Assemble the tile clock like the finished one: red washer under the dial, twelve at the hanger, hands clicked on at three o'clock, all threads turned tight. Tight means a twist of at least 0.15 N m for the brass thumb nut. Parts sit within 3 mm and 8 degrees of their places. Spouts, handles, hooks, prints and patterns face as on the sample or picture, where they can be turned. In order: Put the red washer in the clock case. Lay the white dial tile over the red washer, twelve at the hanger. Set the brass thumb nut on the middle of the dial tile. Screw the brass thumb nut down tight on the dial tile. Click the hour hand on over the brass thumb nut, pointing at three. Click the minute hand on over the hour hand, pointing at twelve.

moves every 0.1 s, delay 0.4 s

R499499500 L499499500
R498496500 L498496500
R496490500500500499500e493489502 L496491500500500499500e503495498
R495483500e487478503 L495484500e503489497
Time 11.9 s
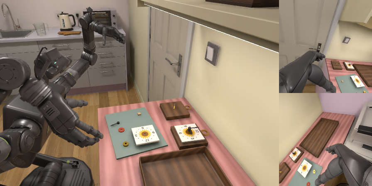C531 R466579354544566560546541421096t515488623i521606624m504606625r487607622l472604602e379586312 L464566509535559427408508462096t515512623i521394624m504394625r487393622l472396602e407610567

R494477500e484469504 L494477500e499482497
R496475500e486465506 L495474500e499477496
R498472500500500499500e488463508 L498471500e502475494
R500474500e489466506 L500474500500500500500e500477495
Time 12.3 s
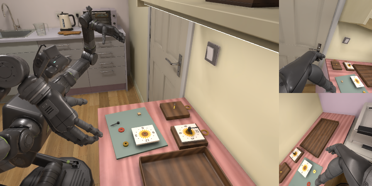C531 R465578354544566560546541421096t515488623i521606624m504606625r487607622l472604602e378584313 L463564509535559427408508462096t515512623i521394624m504394625r487393622l472396602e408609566

R500478500e491468504 L500478499e496479498
R500479500e492469503 L500480500e494480499
R499476500e492467505 L499476500e495477498
R499478500e492469504 L499477500e495478498
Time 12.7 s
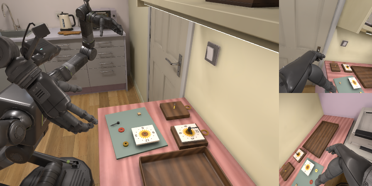C531 R463565354545566560547540421096t515488623i521606624m504606625r487607622l472604602e372570315 L461552509536558427408509462096t515512623i521394624m504394625r487393622l472396602e408600564

R499479499e493470504 L500479499e495479498
R500479499e494471504 L500479500e496480498
R500478500e495470505 L501478500e497479497
R501480500e496472504 L500479500e497480497
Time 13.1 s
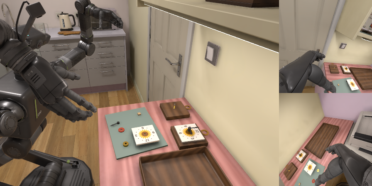C531 R464556354545566560547540421096t515488623i521606624m504606625r487607622l472604602e368556317 L461542509536558427408509462096t515512623i521394624m504394625r487393622l472396602e406590563

R501480500500500501500e496472504 L500480500e497481498
R501480500e496472504 L501481500e498481497
R501480500e496472504 L502480500e499480497
R501480499e496472504 L502479500e499480496
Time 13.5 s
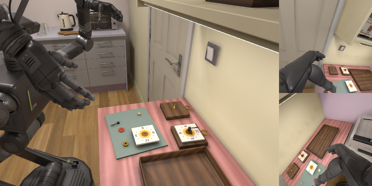C531 R464549354545566560547540421096t515488623i521606624m504606625r487607622l472604602e365544318 L462535509536558427408509462096t515512623i521394624m504394625r487393622l472396602e405581562

R501481499e496473504 L502481500500500501500e500481496
R501485500e497475503 L502485499e499484497
R502491500e498481502 L502491500e500491498
R502496500500500501500 Le502498498
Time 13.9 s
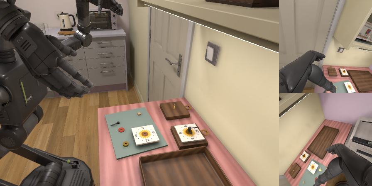C531 R465539354545566561546541421096t515488623i521606624m504606625r487607622l472604602e363532320 L462525509536558427408509462096t515512623i521394624m504394625r487393622l472396602e404573561

L501500500
hold
hold
hold
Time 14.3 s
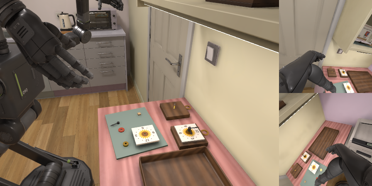C531 R465534354544566560546541421096t515488623i521606624m504606625r487607622l472604602e362522321 L463520509535559427408508462096t515512623i521394624m504394625r487393622l472396602e404567560

B501500500
R499499500 B507498501
B519495503
B534491505
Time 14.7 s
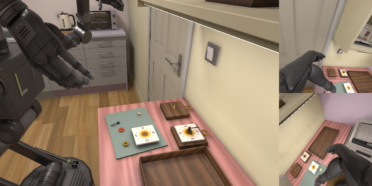C531 R466535354544567560546541421096t515488623i521606624m504606625r487607622l472604602e362521322 L463521509535559427408508462096t515512623i521394624m504394625r487393622l472396602e404567559

B546489507
B555487508
B558486508
B559485508
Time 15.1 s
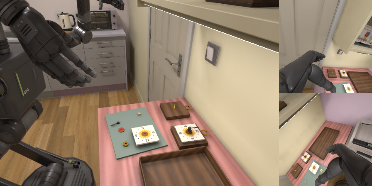C531 R468533354544566561547541421096t515488623i521606624m504606625r487607622l472604602e366521321 L465520509536558427408509462096t515512623i521394624m504394625r487393622l472396602e407567559

B554487508
B546489507
B535491506
B523494504
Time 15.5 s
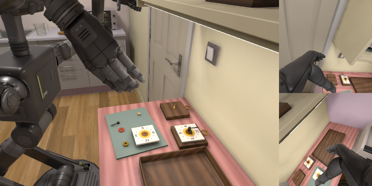C531 R493535351542567561548541422096t515488623i521606624m504606625r487607622l472604602e391521316 L487521506537559428409508460096t515512623i521394624m504394625r487393622l472396602e426567555

hold
hold
hold
hold
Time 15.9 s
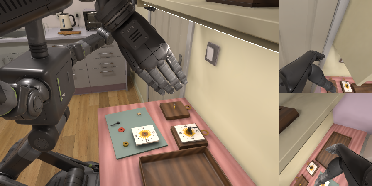C531 R517535349541567563550541424096t515488623i521606624m504606625r487607622l472604602e412521312 L507521503538559429410508458096t515512623i521394624m504394625r487393622l472396602e443567551

hold
hold
hold
hold
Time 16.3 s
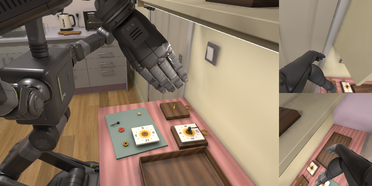C531 R515534349541566563550541424096t515488623i521606624m504606625r487607622l472604602e415522311 L505520504539558429410508458096t515512623i521394624m504394625r487393622l472396602e445567551

hold
hold
hold
Lm500502500
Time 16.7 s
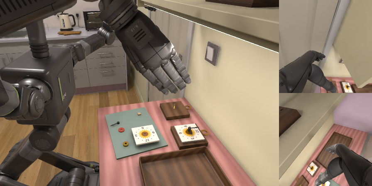C531 R517535349541566563550541424096t515488623i521606624m504606625r487607622l472604602e415521312 L507521503538559429410508458096t515512623i521394624m504394625r487393622l472396602e445567551

Li498500500m500519499r500511501l500502501
Li496500500m500544485r500542494l502524507
Li495500500m502555462r502563467l506554496
Lm502540457r503550448l507561468
Li498500500m502517469l505538455
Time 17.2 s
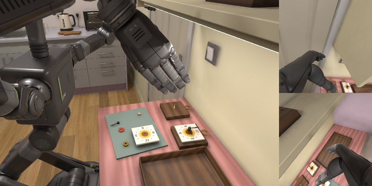C531 R517534349541566563550541424096t515488623i521606624m504606625r487607622l472604602e415521312 L507520504539559429410508458096t515512623i521394624m504394625r487393622l472396602e445567551

Ll501511465
Lm500501494l500500486
Li500501500m500500496r500499495l500499494
L496504495501500502500t500494501i500506501
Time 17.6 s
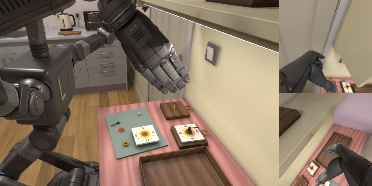C531 R517534349541566563550541424096t515488623i521606624m504606625r487607622l472604602e415521312 L507521504539559429410508458073t515512623i516395624m505453591r489457590l477451597e445567551

L490511487502499505500t500489501i500511501
L484521477504499508500t500488501i500514498r500500499
L480529469505500510500t500490499i500514492
L480534464506500510500t500490493i500514484e497497502
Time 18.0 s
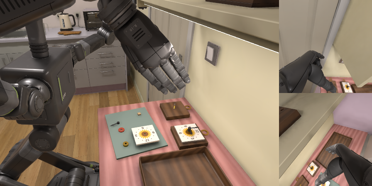C531 R517534349541566563550541424096t515488623i521606624m504606625r487607622l472604602e415521312 L507520504539559429410508458071t515512623i515395624m506457576r490460569l478462562e445567551

L481537463506500510500t500487486i501511486e495494502
L482538464506501510500t500489484i500503492e496493502
L484538465506502509500t500493489i500503497e503495498
L486540465506502508500t500495495e509499494
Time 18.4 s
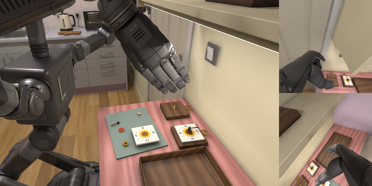C531 R517534349541566562550541424096t515488623i521606624m504606625r487607622l472604602e415521312 L502527497534564431410502457052t515500624i516410624m506456575r490459566l478461560e446567551

L488540464506502508500t500498499i500500499e514498491
L489540464506502507500t501493498i501506498m500500498r500500499l500499499e513495491
L489541465506503506500t500499499i500501500m500500499r500501500e514495489
L490541466506503506500t501496499i501505499m500500499r500500499e520500485
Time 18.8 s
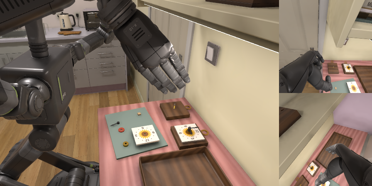C531 R516534349541566563550541424096t515488623i521606624m504606625r487607622l472604602e415521312 L493546480523575438410492457030t516485608i516422608m506456575r490460566l478461560e445565551

L491542465506504506500t500502500i500498501m500500501r500500501l501500500e525502480
L492542465506504505500
L492543465506504504500
L493542466506504504500e524498472
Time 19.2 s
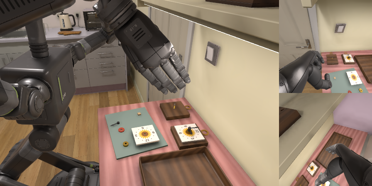C531 R517534349541566563550541424096t515488623i521606624m504606625r487607622l472604602e415521312 L488563465514582444410487459023t516479606i517427606m506456573r490460566l478461559e450564547

L493543467507504503500e523496470
L494543468507505502500e524502466
L494544467507505502500
L495544467508505502500
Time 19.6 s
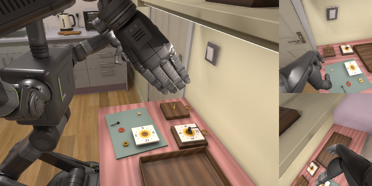C531 R517534349541566563550541424096t515488623i521606624m504606625r487607622l472604602e415522312 L484582450504587451409484462025t516481606i517425607m506456574r490460566l479461559e462565537

L496544468509506501500
L496546469510507500500
L496545470511507499500
L496544472512508498500e513512452
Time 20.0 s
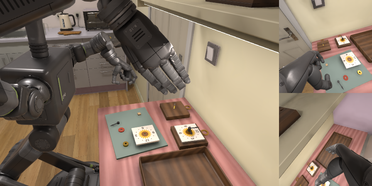C531 R517535348541566563550541424096t515488623i521606624m504606625r487607622l472604602e415521312 L482601436498592461407484467025t516481606i517425607m506456574r490460567l479461559e472566523

L496542474514510496500e510509453
L497535481513510495500e505506457
L498524488511508495500
L499514495508505496500
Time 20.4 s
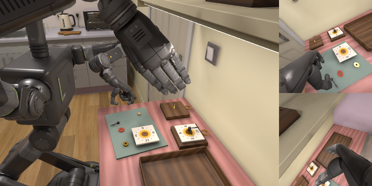C531 R517535348541566563550541424096t515488623i521606624m504606625r487607622l472604602e415521312 L480618425494596473405486473025t516481606i517425607m506456574r490460567l479461559e481573504

L499507499505503497500
L499502501503501498500
L499500501
hold
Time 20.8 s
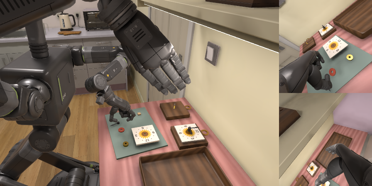C531 R517534348541566563550541424096t515488623i521606624m504606625r487607622l472604602e415521312 L479635415497600493401496484025t516481606i517425607m506456574r490460567l479461559e484576487

hold
hold
hold
hold
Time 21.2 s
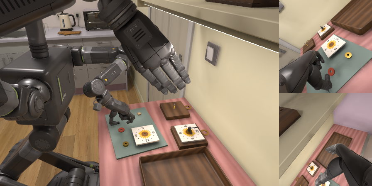C531 R517534349541566563550541424096t515488623i521606624m504606625r487607622l472604602e415521312 L479638415500600500401500488025t516481606i517425607m506456574r490460567l479461559e484576483

L499498502
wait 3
L499501500
L498503500
L498504500500501500500
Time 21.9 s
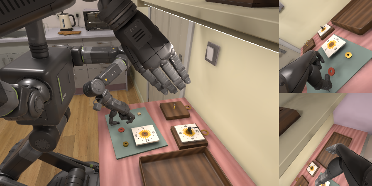C531 R517535348541566563550541424096t515488623i521606624m504606625r487607622l472604602e415521312 L479637415500600500401500488025t516481606i517425607m506456574r490460567l479461559e484576484

L498505500
L499505500
L499505501
L499505501
L498505501
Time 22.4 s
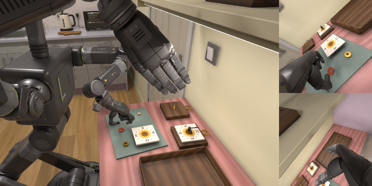C531 R517535348541566563550541424096t515488623i521606624m504606625r487607622l472604602e415521312 L479638415500600500401500488025t516481606i517425607m506456574r490460567l479461559e484577483

L499505500
L499505500
L499505501
L499505501
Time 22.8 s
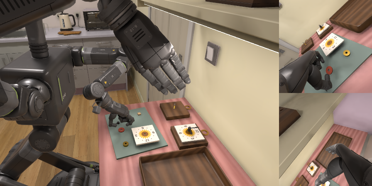C531 R517535348541566563550541424096t515488623i521606624m504606625r487607622l472604602e415521312 L478641415500600500401500488025t516481606i517425607m506456574r490460567l479461559e484578483

L500505501
L500505501
L500505501
L500505501
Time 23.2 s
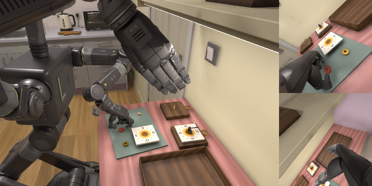C531 R517535348541566563550541424096t515488623i521606624m504606625r487607622l472604602e415521312 L478644414500600500401500488025t516481606i517425607m506456574r490460567l479461559e484580482

L499505501
L499504501
L500499501
Lt501500501
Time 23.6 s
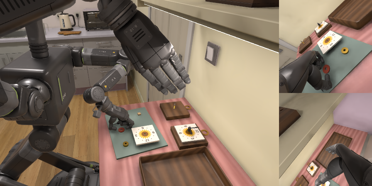C531 R517535348541566563550541424096t515488623i521606624m504606625r487607622l472604602e415521312 L478646414500600500401500488025t516481606i517425607m506456574r490460567l479461559e484582482

Lt500500501i499500501
hold
hold
L499500501
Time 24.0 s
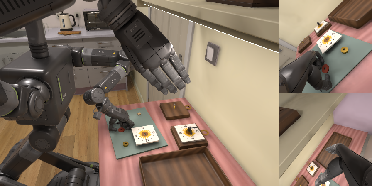C531 R517534348541566563550541424096t515488623i521606624m504606625r487607622l472604602e415521312 L478647414500600500401500488026t516481606i517425607m506456574r490460567l479461559e484582482

Li500501500
Lt501495499i501505500
L499500502
Li501505500
Li500505500
Li500505500
L500500501t500498500i500505500
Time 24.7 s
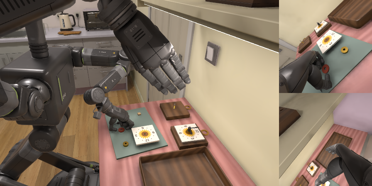C531 R517535348541566563550541424096t515488623i521606624m504606625r487607622l472604602e415521312 L478647414500600500401500488022t517479606i517428608m506456574r490460567l479461559e484582482

Lt500497500i500505500
Lt500500501i500500501
Lt500498499i500502499m500500499r500500499
Lt500497499i500503499m500500497r500500497l500500497
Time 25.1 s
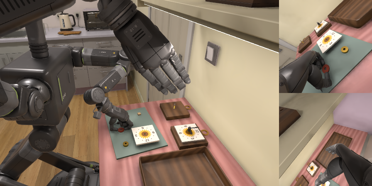C531 R517535348541566563550541424096t515488623i521606624m504606625r487607622l472604602e415521312 L478647415500600500401500488016t517476606i517434607m506456574r490460567l479461559e484582482

L500499501
L500497501t501496499i501505499m500500497r500500497
L499493501t500497499m500500497r500500497l500500498
L500484501i501504499m500500497r500500497l500500498
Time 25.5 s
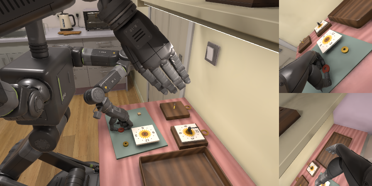C531 R517534348541566563550541424096t515488623i521606624m504606625r487607622l472604602e415521312 L478647415500600500401500488015t517475606i517435607m506456574r490460566l479461559e484582482

L502474502500499500500t500499499i500503499m500500497r500500497l500499498
L510466507500498500500r500499498
L521461513
L533468519500498500500e497477531
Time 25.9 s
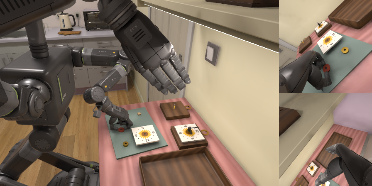C531 R517535348541566563550541424096t515488623i521606624m504606625r487607622l472604602e415521312 L478645415500600500401500488013t517474607i518435608m506456569r490460562l479460556e484582483

L543480525500498500500e495483536
L547492527500498500500e494492536
L548497528500498500500e493498533
L549498528500498500500e493500528
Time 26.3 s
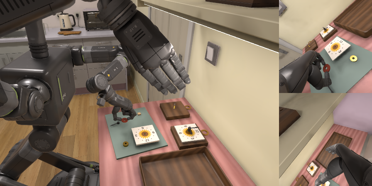C531 R517534348541566563550541424096t515488623i521606624m504606625r487607622l472604602e415521312 L484631418500600500401500486013t517474607i517435608m506456567r490459560l479460554e484575488

L548499528500498500500t500498499r499499500e493501525
L548500528500498499500m500500499r499499499e493501522
L549499528499498499500i501504498l500500499e494501516
L547500528499498499500m500499498r500499498
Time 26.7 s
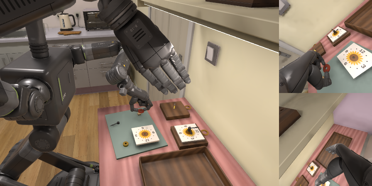C531 R517534349541566563550541424096t515488623i521606624m504606625r487607622l472604602e415521312 L502628428500600500401500484013t517474607i517435608m506456567r490459560l479460554e481570503

L548500528500497499500
L546500527l500499499
L541502524500498500500
L531504519e501501498
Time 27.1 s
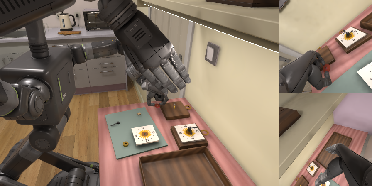C531 R517534348541566563550541424096t515488623i521606624m504606625r487607622l472604602e415521312 L525628441499600500402499481013t518474607i517435608m506456566r490458559l478459554e478571512

L520505512500499499500e501502498
L510505507e501502498
L503504503e500503500
L500502501
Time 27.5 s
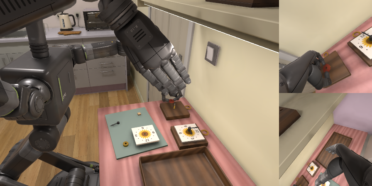C531 R517535348541566563550541424096t515488623i521606624m504606625r487607622l472604602e415521312 L541629451499600500402499478013t518474607i518435608m506455565r490458558l478459553e478573514

hold
hold
L499499501
hold
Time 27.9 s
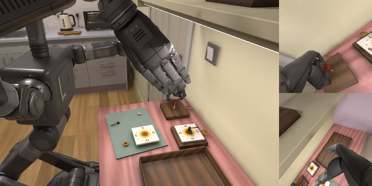C531 R517535348541566563550541424096t515488623i521606624m504606625r487607622l472604602e415521312 L548631454500600500403500477013t518474607i518435608m506455565r490458558l478458552e478574513

hold
L498500502
L498501502
L498502501
L499502501
L499503501
L499504501
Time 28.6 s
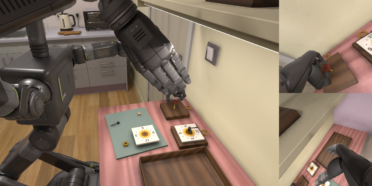C531 R517535348541566563550541424096t515488623i521606624m504606625r487607622l472604602e415521312 L547632454500600500403500477013t518474607i518435608m506455565r490458558l478458552e478574513

L499505501
L499505501
L499505501
L499504501
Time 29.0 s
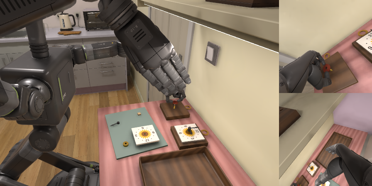C531 R517535348541566563550541424096t515488623i521606624m504606625r487607622l472604602e415521312 L547633454500600500403500477013t518474607i518435608m506455565r490458558l478458552e478575513

L499504501
L499503501
L498502501
L499501501
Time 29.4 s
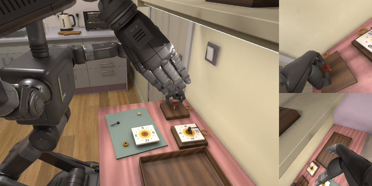C531 R517535348541566563550541424096t515488623i521606624m504606625r487607622l472604602e415521312 L547636454500600500403500477013t518474607i518435608m506455565r490458558l478458552e478576513

L499501501
L499502501
L499503501
L499503501
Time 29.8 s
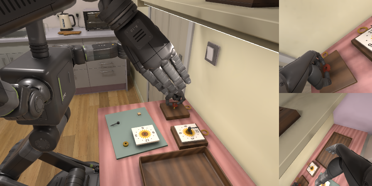C531 R517535348541566563550541424096t515488623i521606624m504606625r487607622l472604602e415521312 L547638454500600500403500477013t518474607i518435608m506455565r490458558l478458552e478577513

L499503501
L499504501
L499504501
L499504501
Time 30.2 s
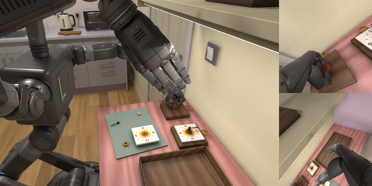C531 R517535348541566563550541424096t515488623i521606624m504606625r487607622l472604602e415521312 L547639454500600500403500477013t518474607i518435608m506455565r490458558l478458552e478578513

L499504501
L499504501
L499503501
L498503501
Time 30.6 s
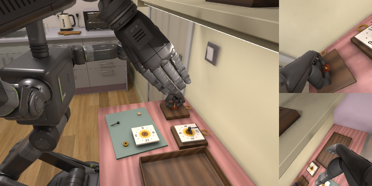C531 R517535348541566563550541424096t515488623i521606624m504606625r487607622l472604602e415521312 L547641454500600500403500477013t518474607i518435608m506455565r490458558l478458552e478579513

L499499501
hold
hold
hold
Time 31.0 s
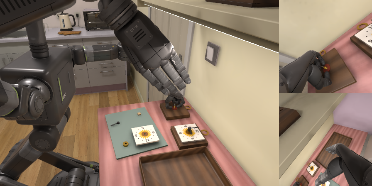C531 R517535348541566563550541424096t515488623i521606624m504606625r487607622l472604602e415521312 L547643454500600500403500477014t518474607i518435608m506455565r490458558l478458552e478580513

hold
hold
Li500503499
Lt500499500i500501500
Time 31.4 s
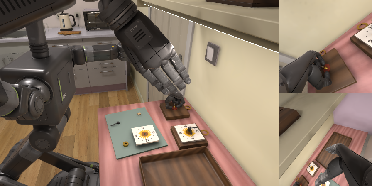C531 R517535348541566563550541424096t515488623i521606624m504606625r487607622l472604602e415521312 L547643454500600500403500477013t518474607i518435607m506455565r490458558l478458552e478580513

L498499502t500501500i500499500
Lt500502500i500498500
L499499501t500503500i500497500
Lt499505500i499494500m500501503r500500502l500500502
Lt499506500i499493500m500501505r500502503l500500503
L499498501t499504499i499494500m500500506r500502504l501502504
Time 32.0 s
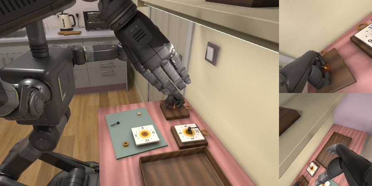C531 R517535348541566563550541424096t515488623i521606624m504606625r487607622l472604602e415521312 L547643454500600500403500477014t518474607i518435607m506455565r490458558l478458552e478580513

Lm500500505r500500502l500501503
Lm500500504r500500502
L499498501r500500502l500500502
L499494501
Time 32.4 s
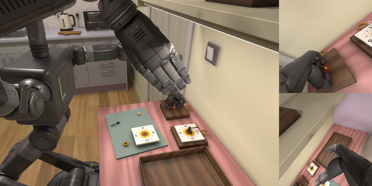C531 R517535348541566563550541424096t515488623i521606624m504606625r487607622l472604602e415521312 L547643454500600500403500477023t517480607i517428608m506456569r490459560l478459555e478580513

L499488501m500500501r500500502
L499479502499501499500r500500502
L498472501498503497500r500500502
L495473498497507494500l501501501
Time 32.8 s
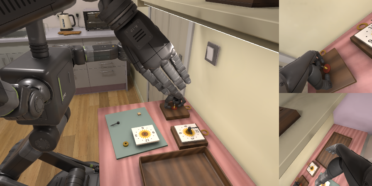C531 R517535348541566563550541424096t515488623i521606624m504606625r487607622l472604602e415521312 L547642454500600500403500477025t517481606i516426608m506456574r490459563l478460558e478580513

L491479493496512491500
L487487489496514489500e491498518
L484492485496515488500e492500515
L482495483497515488500
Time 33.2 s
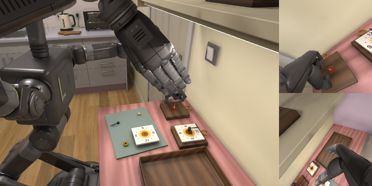C531 R517535348541566563550541424096t515488623i521606624m504606625r487607622l472604602e415521312 L547633454503600498402502480025t517481606i516425608m506456574r490459565l478460558e477577515

L482498482498515488500
L482499481499515489500
L481499480499516489500
L480499480500516490500
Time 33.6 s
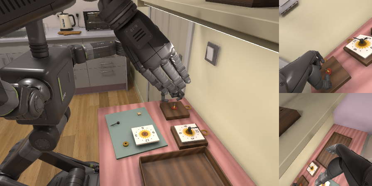C531 R517534349541566563550541424096t515488623i521606624m504606625r487607622l472604602e415521312 L542628448518598491402518500025t517481606i516425608m506456574r490459566l479461559e474576522

L480500480502516491500
L480499479503516492500e500501500
L480499477504517493500e502498497
L480499476505518494500e504495494
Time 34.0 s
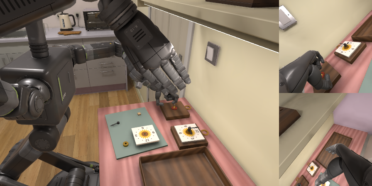C531 R517535348541566563550541424096t515488623i521606624m504606625r487607622l472604602e415521312 L535628439531594485408534521025t517481606i516425608m506456574r490459566l479461559e471579526

L480500477506518496500
L480499477507518499500
L481498477508517501500
L482498477508517503500
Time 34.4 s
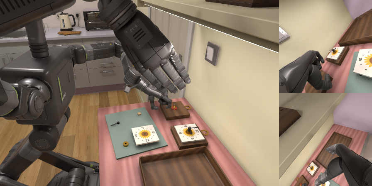C531 R517535348541566563550541424096t515488623i521606624m504606625r487607622l472604602e415521312 L528628430537591482420542544025t517481606i516425608m506456574r490459566l479461559e471581526

L482499478508517504500
L483499479508516505500e507467476
L484499479508516507500
L484499480507516508500
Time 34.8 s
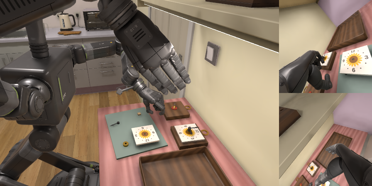C531 R517534348541566563550541424096t515488623i521606624m504606625r487607622l472604602e415521312 L520628419534593482435536567025t517481606i516425608m506456574r490459566l479461559e474576522

L485499481507516509500
L486501482507515509500e500468466
L488502483505514509500e503490474
L489506487504512508500
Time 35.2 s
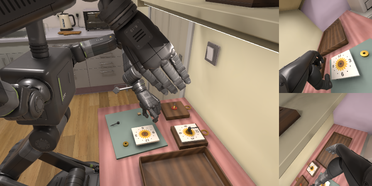C531 R517535348541566563550541424096t515488623i521606624m504606625r487607622l472604602e415521312 L512628410522597487451522584025t517481606i516425608m506456574r490459566l479461559e477562512

L492507492503510507500
L496506497502506504500
L498505500500503502500
hold
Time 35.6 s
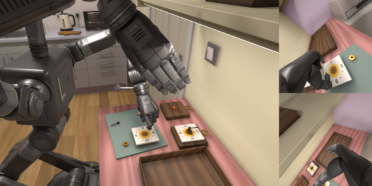C531 R517535348541566563550541424096t515488623i521606624m504606625r487607622l472604602e415521312 L507630402507599492468509594025t517481606i516425608m506456574r490459566l479461559e478551499

L499500501500500500500
hold
hold
L499499501
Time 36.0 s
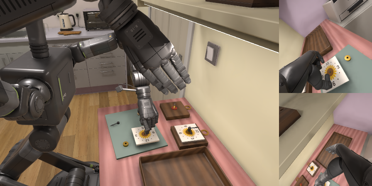C531 R517535349541566563550541424096t515488623i521606624m504606625r487607622l472604602e415521312 L505632401501600494475506597025t517481606i516425608m506456574r490459566l479461559e480558497

Lt500504506i499492504m500499506r500501502
Lt500519514i500473507m499487525r499498518l500501507
Lt500536512i502460503m497450540r496472543l499492532
Lt499546497i505457495m498428529r495431543l494456544
Lt498536488i505472493m499433508r497416518l490419519
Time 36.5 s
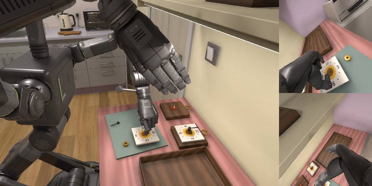C531 R517535348541566563550541424096t515488623i521606624m504606625r487607622l472604602e415521312 L505632401501600495475506597025t517481606i516425608m506456575r490459566l479461559e480558497

Lt498520486i503486494r501444498l490428495
Lt499507493m500482493l496460481
Lt500502497r501490494l500487488
L499500501t500496504i500503503m500501503r500499501l503502502
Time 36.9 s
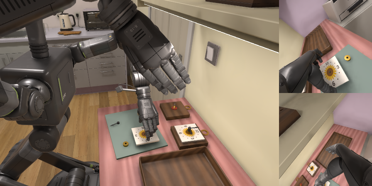C531 R517535348541566563550541424096t515488623i521606624m504606625r487607622l472604602e415521312 L505632401501600495475506597096t516524617i519378611m504398617r486414616l475437603e480558497

L499504501i500505505r500501503l502502502
L498509500t500496504m500505504l502503503
L498513500t500495504i500505504m500506504r500504504l501503503
L498514501i500506504m500505504r500506504l501502502
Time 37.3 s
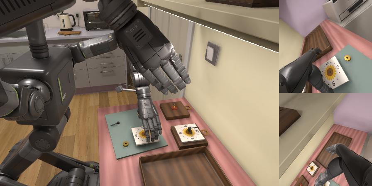C531 R517535348541566563550541424096t515488623i521606624m504606625r487607622l472604602e415521312 L505632401501600495475506597096t515536607i521370607m504371609r487373607l469377586e480558497

L499512501i500505504m500505504r500506504l501503503
L499509501500501500500t500497501i500504503m500505503r500506504l500503503e501502496
L499506501t500497501i500504503m500505503r500505503l500504503e501502496
L499503501500500500500t500496502i500505503m500505503r500505503l500504504
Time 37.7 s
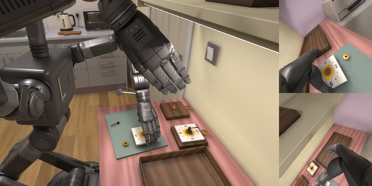C531 R517535348541566563550541424096t515488623i521606624m504606625r487607622l472604602e415521312 L505637400501600495475506597096t515530612i521377613m504378615r487377612l471382591e481559497

Lt500495503i500505503m500504503r500505503l500504504
Li500504503m500504503r500504503l500505504
Lt500496503i500503503m500504503r500504503
Lt500497502i501504503m500505503r500505503l500505504
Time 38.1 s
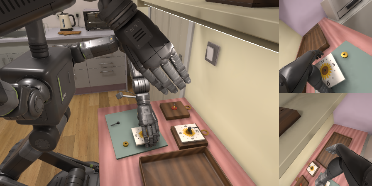C531 R517534348541566563550541424096t515488623i521606624m504606625r487607622l472604602e415521312 L505641401501600495476505597096t515526615i521383617m504384619r487385616l472387595e481561495

Lt500497502i501507504m500505503r500506502l500506504
Lt500497502i500508504m500505502r500506501
Lt500495503i500507503m500506501r500505500l500502501
Lt500495503i500505502m500505500r500505500l500501500
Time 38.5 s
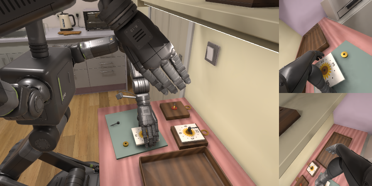C531 R517535348541566563550541424096t515488623i521606624m504606625r487607622l472604602e415521312 L505641401501600495476505597096t515521618i521387620m504388623r487389620l472393601e481561495

Lt500494503i500503501m500505500r500505500l500499500
Lt500498500i500501500m500505500r500505500
Lm500505500r500499500l500498499
Lt500492503i500502501m500501500r500501500l500502501
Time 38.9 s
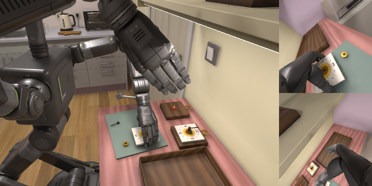C531 R517535348541566563550541424096t515488623i521606624m504606625r487607622l472604602e415521312 L505641401501600495476505597096t515516621i521396625m504396625r488398622l472399604e481561495

Lt500486504i500505501r500502500l500504502
Lt500480505i500508502m500503500
Lm500505501r500503501
Lt499483504i500509503m500506501r500505501
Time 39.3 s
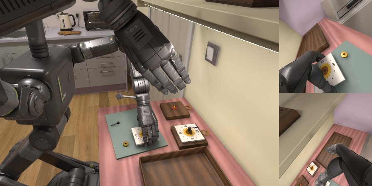C531 R517535348541566563550541424096t515488623i521606624m504606625r487607622l472604602e415521312 L505641401501600495476505597096t515516621i521397625m504400625r487399621l472398603e481561495

hold
Lr500504501
hold
L499498501
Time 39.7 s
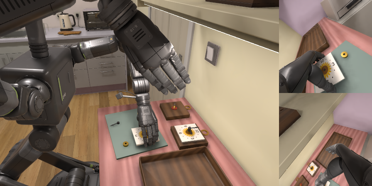C531 R517535348541566563550541424096t515488623i521606624m504606625r487607622l472604602e415521312 L505641401501600495476505597096t515513623i521397625m504398625r487398621l472402605e481561495

L499496501
L499493501
L500488502500498500500
L501480503500493500500e496485503
L503474505500487500500e494480505
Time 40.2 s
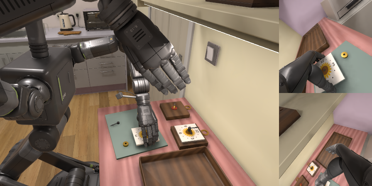C531 R517535348541566563550541424096t515488623i521606624m504606625r487607622l472604602e415521312 L505641400501600495476505597096t515514622i521396625m504399626r487399622l472402605e481561495

L508473510500483500500e494485510
L512477516501482500500e494488512
L516483521501481500500
L519488523500481500500
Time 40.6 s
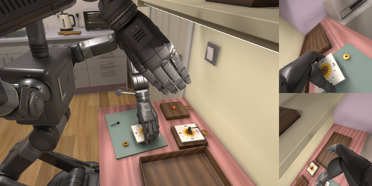C531 R517535348541566563550541424096t515488623i521606624m504606625r487607622l472604602e415521312 L505635401501600495469505595096t515514622i521397625m504399626r487399622l472402605e480558496

L519495523500481500500
L519496523500482500500
L519498524501482500500
L520498525501481500500
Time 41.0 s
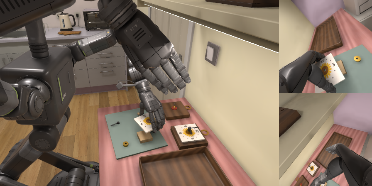C531 R517534349541566563550541424096t515488623i521606624m504606625r487607622l472604602e415521312 L510627407502600496448504585096t515514622i521397625m504399626r487399622l472402605e478552501

L519499524500481500500t498483504i499509502m501505500r501503500
L519499524500482500500e498498504
L519499524500482500500e498497502
L519498524500482499500e498496501
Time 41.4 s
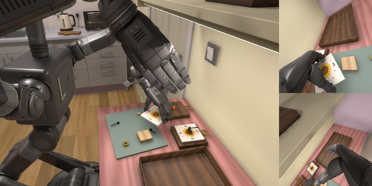C531 R517535348541566563550541424096t515488623i521606624m504606625r487607622l472604602e415521312 L519626418503600497425504566096t515514622i521397625m504399626r487399622l472402605e476550505

L519499524501482499500e499499502
L519498524501482499500
L519499523500481500500
L519498524500481500500
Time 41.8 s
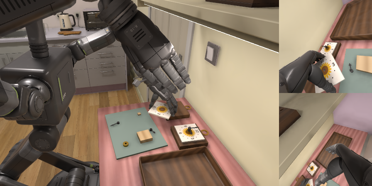C531 R517535348541566563550541424096t515488623i521606624m504606625r487607622l472604602e415521312 L527626426503600498411504546096t514514622i521397625m504399625r488399621l472402605e475549507

L519499524500482499500
L519500524500482499500t500483504r500505501e501500497
L519501524500482499500e502501495
L518501522500483499500e503503494
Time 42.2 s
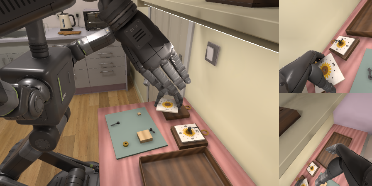C531 R517535348541566563550541424096t515488623i521606624m504606625r487607622l472604602e415521312 L536626438504600499402504517096t514514622i521397625m504399625r488399621l472402605e475550508

L514504518500485499500e504506494
L509505513500489500500e503504495
L504505507500494500500
L501503503500497499500
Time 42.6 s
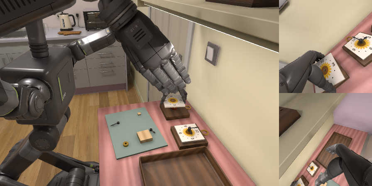C531 R517535348541566563550541424096t515488623i521606624m504606625r487607622l472604602e415521312 L544626446505600500400505494096t514514622i521397625m504399625r487399621l472402605e475551507

hold
hold
hold
hold
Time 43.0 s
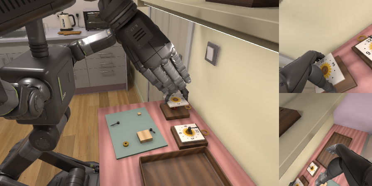C531 R517534349541566563550541424096t515488623i521606624m504606625r487607622l472604602e415521312 L549629452505600501403505477096t514514622i521397625m504399625r487399621l472402605e477552505

L498499500501500500500
L498500499
L498501499
L499502500t500484504m500505500
L499503501
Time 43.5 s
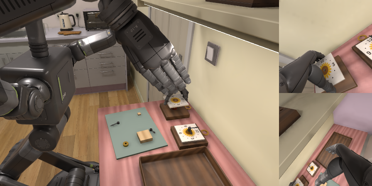C531 R517535348541566563550541424096t515488623i521606624m504606625r487607622l472604602e415521312 L549630452506600501403506477096t514514622i521397625m504399625r487399621l472402605e477553505

L499504501
L499504501
L499503501
L499503501
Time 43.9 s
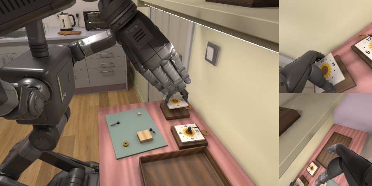C531 R517535348541566563550541424096t515488623i521606624m504606625r487607622l472604602e415521312 L548631451505600502403506477096t515514622i521397625m504399625r487399621l472402605e477553504

L499503501
L499504501
L499504501
L499504501
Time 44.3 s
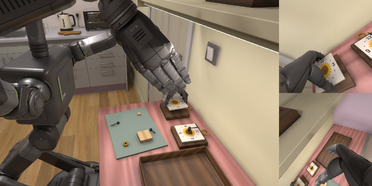C531 R517535348541566563550541424096t515488623i521606624m504606625r487607622l472604602e415521312 L548633451505600502403506477096t515514622i521397625m504399625r487399621l472402605e478555504

L499502501
L499501501
L499500501
L499501501
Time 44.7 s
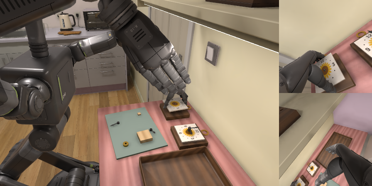C531 R517535348541566563550541424096t515488623i521606624m504606625r487607622l472604602e415521312 L548635451505600502403506477096t515514622i521397625m504399625r487399621l472402605e478556504

L499501501
L499503501
L499503501
L498504500
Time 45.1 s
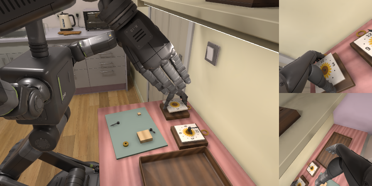C531 R517535348541566563550541424096t515488623i521606624m504606625r487607622l472604602e415521312 L548636451505600502403506477096t515514622i521397625m504399625r487399621l472402605e478557504

L499503500
L499504501
L499504501
L499498501t499484504i501507502
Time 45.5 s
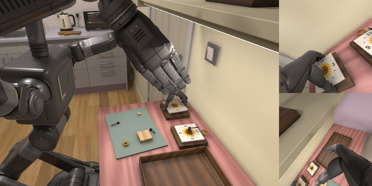C531 R517535348541566563550541424096t515488623i521606624m504606625r487607622l472604602e415521312 L548638451506600502403506477096t515514622i521397625m504399625r487399621l472402605e479558503

hold
hold
hold
hold
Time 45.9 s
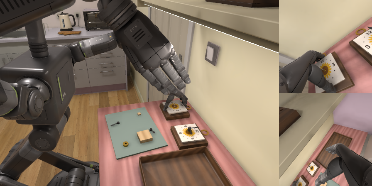C531 R517534348541566563550541424096t515488623i521606624m504606625r487607622l472604602e415521312 L548639451505600502403505477096t515515622i521398625m504399625r487399621l472402605e479559503

hold
Lt499492502i500504501m500503500r500502501
L499499501t500499500i500501500m500501500r500501500
Lt500501500i500499500m500499500r500499500l500499499
Lt500501499i500498500m500498500r500498500l500498499
Lt500502499i500498500m500497500r500497500l500497498
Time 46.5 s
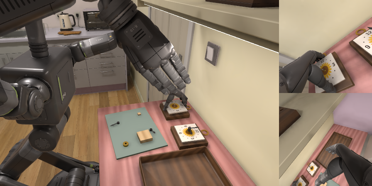C531 R517535348541566563550541424096t515488623i521606624m504606625r487607622l472604602e415521312 L548639451505600502403506477096t515515622i522397625m504399625r488399621l472402605e479558503

Lt500503498i500498499m500497500r500497500l500497498
Lt500505497i500494497m500492498r500492498l500494496
L499499501t500503498l500494497
Lt500499500r500495498
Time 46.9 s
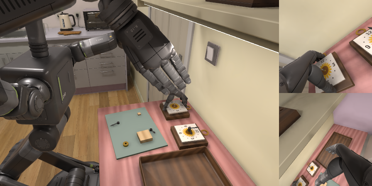C531 R517535348541566563550541424096t515488623i521606624m504606625r487607622l472604602e415521312 L548639451505600502403506477096t515516621i522395625m504398625r487398622l472401605e479559503

Lt500497502i499499499l500498499
L499497501t500497502l500499499
L499493501
L499488501l500499499
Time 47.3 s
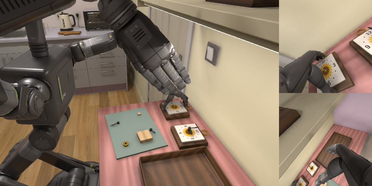C531 R517535348541566563550541424096t515488623i521606624m504606625r487607622l472604602e415521312 L548639451505600502403506477096t515520619i522391622m504391624r487390620l472394601e479558503

L499483501
L499480501
L499480501
L499484500
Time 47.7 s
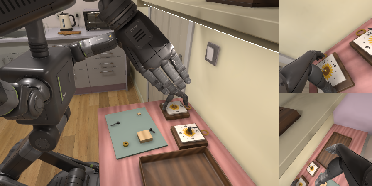C531 R517535348541566563550541424096t515488623i521606624m504606625r487607622l472604602e415521312 L548637451506600502403506477096t515517621i521390621m504389623r487389619l472392600e479558504

L499489500
L499493501
hold
hold
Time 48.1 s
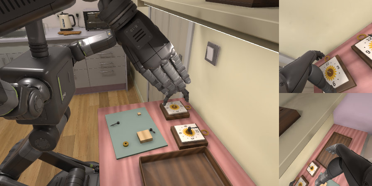C531 R517535348541566563550541424096t515488623i521606624m504606625r487607622l472604602e415521312 L548630451506600502403506477096t515517621i521390621m504389623r487389619l472392599e477555505

hold
Lm500501500
Lt500499500i498501501m500514501r500507502l500501501
Lt500497502i496502502m500543491r500536500l501514506
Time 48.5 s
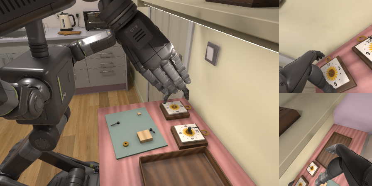C531 R517535348541566563550541424096t515488623i521606624m504606625r487607622l472604602e415521312 L548628451505600502403506477096t515517621i521390621m504389623r487389619l472392599e477553505

Lt500496502i495504502m501559468r502565476l505549503
Lm502548454r502557454l507566477
Lm502523462r504531453l506548457
Lm501506481r502507474l504519459
Lr500501491l500501482
Lr500500494l501500494
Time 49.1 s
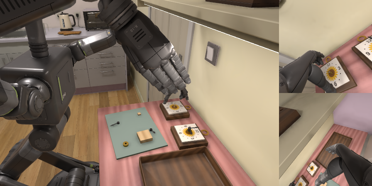C531 R517535348541566563550541424096t515488623i521606624m504606625r487607622l472604602e415521312 L548628451505600502403506477087t515515622i517392623m504434612r486430617l473412607e477553505

L498499500t500490502i499505502
L495500497498500498500t500488502i499510502l501500498e499497500
L489500492496501494500t500489501i500511502e498497504
L481501487495502490500t500491499i500512498e497496505
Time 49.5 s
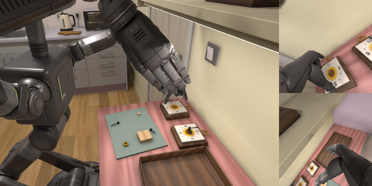C531 R517535348541566563550541424096t515488623i521606624m504606625r487607622l472604602e415521312 L548628451505600502403506477072t515513623i515394624m506457575r490460571l478461563e477553505

L475502483493503487500t500491493i500510493
L471504479492504485500t500489487i500510488
L468503475492504484500t501489484i501511485
L465505472492504484500t501491488i501510489
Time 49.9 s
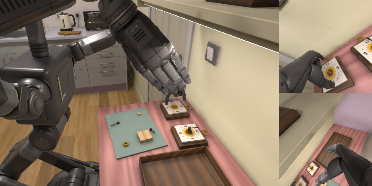C531 R517535348541566563550541424096t515488623i521606624m504606625r487607622l472604602e415521312 L546628449509600500403509477056t515501625i515404626m506457575r490460566l479461560e476552506

Re500500499 L462505469493505485500t500498498i500501499e509516486
L461505467494505488500t500497499i500501500m500500498r500499498l500500498
L460505465496505491500t500498499i500500498m500500499r500499500l500501500e511527478
L461505465499504495500t500496497i501505496m500500499r500500499l500500499e511538479
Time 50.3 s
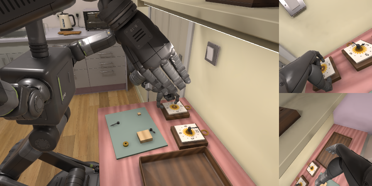C531 R517534348541566563550541424096t515488623i521606624m504606625r487607622l472604602e415521312 L536629440529595489406527480034t516487613i515419613m506457575r490460566l479461560e476554508

L461504466502504500500t500494497i501507496m500500497r500500497l500500498e509529475
L462504466504504504500t501491497i502510497r500500497l501500497e506515465
L464503465506505508500i501507498m500500497r500500497l501499497e504503462
L465504465508505512500t500504501i499495502m500500503r500500502l500500502e502500461
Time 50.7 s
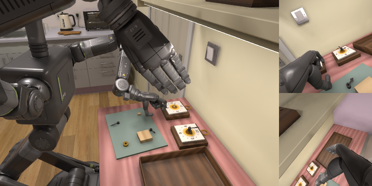C531 R517535348541566563550541424096t515488623i521606624m504606625r487607622l472604602e415521311 L520631425545587479411542484027t516482608i516424609m506457573r490460565l479461559e480563501

L468504468509504515500m500500504r500500502l500500502e501505467
L471502472509504516500i499494502e500517474
L474504475509504516500r500500502l500500502e499528478
L477506477508504516500e497533477
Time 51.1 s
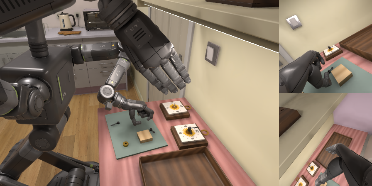C531 R517534349541566563550541424096t515488623i521606624m504606625r487607622l472604602e415521312 L506633412541589480409540490016t516475605i518432605m506456571r490460563l479461557e483571488

L481507480507503514500e496530479
L487509487505502511500
L494508493504501507500
L498507498502501504500e498511495
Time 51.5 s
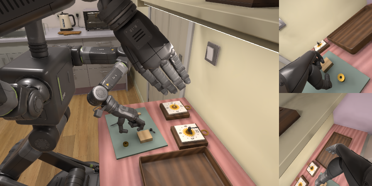C531 R517534348541566563550541424096t515488623i521606624m504606625r487607622l472604602e415521312 L492635398518598491402518501024t516480606i516426607m506457574r490460565l479461559e484577476

L499504501e499510499
Le499506500
L500499501
hold
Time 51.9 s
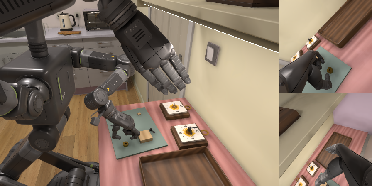C531 R517535348541566563550541424096t515488623i521606624m504606625r487607622l472604602e415521312 L485639392502600499400502505024t516480606i516426607m506457574r490460566l478461560e482586469

hold
L500505501t501496500i501505500
L500510501e498513500
L500513502i501505500e497518501
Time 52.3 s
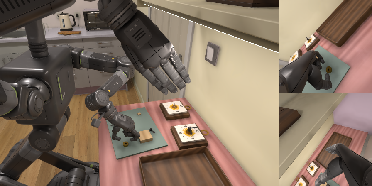C531 R517534349541566563550541424096t515488623i521606624m504606625r487607622l472604602e415521312 L485641392499600500400499505024t516480606i516426607m506457574r490460566l478461560e482588469

L499511502t500497500i500505500e497517501
L499507501500501499500i500505500e497514501
L500504501t500498500i500505500e498511500
Lt501497500i501505500e499507500
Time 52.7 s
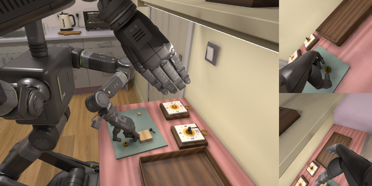C531 R517535348541566563550541424096t515488623i521606624m504606625r487607622l472604602e415521312 L485643392500600500400499505020t517478606i517430608m506457574r490460566l478461560e482591470

Lt501496500i501505500
Lt500500499i500501500
Lt499498498i500502498m500500499r500500499l500500499
Lt500496498i501505497m500500497r500500497l501500497
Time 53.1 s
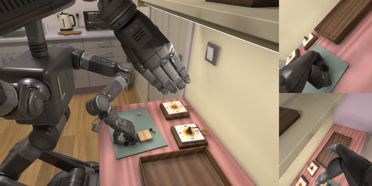C531 R517534348541566563550541424096t515488623i521606624m504606625r487607622l472604602e415521312 L485646392500600500400500506014t517475606i518435608m506457574r490460566l478461560e481597470

Lt500495498
Lt500494499i501507498m500500497r500500497l501499497
Lm500500497r500500497l501500497
L499499501i501508497m500500497r500500497l500500498
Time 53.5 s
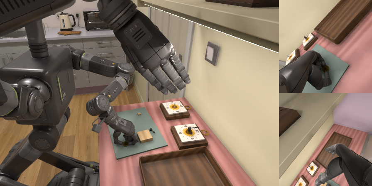C531 R517534348541566563550541424096t515488623i521606624m504606625r487607622l472604602e415521312 L485647392500600500400500506012t517474606i518437608m506457574r490460566l478461560e481598470

L499495501m500500497r500500497l500500498
L500489501500499500500
L501478502500494500500t500495497m500500497r500499497l500499498
L503469504500488500500e503479491
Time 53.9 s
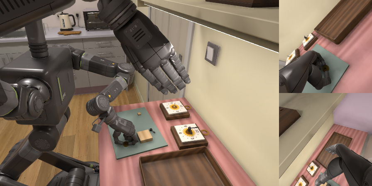C531 R517534348541566563550541424096t515488623i521606624m504606625r487607622l472604602e415521312 L485647392500600500400500506010t517472606i518437608m506456570r490460562l479460556e481597470

L510464510500483500500m500500497l500499498e505462494
L517465518500481500500m500499498r499499499e506451501
L524474525500480500500e505457510
L529484531500480500500e503465515
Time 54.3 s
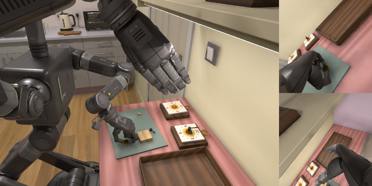C531 R517535348541566563550541424096t515488623i521606624m504606625r487607622l472604602e415521312 L485644392500600500400500505010t517472607i518437608m506456567r490460559l479460554e481596470

L532492533500480500500m500499499r500499499l500499499e502480517
L532497533500480500500e502493518
L532500532500480500500e501498516
L532499532500481500500e500487514
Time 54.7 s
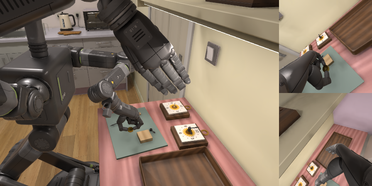C531 R517535348541566563550541424096t515488623i521606624m504606625r487607622l472604602e415521312 L492629399500600500403500477010t518471607i518437609m506456564r490459557l478459552e483579471

L532498533500481500500e499478510
L531499533500481500500e499484510
L532498533500480500500e499494510
L532499533500480500500e500501507
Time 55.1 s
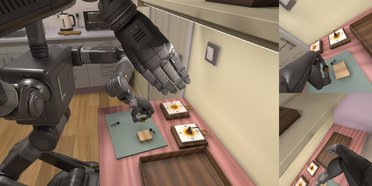C531 R517535349541566563550541424096t515488623i521606624m504606625r487607622l472604602e415521312 L505628412500600500414500450011t518471607i518437609m506455563r490458556l478458551e484574478

L532500533500480500500
L531500533501481499500
L531499533501481499500
L531499533500481500500
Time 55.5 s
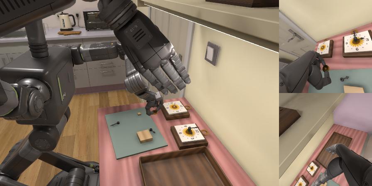C531 R517535348541566563550541424096t515488623i521606624m504606625r487607622l472604602e415521312 L517627424500600500428500430011t518471607i518437609m506455563r490458556l478458551e483568483

L530500532500481500500
L528502530500482499500
L521504522500486499500
L514505514500490499500
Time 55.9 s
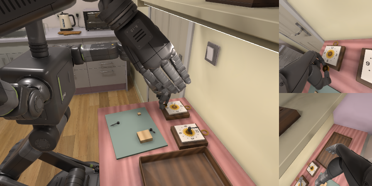C531 R517535348541566563550541424096t515488623i521606624m504606625r487607622l472604602e415521312 L533628439500600500455500411011t518471607i518437609m506455563r490458556l478458551e484570485

L506505507
L501504503500498500500
L499502501500499500500
L499500501
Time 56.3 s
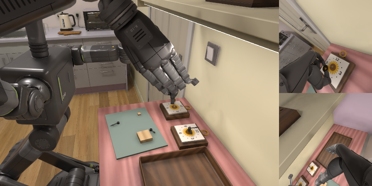C531 R517535348541566563550541424096t515488623i521606624m504606625r487607622l472604602e415521312 L544629450499600500477500403011t518471607i518437609m506455563r490458556l478458551e484573482

hold
hold
L499499501500500499500
hold
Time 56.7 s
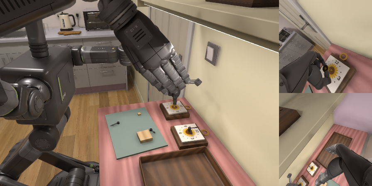C531 R517535348541566563550541424096t515488623i521606624m504606625r487607622l472604602e415521311 L546631453499600500483500401011t518471607i518437609m506455563r490458556l478458551e484575480

L500500501t499496498i502508496r500499500
L500502501
L500503501
L499503501
L499503501
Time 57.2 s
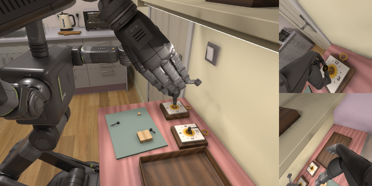C531 R517535348541566563550541424096t515488623i521606624m504606625r487607622l472604602e415521312 L547631453500600500484500401011t518471607i518437609m506455563r490458556l478458551e484575481

L499504501
L499504501
L499503501
L499503501e500499498
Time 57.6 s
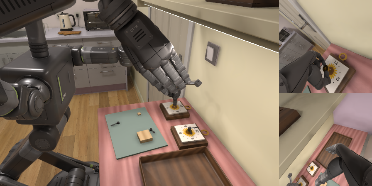C531 R517535348541566563550541424096t515488623i521606624m504606625r487607622l472604602e415521312 L547633453500600500484500401011t517471607i518437609m506455563r490457556l478458551e484576480

L499503501
L499503501
L499504501
L499503501
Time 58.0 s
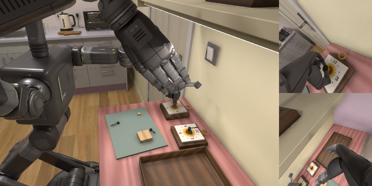C531 R517535348541566563550541424096t515488623i521606624m504606625r487607622l472604602e415521312 L547634453500600500484500401011t517471607i519437609m506455563r490457556l478458551e484577480

L499502501
L499501501
L499502501
L499503501
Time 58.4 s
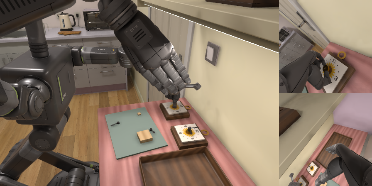C531 R517535348541566563550541424096t515488623i521606624m504606625r487607622l472604602e415521312 L547636453500600500484500401011t517471607i519437609m506455563r490457556l478458551e484577480

L499499501
hold
hold
hold
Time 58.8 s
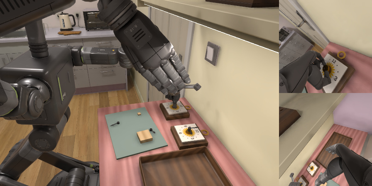C531 R517535348541566563550541424096t515488623i521606624m504606625r487607622l472604602e415521312 L547637453501600500484500401011t517471607i519437608m506455563r490457556l478458551e484577480

hold
hold
hold
L497499501
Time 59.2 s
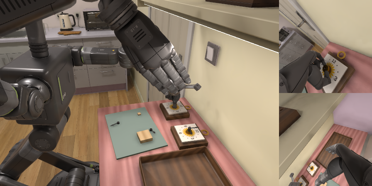C531 R517535348541566563550541424096t515488623i521606624m504606625r487607622l472604602e415521312 L547637453500600500484500401011t517471607i519437608m506455563r490457556l478458551e484577480

L497498501
L497499501
hold
L499501501
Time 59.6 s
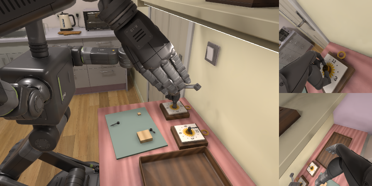C531 R517535348541566563550541424096t515488623i521606624m504606625r487607622l472604602e415521312 L547637453500600500484500401011t517471607i519437608m506455563r490457556l478458551e484577480

hold
L499502501
L499502501
L499502501
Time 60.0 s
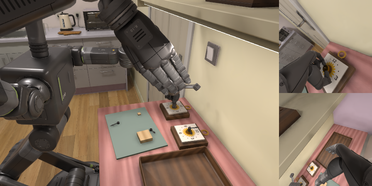C531 R517535348541566563550541424096t515488623i521606624m504606625r487607622l472604602e415521312 L546637453500600500484500401011t517471607i519437608m506455563r490457556l478458551e484577481

L498502501
L498502501t500497499i500507496
L499499501t500498499
hold
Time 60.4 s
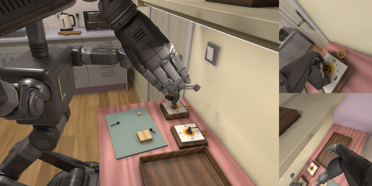C531 R517535348541566563550541424096t515488623i521606624m504606625r487607622l472604602e415521312 L547638453500600500484500401011t517471607i519437608m506455563r490457556l478458551e484578480

hold
hold
hold
hold
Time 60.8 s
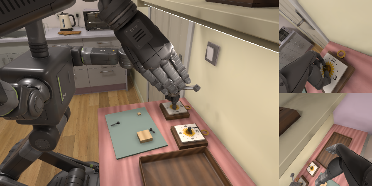C531 R517535348541566563550541424096t515488623i521606624m504606625r487607622l472604602e415521312 L547639453500600500484500401011t517471607i518437608m506455563r490457556l478458551e484578480

L498499501500510500500
L498499501500521500500t500499499i501506497m500501501l501500501
L499499502500535500500r500500501l501501501
L499499502500547500500e495489547
L499500502500553500500t498498499i501507496
L499500501500554500500t498497499i501508496r500500499l500499500e489490548
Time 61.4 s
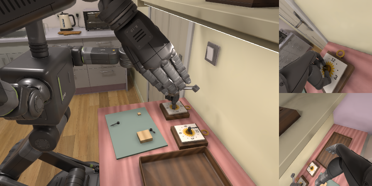C531 R517535348541566563550541424096t515488623i521606624m504606625r487607622l472604602e415521312 L547639453500600500474500403011t518471607i518437608m506455563r490457556l478458551e484578482

L499500500500554500500t499496499i502509496m500499499
L498500500500555500500t499495498i502509495
L498500500499554500500i502510495l500500499e485501537
L499500500499551500500e488497526
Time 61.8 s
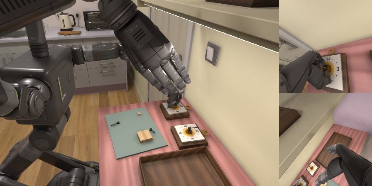C531 R517535349541566563550541424096t515488623i521606624m504606625r487607622l472604602e415521312 L547639454500600500420500440010t518471606i518437608m506456564r490457557l479459552e482574500

L500500501499546499500
L501500501499539499500
L501500501499536500500
L501500500500535500500
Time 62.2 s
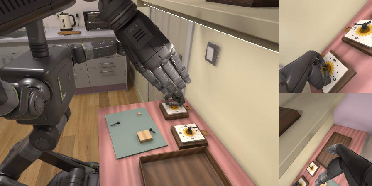C531 R517534349541566563550541424096t515488623i521606624m504606625r487607622l472604602e415521311 L547639453499600501401499513010t518471607i518437608m506455563r490457556l478458551e476573517

L501500500499534499500
L501499500499535499500e504533489
L501499500500539500500e508538476
L501500501500544500500
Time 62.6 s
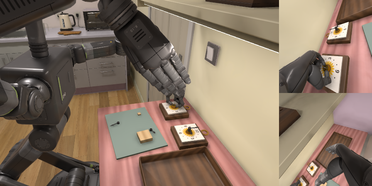C531 R517535348541566563550541424096t515488623i521606624m504606625r487607622l472604602e415521311 L547639453499600500424499565010t518471607i518437608m506455563r490457556l478458551e474575522

L500500500499537500500
L499500500500520500500
L499500501500506500500
hold
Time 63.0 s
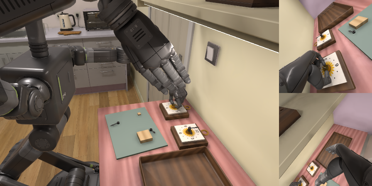C531 R517535349541566563550541424096t515488623i521606624m504606625r487607622l472604602e415521311 L548639453500600501468499595010t519471607i518437608m506455563r490457556l478458551e475587517

Lt497496498i502509495
Lt499498499i501505497
L499499501500498500500t501500500i500501500
L499499501500492500500t501501500i500499500
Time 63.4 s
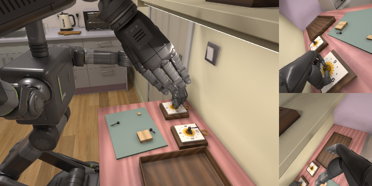C531 R517535348541566563550541424096t515488623i521606624m504606625r487607622l472604602e415521311 L548639452501600500494500600010t519471607i518437608m506455563r490457556l478458551e479590508

L499499501500484500500t500502500i500498500
L499499502500475500500t500503500i500498499
L498499502500465500500t499504501i499497500
L498499502500460500500t499503500
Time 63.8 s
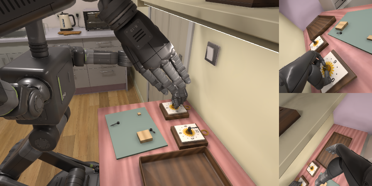C531 R517535348541566563550541424096t515488623i521606624m504606625r487607622l472604602e415521311 L548639453500600500491500600011t519471607i518437609m506455563r490457556l478458551e479590508

L498498501499459500500t499500500i500497500m500501502r500501501l500501501
L498498500499459500500m500501505r500503503e494493512
L498499500499459500500i500499500m500500506r500502506l501502505
L498499501500458500500m500500506r500501504l501501504
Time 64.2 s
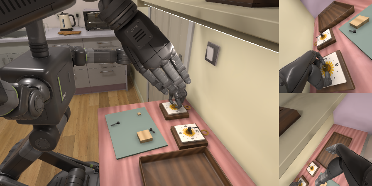C531 R517535349541566563550541424096t515488623i521606624m504606625r487607622l472604602e415521311 L547639453500600501453499588016t518475607i517434608m506455563r490457556l478458551e475590517

L499498501500457500500i500501500m500500506r500500503l501501506
L499498500500453500500m500501505r500500502
L499499501500449499500r500500502l500501504
L499499501500447499500r500500502l500500502e516500463
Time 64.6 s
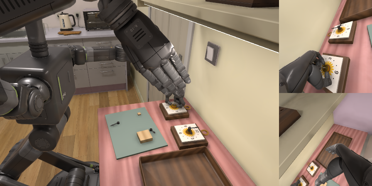C531 R517535349541566563550541424096t515488623i521606624m504606625r487607622l472604602e415521311 L547639453500600500412500547016t518474607i517431608m506455568r490460560l478460554e472586523

L499499501500446500500r500500502
L499499500500445500500r500500502
L498499500500445501500e512504446
L498500500500446501500
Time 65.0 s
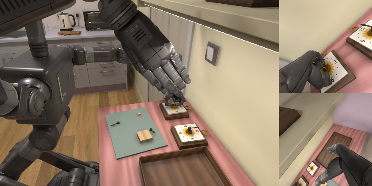C531 R517535348541566563550541424096t515488623i521606624m504606625r487607622l472604602e415521311 L547639453500600500402500480015t518474607i517432608m506456574r490460563l479461559e476586516

L499499500500448501500
L498500500501464501500
L497499500501484501500
hold
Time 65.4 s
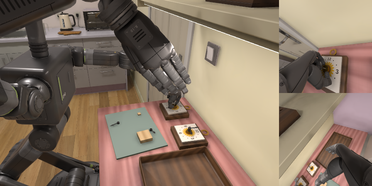C531 R517535348541566563550541424096t515488623i521606624m504606625r487607622l472604602e415521311 L547638453501600499445500417015t518474607i517432608m506456574r490460565l479461560e482587497

hold
L499500502499501499500t500498500i500502500
L499500502499503499500t500495500i501505500
L498500502500511500500i501505500
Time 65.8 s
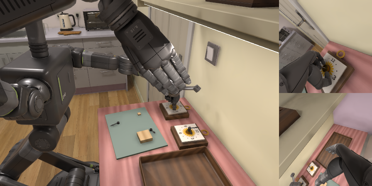C531 R517535348541566563550541424096t515488623i521606624m504606625r487607622l472604602e415521312 L547639453500600500484500401015t518474607i517432608m506456574r490460565l479461560e483588480

L498499501500522500500t500498500i501506500e500497524
L499499502500536500500t500501499i500502499
L499500503500547500500t499498498i500504497m500500499r500500499l500500499
L499501502500553500500t500494497i501506496m500500497r500500497l501500497e491496553
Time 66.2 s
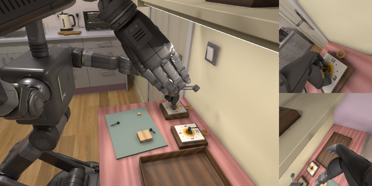C531 R517535348541566563550541424096t515488623i521606624m504606625r487607622l472604602e415521312 L546639453500600500481500402011t518472607i518435608m506456574r490460565l479461560e483589481

L499500502500554500500t500492497i501507497
L499500502500554500500m500500497r500500497l501500497
L499500502500554500500t500494497m500500497r500500497l500500498e484497543
L499500501499554500500m500500497l500500498
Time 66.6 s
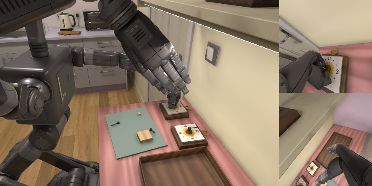C531 R517535348541566563550541424096t515488623i521606624m504606625r487607622l472604602e415521311 L546639453500600500439500421010t518472607i518437608m506456574r490460565l479461560e482588496

L499500501499553500500m500500497r500500497l500500498e487495528
L500500501499548500500
L501500501499542500500m500500497r500499497l500499498
L501500501499539500500
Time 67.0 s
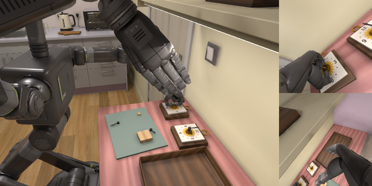C531 R517535348541566563550541424096t515488623i521606624m504606625r487607622l472604602e415521311 L547639453500600501401500487009t518471606i518437608m506456570r490460561l479461556e476586516

L501500501499539499500m500500497l500499498
L501500501500538500500m500499498r499499499
L501500501500540500500
L502500500500543500500
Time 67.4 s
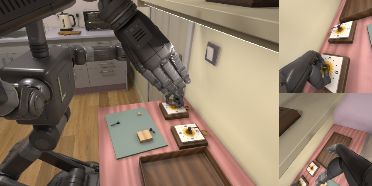C531 R517534348541566563550541424096t515488623i521606624m504606625r487607622l472604602e415521311 L547639453500600500420500559009t518470606i518436608m506456566r491460558l479460553e472585523

L502500500499542500500m500499499r500498499l500499499
L500500500499527501500
hold
hold
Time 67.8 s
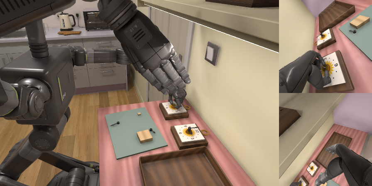C531 R517535348541566563550541424096t515488623i521606624m504606625r487607622l472604602e415521311 L547639453500600501457499590009t518470606i518436608m506455563r490459557l478459552e475590518

Lt499495498
L499499501500498500500t500498499i501504499
L499498500500496500500t501500500i500501500
L499499501499489500500t501501500i500499500
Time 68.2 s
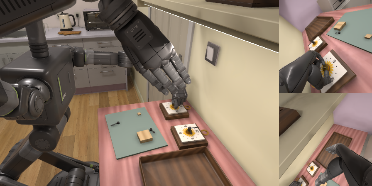C531 R517535348541566563550541424096t515488623i521606624m504606625r487607622l472604602e415521312 L547639453501600500496500600010t518470606i518436608m506455562r490457556l478458551e479591507

L499499501499480500500t500502500i499498500
L498499502500470500500t499503500i499497500
L498499502500463500500t500503500i500497500e488492529
L498498501499460500500
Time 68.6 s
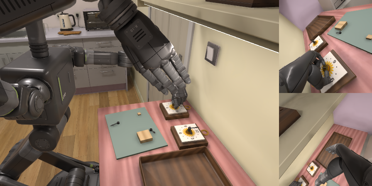C531 R517535348541566563550541424096t515488623i521606624m504606625r487607622l472604602e415521312 L547639453500600500493500600010t518471607i518436608m506455562r490457556l478458551e479591508

L498498501499459500500t500501500m500501502r500501502l500501501
L498499501499460500500m500501506r500502504l500501504e496493510
L498499501500459500500t499500500r500503505l500501503
L498499500500458500500m500500506r500501506l501501505
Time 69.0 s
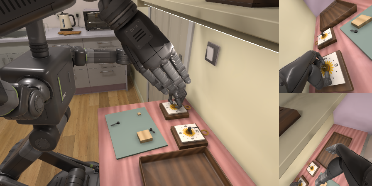C531 R517534349541566563550541424096t515488623i521606624m504606625r487607622l472604602e415521311 L547639453500600501449500586015t518474607i517433608m506455562r490457556l478458551e474590519

L499498500499455500500i499500500m500500505
L499499501499451500500m500501505r500499503l500500503
L499499501500447500500r500500502l500500502e515500469
L499499500500445500500
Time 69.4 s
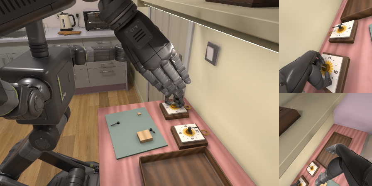C531 R517535348541566563550541424096t515488623i521606624m504606625r487607622l472604602e415521311 L547639454500600500414500551016t518475607i518432608m506456567r490459560l478459554e472586524

L499498500500445500500r500501501
L499498500500445500500r500500501l501501501e514502448
L499499500500445501500r500500501
L499499500500445501500m500500501
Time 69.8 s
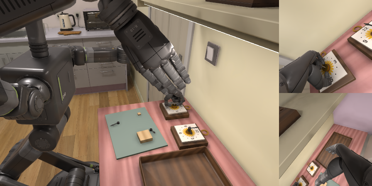C531 R517535349541566563550541424096t515488623i521606624m504606625r487607622l472604602e415521311 L546639453500600499403500475015t517474607i517432608m506457573r490459565l478460558e476586516

L498501500500450501500
L498500500501470501500
L498499501501489501500
L498499502
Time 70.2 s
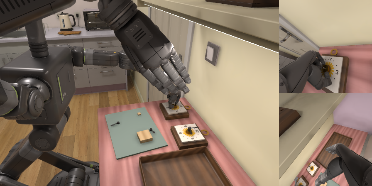C531 R517535348541566563550541424096t515488623i521606624m504606625r487607622l472604602e415521311 L547639453501600499449500414015t517474607i517432608m506457574r490460566l479461559e482587496

hold
Lt500496500i500504500
L500499501499501499500t500495500i501505500
L500498502499504499500i501505500
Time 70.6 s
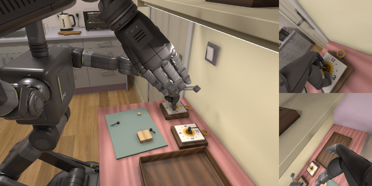C531 R517535348541566563550541424096t515488623i521606624m504606625r487607622l472604602e415521312 L546639453500600500484500401015t517474607i517432608m506457574r490460566l479461559e483589480

L499498503500512500500t500501499i500501499e501497516
L499499502500522500500t500498498i500503498m500500499r500500499l500500499
L499499502500537500500t500494497i501506496m500500497r500500497l500500497
L499499502500548500500t500493498i501507497e494496550
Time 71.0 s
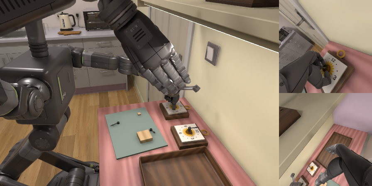C531 R517535348541566563550541424096t515488623i521606624m504606625r487607622l472604602e415521312 L546639453500600500483500401011t517472607i518435609m506457574r490460566l479461559e483589481

L499500502500553500500m500500497r500500497l501500497
L499500502500555500500t500493497i501508497m500500497r500500497l501499497
L499500502500555500500m500500497r500500497e484497548
L499500501499554500500t499493498m500500497r500500497l500500498
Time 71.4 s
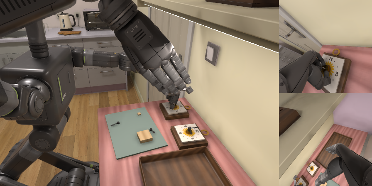C531 R517535348541566563550541424096t515488623i521606624m504606625r487607622l472604602e415521312 L546639453500600500446500416009t518471606i518437607m506457572r490460564l479461557e483588492

L499501501499554500500m500500497r500500497l500500498
L500501501499553500500e488495526
L500501500500548500500m500500497r499499498l500499498
L500501500500542499500
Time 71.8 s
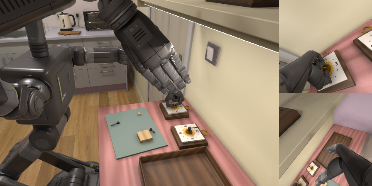C531 R517534349541566563550541424096t515488623i521606624m504606625r487607622l472604602e415521312 L547639454500600500402500479009t519470606i518436608m506457569r490460560l479460554e478586512

L500501500499539500500
L500501501499538500500i502509496m500499498r500499499l500499499
L500501500499539500500
L500501500500541500500
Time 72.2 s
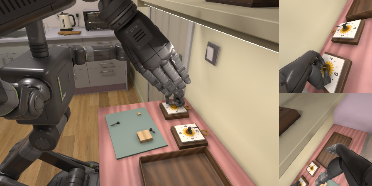C531 R517535348541566563550541424096t515488623i521606624m504606625r487607622l472604602e415521311 L547639454500600501413500548009t518470606i518436608m506457565r490459558l479460552e473585523

L500501500500544500500m500499499r500498499
L500501500500541500500
L500501500499525501500
hold
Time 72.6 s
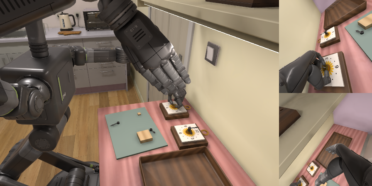C531 R517535348541566563550541424096t515488623i521606624m504606625r487607622l472604602e415521311 L547639453501600500445500584009t518470606i518436608m506456563r490459557l478459551e473589521

L499501501500501500500
hold
hold
L499500501500498501500t500496498i501506497
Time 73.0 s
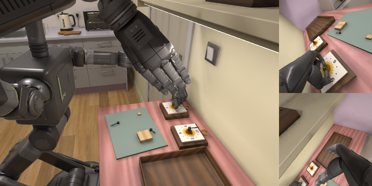C531 R517535348541566563550541424096t515488623i521606624m504606625r487607622l472604602e415521311 L547639453501600500494500600009t518470606i518436608m506455562r490457556l478459551e479591508

L499500501500496501500t500499500i500501500
L499500501500489500500t500501500i500499500
L499500501500480500500t500502500i500498500
L499500501499469500500t500503500i500498500
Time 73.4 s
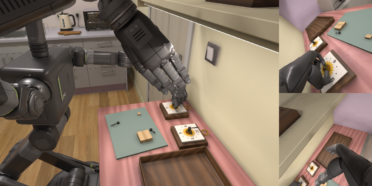C531 R517535348541566563550541424096t515488623i521606624m504606625r487607622l472604602e415521312 L547639453501600500495500600009t518470606i518436608m506455562r490457556l478459551e479591508

L499499502499461500500t500503500i500497500e487493531
L497498502499459500500t500503500
L497498501499460500500i500498500m500500501
L498499500499460500500t499500500i499499500m500501505r500501502l501502503e496493509
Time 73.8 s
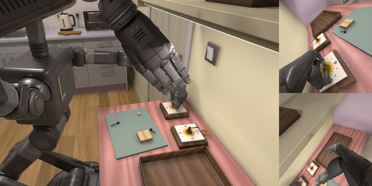C531 R517535348541566563550541424096t515488623i521606624m504606625r487607622l472604602e415521311 L547639453501600500480500598011t518471606i518435608m506455562r490457556l478459551e477591512

L499499500499459500500m500501506r500502506l500502505
L499498501500458500500m500500506r500501504l500501504
L499498501500455500500m500500506r500501506l500500502
L499499501500451500500m500500505r500501505l500499503
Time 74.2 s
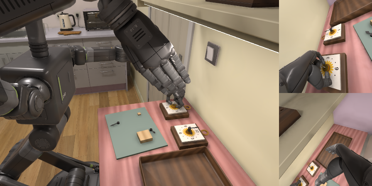C531 R517534349541566563550541424096t515488623i521606624m504606625r487607622l472604602e415521311 L547639454501600500431500572016t518475606i518432608m506455562r490457556l478459551e472587523

L499499501499447500500m500501504r500502503e515500468
L499499500500445500500r500500502
L499499500500445501500r500500501l500500501
L498499500500445501500e515503448
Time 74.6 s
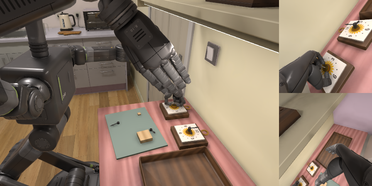C531 R517535349541566563550541424096t515488623i521606624m504606625r487607622l472604602e415521311 L547639454500600500401500511015t517474606i517432608m506456571r490459563l478460555e473586521

L498499501500445501500
L499499501500445501500l501501501
L498500500500451501500
L497500500501472501500
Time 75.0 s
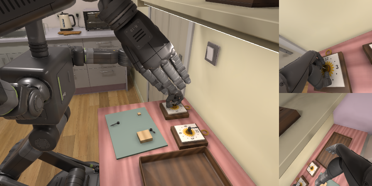C531 R517535348541566563550541424096t515488623i521606624m504606625r487607622l472604602e415521311 L547639454501600499421500438015t517474606i517432608m506457574r490460566l478460558e480587506

Ll500500501
L498499502500499500500
hold
hold
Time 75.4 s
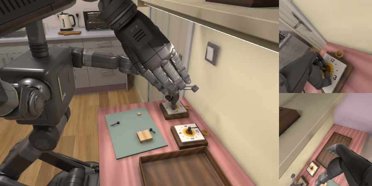C531 R517535348541566563550541424096t515488623i521606624m504606625r487607622l472604602e415521312 L547639453501600499481499402015t517474606i517432608m506457574r490460566l479461559e483589484

L499499500500501500500t500496500i500504499
L499499500500504500500t500495500i500505499
L499499501500511500500i501505500
L499499502500521500500t500502500i501505500e500497524
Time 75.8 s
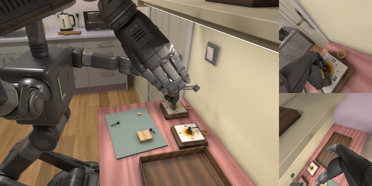C531 R517534349541566563550541424096t515488623i521606624m504606625r487607622l472604602e415521312 L546639454500600500484500401015t517474606i517432608m506457574r490460566l479461560e483589481

L499499503500535500500t500500499i501502499l500500499
L499500502500547500500t500496498i500504497m500500497r500500497l500500498
L499500501500553500500t500492497i500505496l501500497e491495551
L499500502500554500500m500500497r500500497
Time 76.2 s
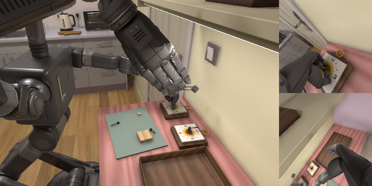C531 R517535348541566563550541424096t515488623i521606624m504606625r487607622l472604602e415521312 L546639453500600500473500404010t517471607i518435608m506457574r490460566l479461560e483589483

L500500502499554500500t500493498i501507498m500500497r500500497l501499498
L500500502499554500500m500500497r500500497l500500498e484498543
L500500501499554500500m500500497r500500497l500500498
L500500501500554500500t501493497i501508497m500500497r500500497l500500498e487495527
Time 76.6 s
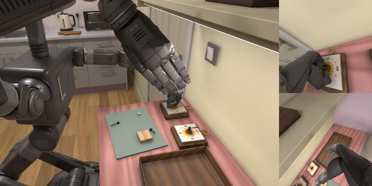C531 R517534349541566563550541424096t515488623i521606624m504606625r487607622l472604602e415521312 L546639454500600500419500441009t518471606i518436607m506457571r490460563l479460557e481587502

L500500501499547499500
L500500500499542499500m500500497r500499498l500499498
L500500500499539500500
L501500500500539500500
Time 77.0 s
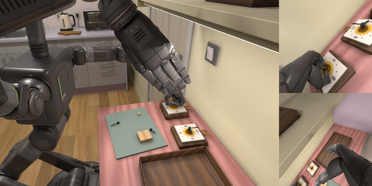C531 R517535349541566563550541424096t515488623i521606624m504606625r487607622l472604602e415521311 L547639454499600500401499516009t517470606i518436607m506457568r490460560l479460555e475586519

L501500500500538500500m500499498r499499499l500499498
L500500500500540500500
L501500499500544500500
L501500499500543500500m500499500r500499499
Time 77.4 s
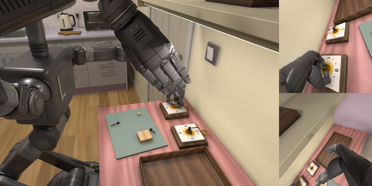C531 R517535349541566563550541424096t515488623i521606624m504606625r487607622l472604602e415521311 L547639454500600500428500570009t517470606i518436608m506457564r491459558l478459553e472586523

L500500499499527499500
L499500500
hold
hold
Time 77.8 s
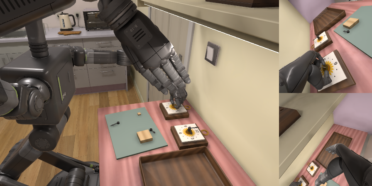C531 R517535349541566563550541424096t515488623i521606624m504606625r487607622l472604602e415521311 L547639453500600500480500598010t518470606i518436608m506456563r490458557l478458551e476591514

L499500501500499500500t500495498i501506498
L499499501500496500500t500499499i500502499
L499499501500488500500t500501500i500499500
L499499501500480500500t501502500i500498500
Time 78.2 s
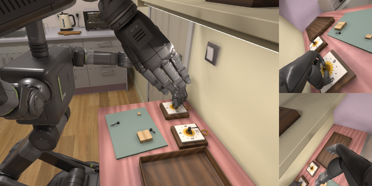C531 R517535348541566563550541424096t515488623i521606624m504606625r487607622l472604602e415521311 L548639453501600499495501600010t518470606i518436608m506455563r490458556l478458551e479591507

L499499502500470500500t500503500i499498500
L498499502500461500500t500503500i500497500e488492531
L498498502500458500500m500500501r500500501l500500501
L498498502499459500500i500498500m500501503r500501502l500501502
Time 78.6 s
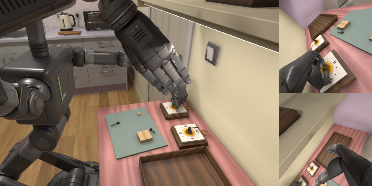C531 R517535348541566563550541424096t515488623i521606624m504606625r487607622l472604602e415521311 L548639453500600499484501599011t517471606i518436608m506455563r490458556l478458551e478591510

L498499501499459500500m500501505r500500503l500502504e496493509
L498499501499458500500m500501505r500500503
L499499501500457500500m500501505r500500504l501501504
L499498501500455500500m500501505l501501504
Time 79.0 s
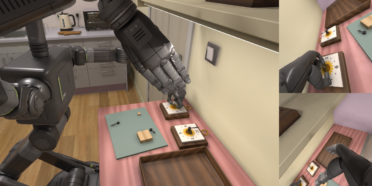C531 R517534349541566563550541424096t515488623i521606624m504606625r487607622l472604602e415521311 L547639453500600501442500581015t517474606i517433608m506455563r490458556l478458551e473589521

L499499500500450500500m500500504l501501504
L499499501500447500500m500500503r500500502l500500502e515500468
L499499501500445500500r500500502l500500501
L499498501500445500500r500500502l500500501
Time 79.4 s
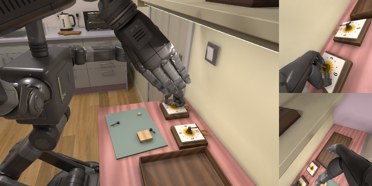C531 R517535349541566563550541424096t515488623i521606624m504606625r487607622l472604602e415521311 L547639454500600500404500527015t517474606i517432608m506457570r490458561l478460556e473586523

L498499500500445501500e514503448
L498500500500445501500r500501501
L499499500500445501500r500501501
L497500500500453501500
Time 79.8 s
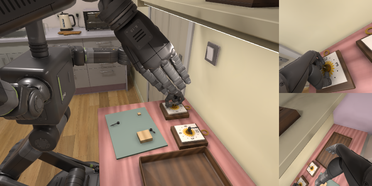C531 R517535348541566563550541424096t515488623i521606624m504606625r487607622l472604602e415521311 L547639454501600499411500454015t517474606i517432608m506457574r490458564l478461559e478587511

L497499500501474501500r500501501
hold
L499499502500499500500
hold
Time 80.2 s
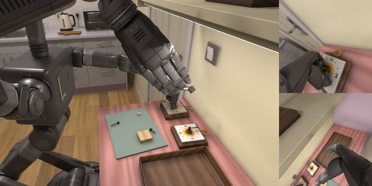C531 R517535348541566563550541424096t515488623i521606624m504606625r487607622l472604602e415521312 L547639453501600499461499408015t517474606i517432608m506457574r490459565l478461560e483589489

hold
L499499500500501500500t500496500i500504500
L499499500500504500500t500495500i500505500
L499499501500511500500i500505500e500497512
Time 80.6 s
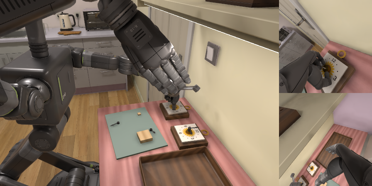C531 R517535348541566563550541424096t515488623i521606624m504606625r487607622l472604602e415521312 L546639453500600500484500401015t517474606i517432608m506457574r490460566l478461560e483589481

L499499502500521500500t500502500i501505500
L500500502500535500500t500500499i501502499
L500501502500547500500t500496498i501504497m500500497r500500497l501499498
L499500501499553500500t500493497i501506496e492495553
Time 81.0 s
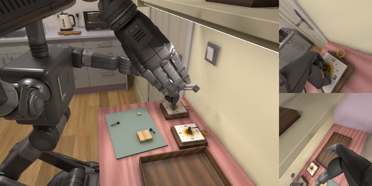C531 R517535348541566563550541424096t515488623i521606624m504606625r487607622l472604602e415521312 L546639453500600500482500402011t517472606i517435608m506457574r490460566l478461560e483589482

L499499501499554500500t500494498m500500497r500500497l501500497
L499499501500554500500t500493498i501508497m500500497r500500497l500500498
L499499501500554500500m500500497r500500497l500500498e484497542
L499500501499554500500m500500497r500500497l500500498
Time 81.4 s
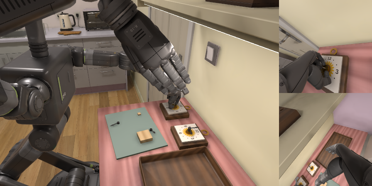C531 R517535349541566563550541424096t515488623i521606624m504606625r487607622l472604602e415521312 L547640453500600500432500427009t518471606i518437607m506457572r490460564l479461558e482588496

L499500501499554500500m500500497r500500497l501499498e487496527
L500500500499548500500
L500500500499542499500m500500497r500499498l500499498e496499508
L500500500499539499500
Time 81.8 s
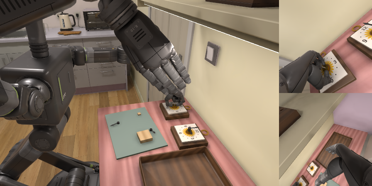C531 R517535348541566563550541424096t515488623i521606624m504606625r487607622l472604602e415521312 L547639453499600501400499497009t518470606i518436608m506457568r490460561l479460556e477586515

L501500500500538500500
L501500500500538500500m500499498r499499498l500499498
L501500500499540500500
L501500500499544500500
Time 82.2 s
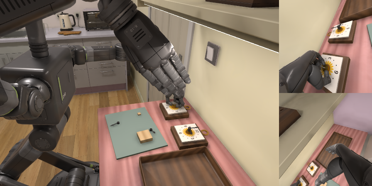C531 R517535349541566563550541424096t515488623i521606624m504606625r487607622l472604602e415521311 L547639453500600500420500559009t518470606i518436608m506457565r490460558l479459553e473585523

L501500500500542500500m500499500r500498499
L500500500500527500500
hold
hold
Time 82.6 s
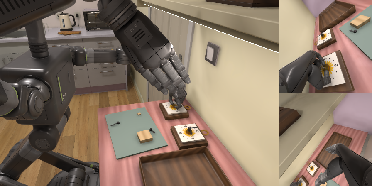C531 R517534348541566563550541424096t515488623i521606624m504606625r487607622l472604602e415521311 L547639453500600500464500593009t518470606i518437608m506456563r490459556l478458551e475590518

Lt499494497
L500499501500498501500t500497499i501504499
L500499501500496501500t500501500i500501500
L499499501499489500500i500499500
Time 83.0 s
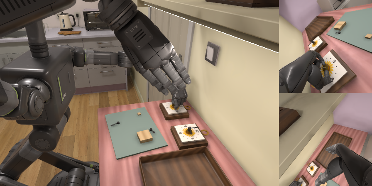C531 R517535348541566563550541424096t515488623i521606624m504606625r487607622l472604602e415521312 L547639453501600500496500600009t519470606i518437608m506455563r490457556l478458551e479591507

L499499501499480500500t500502500i500498500
L498499502500469500500t500502500i500497500
L498499502500461500500t500503501i500497500
L498498501500458500500t499503500i499498500
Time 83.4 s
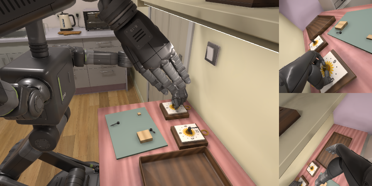C531 R517535348541566563550541424096t515488623i521606624m504606625r487607622l472604602e415521312 L548639453500600500491500600010t519471607i518437608m506455563r490457556l478458551e479591507

L498498501499460500500t500501500
L498499501499461500500i500499500m500501504r500501502l500501501
L498499501499459500500t499499500m500502507r500502506l501502505
L498498501500458500500m500502508r500501505l500501504
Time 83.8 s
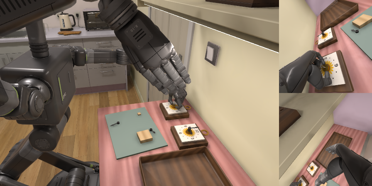C531 R517535349541566563550541424096t515488623i521606624m504606625r487607622l472604602e415521311 L548640453500600501454500589014t519473607i518434608m506455563r490457556l478458551e474591519

L499498500500455500500m500500506r500501503l500501503
L499499501500451500500m500499504r500500502l501502503
L499499501500447500500r500500502
L499499501500445500500m500500502r500500502l501501502e516501459
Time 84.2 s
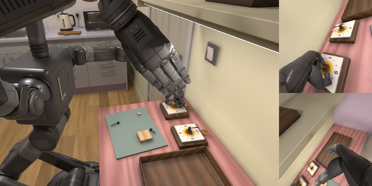C531 R517535348541566563550541424096t515488623i521606624m504606625r487607622l472604602e415521311 L547640453500600500413500550015t518474607i517432608m506456567r490458558l478459553e472587523

L499499500500445500500r500500502l500500502
L499499500500445500500r500500502
L498500500500445501500r500500502e511505445
L498499500500444501500l500499501
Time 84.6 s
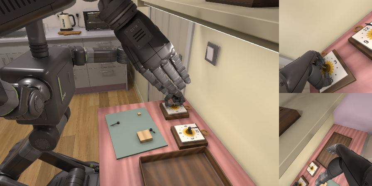C531 R517535348541566563550541424096t515488623i521606624m504606625r487607622l472604602e415521312 L547639454500600500401500483015t517474607i518432608m506456573r490459562l479462557e476587515

L498499500501451501500r500501501
L497500500501471501500
hold
hold
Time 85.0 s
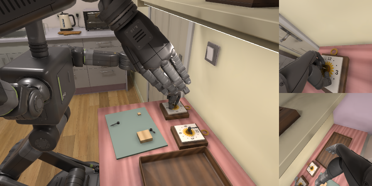C531 R517535348541566563550541424096t515488623i521606624m504606625r487607622l472604602e415521311 L547639453501600499442500418015t517474607i518432608m506456574r490459565l479462559e482588495

hold
L499499502499501500500t500496500i500504500
L499499501499503500500t500495500i500505500
L499499501500511500500i500505500
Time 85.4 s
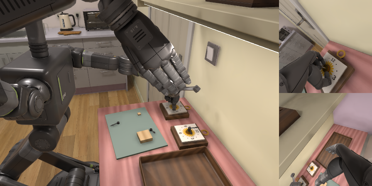C531 R517535348541566563550541424096t515488623i521606624m504606625r487607622l472604602e415521312 L546639453500600500484500401015t517474607i518432608m506456574r490460566l478461560e483589480

L499499502500522500500t500502500i501506500e500497524
L499500503500536500500t500500498i501503498m500500499
L499500502500547500500t500496497i501505496m500500497r500499498l501500497
L499500501500553500500t501491497i501506496r500500497e492496551
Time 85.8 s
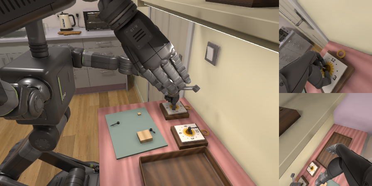C531 R517535348541566563550541424096t515488623i521606624m504606625r487607622l472604602e415521312 L546639453500600499481499402011t517471607i517435608m506456574r490460566l478461560e483589481

L499500501499554500500m500500497r500500497
L500500501499554500500t500494498m500500497r500500497l501500497
L500500501499554500500m500500497r500500497e484497542
L500500501500554500500m500500497r500500497l500500498
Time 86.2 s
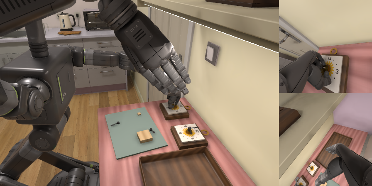C531 R517535349541566563550541424096t515488623i521606624m504606625r487607622l472604602e415521312 L546640454500600500432500427010t518472606i518437607m507456572r490460564l479461558e482588496

L499500500500552499500m500500497r500500497l500500498e487495527
L500500500499547499500
L500500500499542500500m500500497r500499498l500499498
L500500500499539500500
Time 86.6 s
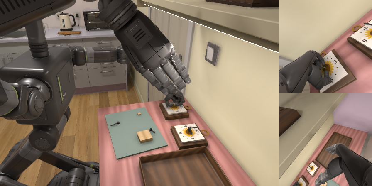C531 R517534349541566563550541424096t515488623i521606624m504606625r487607622l472604602e415521311 L547640454499600500401499486009t517471606i518436607m507456569r490460561l479461555e476587515

L500500500499539500500
L500500500499539500500m500499498r499499499l500499499
L500500500499540500500
L501500500500544500500
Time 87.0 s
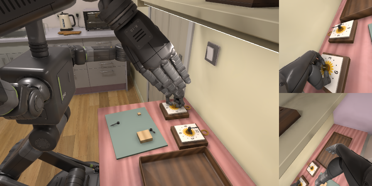C531 R517535349541566563550541424096t515488623i521606624m504606625r487607622l472604602e415521311 L547640453500600501418500558009t517470606i518436608m507456565r491459558l479460553e472586523

L501500499500544500500r500499499l500499499
L500500499499528499500
L499500500499511499500
L499500501t500496498i501506497r500499499
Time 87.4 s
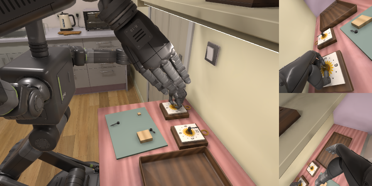C531 R517535349541566563550541424096t515488623i521606624m504606625r487607622l472604602e415521311 L547640453500600500463500593010t517470606i518436608m507455563r490459557l478459552e474590518

Lt500495498i501507497
Lt500496498i501506497
L499499501501498500500t500499499i500502499
L499499501501495500500t500501500i500499500r500501500
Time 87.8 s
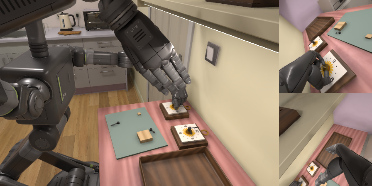C531 R517535348541566563550541424096t515488623i521606624m504606625r487607622l472604602e415521311 L548640453500600499496501600010t517470606i518436608m507455563r490458556l478458551e479591507

L499498501500488500500t500502500
L499499502500480500500t500503500i500498500
L499499502500470500500t500503500i500497500
L499499502500461500500t500502500e488493531
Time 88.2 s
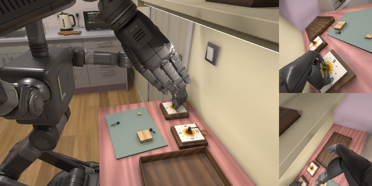C531 R517535348541566563550541424096t515488623i521606624m504606625r487607622l472604602e415521311 L548640453500600500495500600010t517471606i518436607m507455563r490457556l478458551e479591507

L498498502499458500500m500501503r500501502l500501501
L497498501499460500500m500501506r500501506l501503503
L498498501499460500500m500500506r500501505l500501504
L499499501500459500500m500500506l500501503e499495502
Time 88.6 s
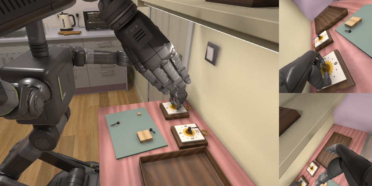C531 R517535348541566563550541424096t515488623i521606624m504606625r487607622l472604602e415521311 L548640453500600500468499595014t517474606i518434608m507455563r490458556l478458551e476592515

L499499501500459500500m500500505r500500502l500500502
L498499500500457500500m500500504r500500502l501502503
L498499501500452500500r500500502
L499498501500447500500r500500502l501501502e515499469
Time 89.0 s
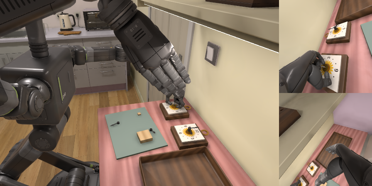C531 R517534349541566563550541424096t515488623i521606624m504606625r487607622l472604602e415521311 L547640453500600500421500562015t517474606i518432608m507456568r490459560l478460554e472587523

L499499501500445500500m500500501r500500502l500500502
L499498500500445500500r500500502
L499499500500445501500r500500502e514503449
L499499500501445501500l500499501
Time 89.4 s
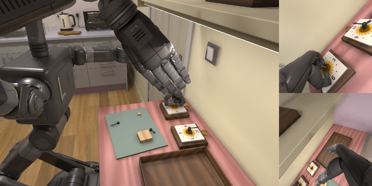C531 R517535349541566563550541424096t515488623i521606624m504606625r487607622l472604602e415521311 L546640454500600500400500495015t517474606i518432608m507456573r490459563l479462557e475587519

L499499500501445501500
L497500500500451501500
L497500500500469501500
hold
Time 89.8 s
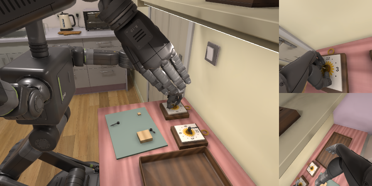C531 R517535348541566563550541424096t515488623i521606624m504606625r487607622l472604602e415521311 L547640453500600499426499433015t517474606i518432608m507456574r490460565l479462559e481588501

L498499502
hold
hold
L499499500500501499500t500497500i500503500
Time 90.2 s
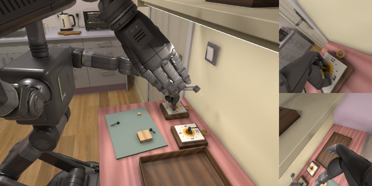C531 R517535348541566563550541424096t515488623i521606624m504606625r487607622l472604602e415521312 L547640453500600499483499401015t517474606i518432608m507456574r490459566l478461560e483589481

L499498500500503499500t500495500i500505500
L499499501500511500500i500505500e501496512
L499499502500521500500t500502500i501505500
L499499503500536500500t500500499i500502499
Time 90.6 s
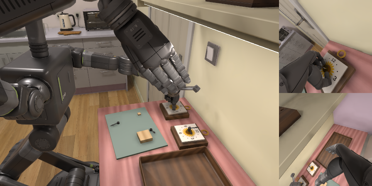C531 R517534349541566563550541424096t515488623i521606624m504606625r487607622l472604602e415521312 L546640453500600500484499401015t517474606i518432608m507456574r490459566l478461560e483589481

L500499502500547500500t500497499i501504498m500500498r500500498l501500498
L499500501500553500500t500493498i501506497m500500497r500500497e491496552
L499500501499554500500t500493498m500500497l501500497
L500500501499555500500t500492497i501508497m500500497r500500497
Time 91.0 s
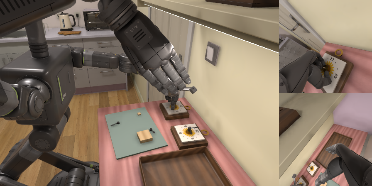C531 R517535348541566563550541424096t515488623i521606624m504606625r487607622l472604602e415521312 L546639453500600500463500407011t517473606i518437608m507456574r490459566l478461560e483588486

L500500501500555500500m500500497r500500497l501500497e484497543
L499500501500555500500m500500497
L500501500500554500500m500500497r500500497l500500498e487494527
L500500500499548500500m500500497l500500498
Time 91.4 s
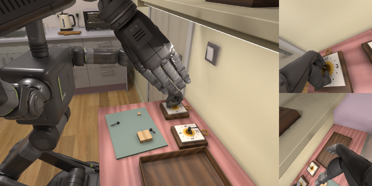C531 R517535348541566563550541424096t515488623i521606624m504606625r487607622l472604602e415521312 L547640453500600500409500458009t518471606i518437608m507456571r490460563l479461557e480587507

L500500500499541500500m500500497r499500497l500500498
L500500500499539500500
L500500500499539500500m500500497r500499498l500499499
L501501500499539500500
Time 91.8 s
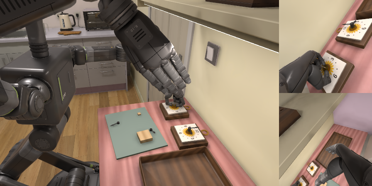C531 R517534349541566563550541424096t515488623i521606624m504606625r487607622l472604602e415521311 L547639453500600501406500534009t518470606i518437608m507456567r491460560l479461554e474586521

L501500500500540500500
L501500500500543500500i502509496m500499499r499499499l500499499
L501501500500542500500
L500501500499527500500
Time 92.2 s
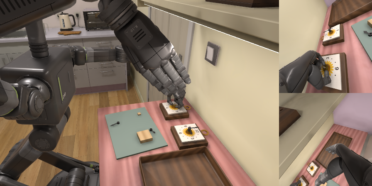C531 R517535348541566563550541424096t515488623i521606624m504606625r487607622l472604602e415521311 L547639453500600500439500579009t518470607i518437608m507456564r490459557l479460552e473588522

L500500501500510500500r500498499l500499500
hold
hold
L499500501500498500500t499495498i500506498
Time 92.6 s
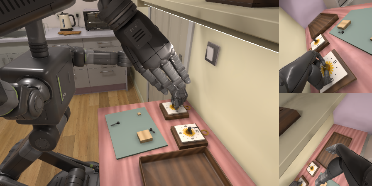C531 R517535348541566563550541424096t515488623i521606624m504606625r487607622l472604602e415521311 L548640453500600500492500600009t518470606i518437608m507455562r490458557l478459551e478591509

L499499501500495500500t500499499i500502499r500501500
L499499501500489500500t500501500i500499500
L500499502500480500500t500502500
L499499502500469500500t500503500i500498500
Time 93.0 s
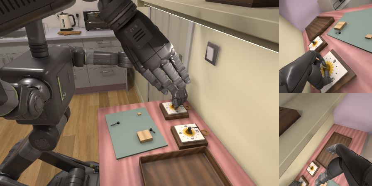C531 R517535348541566563550541424096t515488623i521606624m504606625r487607622l472604602e415521311 L548639453500600500495500600009t518470607i518437608m507455562r490457556l478458551e479591506

L498499502500461500500t500503500i500497500e487493532
L498499502499459500500t500503500i500496500
L498499501499460500500t500501500
L498498501499461500500m500501504r500501504l501502502e496493509
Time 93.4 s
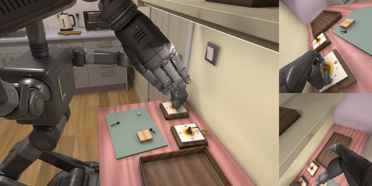C531 R517535348541566563550541424096t515488623i521606624m504606625r487607622l472604602e415521311 L548640453500600500474500597011t518472606i518436608m507455562r490458556l478458551e477591512

L498498501499459500500t499500500i499500500m500501506l500501503
L498499501500458500500t499500500m500500507r500503504l500501504
L498499500500455500500m500500506r500501505l500501503
L499499501500451500500m500500505l500500502
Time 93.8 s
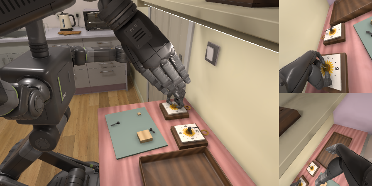C531 R517534349541566563550541424096t515488623i521606624m504606625r487607622l472604602e415521311 L547640453500600500431500572016t518475606i518432608m507455562r490458556l478458551e473588522

L499499501500447500500m500501504r500499503l500500502e515500468
L499499501500445500500r500500502
L499498500500445500500r500500502l501500502
L498499500500446501500e514502449
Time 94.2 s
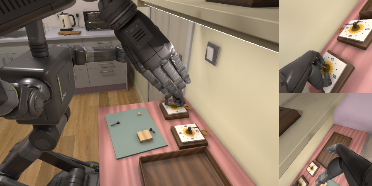C531 R517535349541566563550541424096t515488623i521606624m504606625r487607622l472604602e415521311 L547640454500600500401500511016t517475606i517432608m507456571r490460562l478460556e474587521

L498499500501445501500
L499499500501445501500l500501501
L498500500500452501500
L497500500500472501500
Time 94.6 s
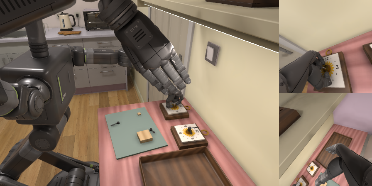C531 R517535348541566563550541424096t515488623i521606624m504606625r487607622l472604602e415521311 L547639453501600499416500446015t517475606i517432608m507457574r490460565l478460557e480588506

Ll500500501
L498499502500499500500
hold
L499499501
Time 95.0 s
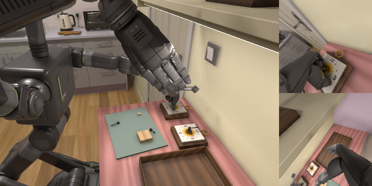C531 R517535348541566563550541424096t515488623i521606624m504606625r487607622l472604602e415521312 L547639453500600500481500402015t517475606i517432608m507457574r490460566l478461559e483589483

Lt500496500i500504500
L499499500500501500500t500495500i500505500
L499499501500505500500i501505500
L499499502500513500500t500502500i501506500
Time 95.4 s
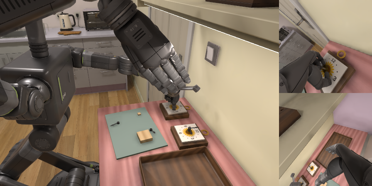C531 R517534349541566563550541424096t515488623i521606624m504606625r487607622l472604602e415521312 L546639453500600500484500401015t517475606i517432608m507457574r490460566l478461560e483589481

L499499502500524500500t500500499i501503498e500497527
L499499502500538500500t500496498i501505497m500500498r500500498l501500498
L499499501500549500500t500491497i501506496m500500497r500500497
L499499502500553500500t500492497m500500497l501500497e490495552
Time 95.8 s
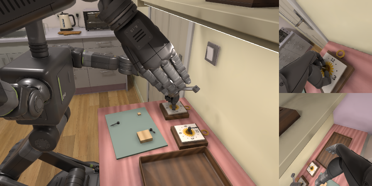C531 R517535348541566563550541424096t515488623i521606624m504606625r487607622l472604602e415521312 L546639453500600500479500402010t517472607i518436609m507457574r490460566l478461560e483589481

L499500502499553500500m500500497r500500497
L499500502499554500500m500500497r500500497l501500497
L499500502500554500500t500494497m500500497r500500497e484498542
L500500501500554500500m500500497r500500497l500500498
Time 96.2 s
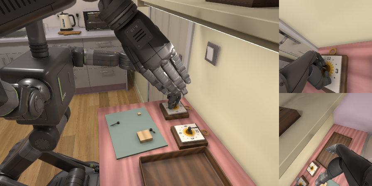C531 R517535348541566563550541424096t515488623i521606624m504606625r487607622l472604602e415521312 L547640453500600500429500430010t518472607i518437608m507457572r490460564l479461558e482588497

L500500501499552500500m500500497r500499497l500500498e488493526
L500500501499547499500
L501500501499541499500m500500497r500499498l500499498
L501500501499539500500
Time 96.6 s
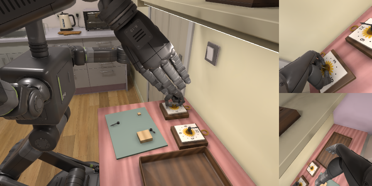C531 R517535348541566563550541424096t515488623i521606624m504606625r487607622l472604602e415521311 L547640453499600501400499500009t518471606i518436608m507457568r490460560l479461555e476587516

L501500500499539500500
L501500500499538500500m500499499r499499499l500499499
L501499500500541500500
L502500500500545500500
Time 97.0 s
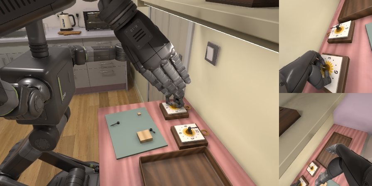C531 R517535348541566563550541424096t515488623i521606624m504606625r487607622l472604602e415521311 L547640453500600501417500556009t518471606i518436608m507457565r490459558l479460553e473586523

L501500499499540500500m500499500r500498499l500499499
L499500499499523500500i501508497
Lt498494498i502509496
hold
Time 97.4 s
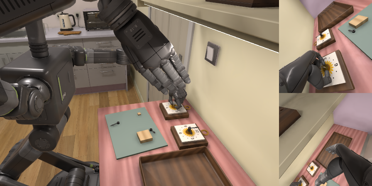C531 R517534349541566563550541424096t515488623i521606624m504606625r487607622l472604602e415521311 L547640453500600501460499592010t520471606i518436608m507456563r490458557l478459551e475590517

Lt497494498
Lt498496499i501506498
L498500500500498500500t500499500i500501500
L498499500500494500500t500501500i500499500
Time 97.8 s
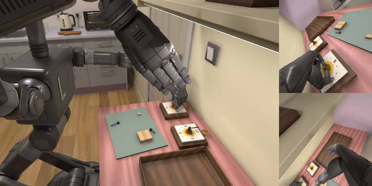C531 R517535348541566563550541424096t515488623i521606624m504606625r487607622l472604602e415521312 L548640453500600500495500600009t520470606i518437608m507455563r490457556l478458551e479591507

L498500500500487500500t500502500i500498500
L498500501500477500500t500503500i499498499
L498500502500466500500t500503501i499497500
L498499502500459500500t501503500
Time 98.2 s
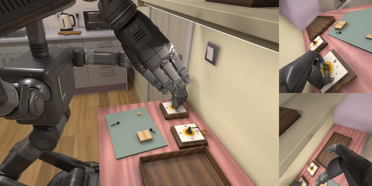C531 R517535348541566563550541424096t515488623i521606624m504606625r487607622l472604602e415521311 L548639453500600500493500600009t520470606i518436609m507455563r490457556l478458551e479591507

L498498501500459500500e490486523
L498498501499459500500t499500500i500499500m500501504r500502504l500502503e494488515
L499498501499459499500m500500506r500501503
L498500501500458500500t498499500m500500506r500502507l501502506
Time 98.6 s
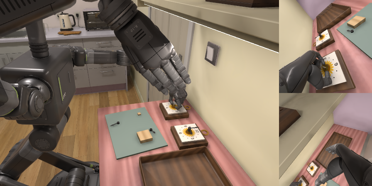C531 R517535348541566563550541424096t515488623i521606624m504606625r487607622l472604602e415521311 L547640453500600500457499590014t519474606i517433608m507455563r490457556l478458551e475591516

L499498501500457500500i500500499m500500506r500501504l501500504
L499498501500454500500t499500500m500501505r500500504l501500502
L499499501500449500500r500500502l500500502
L498499500500446500500r500500502
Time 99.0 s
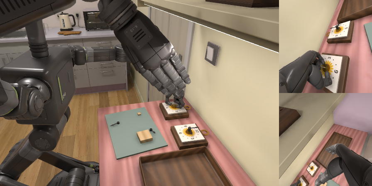C531 R517535348541566563550541424096t515488623i521606624m504606625r487607622l472604602e415521311 L547640453500600500418500557015t519474606i517432608m507456567r490458558l478460553e472587523

L498499500500445500500m499500501r500500502l500500502e516500458
L499499501500445500500r500500502
L499499501501445500500m500500501r500501501
L498500500501446501500r500501501l501501501
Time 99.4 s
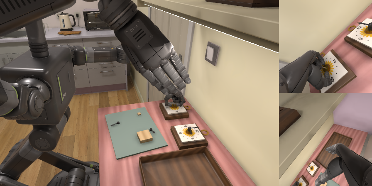C531 R517535349541566563550541424096t515488623i521606624m504606625r487607622l472604602e415521311 L547640454500600500401499485015t518474606i517432607m507456573r490459564l478460557e475587517

L498499499500446501500
L497499500500459501500
L497500500500480501500
L498500502500495500500
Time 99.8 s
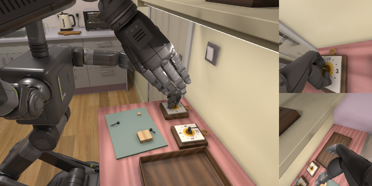C531 R517535348541566563550541424096t515488623i521606624m504606625r487607622l472604602e415521311 L547640453501600500441500419015t517474606i517432607m506456574r490459566l478460559e482588499

hold
Lt500499500
L499499500500501500500t500495500i501505500
L499498500500502500500
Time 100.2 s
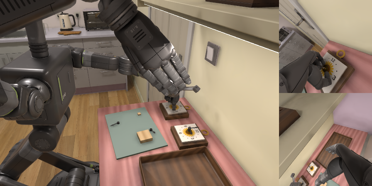C531 R517535348541566563550541424096t515488623i521606624m504606625r487607622l472604602e415521312 L546640453500600500484500401015t517474606i517432607m506456574r490460566l479461560e483589481

L499498501500508500500t500497500
L499499502500516500500t500501500i500501500
L499502502500528500500t500494497i501507497m500500498r500500498l500499499
L499504502500539500500t500488494i502512494m500500497r500500497l500500497
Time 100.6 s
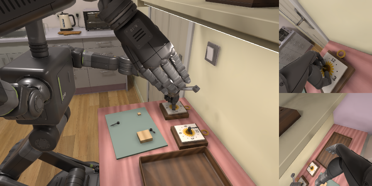C531 R517535349541566563550541424096t515488623i521606624m504606625r487607622l472604602e415521312 L546640453500600500483500401011t517472606i518435607m506456574r490460566l479461560e483590481

L499506502500546500500m500500497
L500507502500548500500m500500497r500500497l501500497
L500507502500548500500i502512494m500500497r500500497
L500507502500549501500t498488496m500500497r500500497l501499498
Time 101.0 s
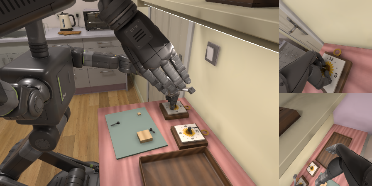C531 R517535348541566563550541424096t515488623i521606624m504606625r487607622l472604602e415521312 L546640453500600500455500411010t519471606i518436607m506456573r490460565l479461559e483590488

L501506502500541501500i502513494m500500497r500500497l500500498
L500506502500523500500t497487495i503514493m500500497l500500498
L500506502500509500500m500500497r500499497l500500498
L500506501t495486494i503515492m500500497l500499498
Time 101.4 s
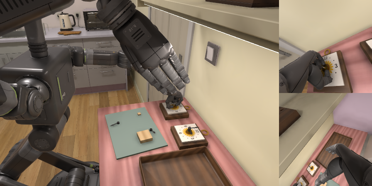C531 R516534348541566563550541424096t515488623i521606624m504606625r487607622l472604602e415521312 L546640453501600500413501451009t521470605i518436607m507456570r490460562l479461556e479591507

hold
L500500501500500500500t497491497i502509496
Lt499499499i500502499m500500501r500500501l500501501
L500500501500500501500t500501500i500499500
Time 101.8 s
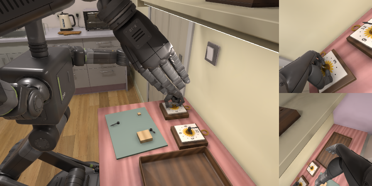C531 R516534349541566563550541424096t515488623i521606624m504606625r487607622l472604602e415521311 L546640454501600500401501487009t523470605i518436607m507456566r491460559l479460553e476591516

L500496501t500502500i500498500
L500488501499501499500t500503500i500498500m500500501
L499478501498500496500t500503500i500497500
L496475499497500492500t497507502i499493500m500500503r500500502l501500502
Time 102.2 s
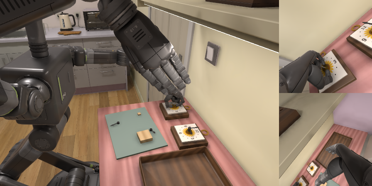C531 R517535348541566563550541424096t515488623i521606624m504606625r487607622l472604602e415521311 L547640454501600500401501487009t523470606i518436607m507456565r491459558l479460552e476591516

L489480492495500487500t495507501i499493500m500500505r500502503l501501502
L483489487494500484500t495505500m500500506r500502503l500500505
L479494483493500482500m500500505r500501503
L477497480493499482500t498500500e494514505
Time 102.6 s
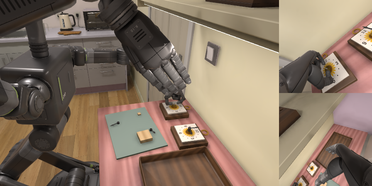C531 R517535348541566563550541424096t515488623i521606624m504606625r487607622l472604602e415521311 L547635453504600499401504487014t523474606i518433607m507456566r491459559l478461553e475589517

L473500475493499482500m500500502r500500502l500500502e497517498
L469500469493500484500e501519489
L465500464495500489500r500500502e506519479
L465499461498499497500e511513468
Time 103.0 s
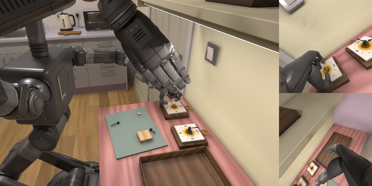C531 R517535348541566563550541424096t515488623i521606624m504606625r487607622l472604602e415521311 L541630447527596490404526486023t518480606i517427607m507457573r491461563l478461558e472592521

L466500460502499507500r499499501e515505459
L472502465506500514500r499499501e514500458
L477505471507500518500e512497461
L483509478507500519500
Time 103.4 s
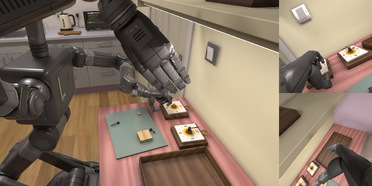C531 R517535348541566563550541424096t515488623i521606624m504606625r487607622l472604602e415521311 L528630433545588483411542483023t517480607i517427607m507457574r491461565l478461559e473599518

L488513483507500519500
L492517488507500517500
L496516494505499514500
L499513498504500511500
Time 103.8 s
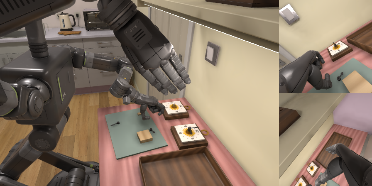C531 R517535348541566563550541424096t515488623i521606624m504606625r487607622l472604602e415521311 L517632419527596490404525484023t517480607i517427607m507457574r490460566l478461559e478600501

L500508500502500506500
L500505501
L499502501500500500500
hold
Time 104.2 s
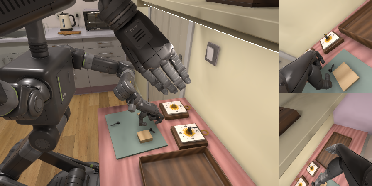C531 R517535348541566563550541424096t515488623i521606624m504606625r487607622l472604602e415521312 L513638415506600498401506485023t517480607i517427607m507457574r490460566l478461559e480601491

hold
L500504501t500498500i500501500
L500509500500501500500t500495500i500505501
L500511501
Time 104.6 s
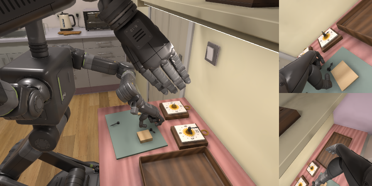C531 R517535349541566563550541424096t515488623i521606624m504606625r487607622l472604602e415521312 L513641415500600500401500485023t517480607i517427607m507457574r490460566l478461559e480602490

L499509501t500496500i500505500
L499506501i501505500
L499503501i501505500
Lt501498500i501505500
Lt501497500i501505500
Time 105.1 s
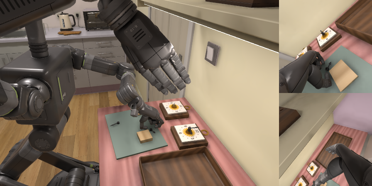C531 R517535348541566563550541424096t515488623i521606624m504606625r487607622l472604602e415521312 L513644414500600500401500486019t517477607i517430608m507457574r490460566l478461559e479604490

L500499501t500496500i500505500
Lt500496500i500505500
Lt500496500i500505500
Lt500497500i501505500
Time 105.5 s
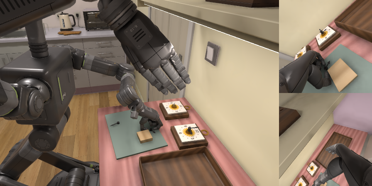C531 R517535348541566563550541424096t515488623i521606624m504606625r487607622l472604602e415521312 L513647414500600500401500486012t517473607i518436608m507457574r490460566l478461559e479605490

Lt500497500i501505500
Lt500500499i500502499
Lt501497498i501503497m500500498r500499498l501500498
Lt501494496i501505495m500500497r500500497
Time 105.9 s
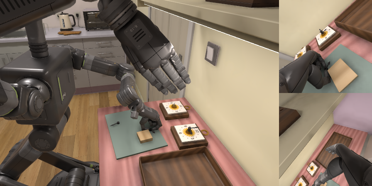C531 R517535348541566563550541424096t515488623i521606624m504606625r487607622l472604602e415521312 L514647414500600500401500486004t517469607i518442608m507457574r490460566l478461559e479605490

Li501505497m500500497l501499497
Lt500494497i501507496m500500497r500500497
Lm500500497r500500497l501500498
L499495500m500500497r500500497l500500498e502495500
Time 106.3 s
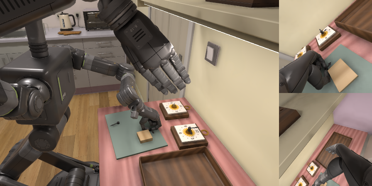C531 R517535348541566563550541424096t515488623i521606624m504606625r487607622l472604602e415521312 L514646415500600500401500486002t517468607i519444608m507457574r490460565l479461559e479605490

L499489501500501500500
L500480502499503500500m500500497r500499497l500500498
L502472504499505500500
L508465511500508499500m500500497r500499497l500499498
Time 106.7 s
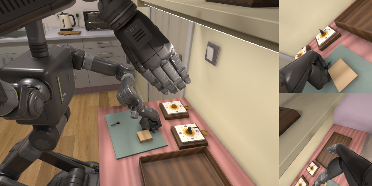C531 R517535348541566563550541424096t515488623i521606624m504606625r487607622l472604602e415521312 L514647414500600500401500486001t518466606i519443608m507456569r490460562l479460556e479605490

L516463519500511499500
L524471529500512499500m500499498r500499498l500499498e498481534
L530482536500512500500e494486538
L533491540499511499500e491492538
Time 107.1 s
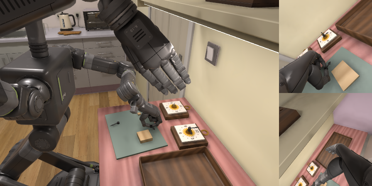C531 R517535348541566563550541424096t515488623i521606624m504606625r487607622l472604602e415521312 L514639415500600500401500490001t518466606i519444608m507456566r490459559l479460553e480601491

L534497541499511499500m500499499r500498499l500499499
L534499541500512499500
L533500540500512499500
L530501536500511499500
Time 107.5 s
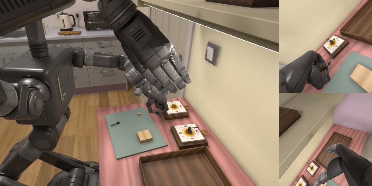C531 R517534349541566563550541424096t515488623i521606624m504606625r487607622l472604602e415521312 L523628426501600500400501506002t518466606i518444608m507456564r490459556l478459551e479593504

L526503531500509499500
L519505523500507499500
L511506515500504499500
L504505507500502499500
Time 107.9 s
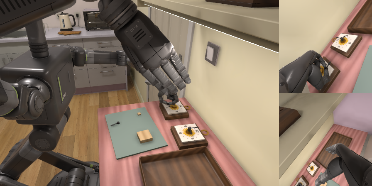C531 R517535349541566563550541424096t515488623i521606624m504606625r487607622l472604602e415521311 L536627441502600499402502521002t518466606i518444608m507455563r490457555l478458550e475592517

L500503503500501499500
L499501501
hold
hold
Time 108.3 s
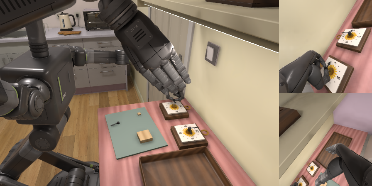C531 R517535348541566563550541424096t515488623i521606624m504606625r487607622l472604602e415521311 L547630452503600499406503533002t518466606i518444608m507455563r490457555l478458550e472593521

L499500501499498500500
L499501501499495500500
L499502501500494500500
L499504500
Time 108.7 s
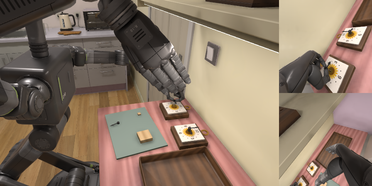C531 R517535348541566563550541424096t515488623i521606624m504606625r487607622l472604602e415521311 L547631453503600499406503534002t518466606i518444608m507455563r490457555l478458550e472594522

L499505501
L499505501
L499504501
L499505501
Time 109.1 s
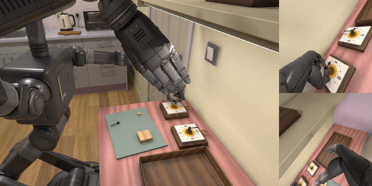C531 R517535348541566563550541424096t515488623i521606624m504606625r487607622l472604602e415521311 L547632453503600499404504529002t518466606i518444608m507455563r490457555l478458550e472594522

L499505501
L499505501
L499504501
L499504501
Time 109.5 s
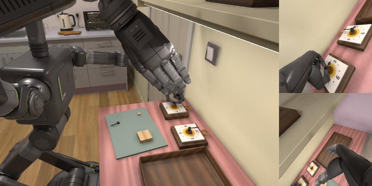C531 R517535348541566563550541424096t515488623i521606624m504606625r487607622l472604602e415521311 L547634453503600499404503528002t518466606i518444608m507455563r490457555l478458550e472596521

L499503500
L499503500
L499504501
L499504501
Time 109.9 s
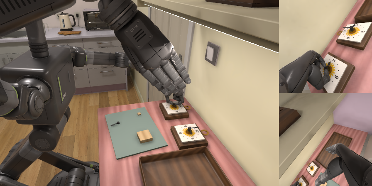C531 R517535348541566563550541424096t515488623i521606624m504606625r487607622l472604602e415521311 L547636453503600499404503528002t518466606i518444608m507455563r490457555l478458550e471597521

hold
hold
L500499501
L499499501
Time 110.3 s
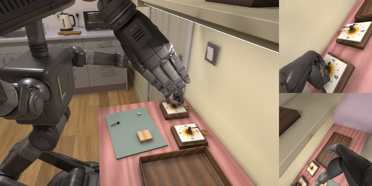C531 R517534348541566563550541424096t515488623i521606624m504606625r487607622l472604602e415521311 L547637453504600499404504528002t518466606i518443608m507455563r490457555l478458550e471597521

hold
hold
hold
L499498501
L499497501
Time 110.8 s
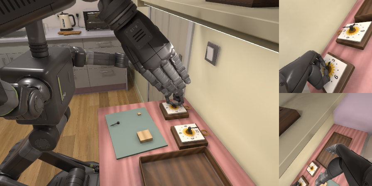C531 R517535348541566563550541424096t515488623i521606624m504606625r487607622l472604602e415521311 L547637453503600499404503528002t518466606i518443608m507455563r490457555l478458550e471597521

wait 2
Lt500497498i501506497
Lt500499499i500502499
L499494501t500501500i500499500
L498489500499501499500t500502500i500498500
L493484497498503495500t500503500i500497500
L488483493497506491500t500506500i499492499m500501504r500502504l501502503
L480487488496508487500t499510500i498488499m500502507r500501503l500501503
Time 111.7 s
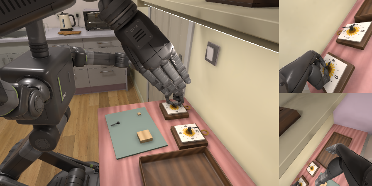C531 R517535348541566563550541424096t515488623i521606624m504606625r487607622l472604602e415521311 L547637453503600499404503528002t518466606i518443609m507455563r490457555l478458550e471597521

L473493484495509485500t499511501i498487499m500502507r500502507l501502505
L469497482496510484500t499507501m500500506r500501504l500501503
L467499482497510484500t500502500m500500505l501502503
L464500481498511484500i500499500r500500502l501501503
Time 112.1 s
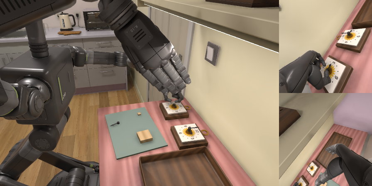C531 R517535348541566563550541424096t515488623i521606624m504606625r487607622l472604602e415521311 L545631451510599496406510532008t518470606i518439608m507455563r490457556l478459551e470597524

L461500481498512485500t500500499e485515510
L456500480500513487500r500500502e487512508
L451500480503513489500r500500502l500500501e489510505
L448500481506514493500l500500501e494505502
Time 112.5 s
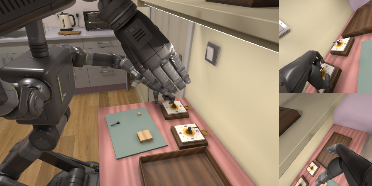C531 R517535349541566563550541424096t515488623i521606624m504606625r487607622l472604602e415521311 L532629443534593488418536545023t517480607i516427607m507457573r490459562l479461556e463603530

L448500483507514498500e501498501
L450499486509514504500
L453498489510514508500
L458499492510513511500
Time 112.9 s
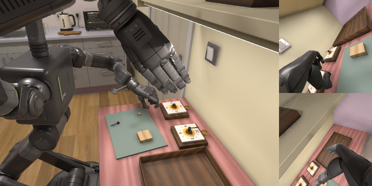C531 R517534349541566563550541424096t515488623i521606624m504606625r487607622l472604602e415521311 L514629434547586482436548560023t517480606i517427607m507457574r491459565l479461559e457609534

L462501495510512513500
L466503497510510514500
L469506497509510514500
L474512498508510515500
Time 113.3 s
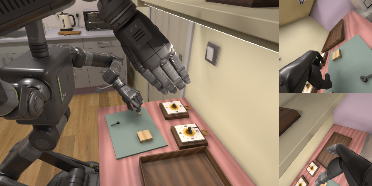C531 R517534348541566563550541424096t515488623i521606624m504606625r487607622l472604602e415521312 L493629428539591484447536577023t517480606i517427607m507457574r491459565l479461559e460606533

L479517500507509515500
L488518500505507513500e504496496
L495516500504506510500
L499511501502504506500
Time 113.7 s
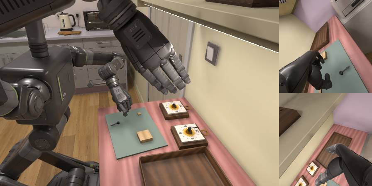C531 R517534348541566563550541424096t515488623i521606624m504606625r487607622l472604602e415521312 L480631426521597492454517587023t517480606i517427607m507457574r491459565l479461559e465600530

L500506501
hold
hold
L499500501
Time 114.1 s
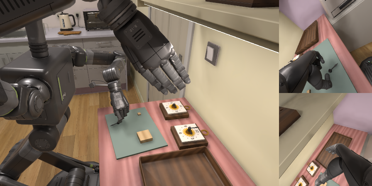C531 R517535348541566563550541424096t515488623i521606624m504606625r487607622l472604602e415521312 L473639426502600499462502592023t517480606i517427607m507457574r491459565l479461559e467598528

hold
Lt500497500i500502500
L500505501t500495500i500505500
L500511502501500500500
L500513502i500505500
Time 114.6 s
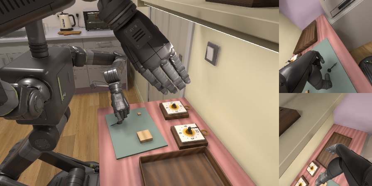C531 R517534348541566563550541424096t515488623i521606624m504606625r487607622l472604602e415521312 L473640426500600499463501593023t517480606i517427607m507457574r491459565l479461559e467599528

L500511502500501500500t500498500i500504500
L499508501i501504500
L499504501t501498500i501504500
Lt501497500i501504500
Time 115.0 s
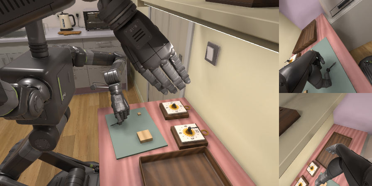C531 R517535348541566563550541424096t515488623i521606624m504606625r487607622l472604602e415521312 L473643426500600500463500593017t517476606i517431607m507457574r491459565l479461559e466600528

L500500501t500496500i500504500
Lt500496500i500504500
Lt500497500i500504500
Lt500497500i500504500
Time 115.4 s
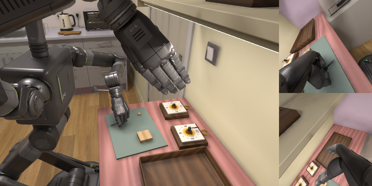C531 R517534348541566563550541424096t515488623i521606624m504606625r487607622l472604602e415521312 L473647427500600500464500593012t517473606i518435607m507457574r491459565l479461559e465602528

Lt500497500i500504500
Lt500497500i500505500
Lt500500499i500501499
Lt501498498i501503498m500500499r500500499l500499499
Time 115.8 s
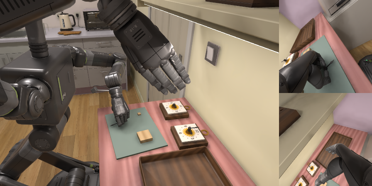C531 R517535348541566563550541424096t515488623i521606624m504606625r487607622l472604602e415521312 L473647427500600500464500593005t517469606i518440607m507457574r491459565l479461559e465602528

Lt501495497i501504497m500500497r499500497l500500498
Li501505497l501500497
Lt500494498i501507497m500500497r500500497l501499497
L500499501m500500497r500500497
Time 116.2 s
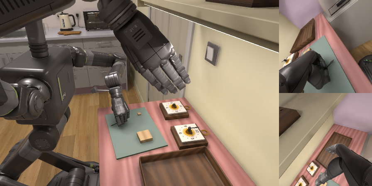C531 R517534348541566563550541424096t515488623i521606624m504606625r487607622l472604602e415521312 L473647427500600500464500593002t517467607i518443608m507457574r491459565l479461559e465602528

L500495501m500500497l500500498
L500490501500498500500m500500497r500500497l500500498
L500483501500492500500
L501479501500485500500m500500497r500499497l500499498
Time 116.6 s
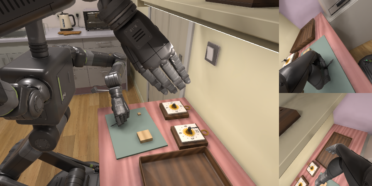C531 R517535348541566563550541424096t515488623i521606624m504606625r487607622l472604602e415521312 L473647427500600500464500593001t518466606i519443608m507457571r490459563l479461557e465602528

L503477501500481500500
L505478502500480500500m500500497l500499498
L509479504501479500500m500499498r500499499
L511481505501480500500
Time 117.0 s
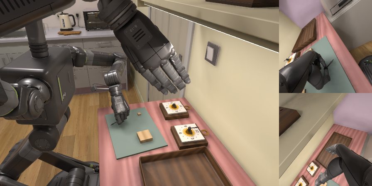C531 R517535348541566563550541424096t515488623i521606624m504606625r487607622l472604602e415521312 L473644427500600500462500592001t518466606i518443608m507456567r490459559l479460554e466601528

L515484506500480499500
L517487507500480499500m500499499r499499499l500499500
L519491508501480500500e506492493
L519493508501481500500e506491493
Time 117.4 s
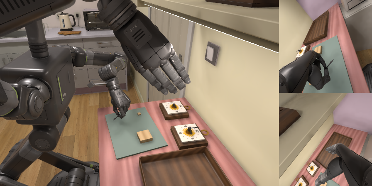C531 R517534348541566563550541424096t515488623i521606624m504606625r487607622l472604602e415521312 L476634427499600500435499576002t518466606i518443608m507456564r490458557l478459551e469598524

L520496508500480500500
L520498509500480499500
L521498509501480499500
L521499508501481499500
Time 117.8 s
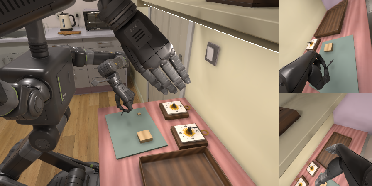C531 R517534348541566563550541424096t515488623i521606624m504606625r487607622l472604602e415521311 L483629430500600501416499554002t518466606i518443608m507455563r490457556l478458551e472596521

L521499508500481500500
L521499509500480500500
L520499509500480499500e505494490
L520500508501480499500e507483491
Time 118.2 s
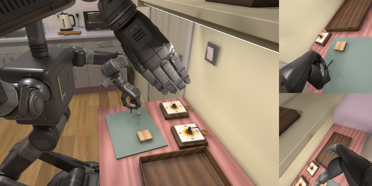C531 R517535348541566563550541424096t515488623i521606624m504606625r487607622l472604602e415521311 L490628433500600501405500531002t518466606i518443608m507455562r489457556l478458551e474594518

L520499508501480499500e508475492
L520499508500480500500e507473492
L520499508500480500500e507473490
L521499508500480499500e506473489
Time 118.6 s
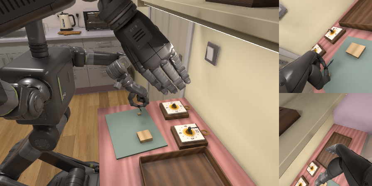C531 R517535348541566563550541424096t515488623i521606624m504606625r487607622l472604602e415521311 L500628436500600501400500500002t518466606i518443608m507455562r489457556l478458551e476594514

L520499509501481499500e505474488
L520498509500481499500e504474486
L520499508500480499500e504475484
L520499508500480499500e503477484
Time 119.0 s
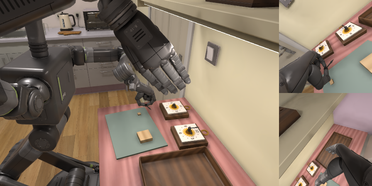C531 R517535348541566563550541424096t515488623i521606624m504606625r487607622l472604602e415521311 L509628439499600502404500471002t518466606i518443608m507455562r489457556l478458551e479583510

L520499508500480500500e503484483
L521498509500480500500e503488482
L520499509501480499500e503492481
L520499509501481499500
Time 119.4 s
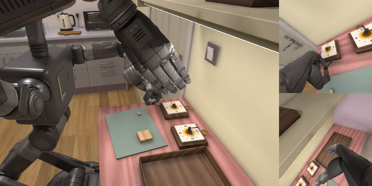C531 R517535348541566563550541424096t515488623i521606624m504606625r487607622l472604602e415521312 L518628443500600502417501445002t518466606i518443608m507455562r489457556l478458551e481572505

L520499508500481499500
L520500508500480499500
L520500508500480499500t499495497i502507495
L520500508500480499500
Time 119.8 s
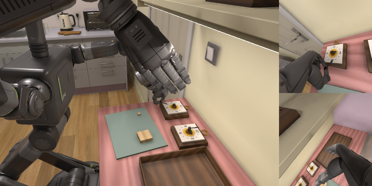C531 R517535348541566563550541424096t515488623i521606624m504606625r487607622l472604602e415521312 L527628446500600503436502423002t518466606i518443608m507455562r489457556l478458551e482567498

L520501508500481499500
L518502508501481499500
L515504507501483499500
L511504506500487499500
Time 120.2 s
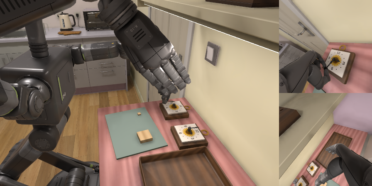C531 R517535348541566563550541424096t515488623i521606624m504606625r487607622l472604602e415521312 L536628449500600503461503408002t518466606i519443608m507455562r489457556l478458551e483570490

L506505504500492499500
L503504502500495499500
L500502501
hold
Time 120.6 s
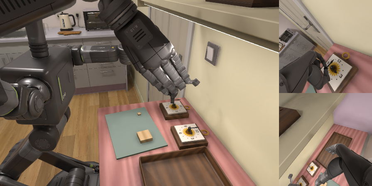C531 R517535348541566563550541424096t515488623i521606624m504606625r487607622l472604602e415521312 L544629452499600504487503401002t517466606i520443608m507455562r489457556l478458551e484573479

hold
hold
L499500502500502500500
L500501502500505500500
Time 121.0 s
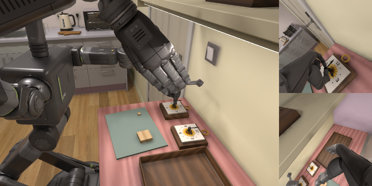C531 R517535348541566563550541424096t515488623i521606624m504606625r487607622l472604602e415521312 L546631453500600503496503400002t517466606i520443608m507455562r489457556l478458551e484576475

L500503502500506500500t500496498
L499504502
L499505501
L499505501
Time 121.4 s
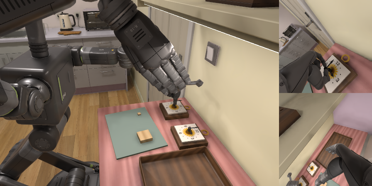C531 R517535348541566563550541424096t515488623i521606624m504606625r487607622l472604602e415521312 L546632453500600504494504400002t517466606i520443608m507455562r489457556l478458551e484576475

L499504501
L499504501
L499502501
L499502501
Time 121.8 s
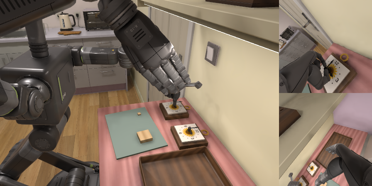C531 R517535348541566563550541424096t515488623i521606624m504606625r487607622l472604602e415521312 L546634453500600504490504401002t517466606i520443608m507455562r489457556l478458551e484576477

hold
hold
Lt501491497i501512493m500501501r500500501
Lt502484492i503517488
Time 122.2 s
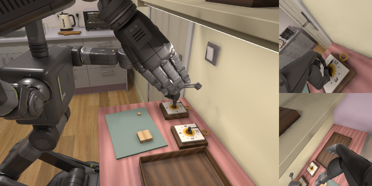C531 R517535348541566563550541424096t515488623i521606624m504606625r487607622l472604602e415521312 L546635453500600504490504401002t518466606i520443608m507455562r489457556l478458551e484577477

Lt503482490i502519486
Lt503481490r500500499
Lm500499500
Lt503480489
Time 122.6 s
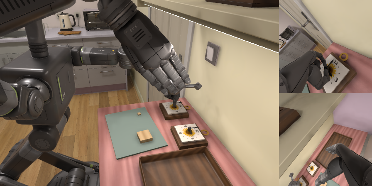C531 R517535348541566563550541424096t515488623i521606624m504606625r487607622l472604602e415521312 L546635453500600504490504401001t517466606i522444607m507455563r489457557l478458551e484577477

L498501501500501500500m500499499
L498501501500506500500
L498501501500512500500
L499501501500514501500
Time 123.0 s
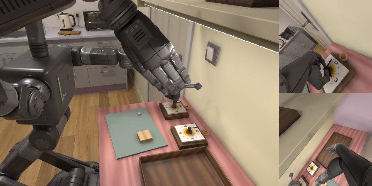C531 R517535348541566563550541424096t515488623i521606624m504606625r487607622l472604602e415521312 L546635453500600504490504401002t517466607i519443607m507455563r490457556l478458551e484577477

L499501501500514501500
L498501500500509500500
hold
hold
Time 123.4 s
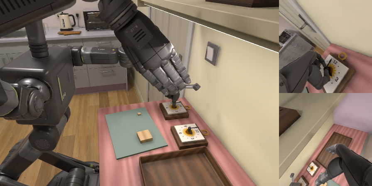C531 R517535348541566563550541424096t515488623i521606624m504606625r487607622l472604602e415521312 L546635454501600504479504402002t518466607i519444607m507455562r490457556l478458551e484577480

hold
hold
L498504501
L498506501
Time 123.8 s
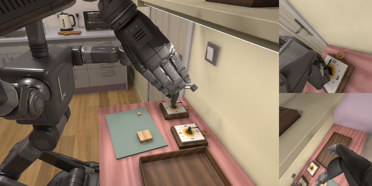C531 R517535348541566563550541424096t515488623i521606624m504606625r487607622l472604602e415521312 L546635454501600504469504405002t517466607i519444607m507455562r490457556l478458551e484576484

L498508501
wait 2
L499509501
hold
Lt503480488i504519488
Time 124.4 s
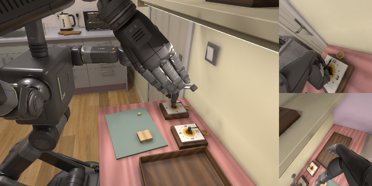C531 R516534348541566563550541424096t515488623i521606624m504606625r487607622l472604602e415521312 L546635454502600504469504405002t517466607i519443607m507455562r490457556l478458551e484576484

hold
hold
L500499501t501489495i502510495
L499499501t500500501i500501500
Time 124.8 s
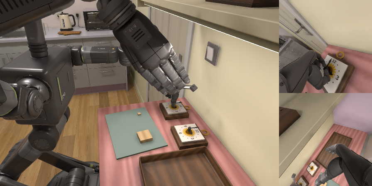C531 R516534348541566563550541424096t515488623i521606624m504606625r487607622l472604602e415521312 L546636454502600504469504405003t517466606i519443607m507455562r490457556l478458551e484576484

L498500501500500501500t500501500i500499499
L498500501500499500500t500502500i500498499
L498499501498493500500t500503500i500498500
L497498500496487500500t499504500i499497500
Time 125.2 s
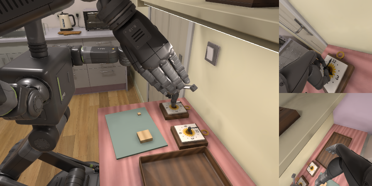C531 R516535348541566563550541424096t515488623i521606624m504606625r487607622l472604602e415521312 L546635453501600504469504405002t518466606i519443608m507455562r490457556l478458551e484576484

L498497500497486500500t499505500i498494500m500501504r500501502l501502502
L499495501499488500500t500501500i499495500m500502507r500502506l500501503
L499496501500493500500m500502507r500500505l501502506
Lm499501507r500501503l500500504
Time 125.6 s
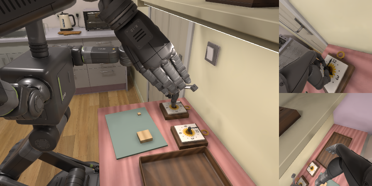C531 R517535348541566563550541424096t515488623i521606624m504606625r487607622l472604602e415521312 L546636454500600503473503404005t518468606i519441607m507455562r490457556l478458551e484577484

Lr500500502l500500502
Lm500500503r500500502l500500502
Lt500497500i500503500m500499502r500501504l501501503
L499500501t500495500i500505500
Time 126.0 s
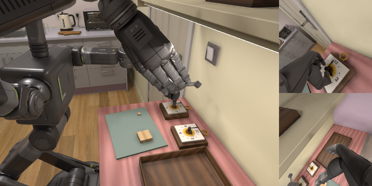C531 R517535348541566563550541424096t515488623i521606624m504606625r487607622l472604602e415521312 L546634453500600500489500401010t517471607i518436608m507457569r490459561l478460555e484577480

L499501501
Lt500497500i501505500
Li501505500
Lt500503500i501505500
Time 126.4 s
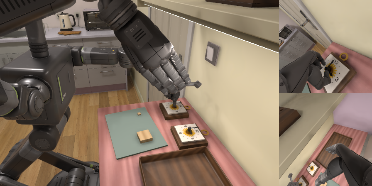C531 R517534349541566563550541424096t515488623i521606624m504606625r487607622l472604602e415521312 L546634453500600500489500401009t518470607i518436608m506457573r490459564l478460558e484578480

Lt500502500i500501500
Lt500498498i500502498m500500499r500500499l500500499
Lt500496498i500503497m500500497r500500497l500500498
L499499500l501500497
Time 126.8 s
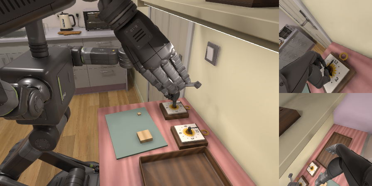C531 R517535348541566563550541424096t515488623i521606624m504606625r487607622l472604602e415521312 L546635453500600500489500401002t518466607i519442608m506456574r490460566l479461560e484578480

L499498500t501496499i501505498m500500497r500500497
Li501506497m500500497r500500497l501499497
Lt500495498i501507497m500500497
Li501508496m500500497r500500497l500500498
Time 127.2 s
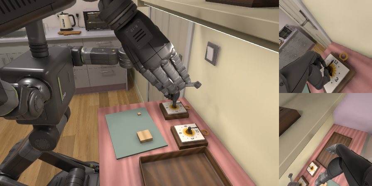C531 R517535348541566563550541424096t515488623i521606624m504606625r487607622l472604602e415521312 L546635453500600500489500401002t517466606i518443608m506456572r490460564l478461558e484578480

Lm500500497r500499497l500500498
Lt501494498m500500497l500500498
Lm500500497r500499498l500499498
L499498500m500500497r500499498l500499498
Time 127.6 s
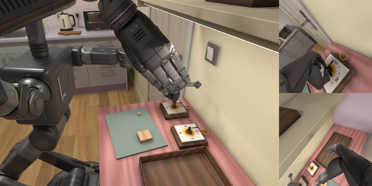C531 R517535349541566563550541424096t515488623i521606624m504606625r487607622l472604602e415521312 L546635453500600500489500401001t517466606i518443608m506456569r490460561l479460555e484578479

hold
L499498501
Lm500499499r500499499l500499499
hold
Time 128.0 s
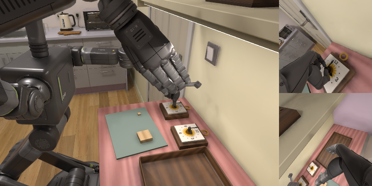C531 R517535348541566563550541424096t515488623i521606624m504606625r487607622l472604602e415521312 L546635453500600500489500401001t517466606i518443609m506456565r490459558l478460552e484578479

Lt500496498i501506497
L499499501t500499499i500502499m500501500
Lt500501500i500499500r500501501l500501501
L499496501i500498500
L497492501t500502500i500497500
L489487503499500497500t500505501i499494500m500500503r500500502l501500501
L479483505498500494500t500509500i499490499m500500506r500501504l500500503e500482530
L469479508498500492500t499513501i498486499m500501507r500502504l501501503e496469538
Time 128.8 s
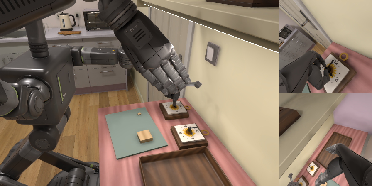C531 R517535348541566563550541424096t515488623i521606624m504606625r487607622l472604602e415521311 L546635453500600500489500401002t517466606i518443609m506456563r490458556l478458551e484578479

L461476510498500490500t497512500i498487499m500500506r500501506l501503504e492463540
L456473510498500489500t498507500m500500505l501502503e488459537
Re501500500 L456473509498499490500t500503500m500500504l501501503e485454528
L460476509498499491500t501501500i500499500r500500502e483454518
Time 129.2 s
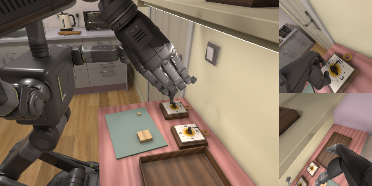C531 R517535348541566563550541424096t515488623i521606624m504606625r487607622l472604602e415521312 L542630454505600499489500401010t517471607i518436608m506456566r490459559l478459553e484574486

L465479508498500492500r500500502e483462516
L474485506498500495500l500500501e487474510
L483489505499500497500e489478505
L490494504500500498500l500499501e493485500
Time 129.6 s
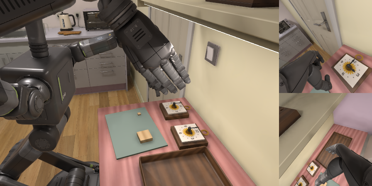C531 R517534349541566563550541424096t515488623i521606624m504606625r487607622l472604602e415521312 L526620457520598496489499401028t515483607i516423608m506457573r490460564l479462557e479557501

L494496502500500499500
hold
hold
hold
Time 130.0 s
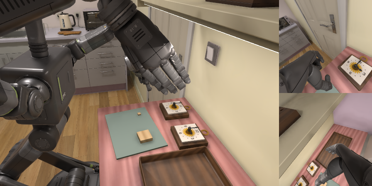C531 R517534348541566563550541424096t515488623i521606624m504606625r487607622l472604602e415521311 L515613459529595494489497401028t516483607i516423608m506457574r490460566l479462559e473544506

L499499501
hold
hold
hold
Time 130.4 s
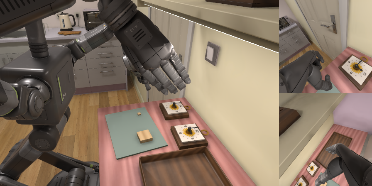C531 R517535348541566563550541424096t515488623i521606624m504606625r487607622l472604602e415521312 L514612460530595494489498401028t516483607i516423608m506457574r490460566l479461559e472542506

hold
hold
hold
hold
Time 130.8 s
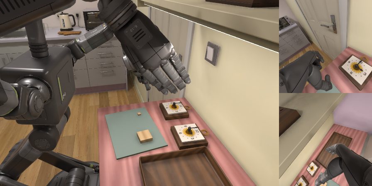C531 R517535348541566563550541424096t515488623i521606624m504606625r487607622l472604602e415521312 L514612460530595494489498401028t516483607i516423608m506457574r490460566l479461559e472542506

hold
hold
hold
hold
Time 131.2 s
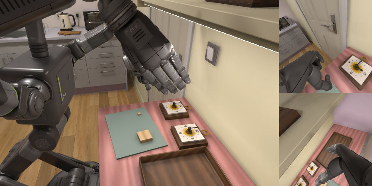C531 R517535348541566563550541424096t515488623i521606624m504606625r487607622l472604602e415521312 L514612460530595494489498401028t516483607i516423608m506457574r490460566l479461559e472542506

done
